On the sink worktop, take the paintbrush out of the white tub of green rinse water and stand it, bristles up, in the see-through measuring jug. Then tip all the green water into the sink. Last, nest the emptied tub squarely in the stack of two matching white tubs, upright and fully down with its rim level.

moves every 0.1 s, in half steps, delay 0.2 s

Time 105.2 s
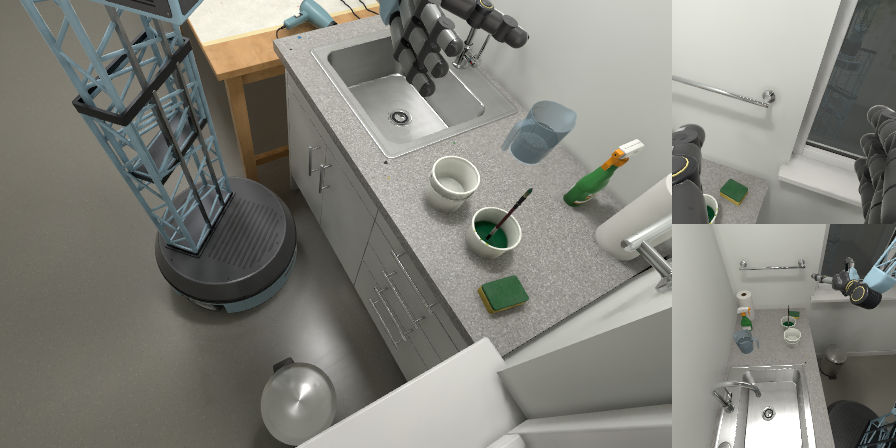C560 R552572360561516422424484437152t500408676i530590678m500590678r470590678e465459382

hold
R502506501493494506500t500503500i500497500m500497500r500497500
R507518503483484512500t500507500i500493500m500493500r500493500
R512526503476478518500t500510500i500490500m500490500r500490500
R512528503476476520500t500510499i500490499m500490499r500490499
R512526503476476520500t500509499i500490499m500490499r500490499
R511528505476476520500t500508500i500490500m500490500r500490500
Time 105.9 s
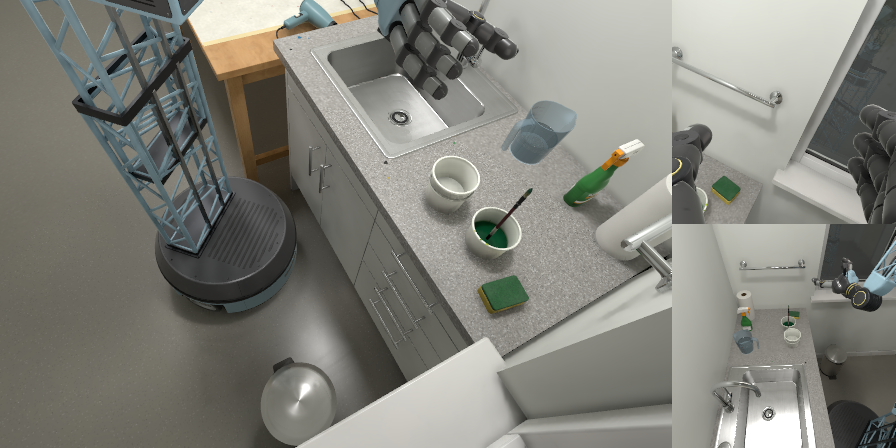C560 R554576361569512429435467432138t500418676i530579678m500579678r470579678e469463379

R512528503476476520500t500507500i500490500m500490500r500490500
R513528501476476520500t500507500i500489500m500489500r500489500
R512526503476474520500t500507500i500489500m500489500r500489500
R511526505476474520500t500507499i500488500m500488500r500488500
R512526503476476520500t500508499i500488500m500488500r500488500
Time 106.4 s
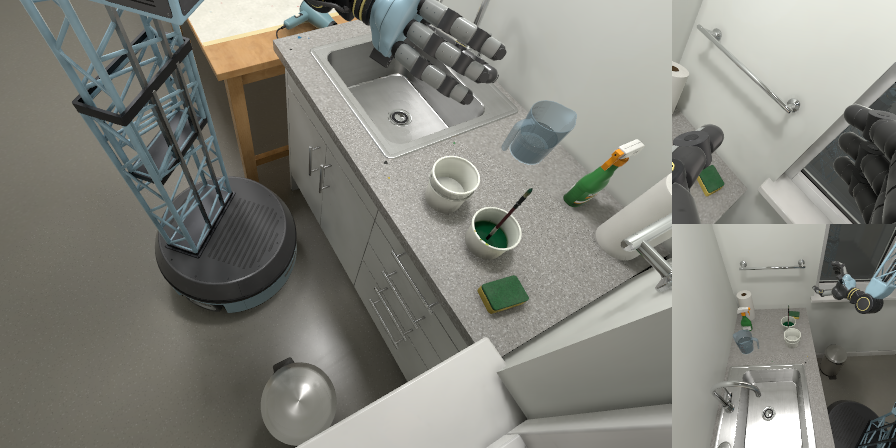C560 R557583363581511442458442430111t500428676i530563678m500563678r470563678e472467377

R512526503476476520500t500509499i500488500m500488500r500488500
R512524503476476520500t500509500i500489500m500489500r500489500
R512524503476476520500t500510500i500489500m500489500r500489500
R512526503475476521500t500511500i500488500m500488500r500488500
R512526503475474521500t500511500i500488500m500488500r500488500
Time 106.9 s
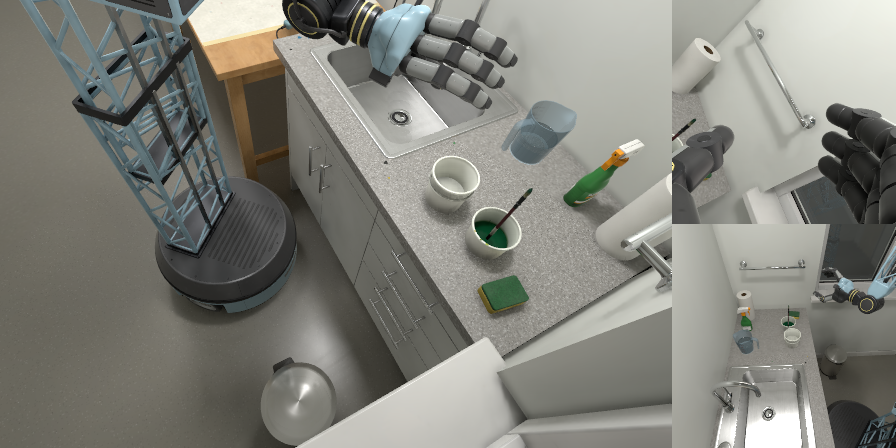C560 R561590364590514458484422440083t500440676i530546678m500546678r470546678e474468376

R512524503476474520500t500510500i500488500m500488500r500488500
R513524501476476520500t500511500i500495500m500495500r500495500
R514524502477476520500t500511500i500495500m500495500r500495500
R514524504476476522500t500512500
R514524504475476521500t500512500
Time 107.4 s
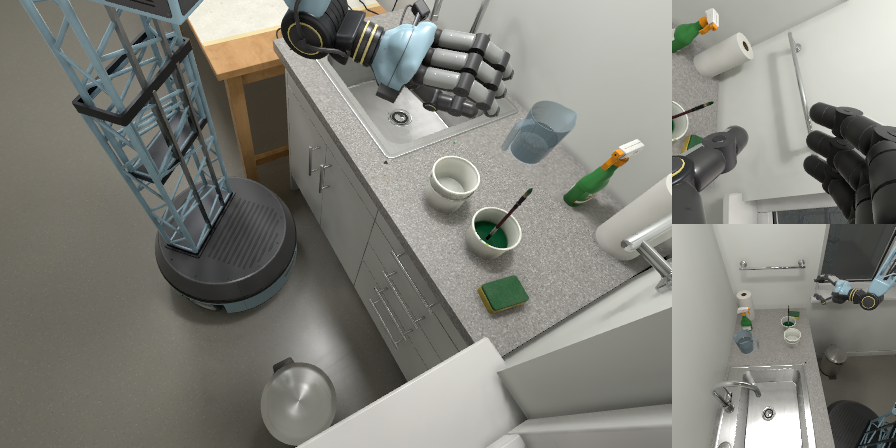C560 R564597365594522474510410458054t500455676i530533678m500533678r470533678e476468377

R514524504475476521500t500503500i500497500m500497500r500497500
R514524502476476520500t500511497i500493498m500493498r500493498
R514524504477476520500t500502500i500501500m500501500r500501500
R514524504476476522500t500503500i500501500m500501500r500501500
R514524504475476521500i500504501m500504501r500504501
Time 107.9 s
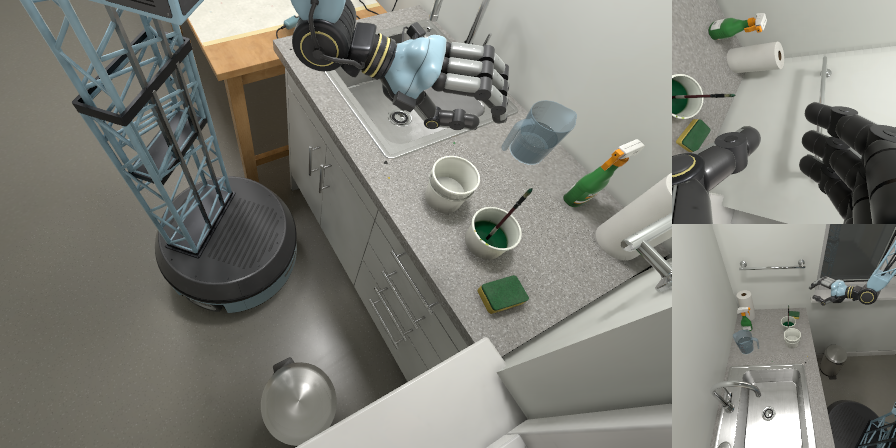C560 R568603367593534488532407484036t500468675i530527677m500527677r470527677e478467381

R515524505475476521500
R514524504475476521500
R515522505475476521500
R515522505476476520500
R516522503476478520500
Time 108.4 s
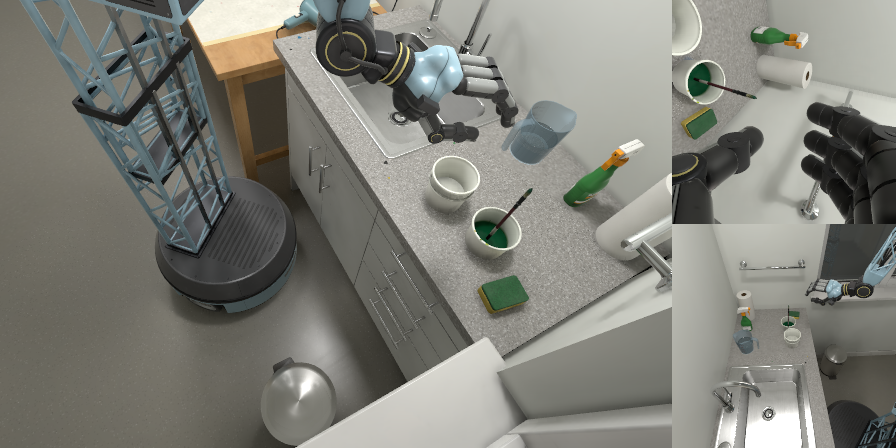C560 R572610368587549498549414514040t500467675i530531678m500531678r470531678e481465385

R514524504475478521500
R515524505475476521500
R515524507475476521500
R517524506475476521500
R517524506475478521500
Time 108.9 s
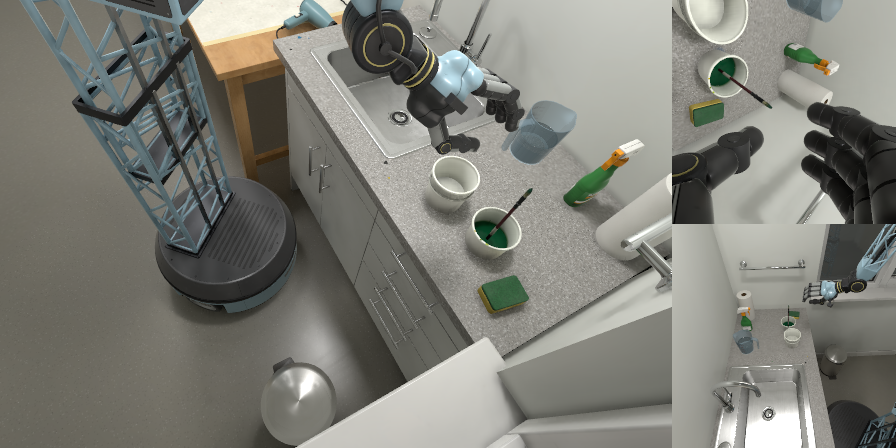C560 R575616369577563503556429543040t500467675i530531678m500531678r470531678e485465390

R517526506475478521500
R518528504476476520500
R521530503476476520500
R523534502475476521500
R524538505475478521500
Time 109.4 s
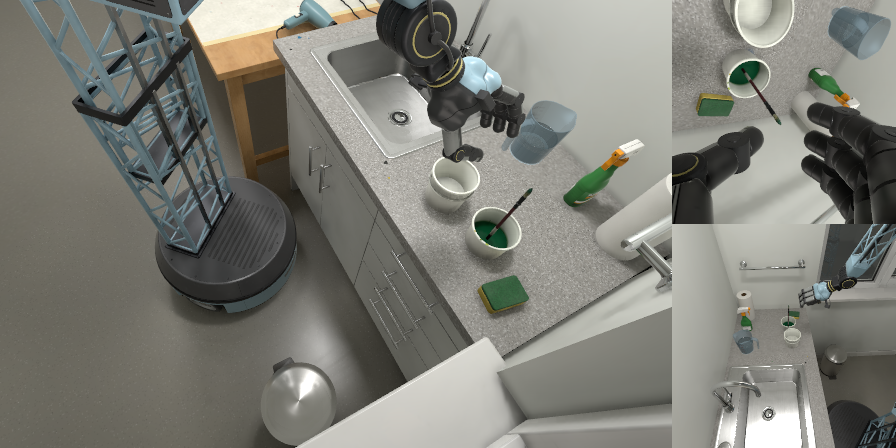C560 R580624370564576503554451568040t500467675i530531678m500531678r470531678e491467395

R529540505475478521500
R533548500476478520500
R540560494476478520500
R544564492480482515500
R543558489487488509500
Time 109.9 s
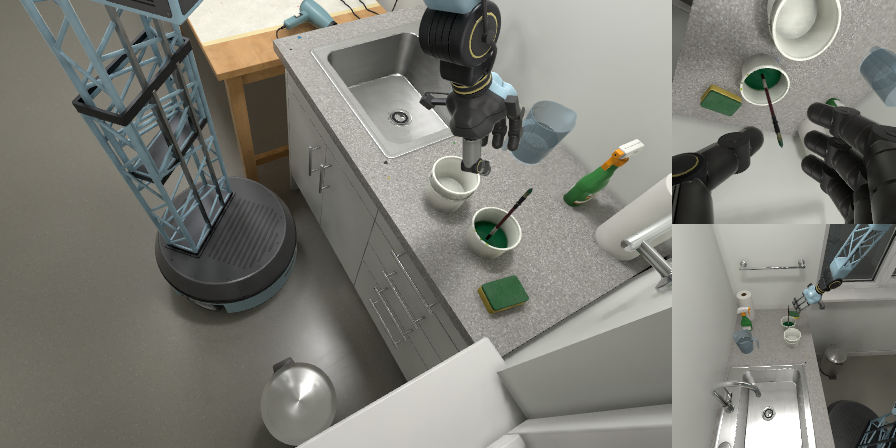C560 R587636370550587497544478587040t500467675i530531678m500531678r470531678e502475397

R527540488
R510516492497500501500
hold
R501496503
hold
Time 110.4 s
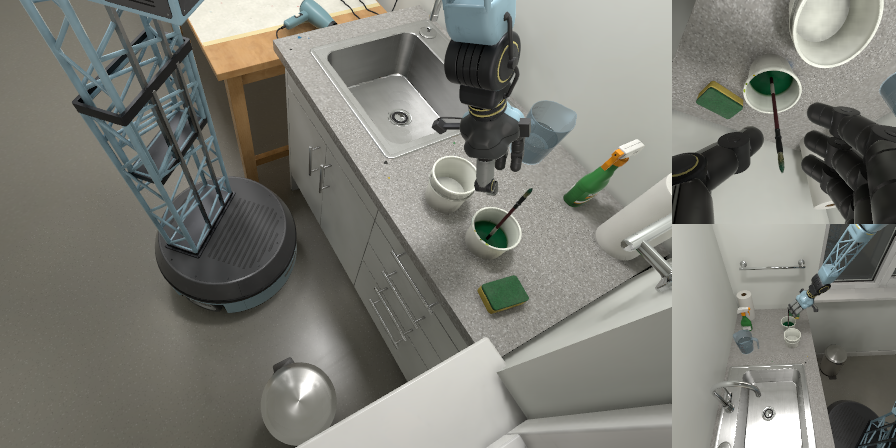C560 R593645368546589494540485590040t500467675i530531678m500531678r470531678e508483395

hold
hold
hold
hold
R499500497
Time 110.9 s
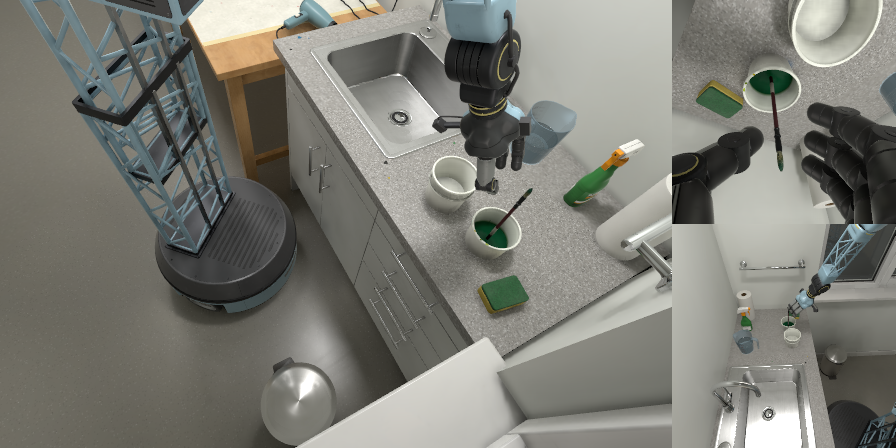C560 R593645369546588494541485590040t500467675i530531678m500531678r470531678e509483396

hold
hold
R511512494t500501500i500498500m500498500r500498500
R521526488t500504500i500495500m500495500r500495500
R530532483t500508500i500491500m500491500r500491500
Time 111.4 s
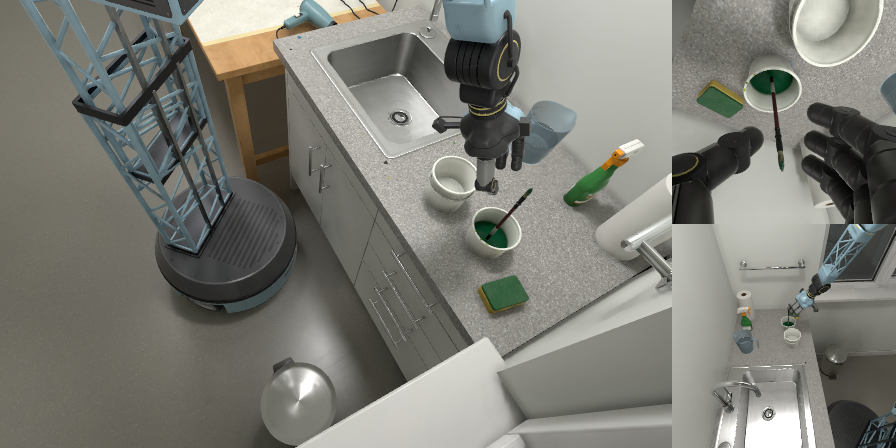C560 R594645368546588494541485590040t500467675i530530678m500530678r470530678e509484395

R533530482t500509500i500495500m500495500r500495500e495542440
R533526482t500504500i500495500m500495500r500495500e476548414
R537524477t500504500i500496500m500496500r500496500e468560399
R545524475t500501500i500499500m500499500r500499500e468568402
R546522477t500509497i500495498m500495498r500495498
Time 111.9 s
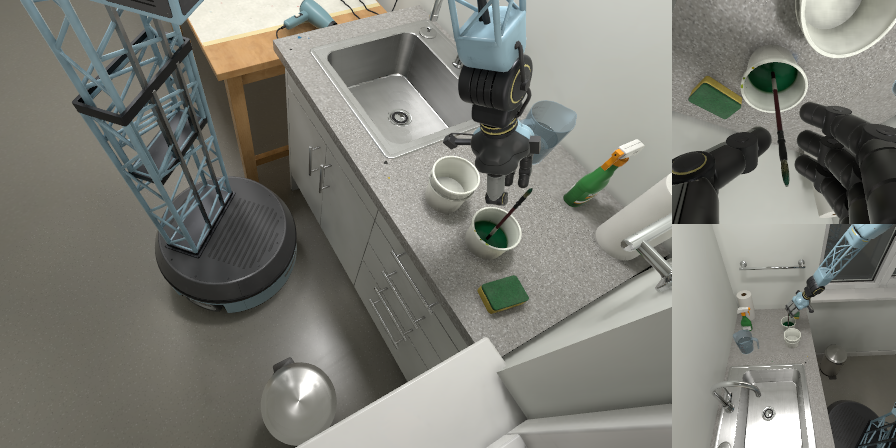C560 R602653364546589494541486590023t500475675i530522678m500522678r470522678e506496377

R539520483t500501500i500499500m500499500r500499500
R526510488t500504499i500497500m500497500r500497500
R511504494t500509497i500495499m500495499r500495499
Rt500499501i500501500m500501500r500501500
Ri500502501m500502501r500502501
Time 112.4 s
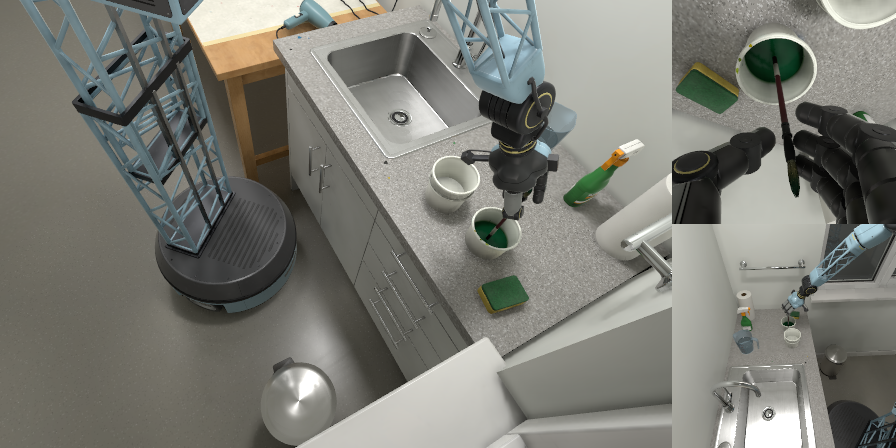C560 R610657360546589494541485590013t500481674i530518677m500518677r470518677e503508365

Rt500494503
hold
hold
R501500503
R500500504
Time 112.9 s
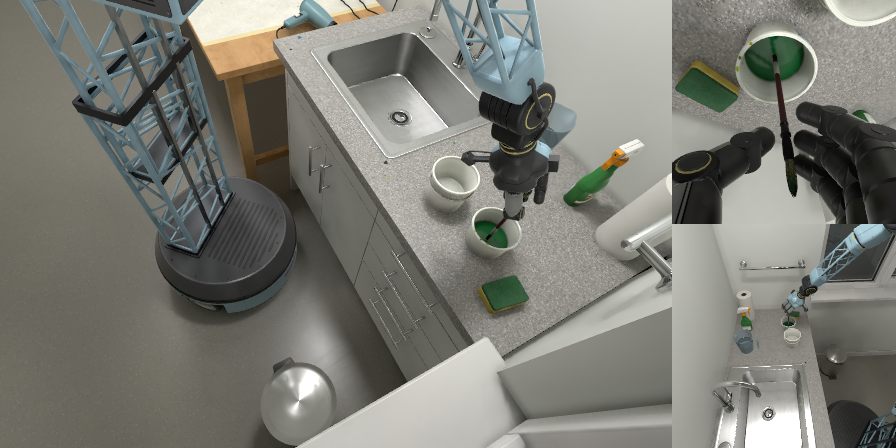C560 R610657360546588494540485590018t500478676i530520678m500520678r470520678e503508365

hold
hold
hold
hold
R501500503
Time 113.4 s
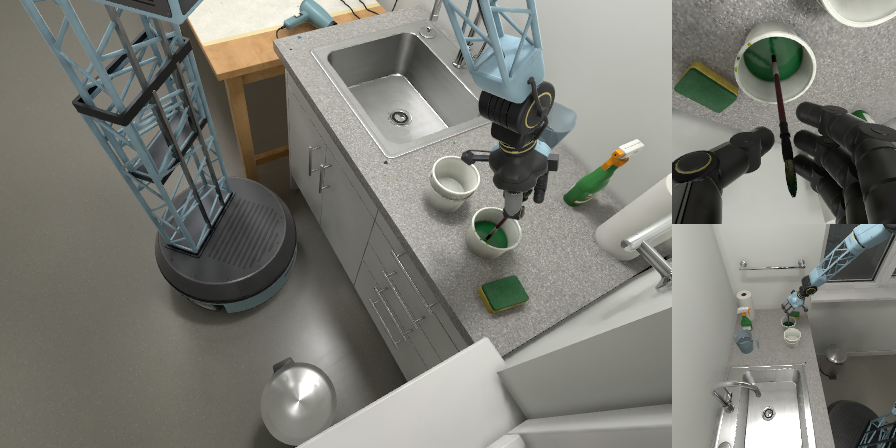C560 R610657361546588494540485590018t500478676i530520678m500520678r470520678e504507366

R502498505t500502500i500498500m500498500r500498500
Rt500505500i500494500m500494500r500494500
hold
Rt500505500i500494500m500494500r500494500
Rt500505500i500494500m500494500r500494500
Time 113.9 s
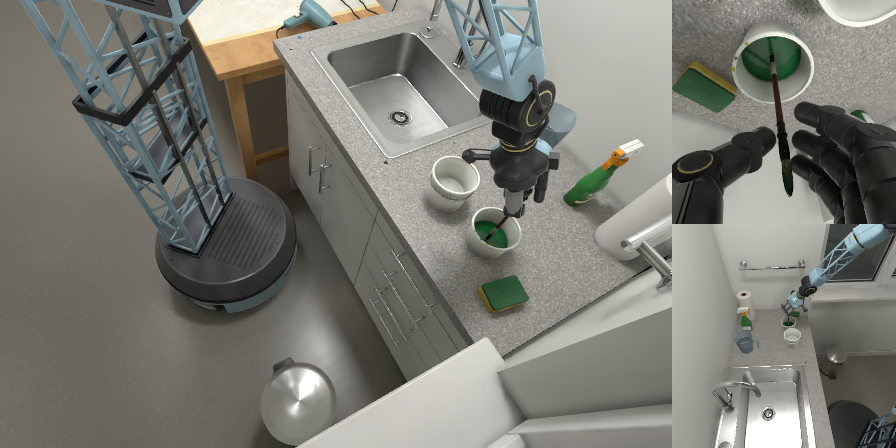C560 R611657361546588494540485590011t500481676i530516678m500516678r470516678e504507366

Rt500505500i500494500m500494500r500494500
R499500502t500501500i500494500m500499500r500494500
Rt500503499i500498499m500497499r500498499
Rt500504499i500498499m500497499r500498499
hold
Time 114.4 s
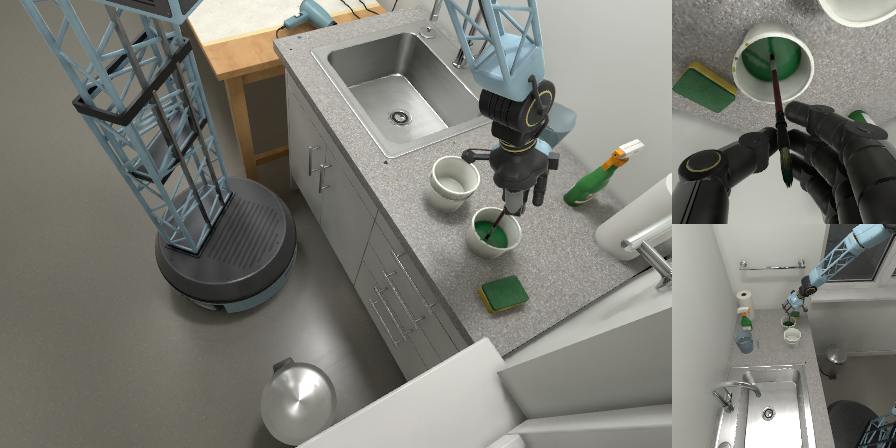C560 R610657361546588494540485590001t500486676i530508678m500511678r470508678e504507367

hold
Rt500503499
Ri500499500r500499500
hold
Rt500502499
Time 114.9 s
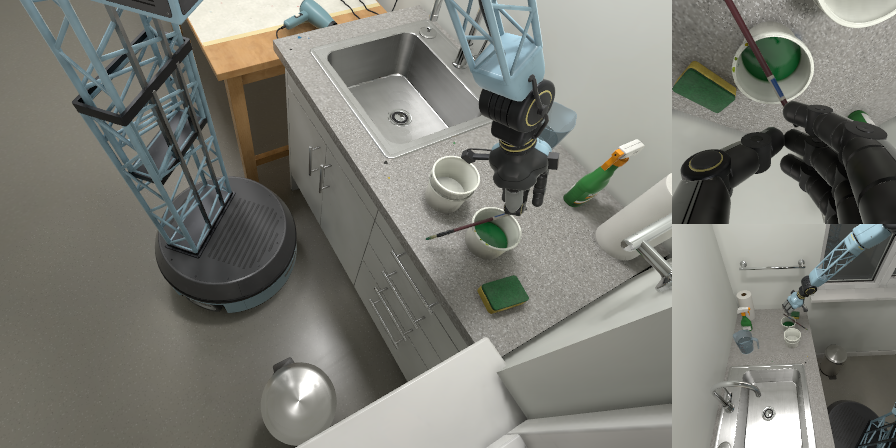C560 R610657361546588494540485590000t500489675i530507678m500509678r470507678e504507367

hold
hold
hold
hold
hold
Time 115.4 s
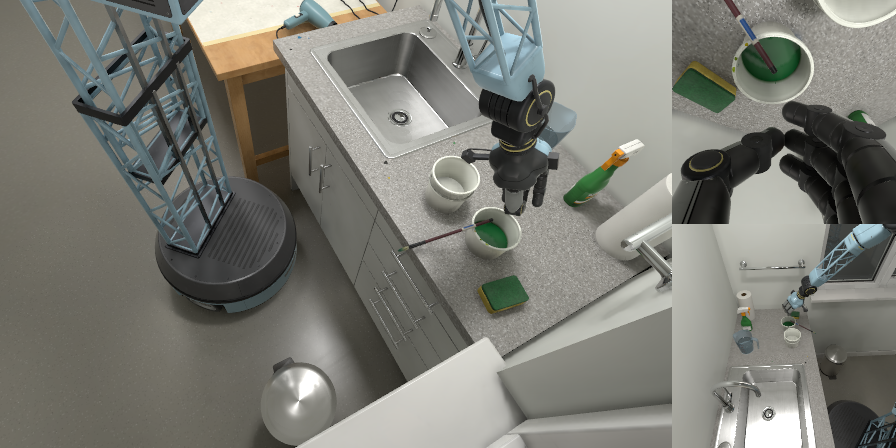C560 R610657361546588494540485590000t500489675i530507678m500509678r470507678e504507367

hold
hold
hold
hold
hold
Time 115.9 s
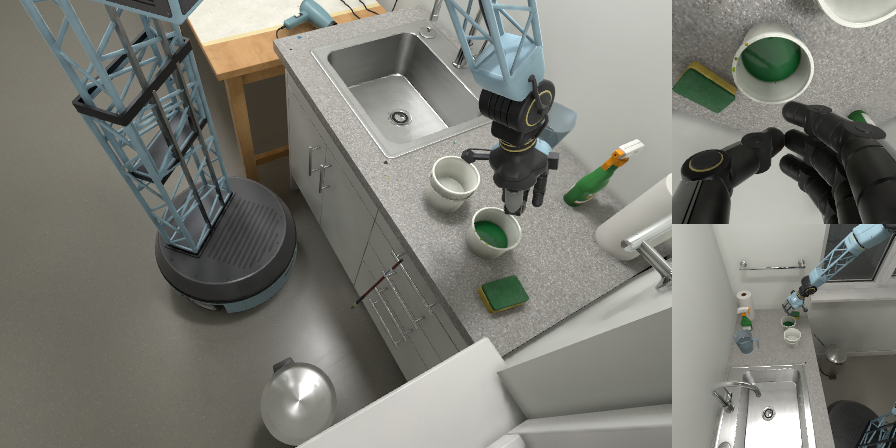C560 R610657361546588494540485590000t500489675i530507678m500509678r470507678e504507367

hold
hold
hold
hold
hold
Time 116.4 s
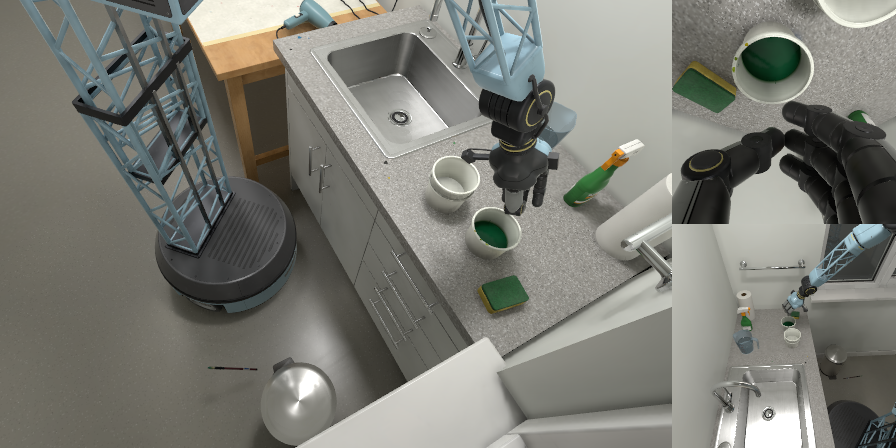C560 R610657361546588494540485590000t500489675i530507678m500509678r470507678e504507367

hold
hold
hold
hold
hold
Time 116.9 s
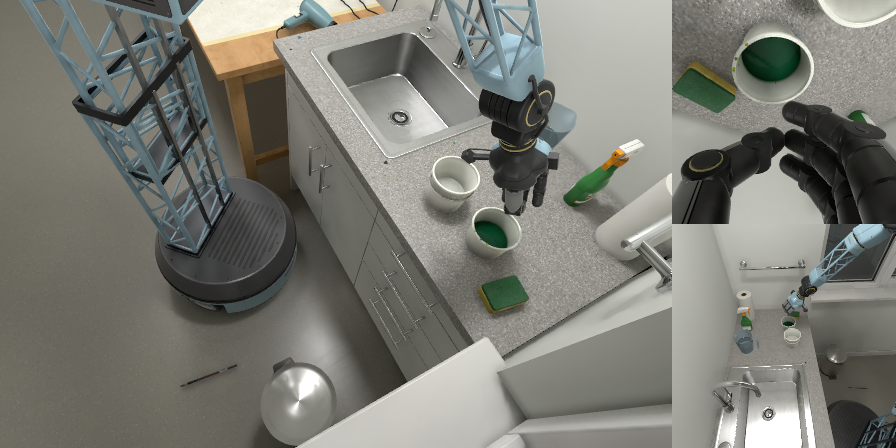C560 R610657361546588494540485590000t500489675i530507678m500509678r470507678e504507367

hold
hold
hold
Rt500494503i500512504m500506502r500512504
Rt500473508i500540509m500526507r500540509
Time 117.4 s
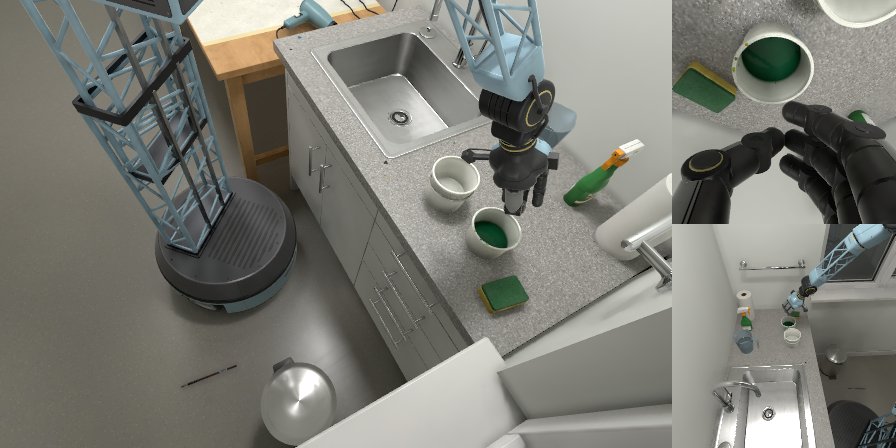C560 R610657361546588494540485590000t500489675i530507678m500509678r470507678e504507367

Rt500445508i500582500m500557506r500582500
Rt500436502i500599480m500566500r500599480
Rt500447496i500572476m500546496r500572476
Rt500463491i500537480m500532492r500537480
Rt500479493i500513490r500512491
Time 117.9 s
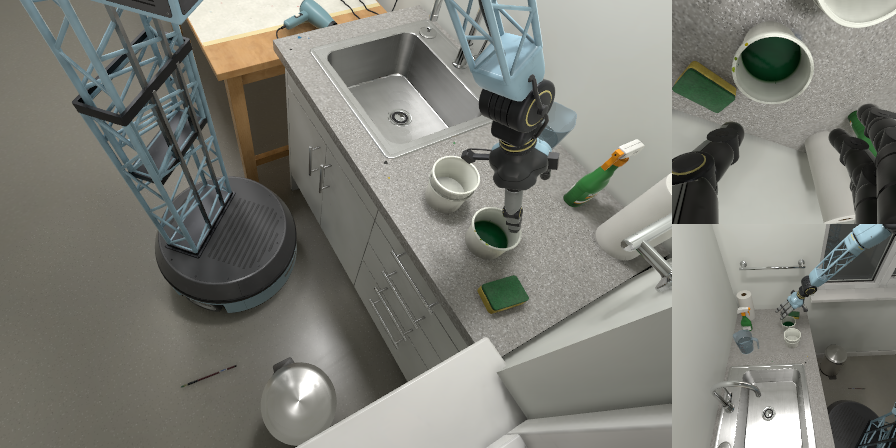C560 R610657361546588494540485590122t500429683i530607671m500574683r470608670e504507366

Rt500490496i500510491r500508494
R498500499t500495498i500507494m500502499r500508493
R483502494499504502500t500501499m500496500
R462504487499510502500t500505499m500492500
R450502484499514502500t500508499m500490499
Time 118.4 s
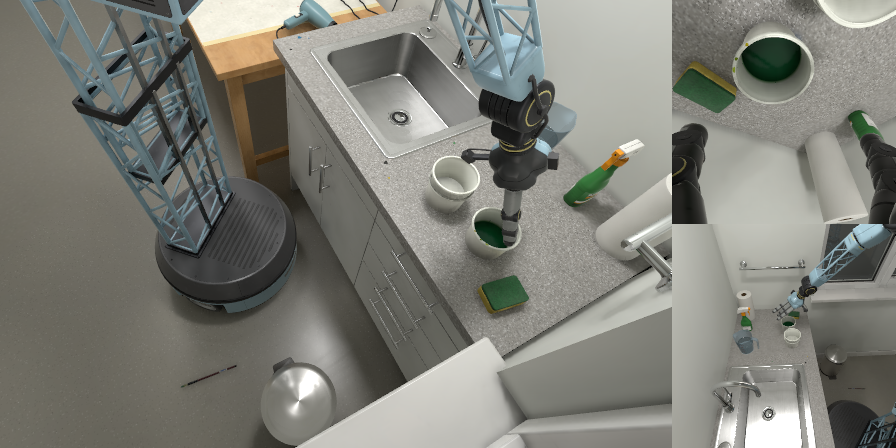C560 R609658361546589494541485590152t500410677i530624657m500588679r470621660e505506367

R449504487500514504500t500510499m500490499
R456504491500510504500t500510499m500490499e542468586
R462506487499508502500t500508500m500490500e546476590
R468502492499508502500t500507500m500490500e540482580
R467504491498510504500t500506500m500489500e526490554
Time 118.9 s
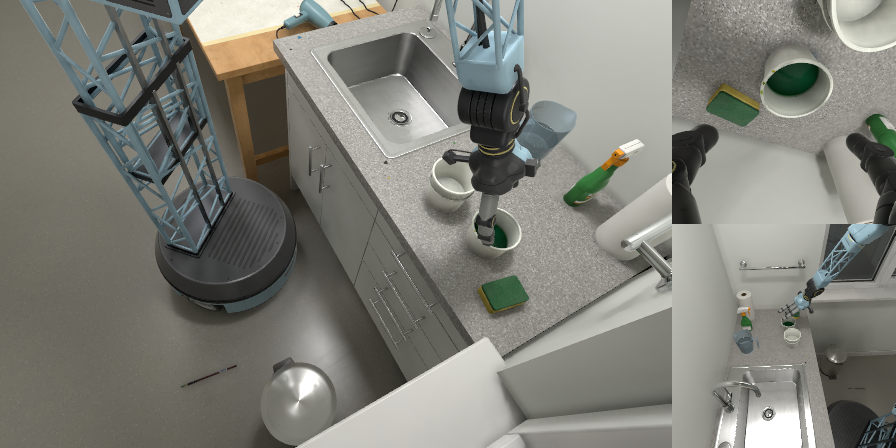C560 R598658357544589490550486585124t500424676i530624657m500572678r470622659e514497387

R466502488498510504500t500507500m500489500e516492541
R467504487499510502500t500508500m500489500e512494527
R451508486499512502500t500508499m500489500e513494533
R424512478500520504500t500508499m500488500e518494542
R402516470502526505500t500509500m500488496e518498542
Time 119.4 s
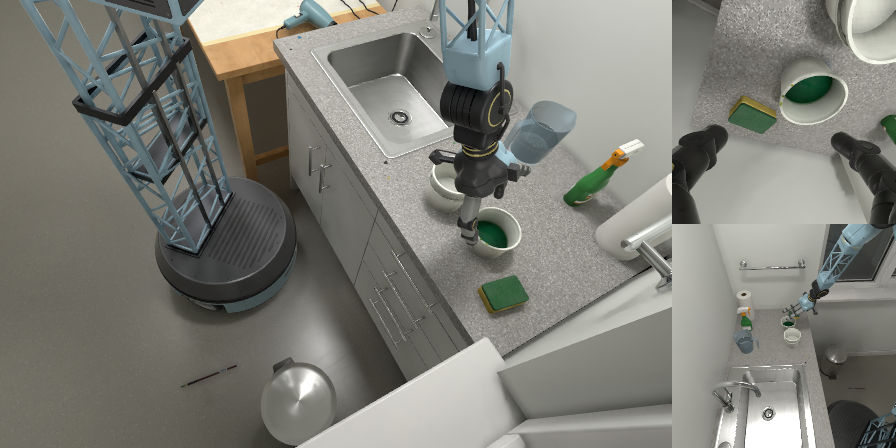C560 R588659353541590485558487580099t500433676i530624657m500555678r470622659e518494397

R393518466502528505500t500509500m500488490e515500534
R391522465502530505500t500509500m500489486e511506518
R392524467502530505500t500509500m500490486
R393526468502530505500t500509499m500490492
R393528470502530505500t500510493m500490496
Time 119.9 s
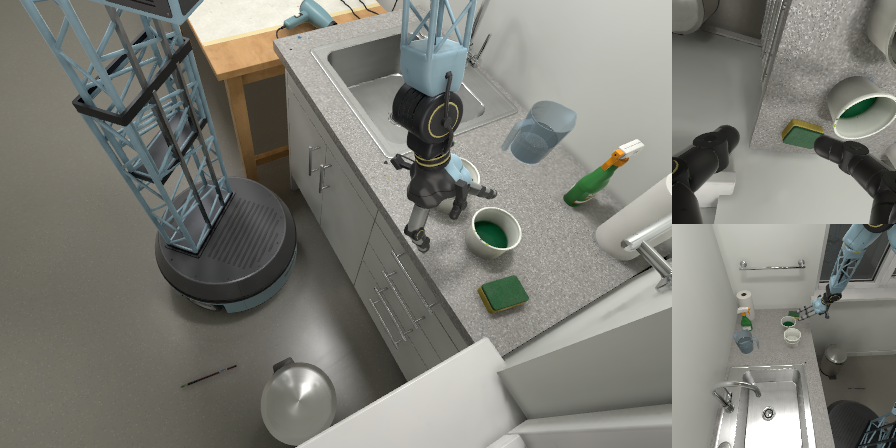C560 R562664345533592478577488563067t500445676i530624657m500536664r470622659e521495404

R393528468505530504500t500511488m500490499
R393528468505530504500t500511485m500494500
R391530469505530504500t500511488m500495500
R393532470505530503500t500510493m500497500
R395532474505530503500t500508497
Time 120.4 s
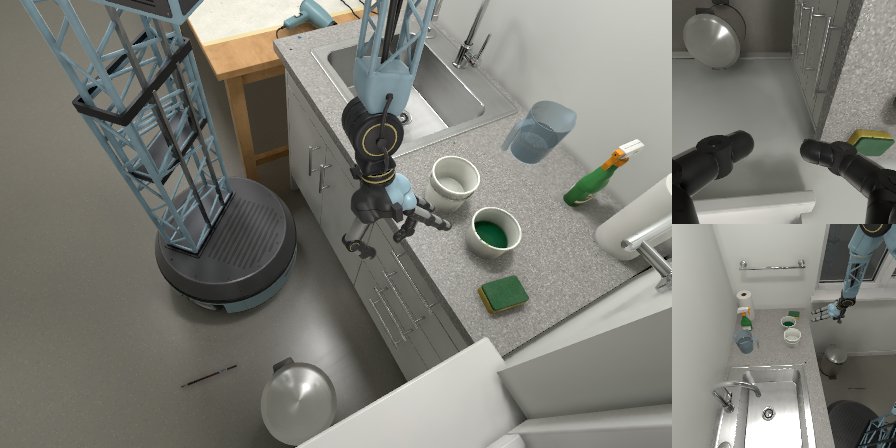C560 R534671336523594474591489540038t500463661i530624657m500524660r470622659e521499398

R394534471505530503500t500506500
R394536471505530503500t500505501m500499500
R394536471505530503500t500506501
R394536473506530501500t500502499i500499501m500497499r500502498
R394536473506530501500t500501500i500501500m500499500
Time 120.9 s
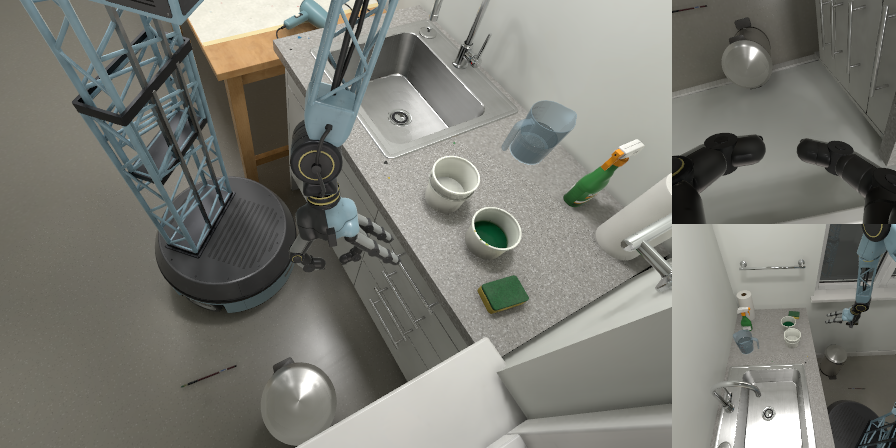C560 R507680329515595473598489514026t500473658i530624657m500522660r470622659e517506384

R394538473506530501500
R395540474508532502500t500502499i500498502m500498499r500501499e455534426
R395540474508532502500t500503500i500499500m500501500r500504496e448534423
R395540474506530501500
R395540475507530499500i500502498
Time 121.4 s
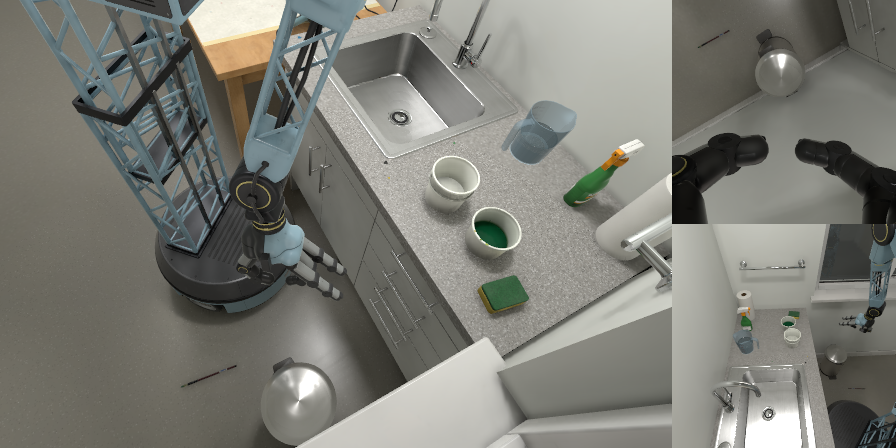C560 R480690322507597476598489486022t500475658i530623659m500520659r470621660e507515365

R395542475507532499500i500503497r500503497
R394540473507532499500i500503497
R395542475507530499500i500505496
R396542476507530499500i500503497r500503497
R394544477509532500500
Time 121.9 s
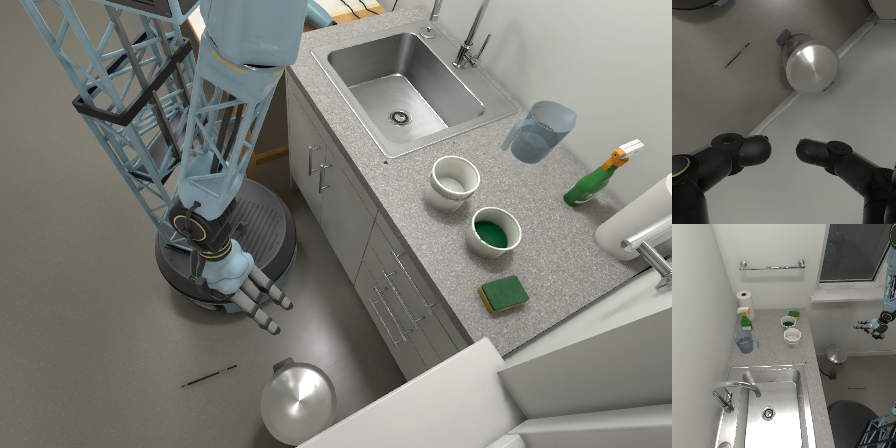C560 R454701315502598481591490459021t500476658i530620661m500521660r470620661e486523344

R397544474508532497500i500505496
R398544477508530497500i500503497r500503497e380536444
R400544478508530497500e397540456
R400544478507530499500i500505496r500503497e404544464
R398544477507532499500i500503497r500507494e404546469
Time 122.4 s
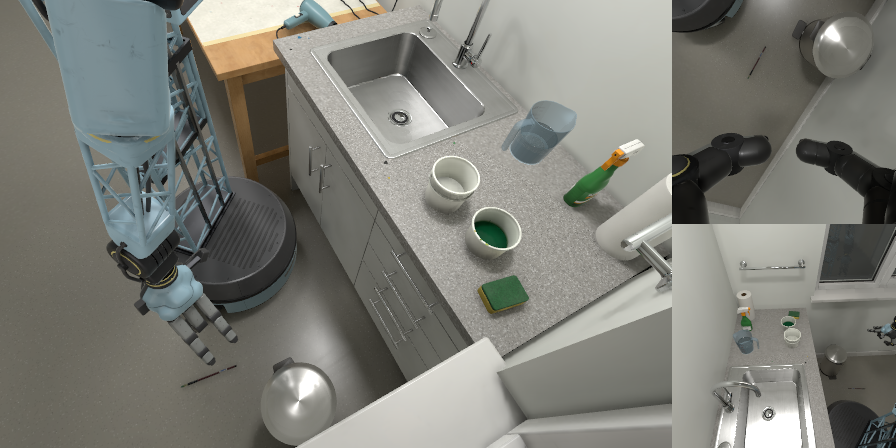C560 R428712309499599488576493435021t500476658i530620661m500521660r470618663e457532328

R398546477506530496500e406548474
R402544479506530496500i500505496r500508493e408546479
R409542482507528499500i500503497r500503497e406542485
R414538480505526498500e425546490
R410542480505526498500i500505496e461560493
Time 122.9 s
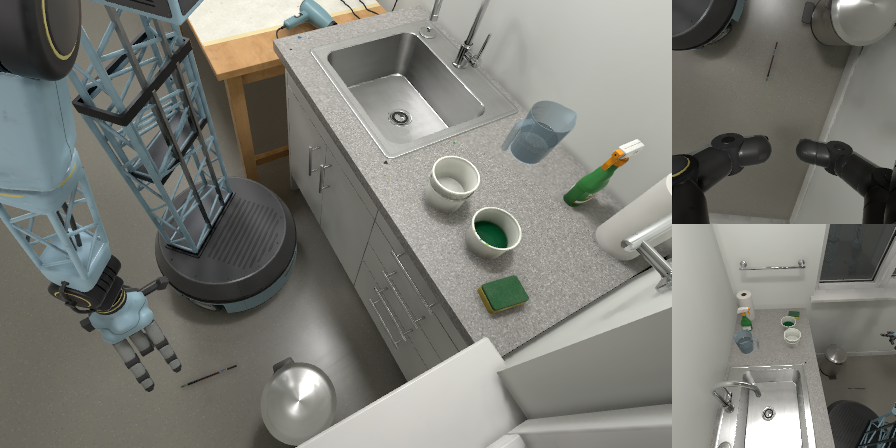C560 R403724304499600495556497417021t500476658i530621660m500521660r470625657e432544322

R407546481506528496500i500503497
R435534488505522498500
R469514495i500505496
Ri500503497
hold
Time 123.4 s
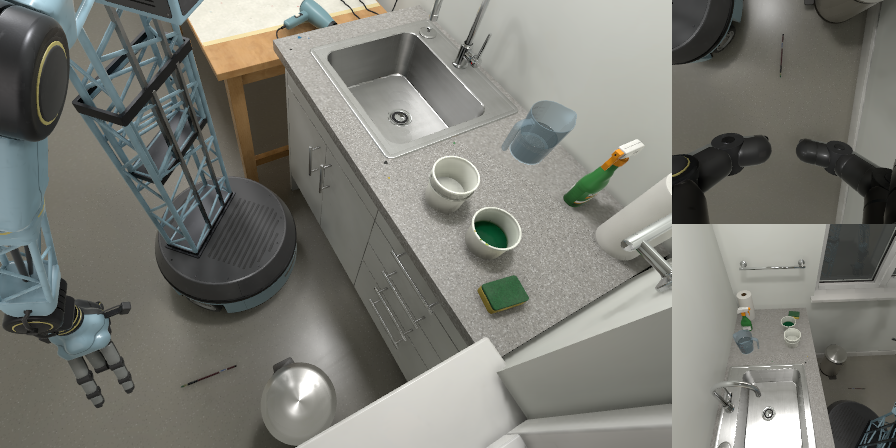C560 R385733300500600501539500408021t500476658i530619662m500521660r470625657e427558321

Ri500505496
R500504500i500505496
R500508500e494506499
R500514500i500503497e494514499
R500520500e498522499
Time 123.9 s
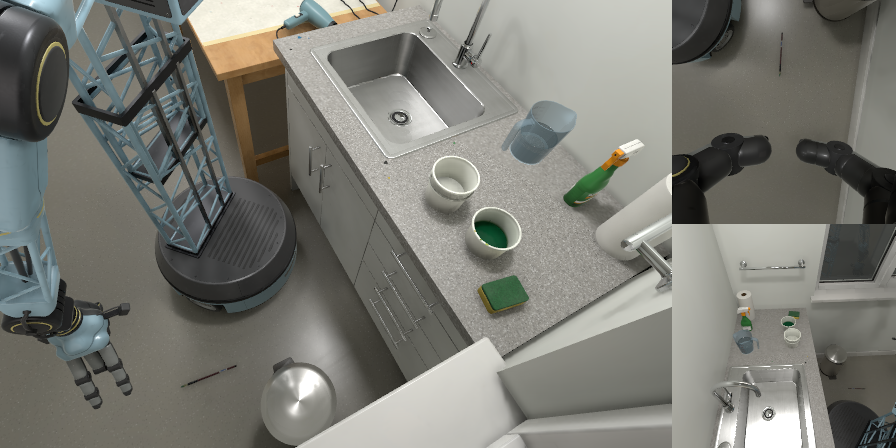C560 R385733300500600500539500408021t500476658i530623659m500521660r470625657e426558320

R502528501e503530499
R502536501i500501499e500536500
R499542502e498542499
R499546502e498546499
R500552500e500552500
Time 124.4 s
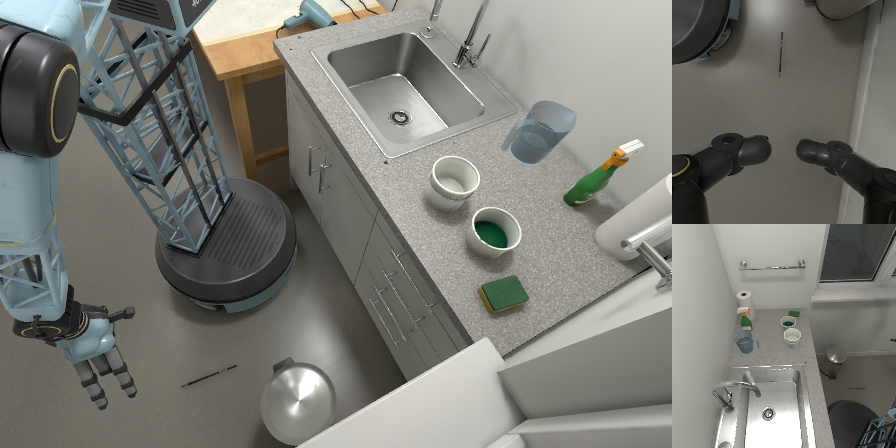C560 R385741300500600500539500408021t500476658i530624657m500521660r470625657e426566320

R503552499e500552500
R500550500e500550500
R500546500e498546499
R500544500e498544499
R500546500e500546500
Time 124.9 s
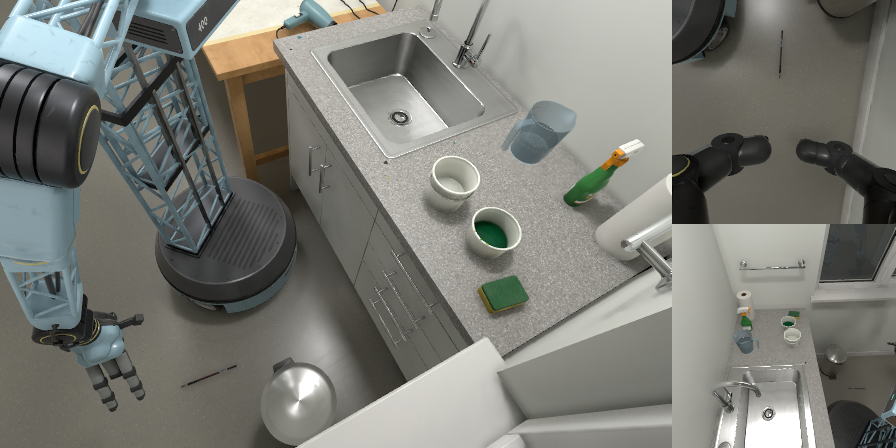C560 R385755300500600500539500408021t500476658i530624657m500521660r470625657e426579320

R500546500e500546500
R499550502e500550500
R500550500e500550500
R502550501e500550500
R501544498e500544500
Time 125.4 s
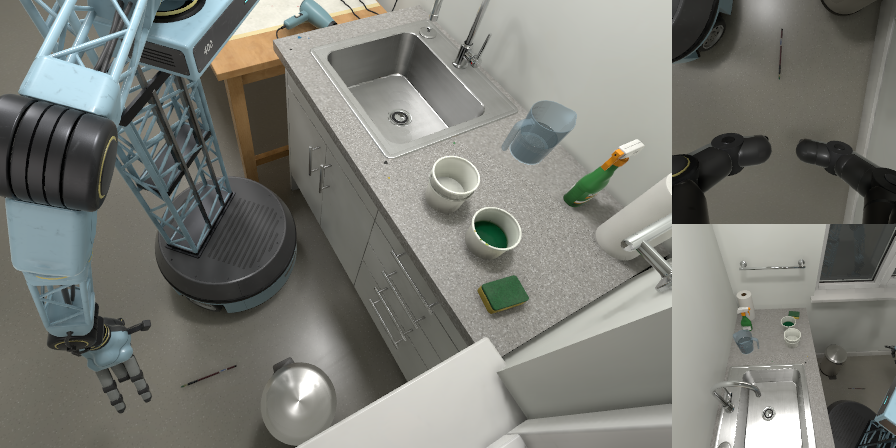C560 R385767300500600500539500408021t500476658i530624657m500521660r470625657e426591320

R500540500e500540500
R500540500e500540500
R500544500e500544500
R499550502e500550500
R499548502e500548500
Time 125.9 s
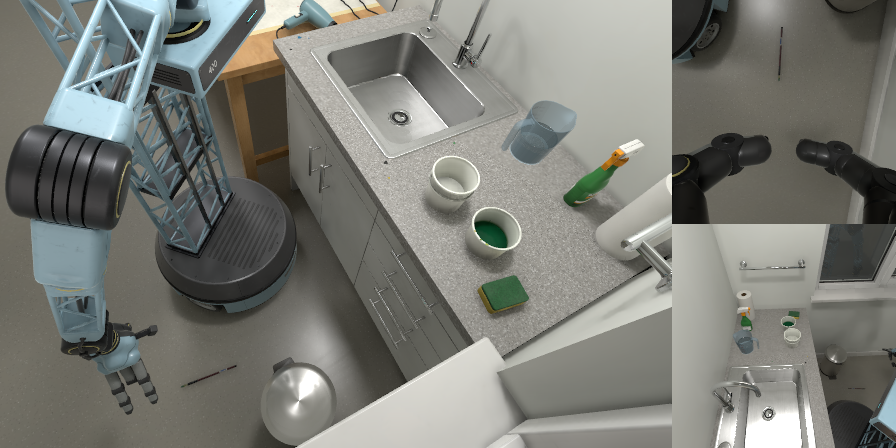C560 R385778300500600500539500408021t500476658i530624657m500521660r470625657e426603320

R500546500e498546499
R500546500e498546499
R500550500e500550500
R500550500e500550500
R500548500e500548500
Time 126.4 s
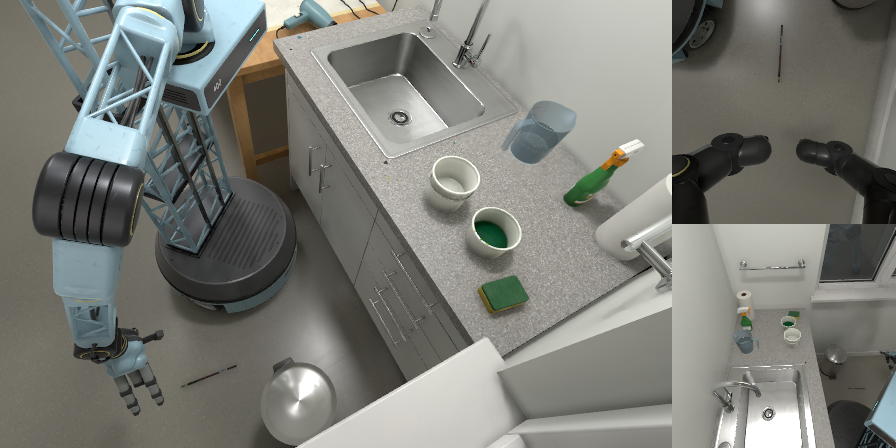C560 R385791300500600500539500408021t500476658i530624657m500521660r470625657e426615320

R500548500e500548500
R500548500e500548500
R502546501e498546499
R502548501e500548500
R500546500e500546500
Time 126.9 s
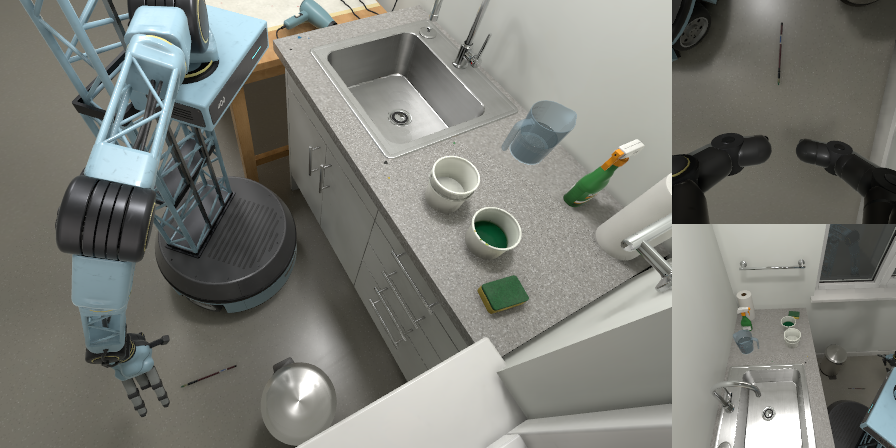C560 R385803300500600500539500408021t500476658i530624657m500521660r470625657e426628320

R500548500e500548500
R500546500e498548499
R500546500e500546500
R500546500e500546500
R500548500e500548500
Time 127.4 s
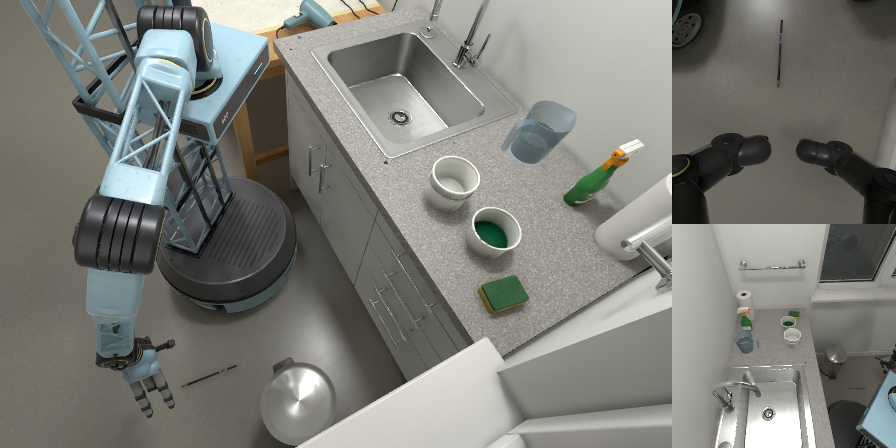C560 R385815300500600500539500408021t500476658i530624657m500521660r470625657e426640320

R499550502e500550500
R500548500e500548500
R500542500e498542499
R500536500e500536500
R500530500e500530500
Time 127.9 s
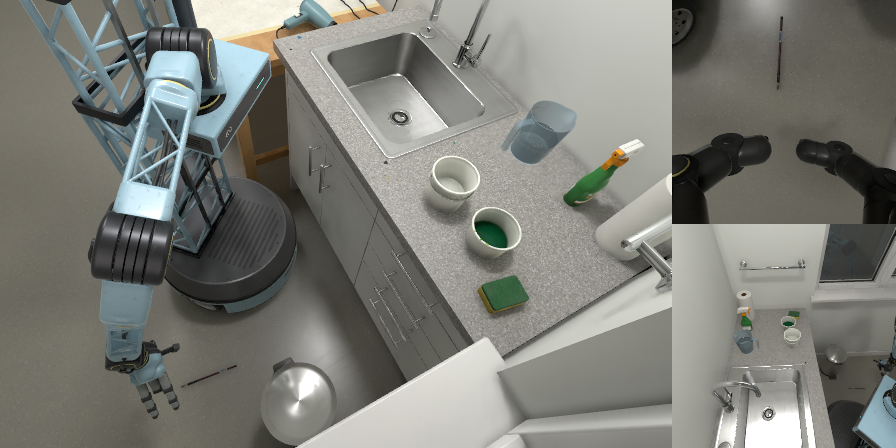C560 R385827300500600500539500408021t500476658i530624657m500521660r470625657e426652320

R500522500e503524499
R500516500e500516500
hold
hold
hold
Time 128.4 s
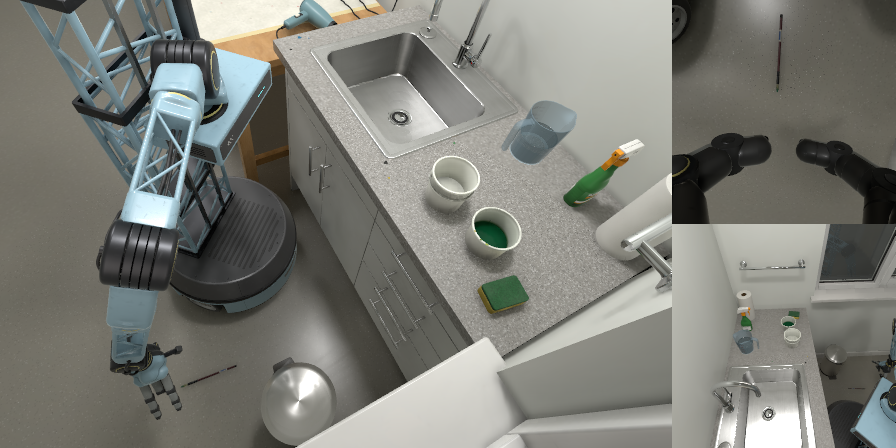C560 R385833300500600500539500408021t500476658i530624657m500521660r470625657e426657320

hold
Re503504499
R500506500e500506500
R502514501e498514499
R499522502e498522499
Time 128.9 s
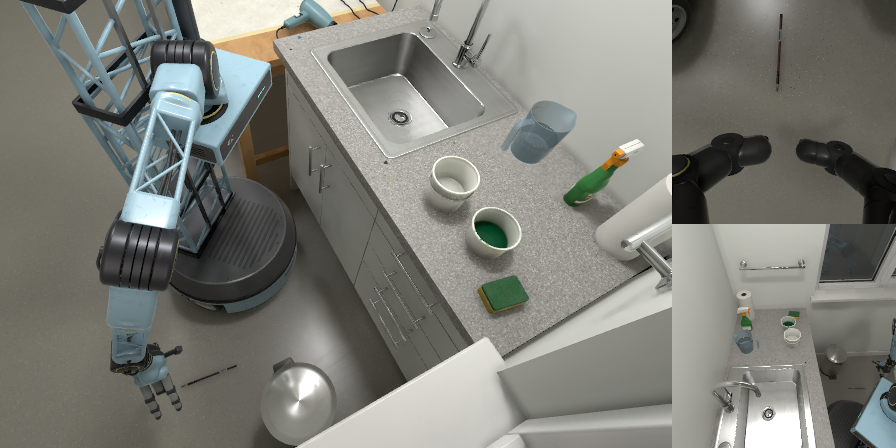C560 R385833300500600500539500408021t500476658i530624657m500521660r470625657e426657320

R499530502e500530500
R500538500e500538500
R500546500e500546500
R500552500e500552500
R500554500e500554500
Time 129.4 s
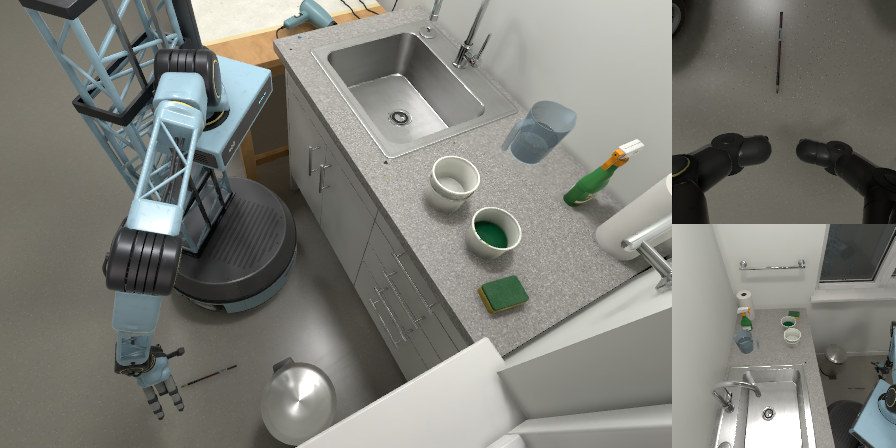C560 R385841300500600500539500408021t500476658i530624657m500521660r470625657e426666320

R500550500e500550500
R500548500e500548500
R500546500e498546499
R500548500e498548499
R500548500e500548500
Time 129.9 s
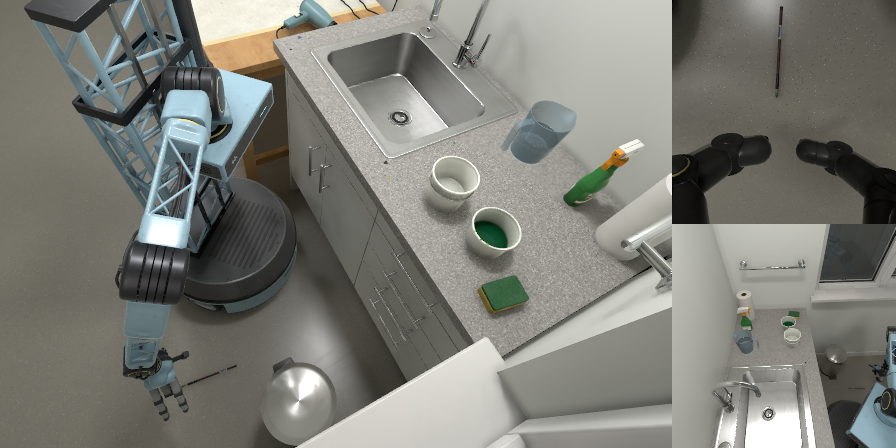C560 R385855300500600500539500408021t500476658i530624657m500521660r470625657e426679320

R500548500e500548500
R500548500e500548500
R500548500e500548500
R500548500e500548500
R500548500e500548500
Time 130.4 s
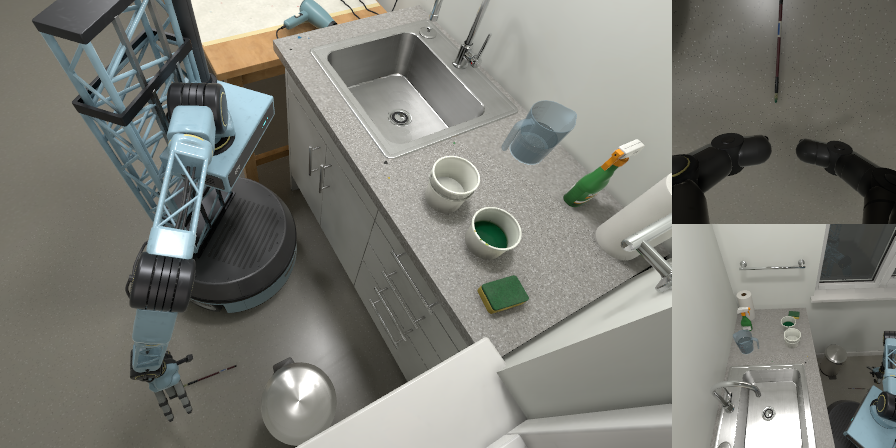C560 R385867300500600500539500408021t500476658i530624657m500521660r470625657e426691320

R500548500e498548499
R500548500e498548499
R500548500e500548500
R500548500e500548500
R502550501e500550500
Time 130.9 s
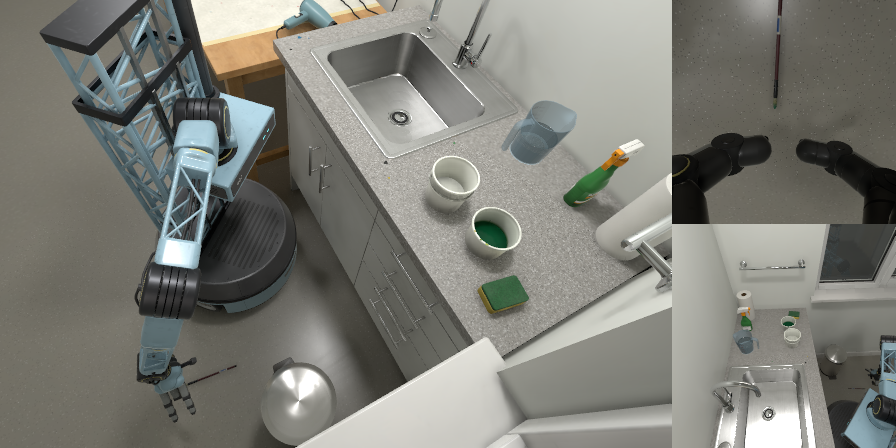C560 R385879300500600500539500408021t500476658i530624657m500521660r470625657e426704320

R500544500e498544499
R500544500e500544500
R500544500e500544500
R502548501e500548500
R500542500e500542500
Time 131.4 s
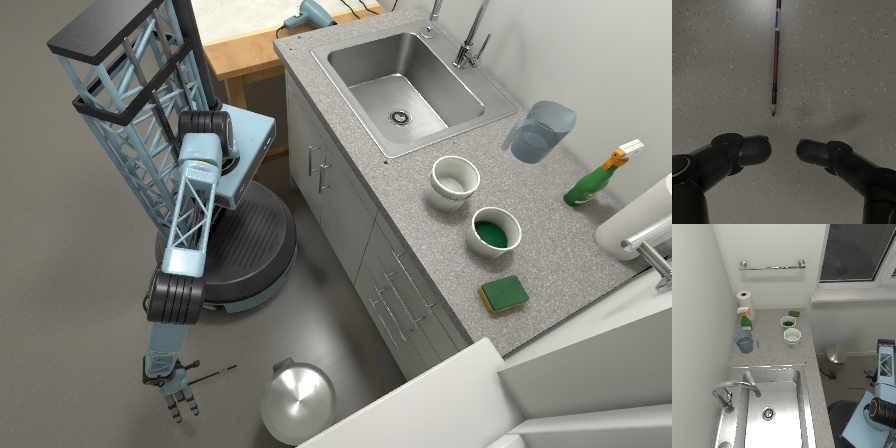C560 R385891300500600500539500408021t500476658i530624657m500521660r470625657e426716320

R500542500e500542500
R500546500e498546499
R500546500e500546500
R500538500e503540499
R500528500e503530499
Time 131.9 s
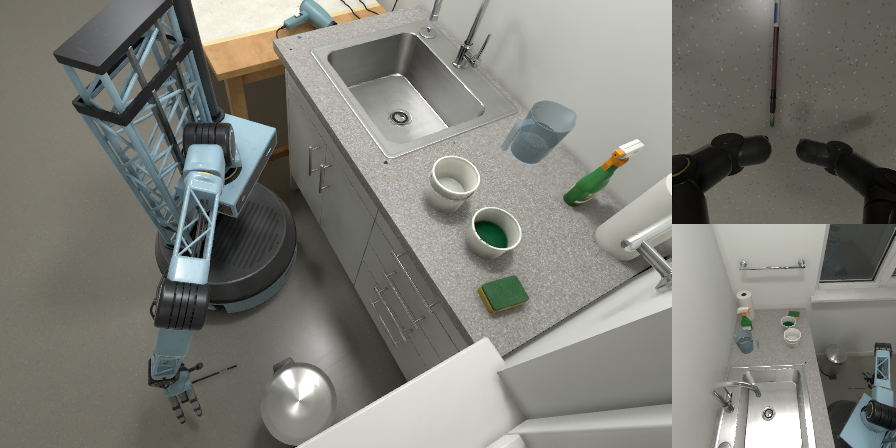C560 R385903300500600500539500408021t500476658i530624657m500521660r470625657e426727320

R500520500e498520499
R500512500e498512499
hold
hold
hold
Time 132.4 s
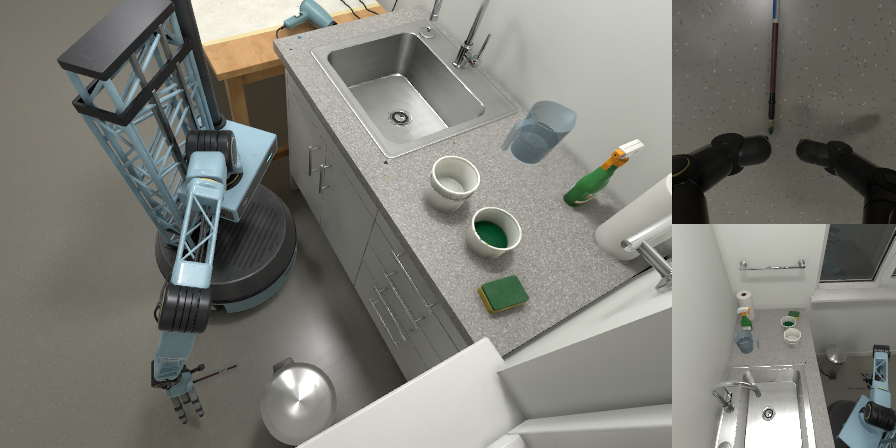C560 R385907300500600500539500408021t500476658i530624657m500521660r470625657e426732320

R502522505
R504544511
R508562517500502500500
R508564515e481552502
R508568517500502500500e480554504
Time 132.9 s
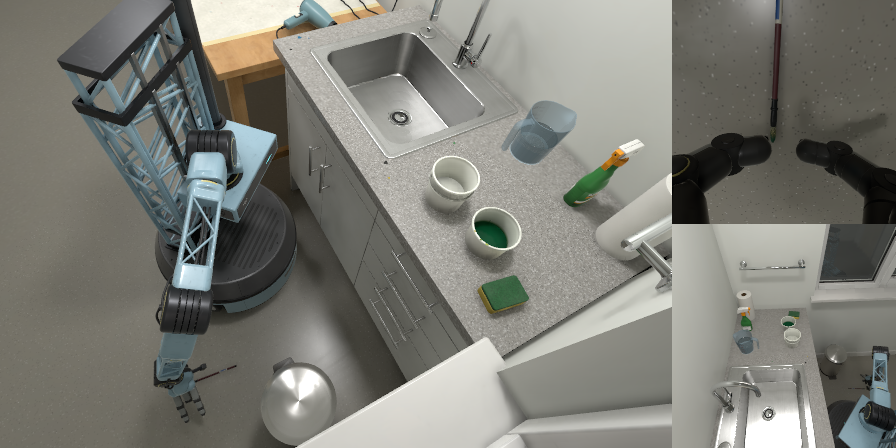C560 R386915302500600500539500408021t500476658i530624657m500521660r470625657e425738321

R506566516
R506554511
R504544506
R502532501
R500524500
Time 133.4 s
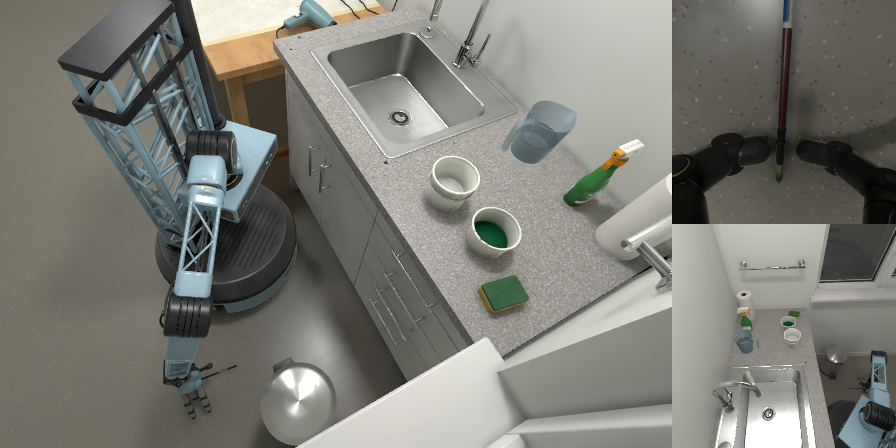C560 R387930305500600501538501408021t500476658i530624657m500521660r470625657e423752322

R500514500
hold
hold
R498506499t500499501
R497504501t500501500i500497502m500498500r500497503
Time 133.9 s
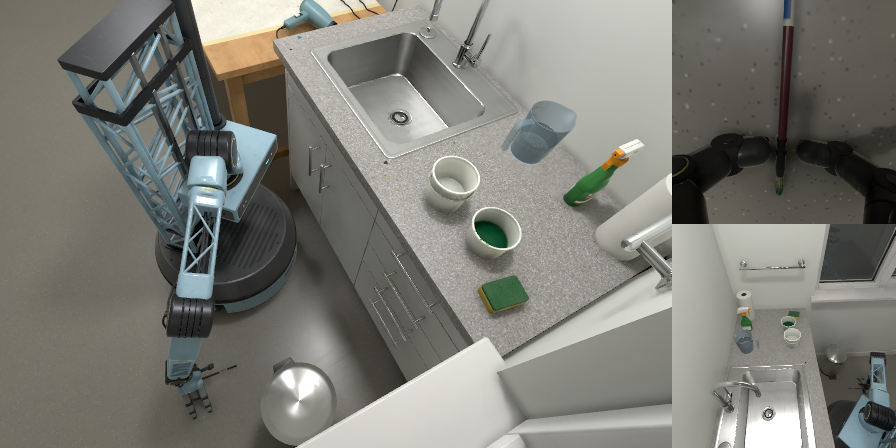C560 R388932305500600501538501407021t500476657i530624657m500521659r470625657e423754322

Rt500502500i500493506m500496499r500493506
Ri500493506r500493506
Ri500492506r500492506
Rt500502500i500492506m500498500r500492506
R499504502t500503500i500492506m500498500r500492506
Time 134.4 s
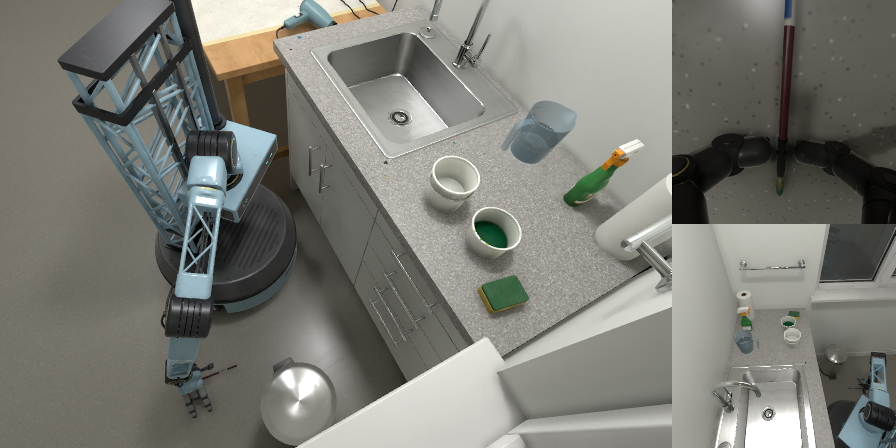C560 R387932305500600500538500408017t500477656i530620661m500518658r470620661e422754322

Ri500492506r500492506
Rt500503500m500498500
Ri500492506m500498500r500492506
Rt500502500
Rt500503500i500492506m500498500r500492506
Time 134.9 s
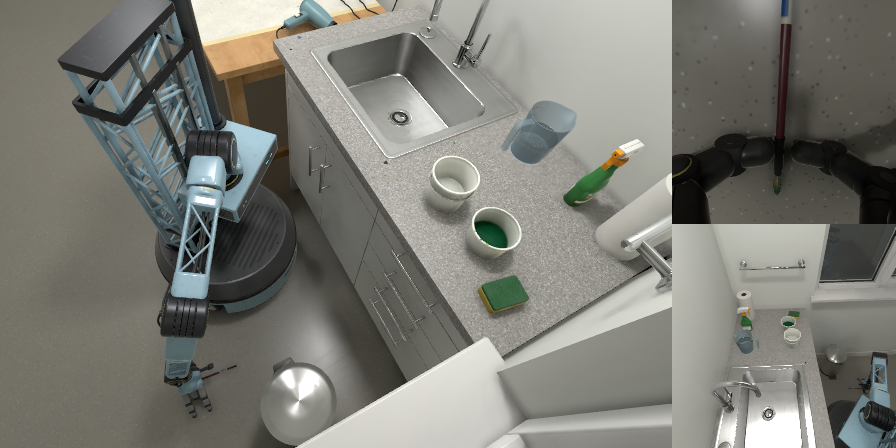C560 R388932305500600499538499408012t500480657i530617663m500515658r470617663e420753322

hold
Rm500498500
Rt500502500i500492506m500498500r500492506
Rt500502500
Rt500502500m500498500r500493505
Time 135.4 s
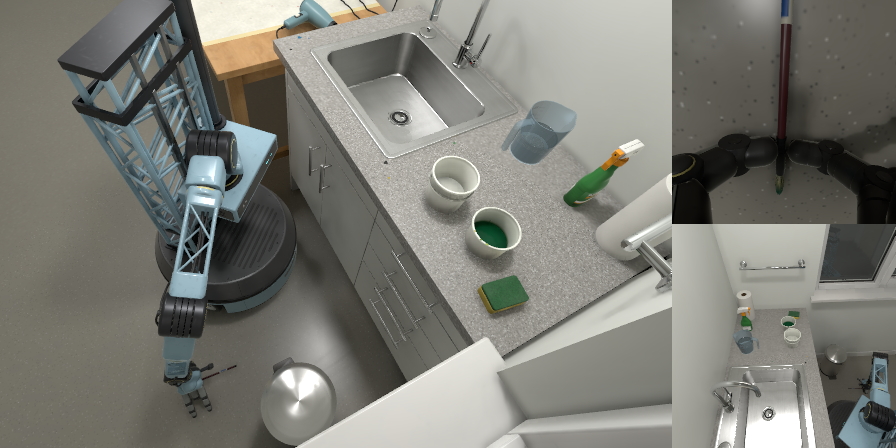C560 R388932304501600498538498408007t500483657i530616664m500513658r470616664e419753322

Rt500503500i500493505r500495504
Rm500498500
hold
R498502508t500502499m500497499
R498496508
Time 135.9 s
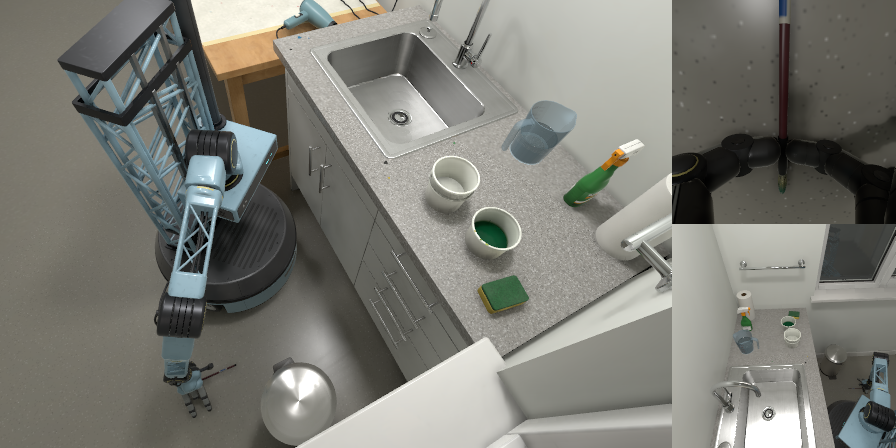C560 R388932304501600498538498408003t500485657i530616665m500512658r470616665e418752322

R498490508
R499484506t500502500
R500480504i500495503
R502478501m500497499e508480497
R500480500t500502499i500497502
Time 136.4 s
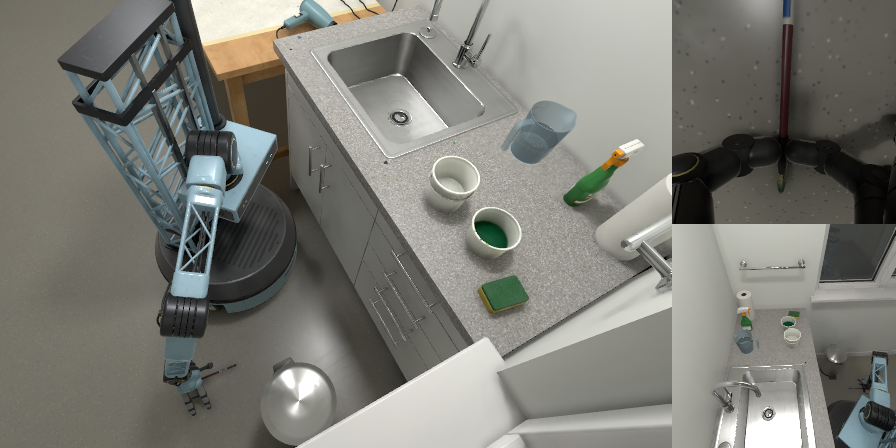C560 R387929305500600500538500408002t500486657i530609669m500511659r470611668e421750322

R499480502i500496502
R499480502m500496498
R501480498
R500484500i500497501
Ri500496502
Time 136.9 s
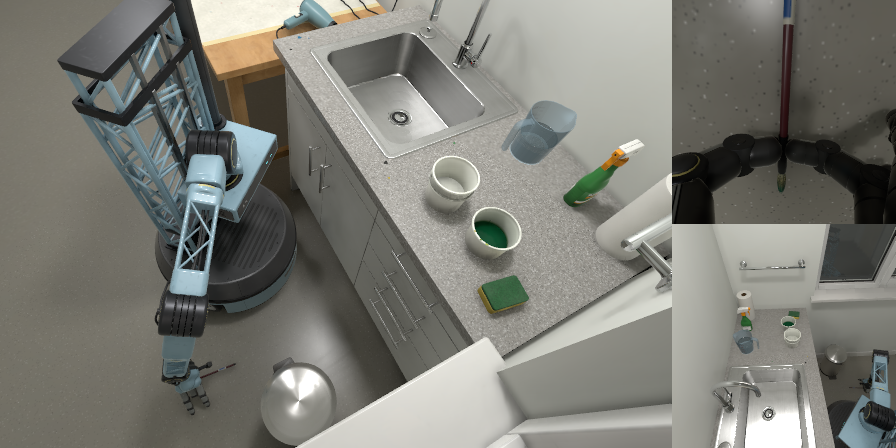C560 R387924305500600500538500408002t500486657i530604672m500511659r470611668e421745321

R500496500
hold
hold
hold
hold
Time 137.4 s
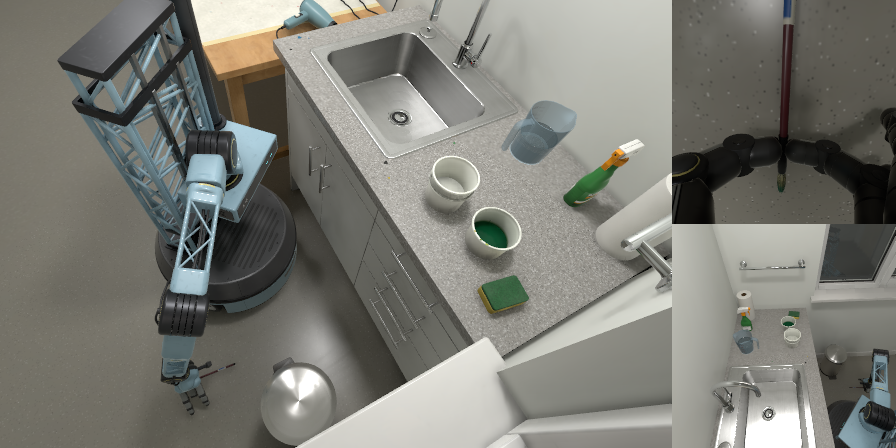C560 R387922305500600500538500407002t500486657i530600674m500511659r470611668e422744321

R500498500
R500492500e496492500
R500484500e496482500
R500478500e496476500
R499472502e500474500
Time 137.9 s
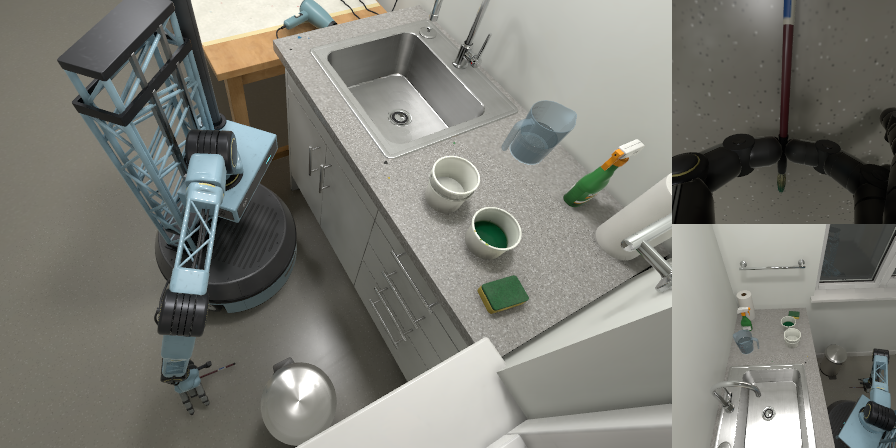C560 R387921305500600500538500408002t500486657i530600674m500511659r470611668e421742321

R500464500e502466501
R500458500e500460500
R500454500e500454500
R500446500e500448500
R501440498e503440499
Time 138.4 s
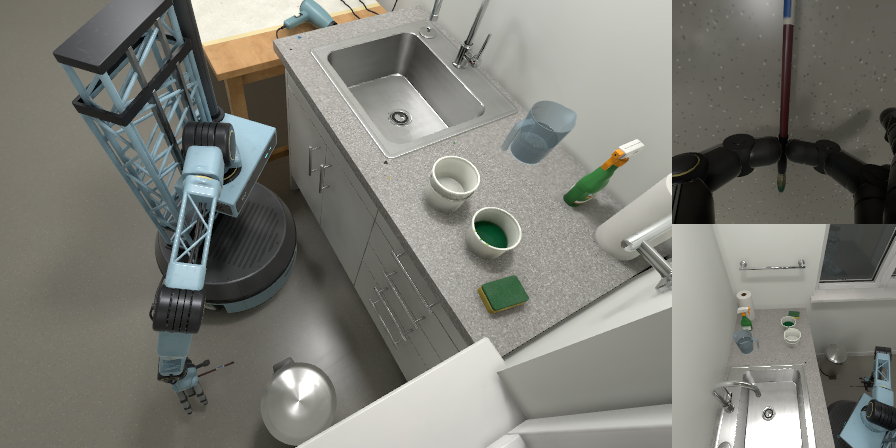C560 R387912306500600500538500408002t500486657i530600674m500511659r470611668e421733321

R500448500e502448501
R500452500e502454501
R499452502e502454501
R500452500e502454501
R500452500e500452500
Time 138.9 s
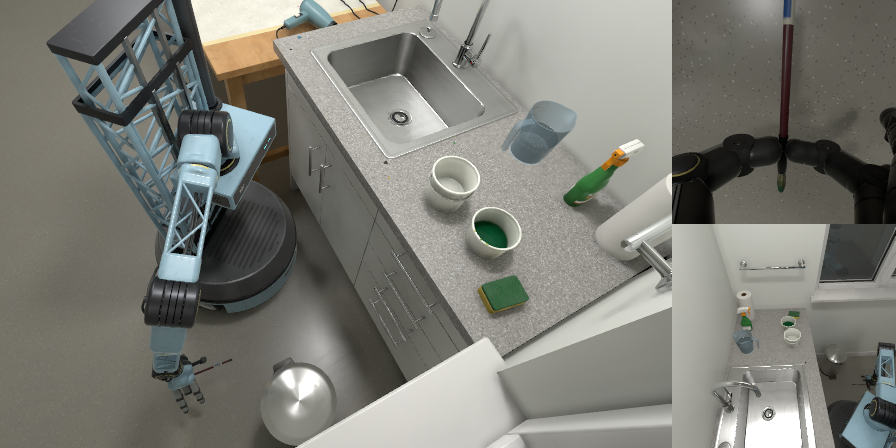C560 R387898305500600500538500408002t500486657i530600674m500511659r470611668e421719321

R500454500e500456500
R500454500e500454500
R502458501e500458500
R500458500e500458500
R500458500e502460501
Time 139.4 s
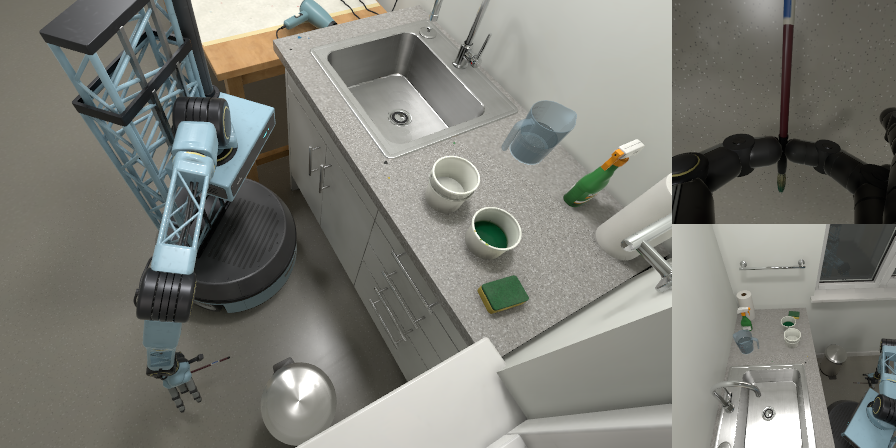C560 R387886305500600500538500408002t500486657i530600674m500511659r470611668e421707321

R500454500e502456501
R500452500e500452500
R500452500e500454500
R499452502e500454500
R500454500e500456500
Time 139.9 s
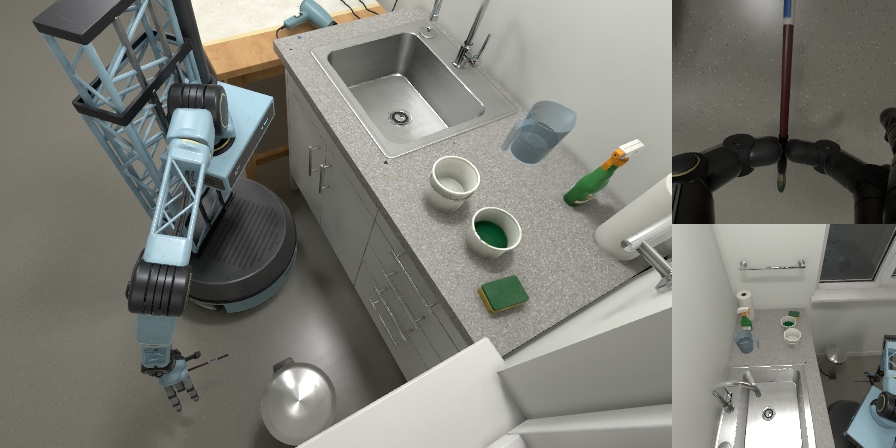C560 R387875305500600500538500407002t500486657i530600674m500511659r470611668e421696321

R500452500e500454500
R502452501e500452500
R500452500e500454500
R500454500e500456500
R500454500e500454500
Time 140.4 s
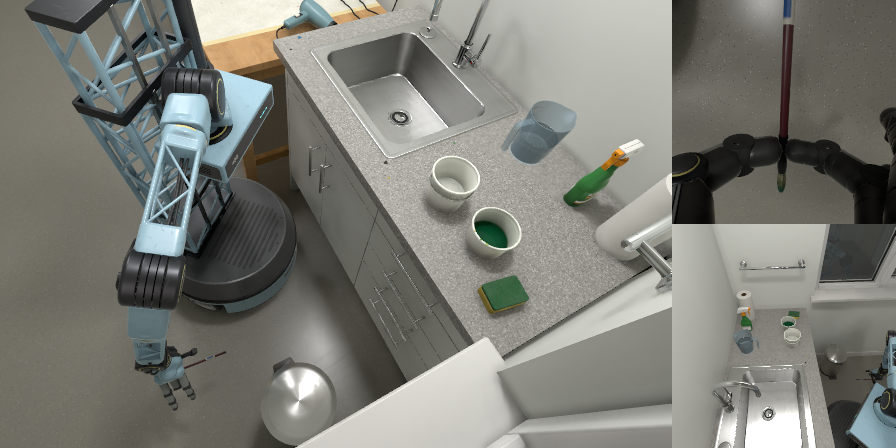C560 R387862305500600500538500407002t500486657i530600674m500511659r470611668e421684321

R500454500e500456500
R500452500e500454500
R500452500e500454500
R500450500e500450500
R499452502e500454500
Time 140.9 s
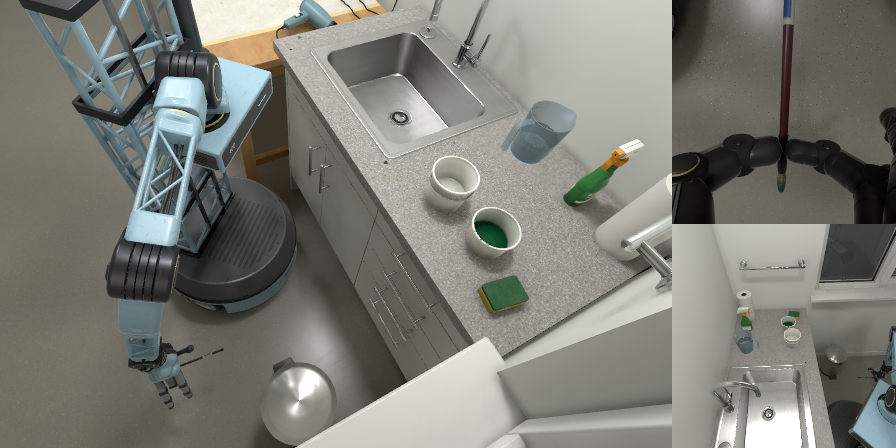C560 R387850305500600500538500407002t500486657i530600674m500511659r470611668e421672321

R500452500e500454500
R500452500e502452501
R500450500e502452501
R500452500e500452500
R500452500e500452500
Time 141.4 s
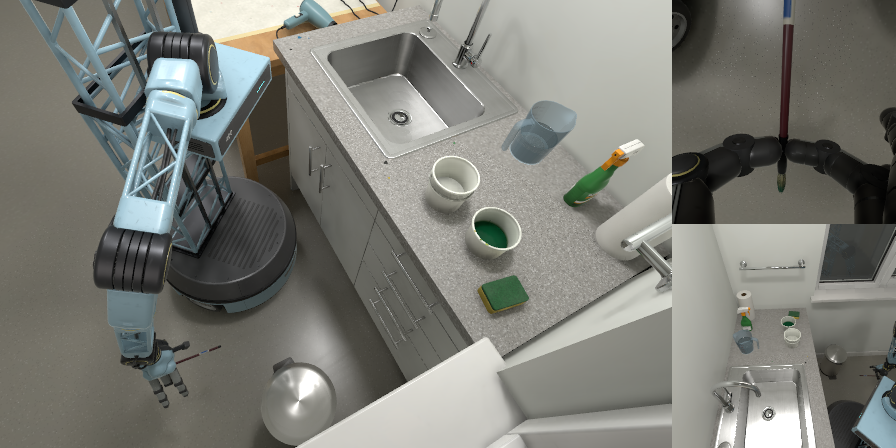C560 R387838305500600500538500407002t500486657i530600674m500511659r470611668e422659321

R500452500e500454500
R500454500e500456500
R500462500e502462501
R502468501e499468502
R500474500e497472501
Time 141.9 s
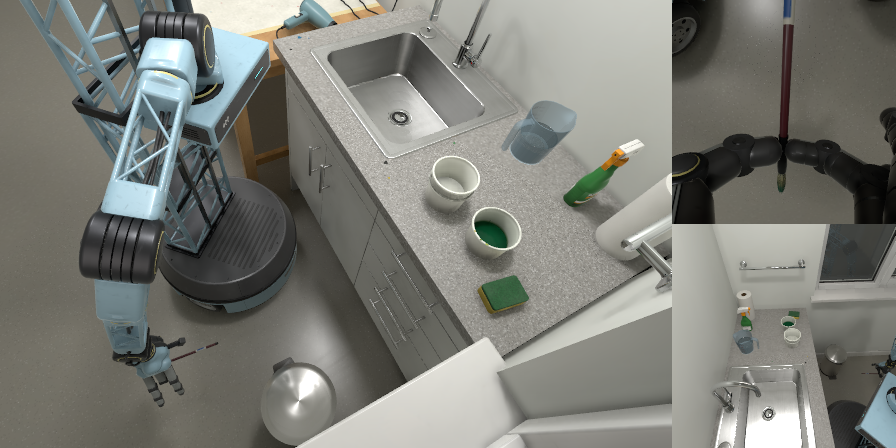C560 R387827305500600500538500407002t500486657i530600674m500511659r470611668e421648321

R500480500e500480500
R499490502
hold
hold
hold
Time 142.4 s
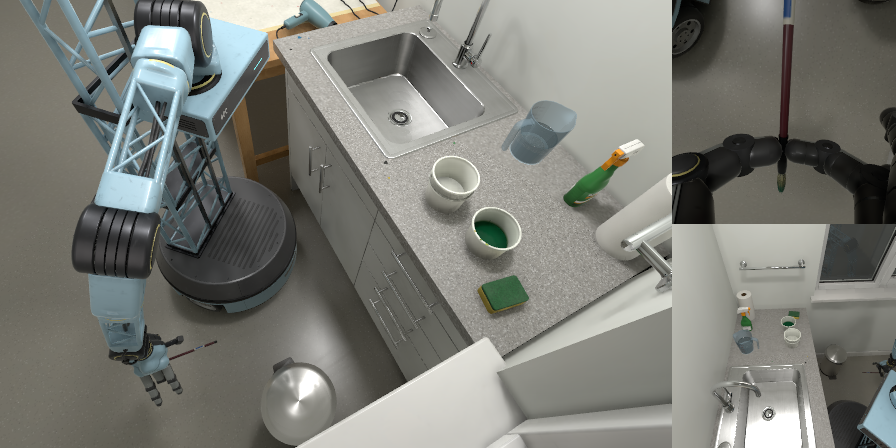C560 R387823305500600500538500407002t500486657i530600674m500511659r470611668e421644321

R511468494497494503500
R525438489490488507500e506428496
R532420484490484508500e548422496
R534424489491482509500e591440503
R537424486489482510500e604440509
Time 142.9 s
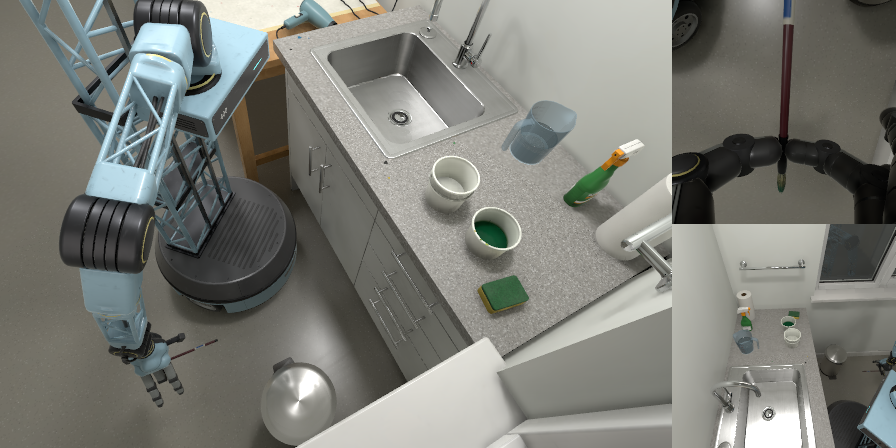C560 R391813303497600495544497410002t500486657i530600674m500511659r470611668e424633320

R539418487489482510500e597432514
R543410489488478512500e596430520
R549398485485476513500e599416528
R553392485483476512500e596414536
R552394487486476511500e595420542
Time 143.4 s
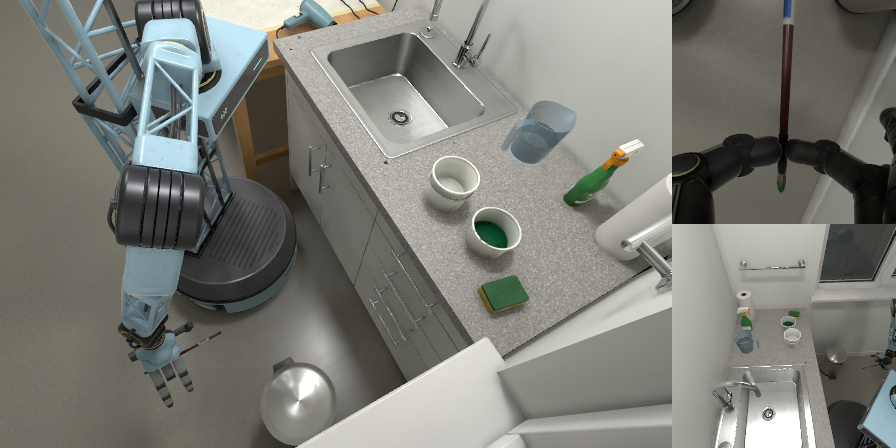C560 R401791299490598482560492421002t500486657i530600674m500511659r470611668e450616325

R552398487486476511500e611434551
R555402490486476511500e615442560
R558400494485476513500
R559398492483474512500
R561398493484474510500
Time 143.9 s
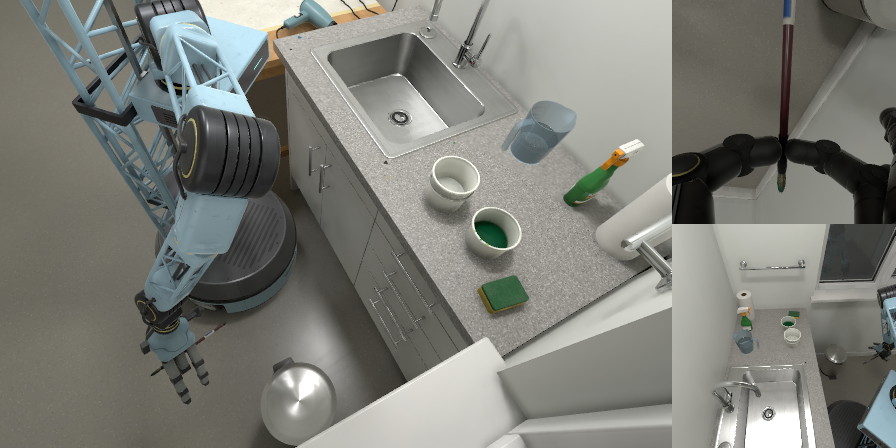C560 R415764296486593467577489437002t500486657i530600674m500511659r470611668e477599339

R562400496485476508500t500502500m500495497
R563402496485476508500
R567402498484476510500
R568404501484476510500
R569404503485476508500
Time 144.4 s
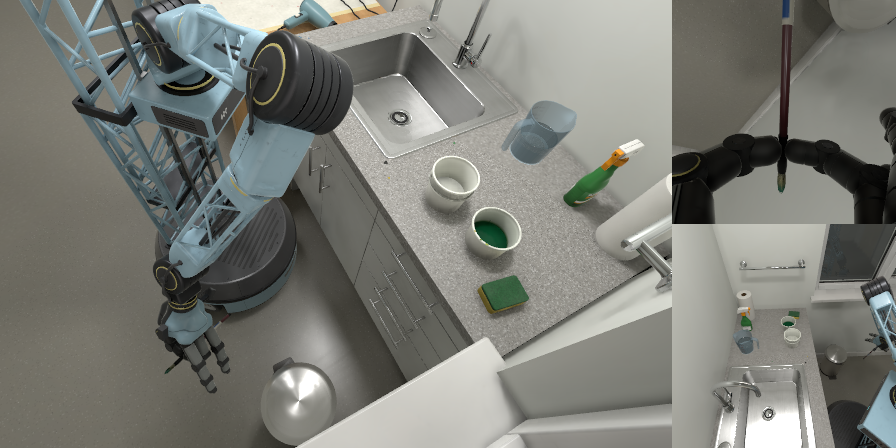C560 R430738295488587451590488457002t500485658i530600674m500511659r470611668e499585360

R571406504486476507500e557452595
R573406505486476507500
R576408507486476507500
R577410509486476507500
R578412512487476505500
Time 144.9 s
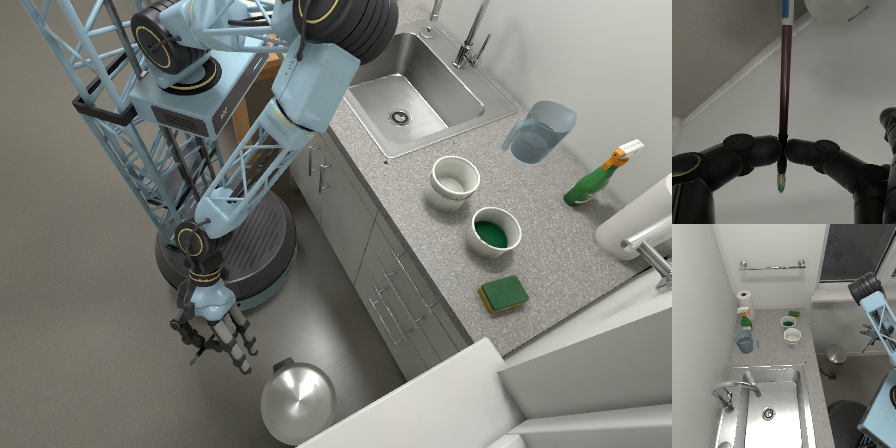C560 R448714296495579439597490478002t500485658i530600674m500511659r470611668e512571384

R579414515487478505500
R581416516488478503500
R583418516488478503500
R584420519488476503500e505458599
R587422523488476501500e498460598
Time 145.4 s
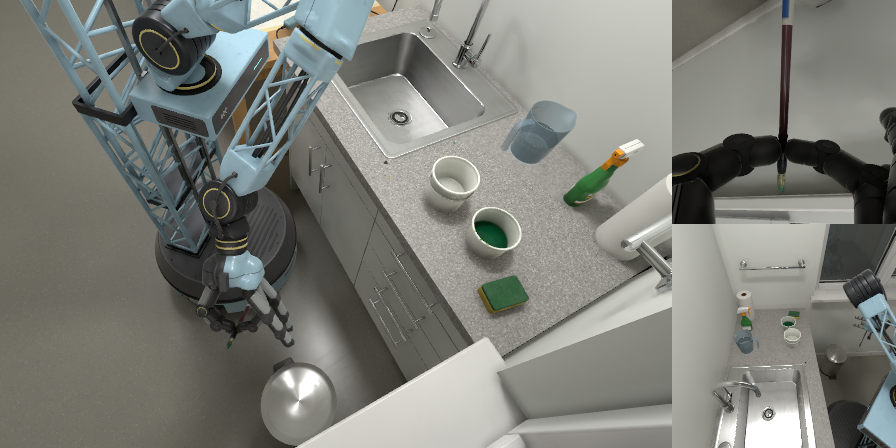C560 R469692300505572431600492499002t500485658i530600674m500511659r470611668e515557409

R589424526488478501500e491458595
R589426526488478501500e484456592
R590430529491478500500e479460587
R589432530491478500500e475462583
R591434531492480498500e470464579
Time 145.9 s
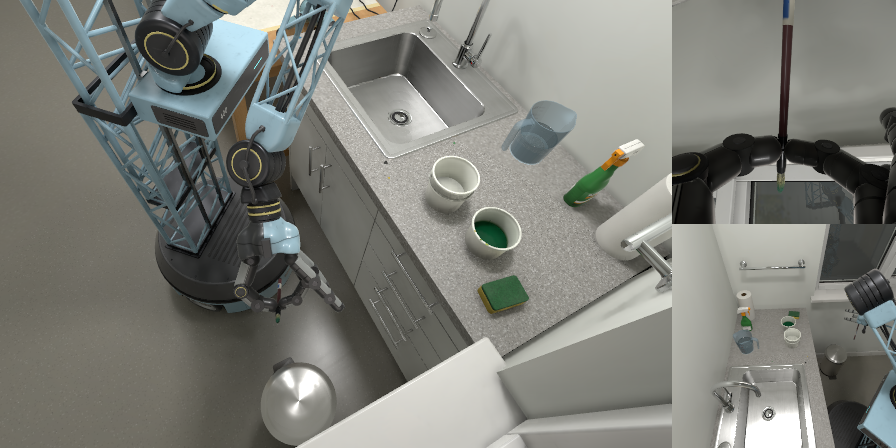C560 R491672307519566427598494520002t500485658i530600674m500510658r470611668e511546433

R592436534492480498500e468466573
R595440537493480497500e466468568
R594442539493480497500e466470564
R593446543493480497500
R594446544493480497500
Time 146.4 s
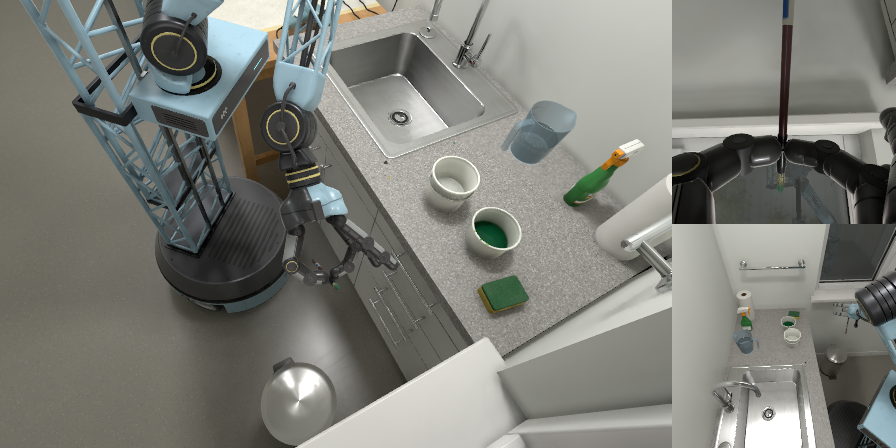C560 R515656316533561428593495537002t500485658i530600674m500510658r470611668e502537451

R595448546493480497500
R594450548494480495500
R593452552492480494500
R592454554492480494500
R593458556492478494500t500503498m500496498
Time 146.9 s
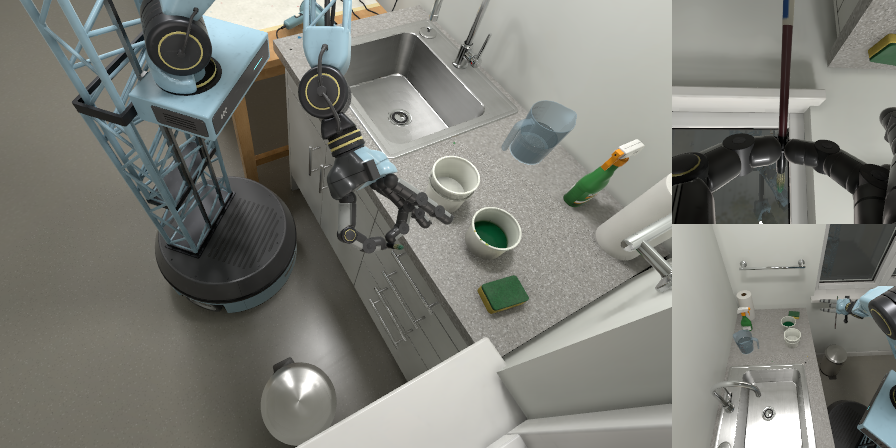C560 R539643328547555431585494553002t500485658i530600674m500510658r470611668e493532464

R594460559493478492500
R593462561493480492500
R591464564493480492500
R591466566493480492500
R589468565493478492500
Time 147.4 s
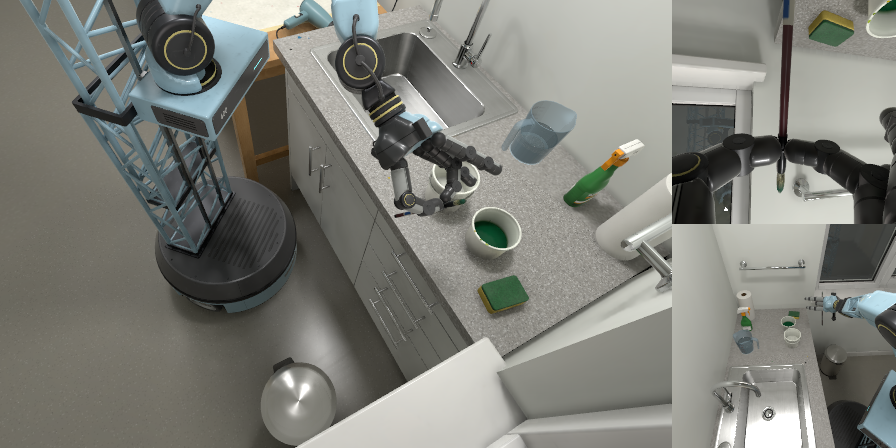C560 R563633344561548437574494567002t500485658i530600674m500510659r470611668e489532475

R589472570493478492500
R588474572493480490500e509522542
R587476574493480490500
R586478575492480490500
R584480574492480490500
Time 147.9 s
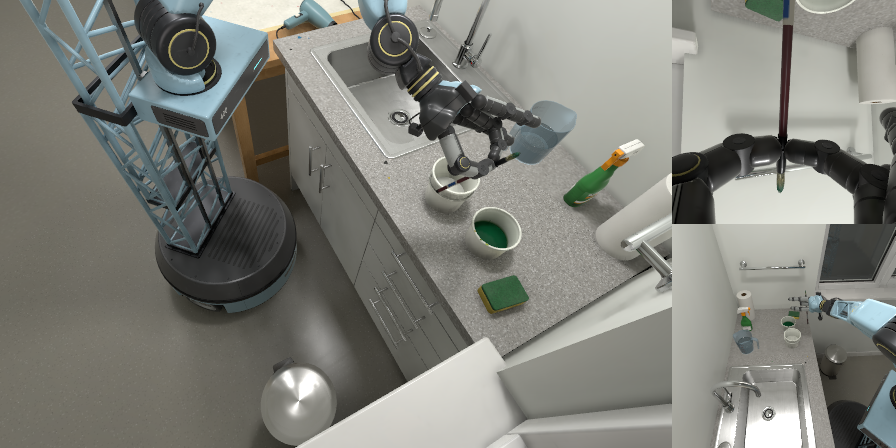C560 R586625362575540447560494580002t500485658i530600674m500510659r470611668e490535485

R585484577492480490500
R586486582494480489500
R583488583494480489500
R581488582492480488500m500497499
R580490584492480488500
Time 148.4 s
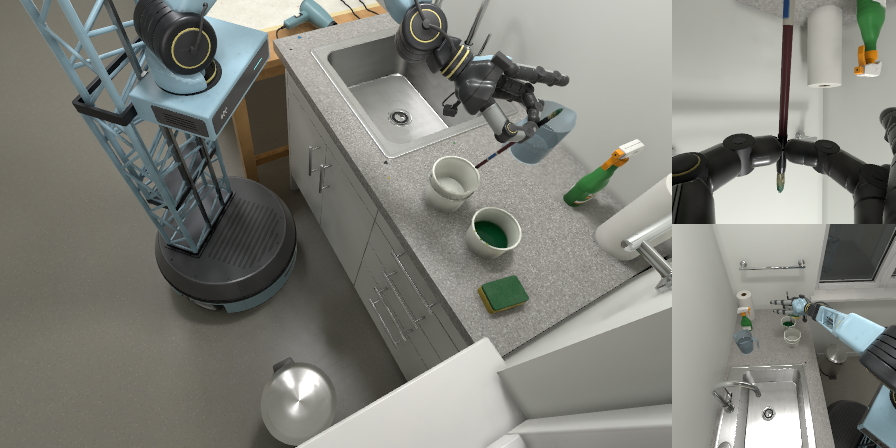C560 R608621383586529458545494589002t500485658i530600674m500510659r470611668e493543495

R579494585492480488500
R578494585492480488500e526550539
R578498585493480486500
R577500586495482487500
R575502590495482487500
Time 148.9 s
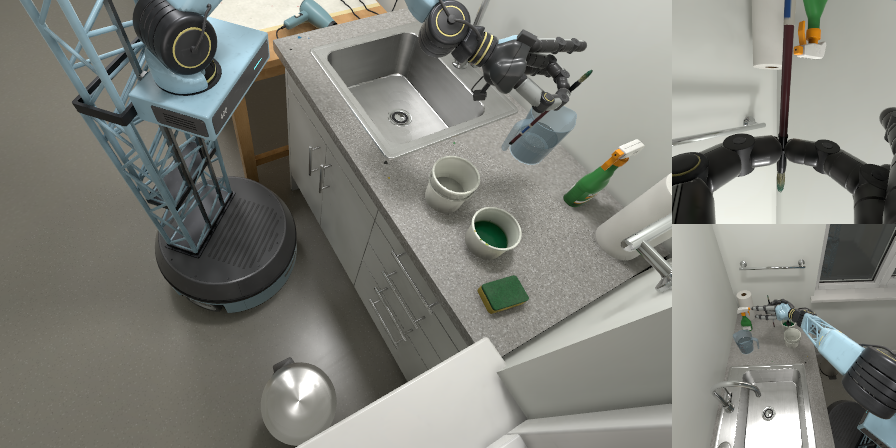C560 R629619405594518472529496596002t500486658i530600674m500511659r470611668e499554504

R572500591493482486500
R572504591493482486500
R572506591493482486500
R570508587493482486500
R559508576495484487500e526558521
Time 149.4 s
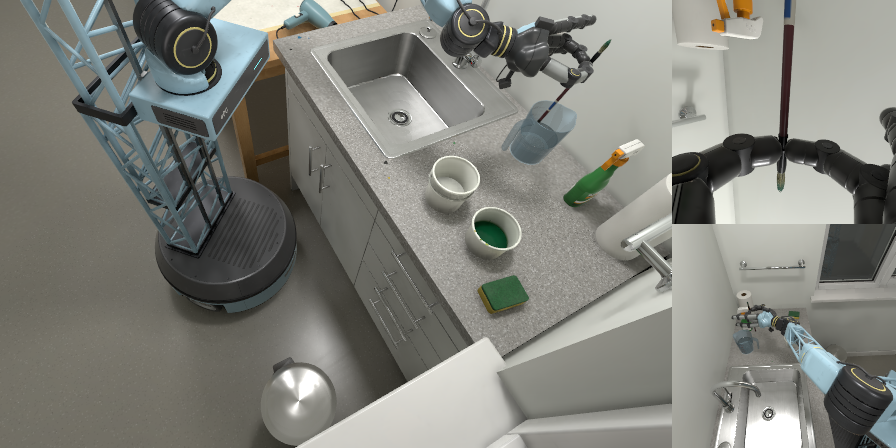C560 R648619429599506486514498599002t500486658i530600674m500511659r470611668e505567512

R534506545497490492500e516536514
R510500516e506514505
Re500500500
hold
hold
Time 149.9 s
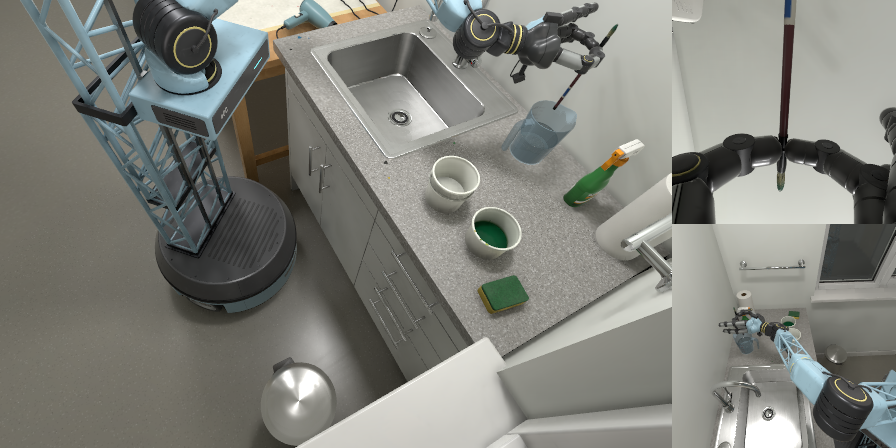C560 R656620439600500493507500600002t500486658i530600674m500511659r470611668e508575515

hold
R497500497
R499500497
hold
hold
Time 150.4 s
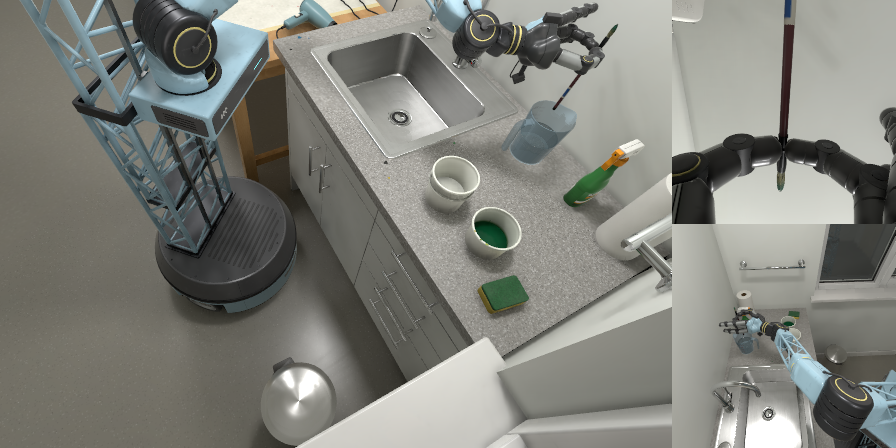C560 R656620439600500493507500600002t500486658i530600674m500511659r470611668e508575515

hold
R498524499
R496552500501500498500
R493584501500500496500
R490600502499500493500
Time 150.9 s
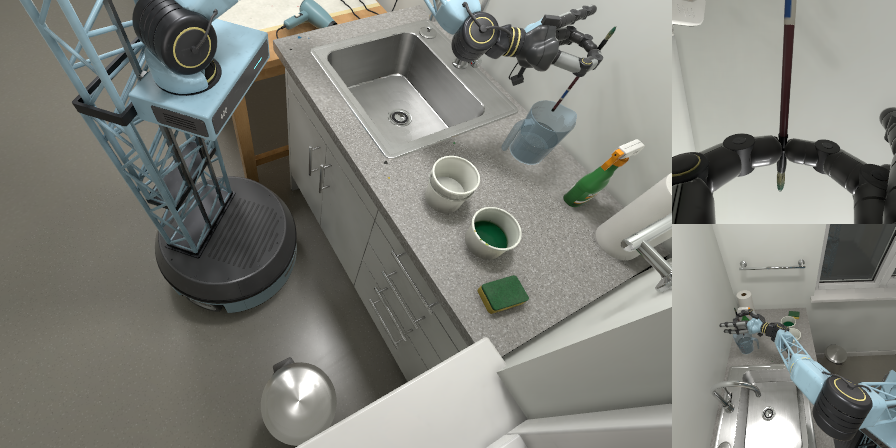C560 R655625439600499493507500600002t500486658i530600674m500511659r470611668e510578516

R487608500500500491500
R487608499500500491500e528598520
R487596499499500493500e525590514
R489582499499500493500e520578509
R492562498e513556506
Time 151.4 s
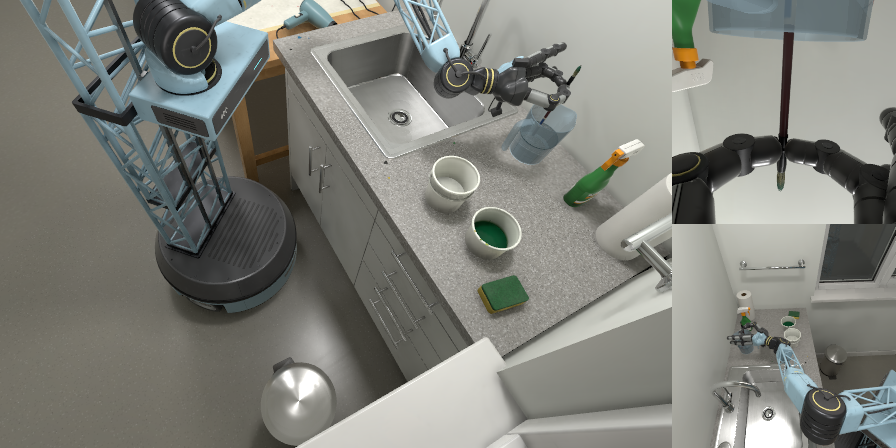C560 R653650439600493494506500600002t500486658i530600674m500511659r470611668e517600520

R494550499500500496500
R497526501
hold
R500500500
hold
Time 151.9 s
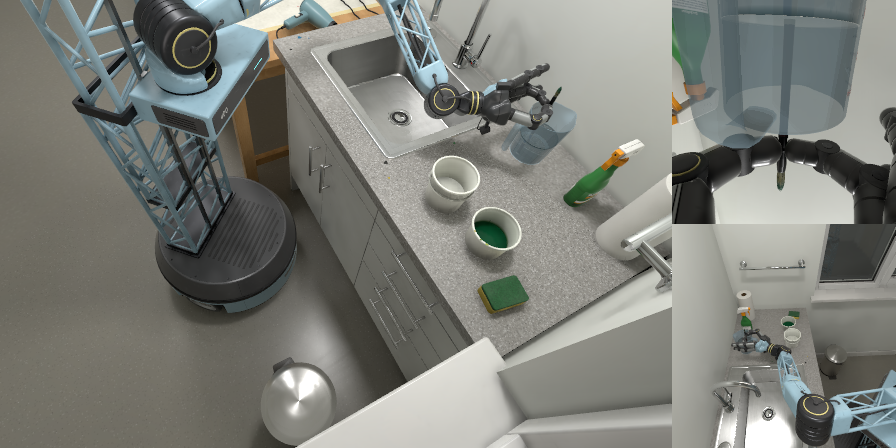C560 R651660439599490494507500600002t500486658i530600674m500511659r470611668e519609521

hold
hold
R497498501t500502499m500498499
Rt500500501m500499500
R497500501t500499500m500501500
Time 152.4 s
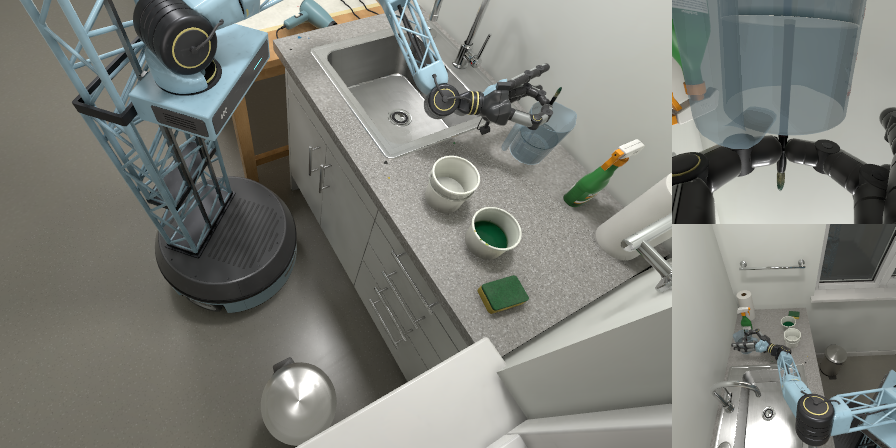C560 R651660439599490494506500600002t500486658i530600674m500511659r470611668e519609521

R498500499
Rt500498500m500502500
Rt500495500i500512493m500505501r500507495
Rt500492500i500516490m500509501r500508494
Rt500491500i500516490m500510501
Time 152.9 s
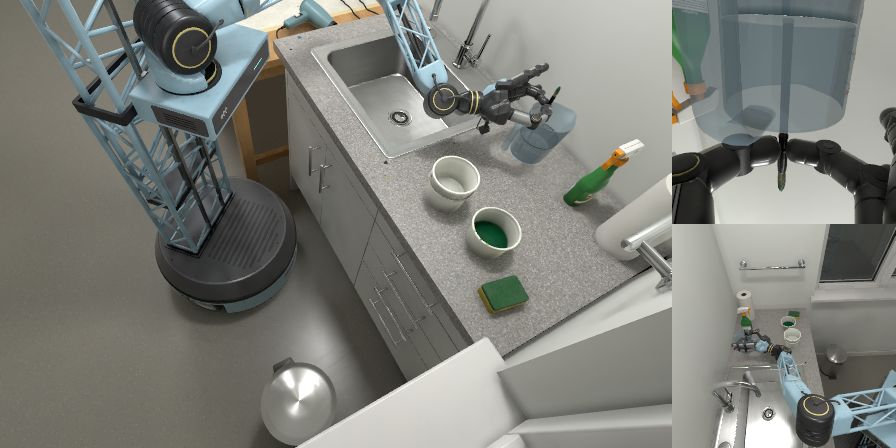C560 R651660439599490494506500600006t500484658i530602673m500513659r470612668e519609521

Rt500487507i500506496m500514507r500500499
Rt500471518i500493505m500530517r500490507
Rt500451520i500480512m500552519r500483511
Rt500445512i500477512m500557510r500477512
Rt500454501i500483508m500537502r500481509
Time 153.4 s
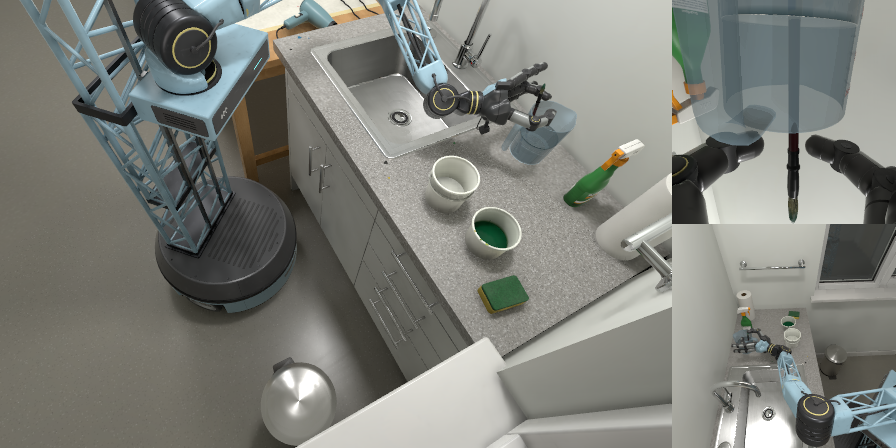C560 R651660439599490494506500600071t500454675i530608670m500548677r470609669e519609521

Ri500491504
Rt500487496m500509498
Rt500495499
R498500499t500500499i500498500m500501499r500498500
R478498501t500505500i500495500m500496500r500495500
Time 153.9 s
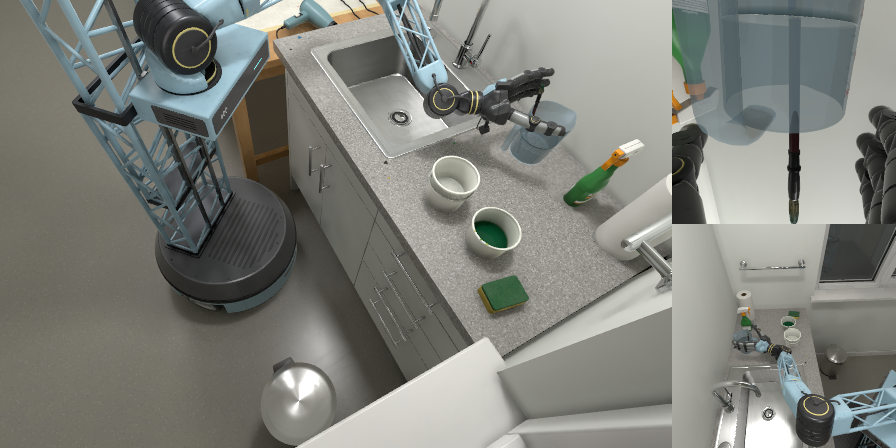C560 R651660439599490494506500600152t500409676i530591678m500589678r470591678e519609521

R452494504t500505500r500495500
R425490505t500504500i500496500m500496500r500495500
R410490504t500501500i500500501m500500499r500499500
R401490500501502503500t500504502i500498501m500498501r500498501
R397490494502504505500t500501500i500498500m500499500r500499500
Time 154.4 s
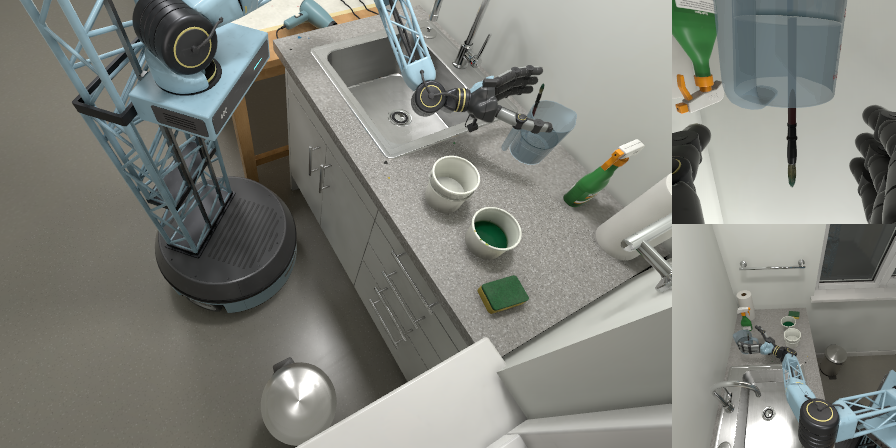C560 R637659440599490494506500600146t500414676i530585679m500584678r470584678e514605526

R411488472507508514500t500501500i500499499e464440516
R429490449511512525500t500503501i500499500m500498500r500498500e472420494
R450492433513516530500t500499499i500501499m500501499r500500499
R465494429513518533500t500500499m500501500r500499500
R476496427515518534500t500499499i500499500r500501500
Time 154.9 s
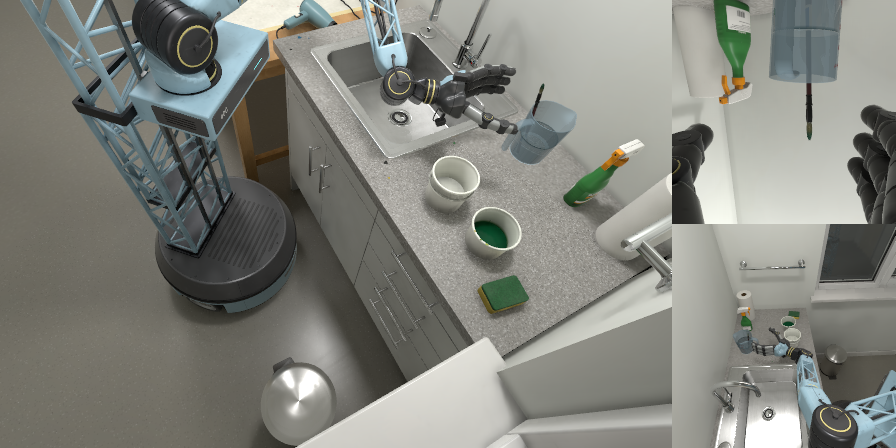C560 R617657431599506486515496599143t500416677i530584679m500582679r470582678e506589527

R479494426514518535500t500499499
R477494426514518535500i500499500
R478494428514518535500
R478496428514518535500
R478496428514518535500
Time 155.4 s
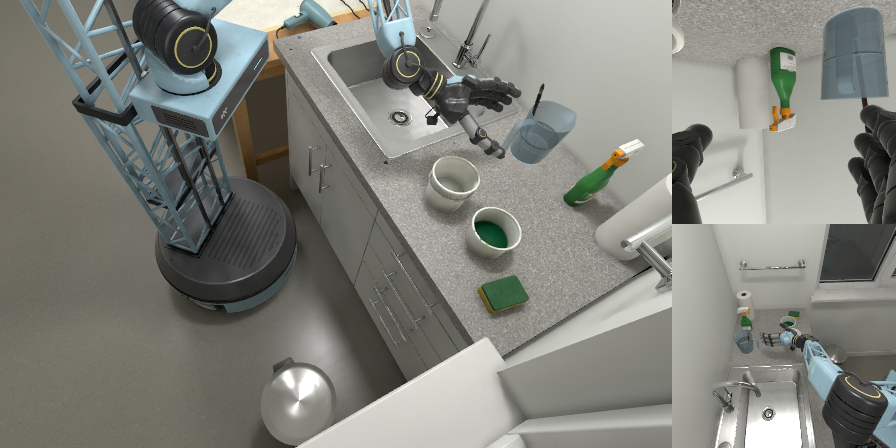C560 R611657413589536473532491594145t500415676i530583678m500584679r470583678e503563511

R478496428513518533500
R482496430513516533500e475412383
R486498440512514527500e479430393
R490496456509510519500e479444407
R492500470508508515500e481454412
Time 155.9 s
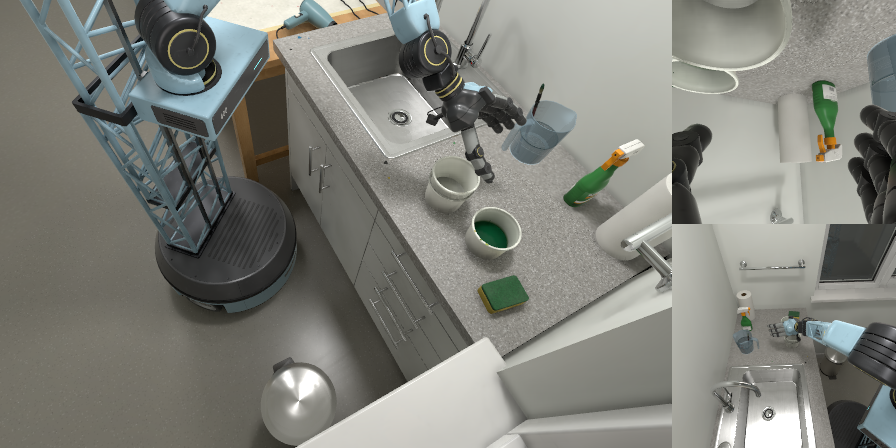C560 R606658395572561467547492588145t500415676i530583678m500583679r470583678e498542485

R491502472508506515500
R493500468507506514500
R493502472506506511500
R496502485505504509500
R496504489504502506500
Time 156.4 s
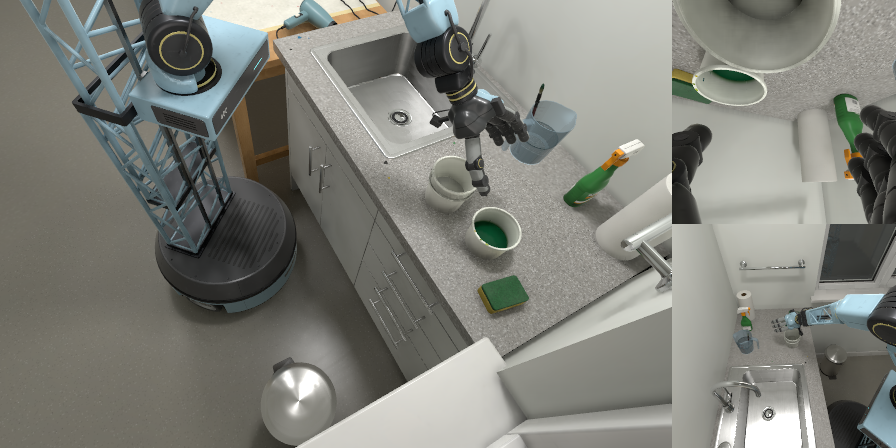C560 R604659387562571466554493584145t500415676i530583678m500583679r470583678e494532463

R497500488502502505500
R498504486502504505500
R498506486504504506500
R495506487504502506500
R496498485502502505500
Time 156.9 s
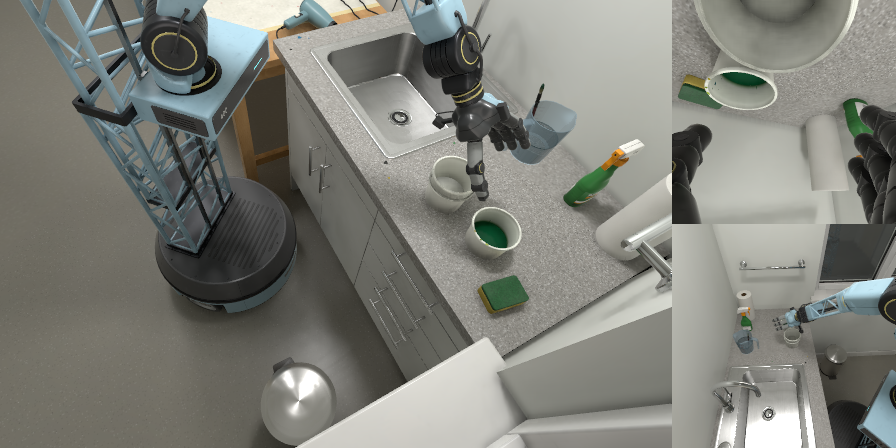C560 R603660384557575466557494582145t500415676i530583678m500583679r470583678e491528448

R497496488503502503500
R499500488504502506500
R498504486504502506500
R497502483504504506500
R497506479505504509500
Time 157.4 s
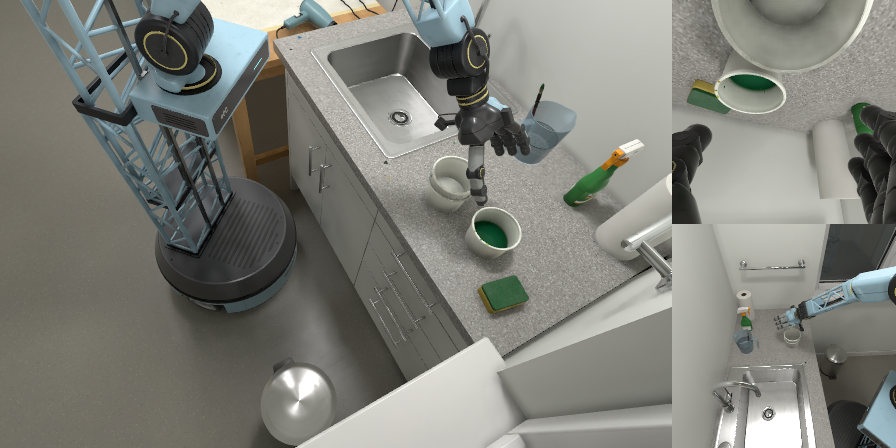C560 R603660381552578466558496581145t500415676i530583678m500583679r470583678e487527432

R497512468506506511500
R496518456507508514500e508518440
R500520458508508515500e514522451
R503526464507506514500
R508536464506506511500
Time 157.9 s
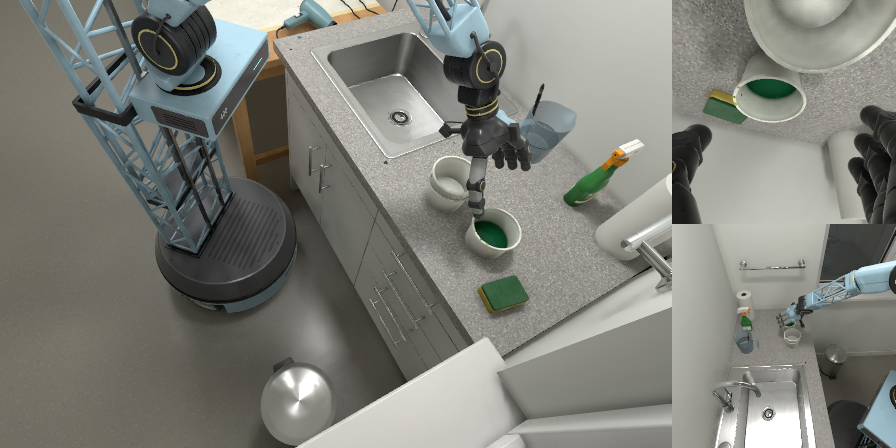C560 R602663373542585467563498577145t500415676i530583678m500583679r470583678e488530419

R508530473
R505514489
R498500499500500500500
hold
R501502498t500501500i500499500
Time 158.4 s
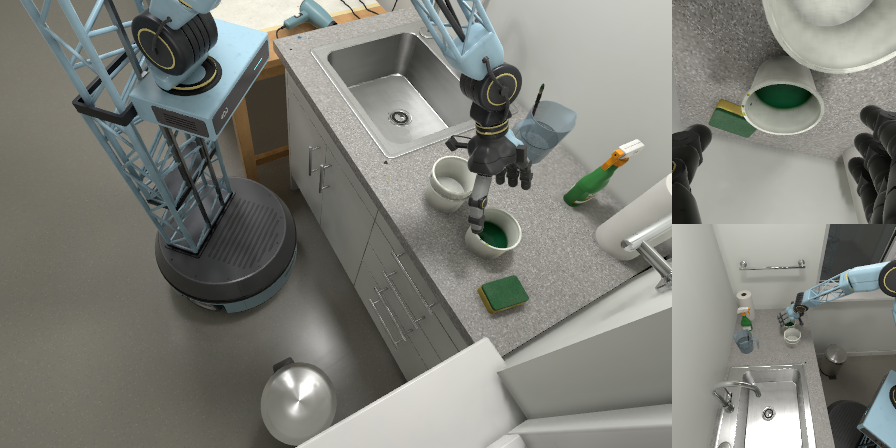C560 R603668368537588468565500576145t500415676i530583678m500583679r470583678e492534413

R507516494t500505500i500496500m500497499r500496500
R515536487t500508500i500492500m500493499r500493500
R520556481t500504500i500495500m500491500r500491500
R524564476t500502500i500496500m500496500r500496500
R523558480500498500500t500501500i500497500m500496500r500497500
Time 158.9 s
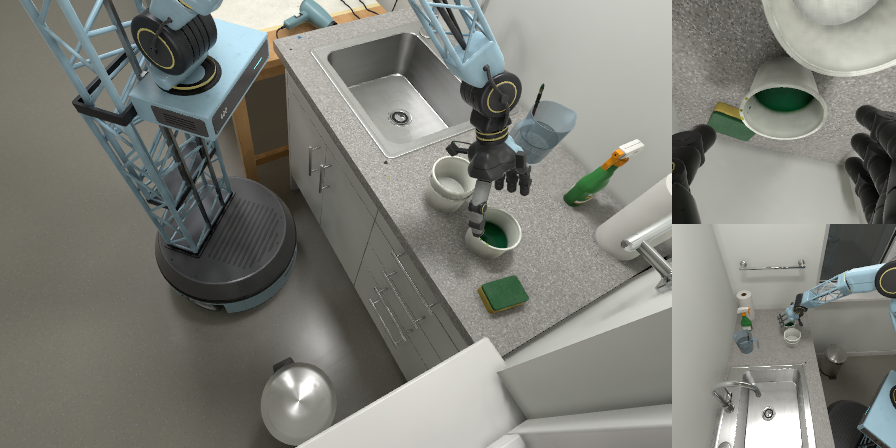C560 R606675365536588469566500576132t500421676i530576678m500577678r470576678e496539411

R519552482t500502500
R512532488t500503500
Rt500501500
R500500500t500506501i500496500m500496500r500496500
R500498500t500501500i500498500m500499500r500499500
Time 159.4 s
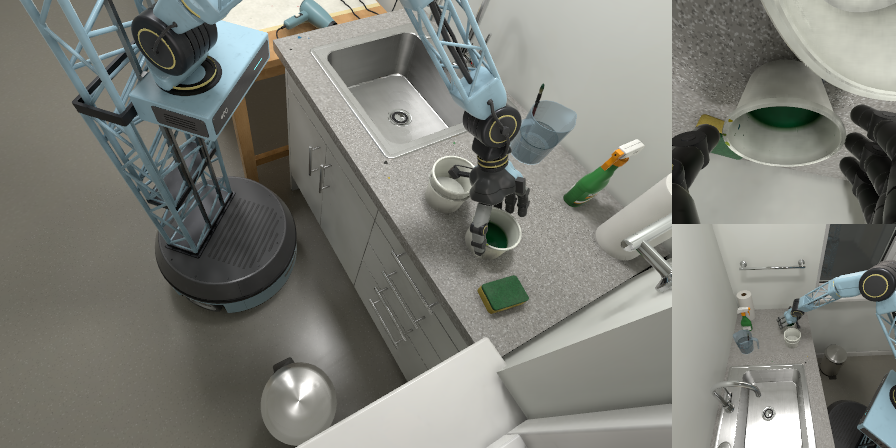C560 R610686362536588469565500576126t500423676i530573678m500573678r470573678e504546408

Rt500504500i500496500m500496500r500496500
Rt500503499i500495500m500495500r500496500
Rt500504500
Rt500503500i500495500m500495500r500496500
Rt500501500i500495500m500501500r500496500
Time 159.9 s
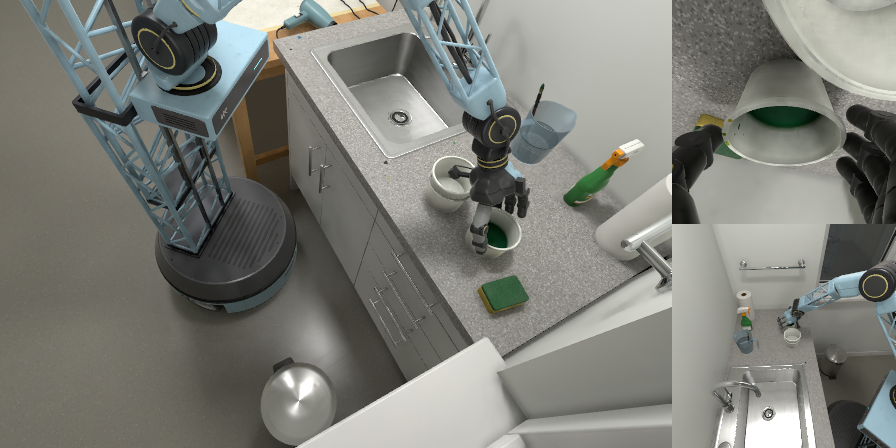C560 R610686362536588469565500576116t500428676i530567678m500568678r470568678e504546408

Rt500498500i500495500m500501500r500496500
Ri500495500r500496500
Ri500495500r500495500
Ri500495500r500495500
Ri500495500r500495500
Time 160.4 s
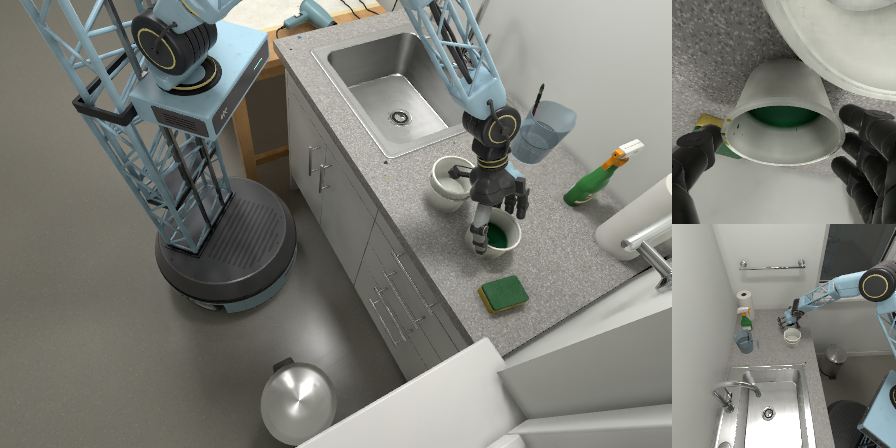C560 R610686362536588469565500576118t500427676i530560678m500568678r470563678e504546408

Ri500495500r500495500
Ri500495500r500495500
Ri500495500r500495500
Ri500499500r500495500
Ri500501500r500495500
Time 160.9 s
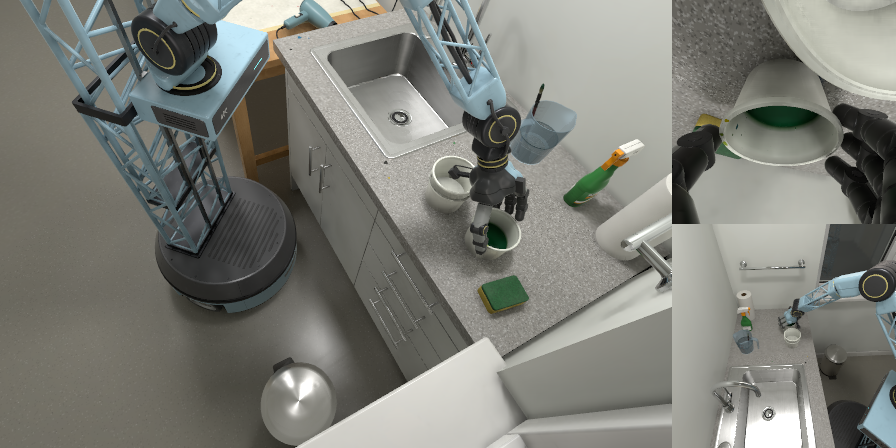C560 R610686362537588469565500576119t500426676i530554678m500568678r470555678e504546408

Rr500495500
Rr500495500
Rr500495500
Rr500495500
Rr500495500
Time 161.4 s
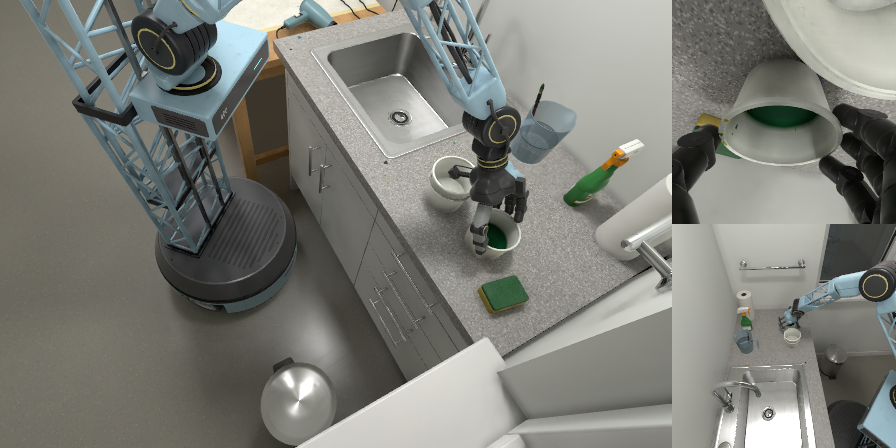C560 R610685362537588469565500576119t500426676i530555678m500568678r470549678e503546408

Rt500514501i500497500m500496501r500497500
Rt500522500i500493500m500492501r500494499
Rt500529500i500489500m500488501r500489499
Ri500488499r500485498
Ri500485499m500487500r500483498
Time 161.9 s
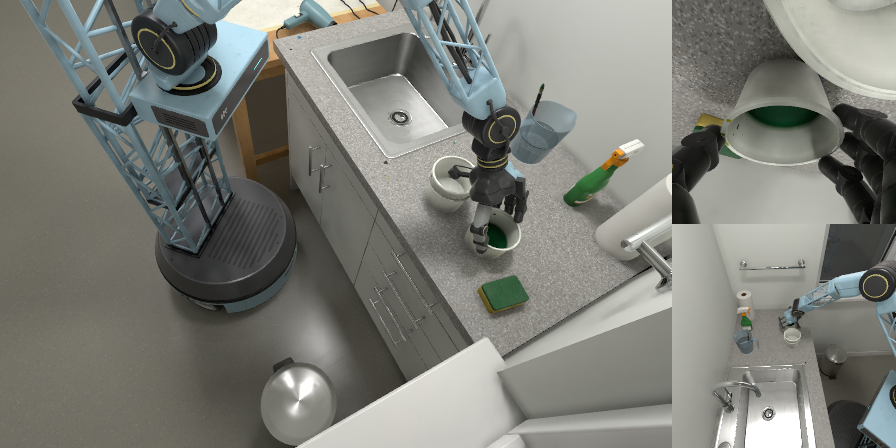C560 R610685362537588469565500576110t500432676i530555678m500566678r470550678e503546408

Rr500483498
hold
hold
R500476500
R500448500
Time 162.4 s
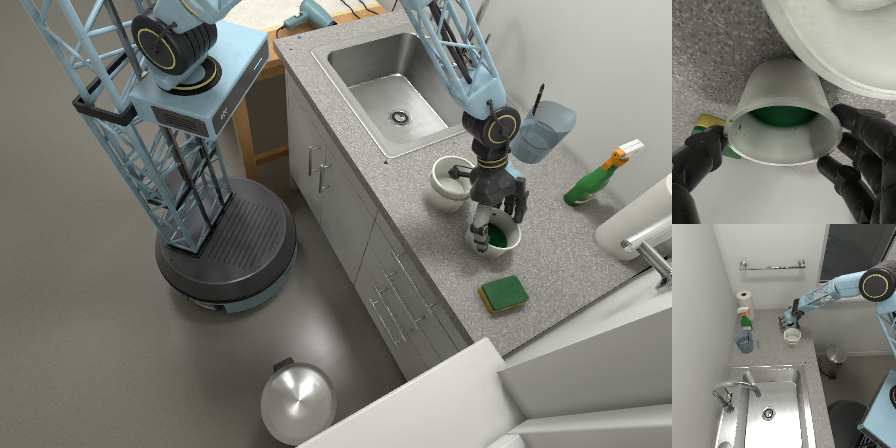C560 R610685362537588469565500576106t500433676i530553678m500563678r470548678e503546408

R498416499
R496402500
R495394511
R492394523
R483404541
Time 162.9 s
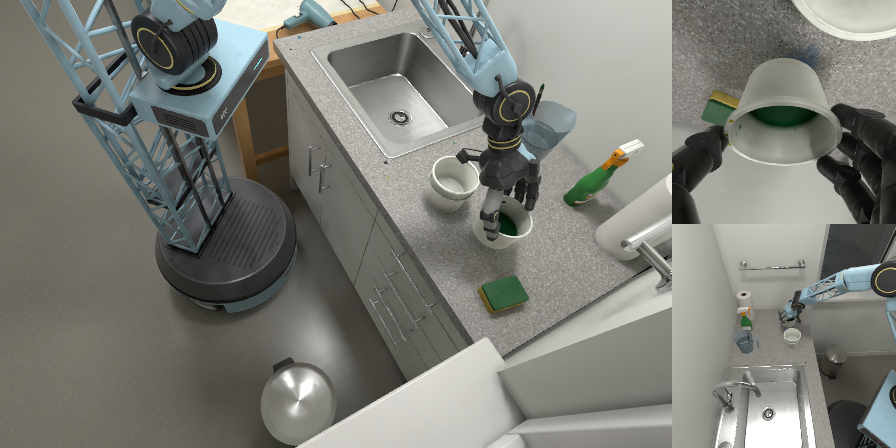C560 R609666362537588469565500576106t500434676i530553678m500563678r470548678e493537408

R473418558
R465442581500498500500
R458464595
R455488602
R456502605501498503500
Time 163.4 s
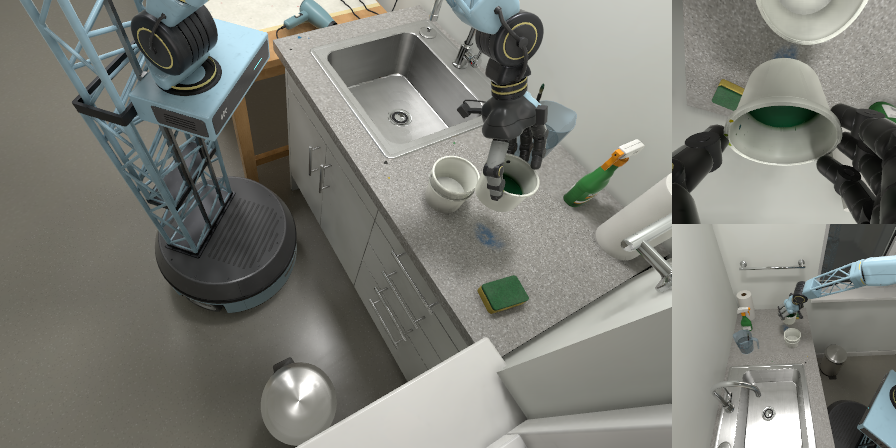C560 R602648379538587469564500577106t500434676i530553678m500563678r470548678e480526418

R456510605
R454514604
R454514604500498500500
R453514606
R454514604
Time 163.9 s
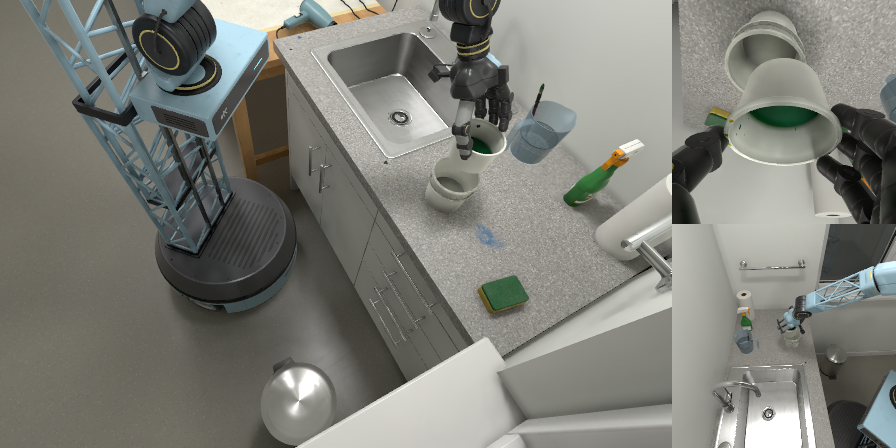C560 R590650405538588470563500578106t500434676i530553678m500563678r470548678e472519432

R454514604501498503500
R456514603
R455516602
R455518602501498503500
R456518601503498503500
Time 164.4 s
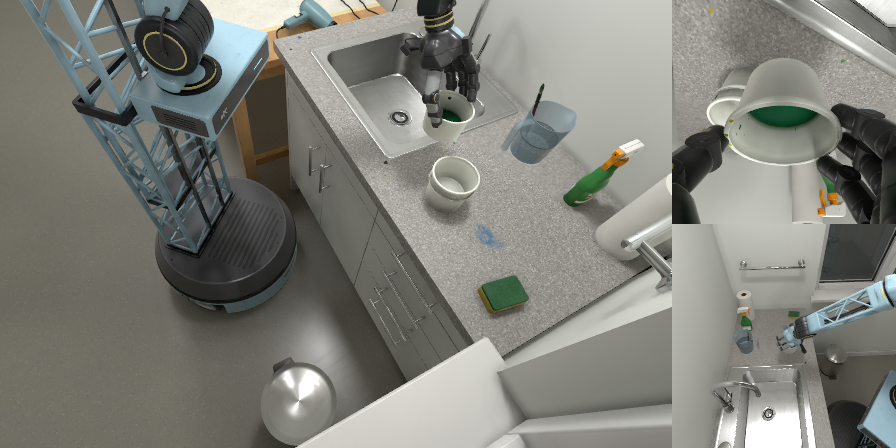C560 R578654431538588470562500579106t500434676i530553678m500563678r470548678e466516443

R457518597
R455520596505498504500
R457522597505498504500
R458522595504498506500
R461524594506498507500
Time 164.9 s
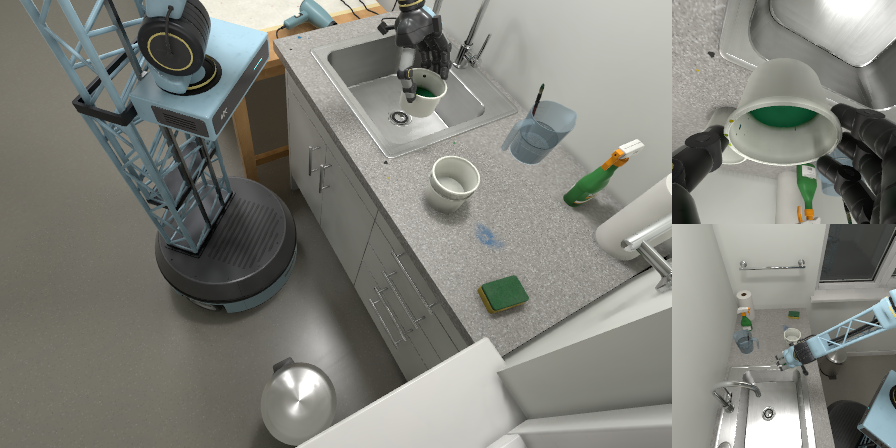C560 R567659456536589473561500579106t500434676i530553678m500563678r470548678e464515450

R460526592506500507500e515506516
R461528590507500508500
R462528586507500510500
R462530586508498510500
R463532584508498510500
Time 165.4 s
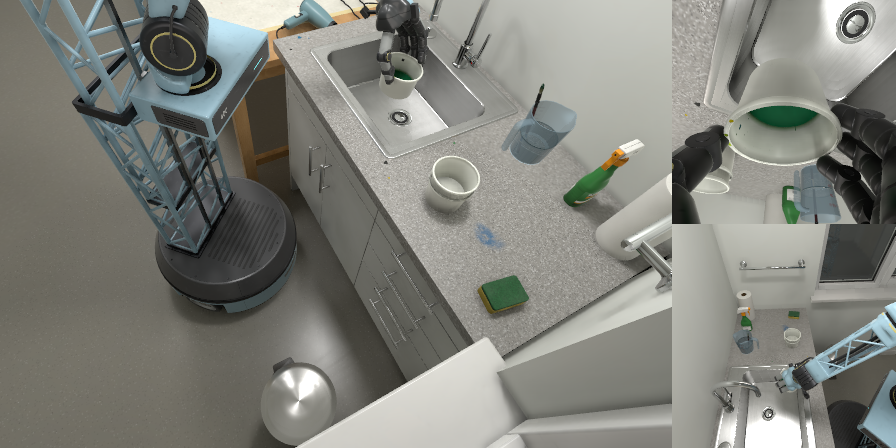C560 R556666480530592477560500580106t500434676i530553678m500563678r470548678e468517456

R467532575508500510500
R472530564508500510500
R484518539
hold
hold
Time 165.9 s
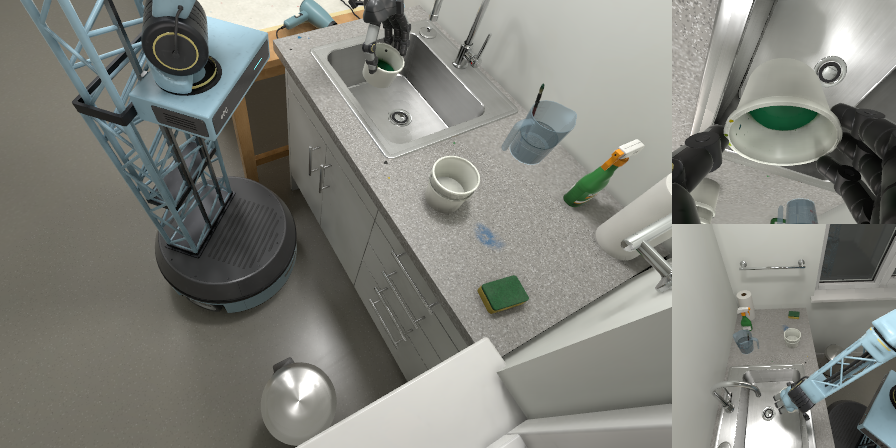C560 R548674497523596482560501580106t500434676i530553678m500563678r470548678e474520461

R499498497502500501500
hold
hold
R501498498508500510500
R501498498519500522500e519504463
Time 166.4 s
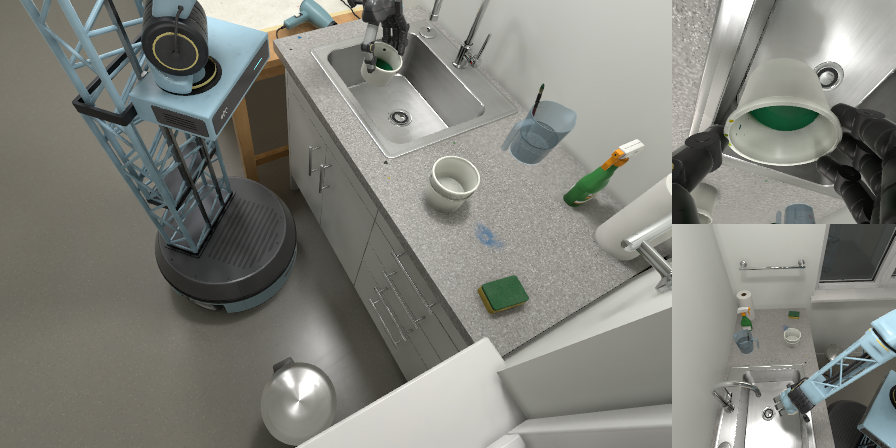C560 R548673497523596483560500580106t500434676i530553678m500563678r470548678e474520460

R504498495522500528500
R503496497524500529500
R503498497525500531500
R504498495527502532500
R507500494527502532500
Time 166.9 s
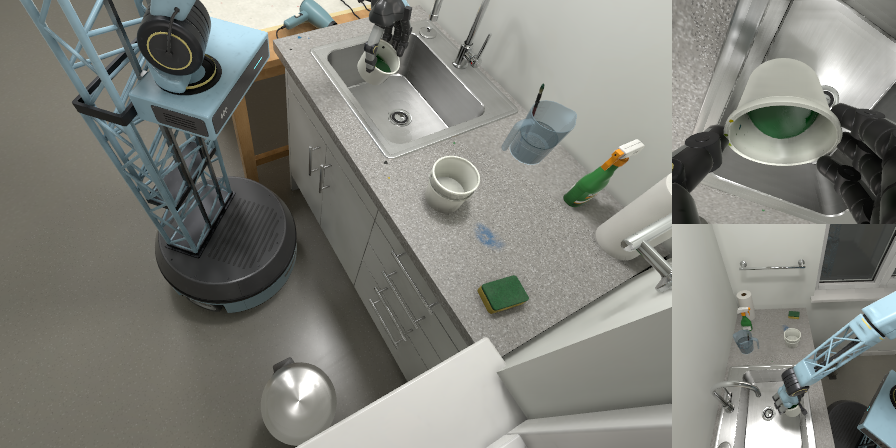C560 R548673497501600499560500580106t500434676i530553678m500563678r470548678e481522448

R507502494525500531500
R508504493525500531500
R508504493527500532500
R510504492527500532500
R513504491525500531500
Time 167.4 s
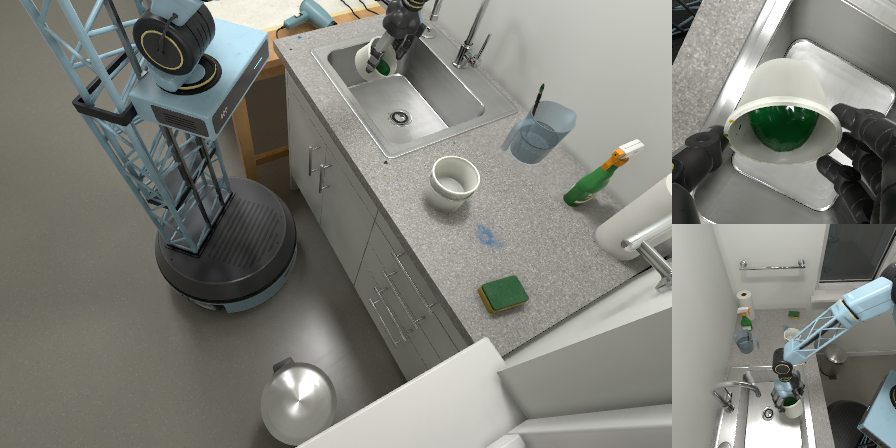C560 R549674497474594520560500580106t500434676i530553678m500563678r470548678e495532432

R514504489525500531500
R513506486524500533500
R513508486524500533500
R514510489525502531500
R514510489525502531500
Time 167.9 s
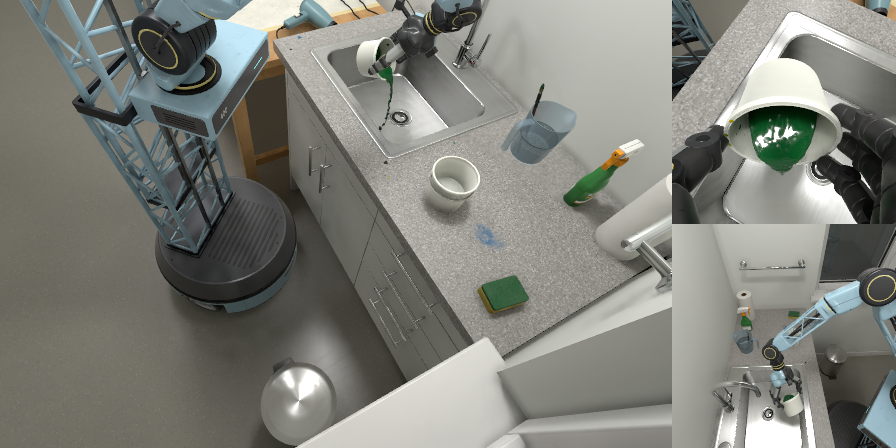C560 R552675494450578538560500580106t500434676i530553678m500563678r470548678e511549417

R515510487525500531500
R515510487524500533500
R517508488524500533500
R516508485525500531500
R517510486525500531500
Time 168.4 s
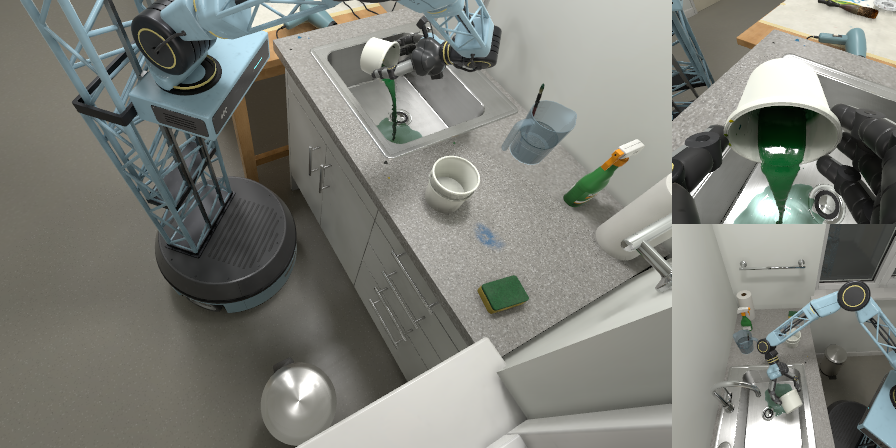C560 R555676492432551552561500579106t500434676i530553678m500563678r470548678e523571407

R515512487523500531500
R514512489521500530500
R508508493515500520500
R503504497507500510500
hold
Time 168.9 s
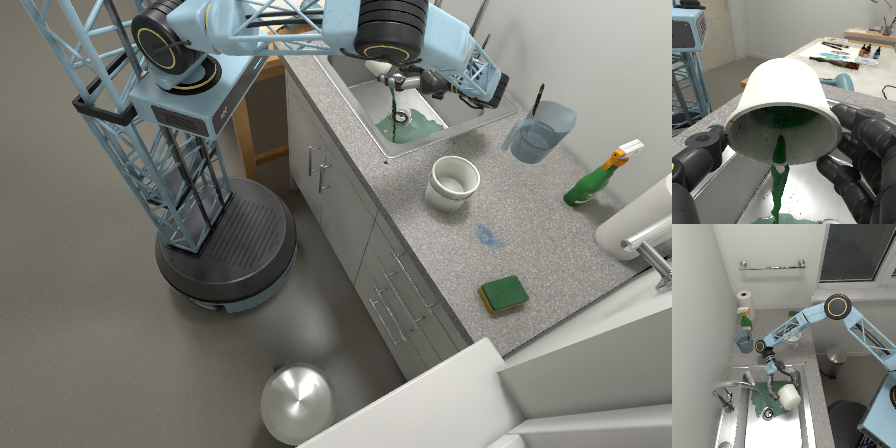C560 R559678489423523559561500579106t500434676i530553678m500563678r470548678e532593401

hold
hold
hold
R499500502
R499500502
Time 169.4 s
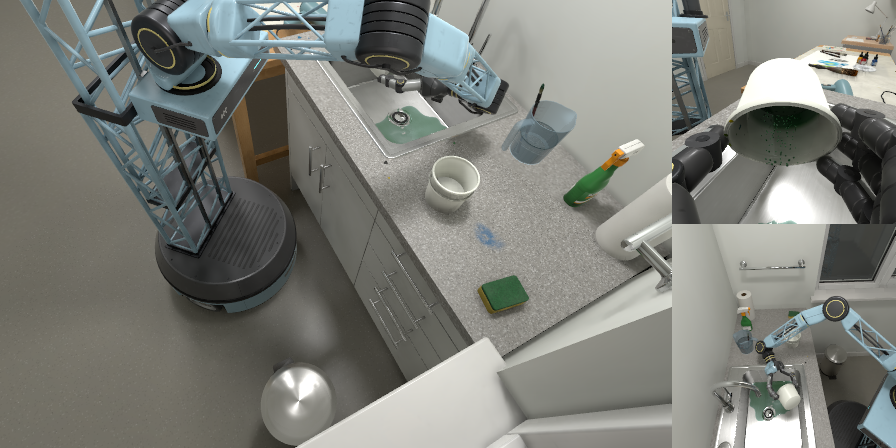C560 R559678489422522559561500579106t500434676i530553678m500563678r470548678e532594401

hold
R499498502
hold
hold
R494492504491500487500
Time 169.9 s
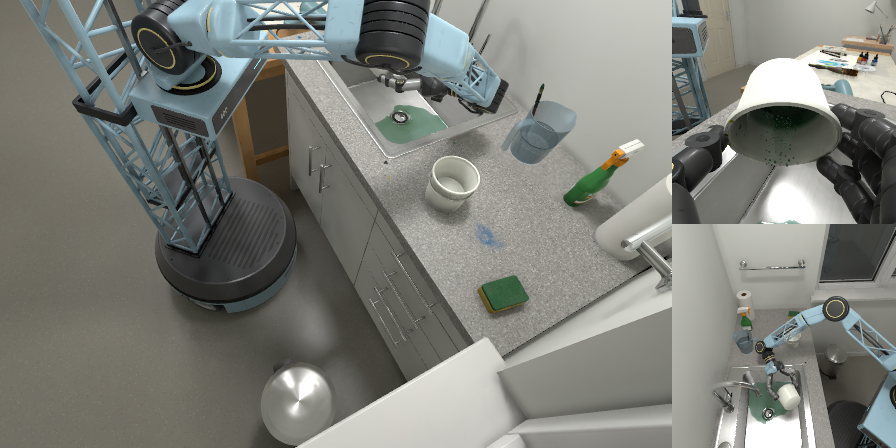C560 R559678489422522559561500579106t500434676i530553678m500563678r470548678e532593402

R488484508480500476500
R483476508475500469500
R486478502475500469500
R491478496476500467500
R492476494476500467500
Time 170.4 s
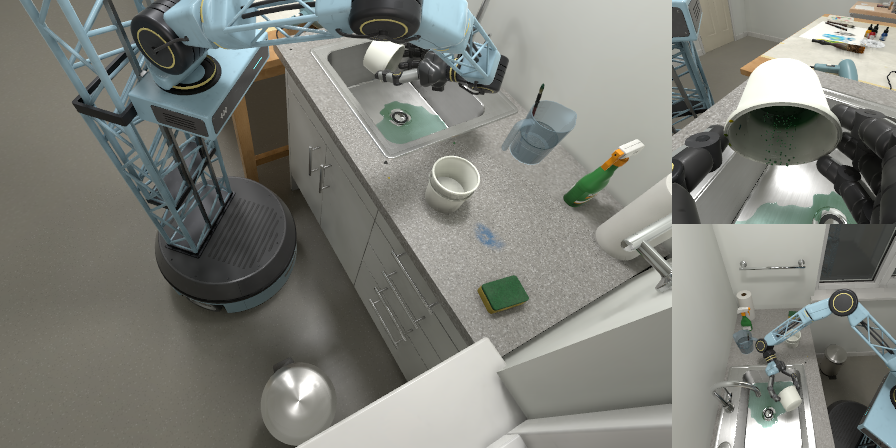C560 R556675490429544554561501579106t500434676i530553678m500563678r470548678e525575405

R493476490474500466500
R496476485473500468500
R497476479475500469500
R499476473475500469500
R503476464476500467500
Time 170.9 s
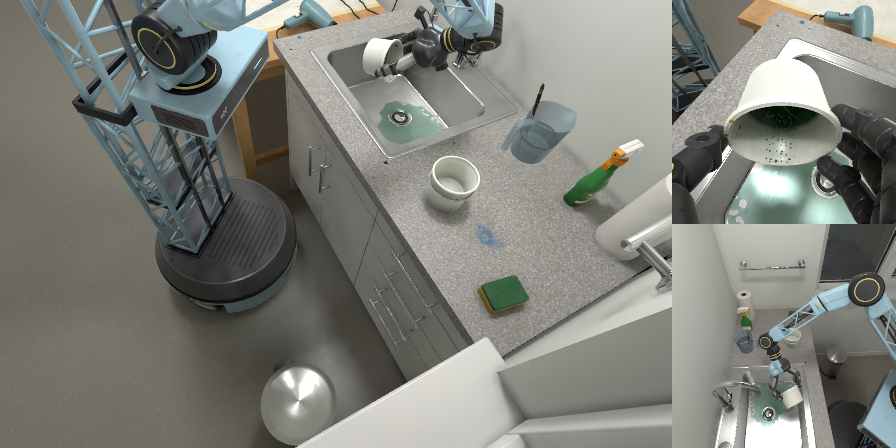C560 R555670487446573542561500579106t500434676i530553678m500563678r470548678e511551412

R507474457476502467500
R509472447473502468500
R513472438472500469500
R520472428473500468500
R526472415475502469500
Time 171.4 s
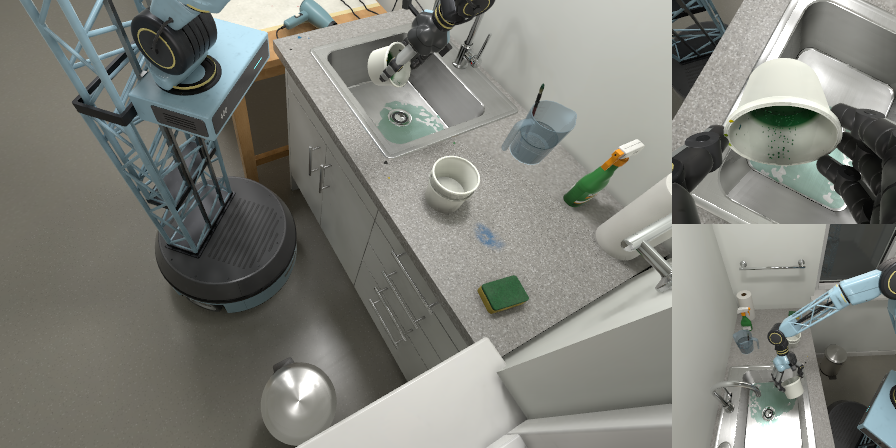C560 R558664474470592524562500578106t500434676i530553678m500563678r470548678e493533420

R529472403474502470500
R534474399476502471500
R535476395475502473500
R535478395477502474500
R535480397479502475500
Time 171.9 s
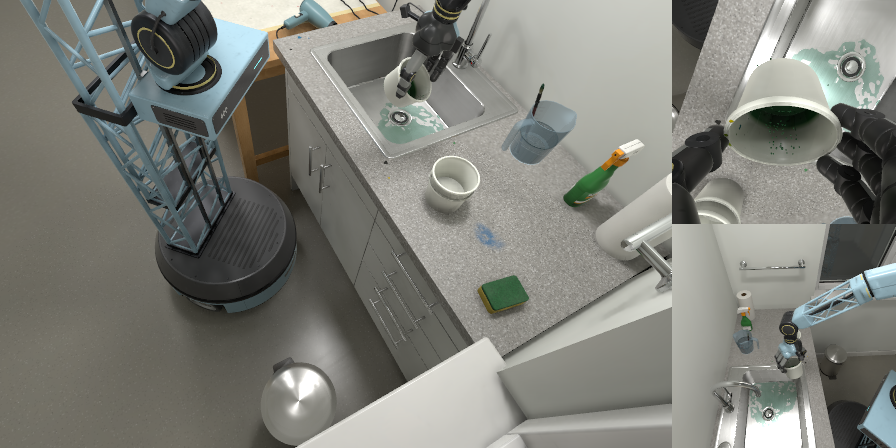C560 R567658450496600504563500577106t500434676i530553678m500563678r470548678e477522425

R534484399479502475500
R534486399478500476500
R533488401478500476500
R534492403480502477500
R534494403481502478500
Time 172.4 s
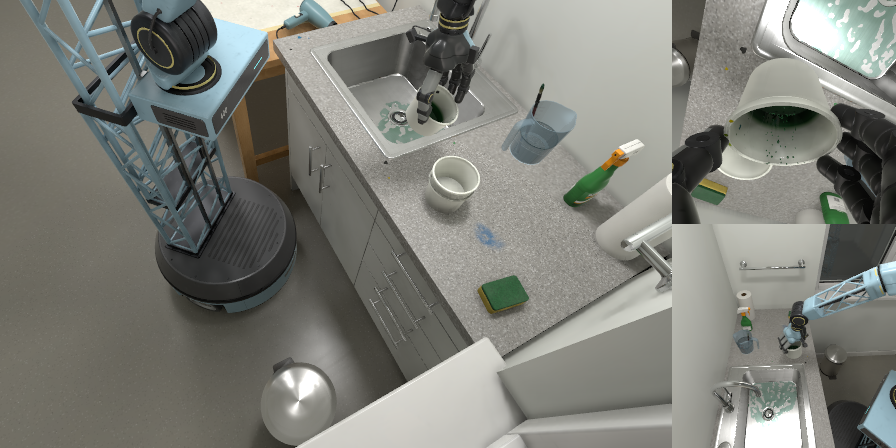C560 R576654424517598487564500577106t500434676i530553678m500563678r470548678e470519426

R533498405481502478500
R532500407483502479500
R528502416484502482500
R523504427487502485500
R514504456492500490500
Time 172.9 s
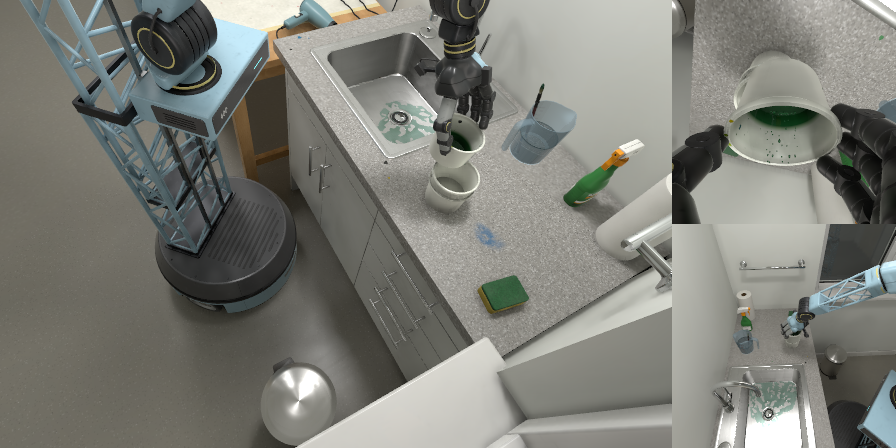C560 R585653400533590473565499576106t500434676i530553678m500563678r470548678e471519426

hold
hold
hold
hold
hold
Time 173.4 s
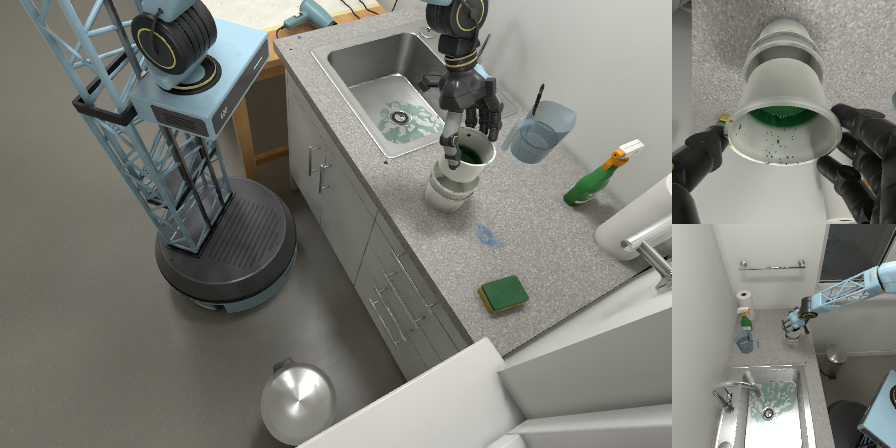C560 R587653395537588470565498576106t500434676i530553678m500563678r470548678e472519426

R501502498
hold
R501502498
hold
hold
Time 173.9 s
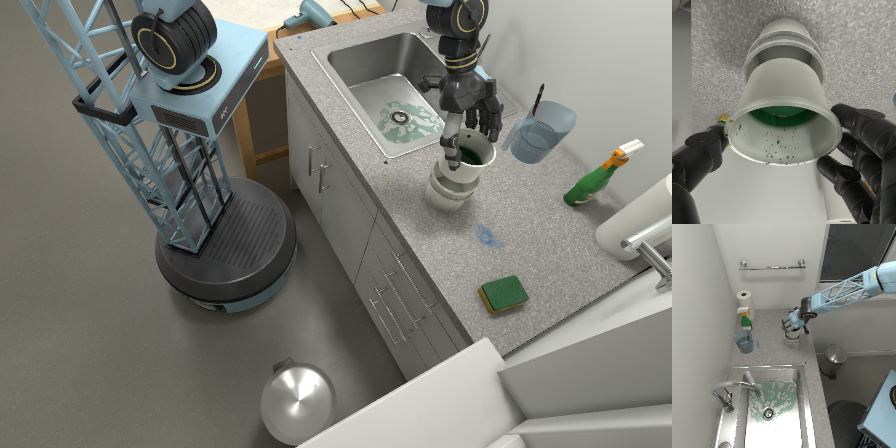C560 R587653395537588470565498576106t500434676i530553678m500563678r470548678e472520426

R500516500e508506493
R500534500
R501552498
R502558501
R501556503
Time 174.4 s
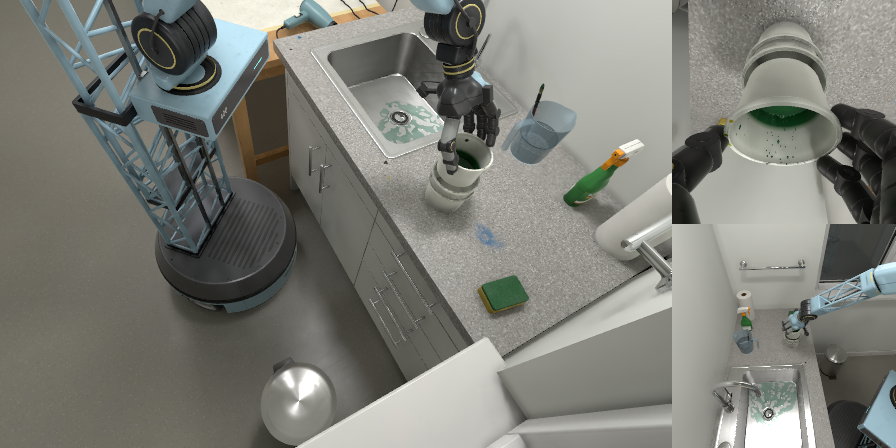C560 R587659394537588470565498576106t500434676i530553678m500563678r470548678e475521425

R500546500
R500534500
R498524499
hold
R497508501
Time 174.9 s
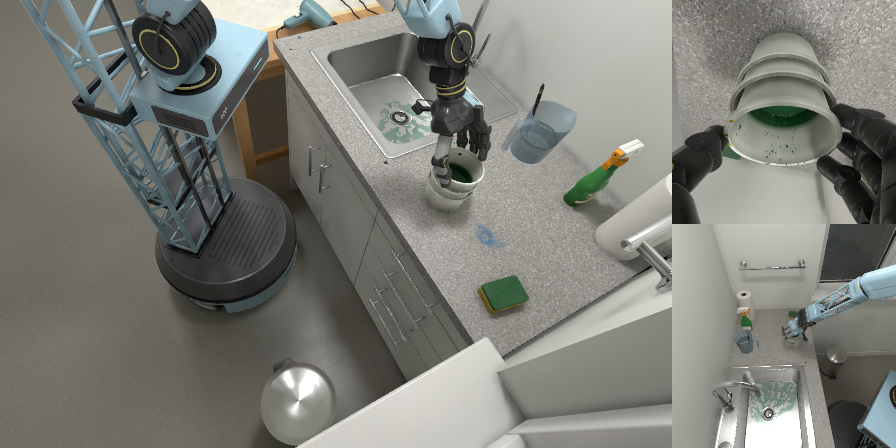C560 R587670395537588470565498576106t500434676i530553678m500563678r470548678e483525426

hold
hold
R500508500
R501510498
hold
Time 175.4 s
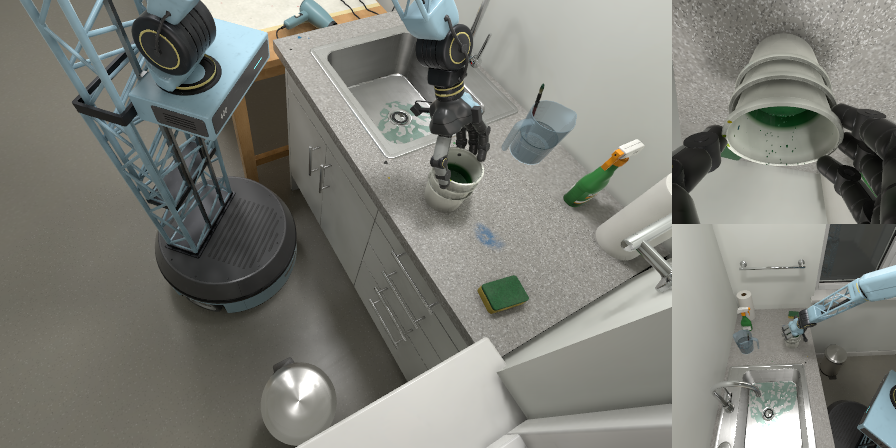C560 R587670395538588470565498576109t500432675i530553678m500564678r470548678e483525427

hold
R500502500
R500496500500500500500t500519501i500490500m500492501r500489498
R500496500t500506501i500497500m500497501r500496500
Rt500499500i500501500m500501500r500501500
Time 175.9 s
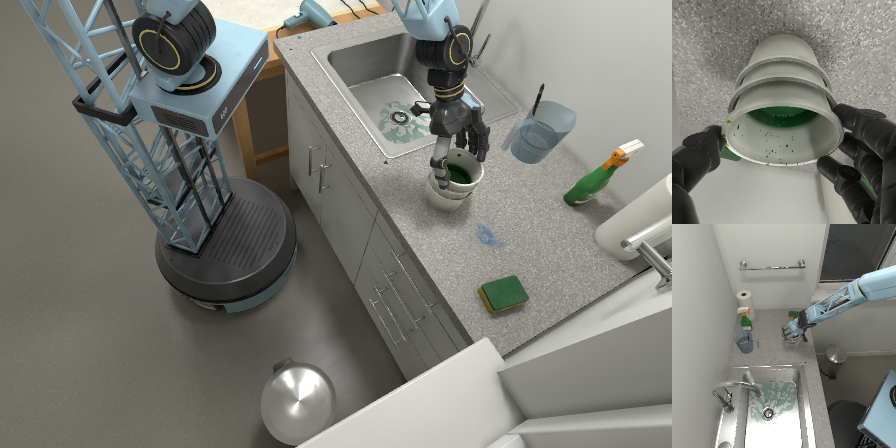C560 R587671395538588470565498576110t500432675i530554678m500565678r470548678e483525427

hold
Rr500501500
Rt500499500i500501500m500501500r500502500
Rt500498500i500502500m500502500r500504500
Rt500496500i500508500m500506500r500509500
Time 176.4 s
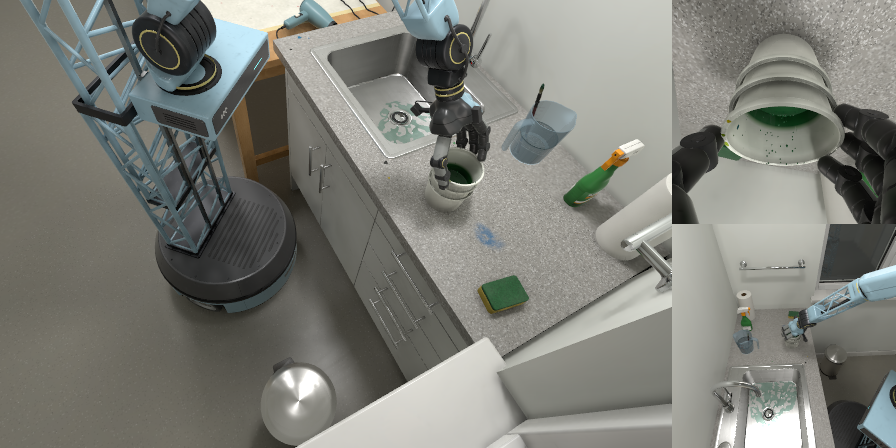C560 R587670395538588470565498576115t500429675i530556678m500567678r470549678e483525427

Rt500494500i500514500m500509500r500515500
Rt500494500i500514500m500510500r500519500
Rt500495500i500511500m500509500r500517499
Rt500498500m500504500
Rt500500501m500501500
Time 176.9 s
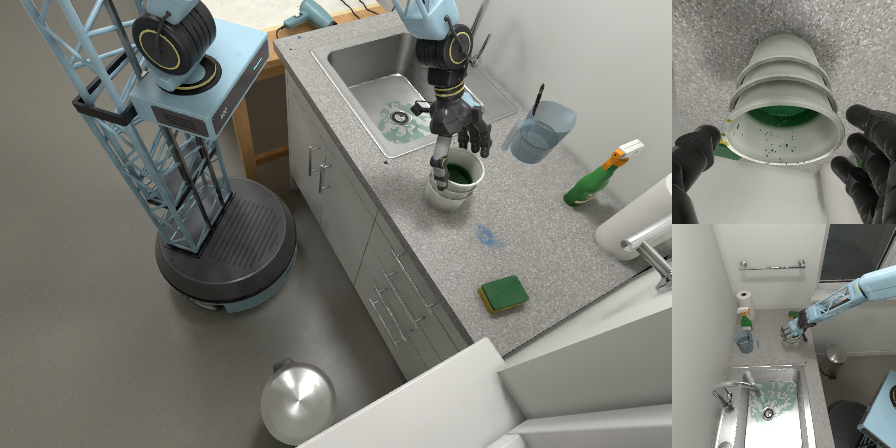C560 R587670395538588470565498576133t500423675i530572678m500579678r470569679e483525427

Rm500498500r500502500
R497496501t500501500i500501500
R493482506t500497500i500504500m500502500r500504500
R486464511t500493500i500508500m500506500r500507500
R480446515t500491500i500510500m500508500r500510500
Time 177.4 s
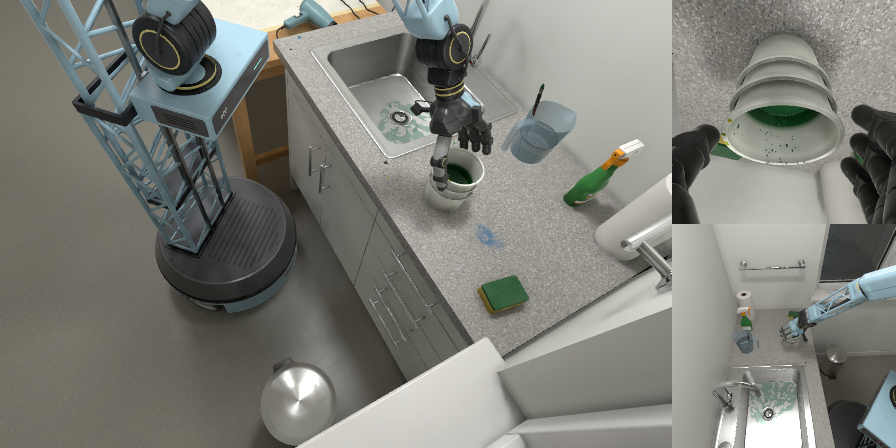C560 R587669395538588470565498576133t500423676i530575678m500579678r470575678e482524427

R476436518t500492500m500506500r500508500
R476432520i500504500
R476430518m500499500
R478426519
R478426519
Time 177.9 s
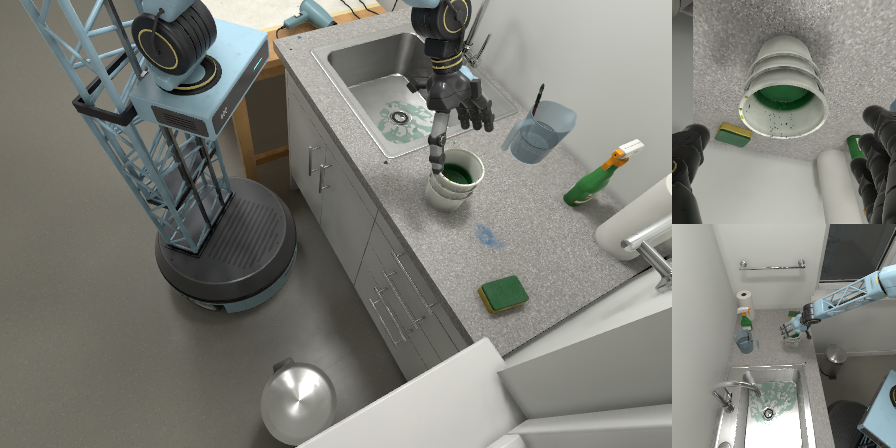C560 R581653400538587470565498576152t500412676i530586678m500587678r470586678e467517430

R482434516
R485448513
R492472507
R497490503
R501500498
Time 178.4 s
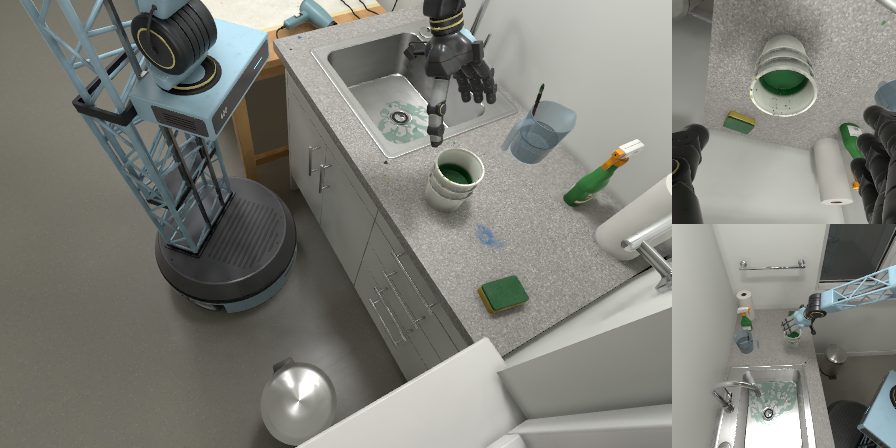C560 R577639403538587470565498576151t500412676i530586678m500586678r470586678e455513433

hold
hold
hold
hold
hold
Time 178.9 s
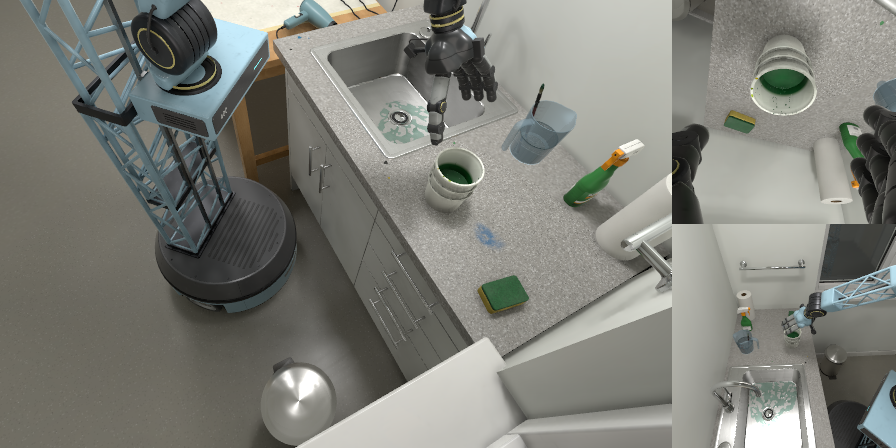C560 R577639403538588470565498576151t500412676i530586678m500586678r470586678e455513433

hold
hold
hold
hold
hold
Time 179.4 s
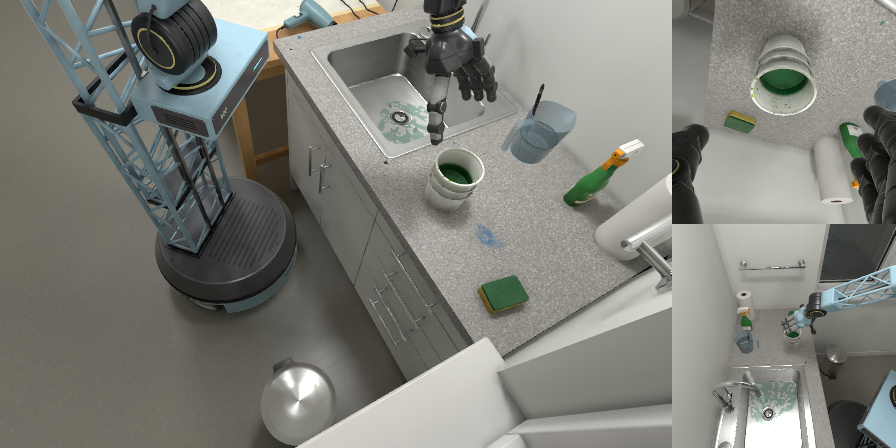C560 R577639403538588470565498576151t500412676i530586678m500586678r470586678e455513433

hold
hold
hold
hold
hold
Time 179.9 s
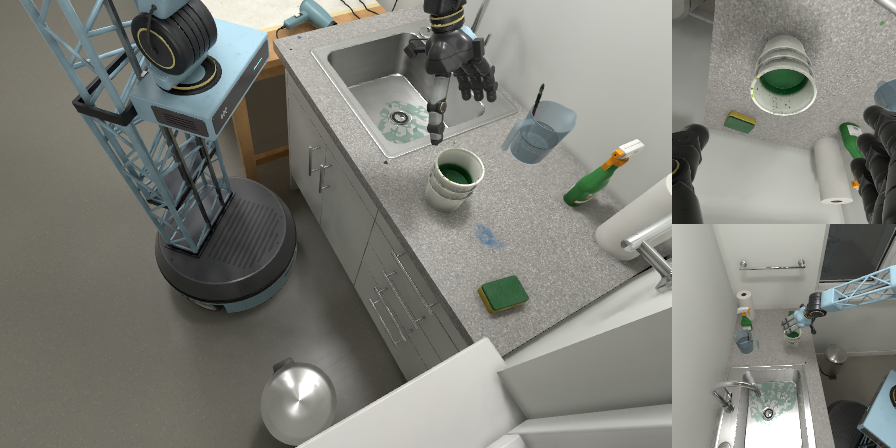C560 R577639403538588470565498576151t500412676i530586678m500586678r470586678e455513433

hold
hold
hold
hold
hold
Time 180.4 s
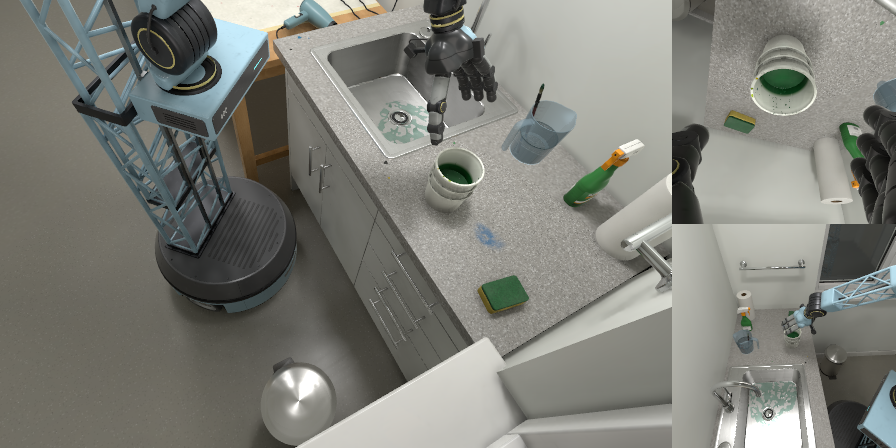C560 R577639403538588470565498576151t500412676i530586678m500586678r470586678e455513433

done
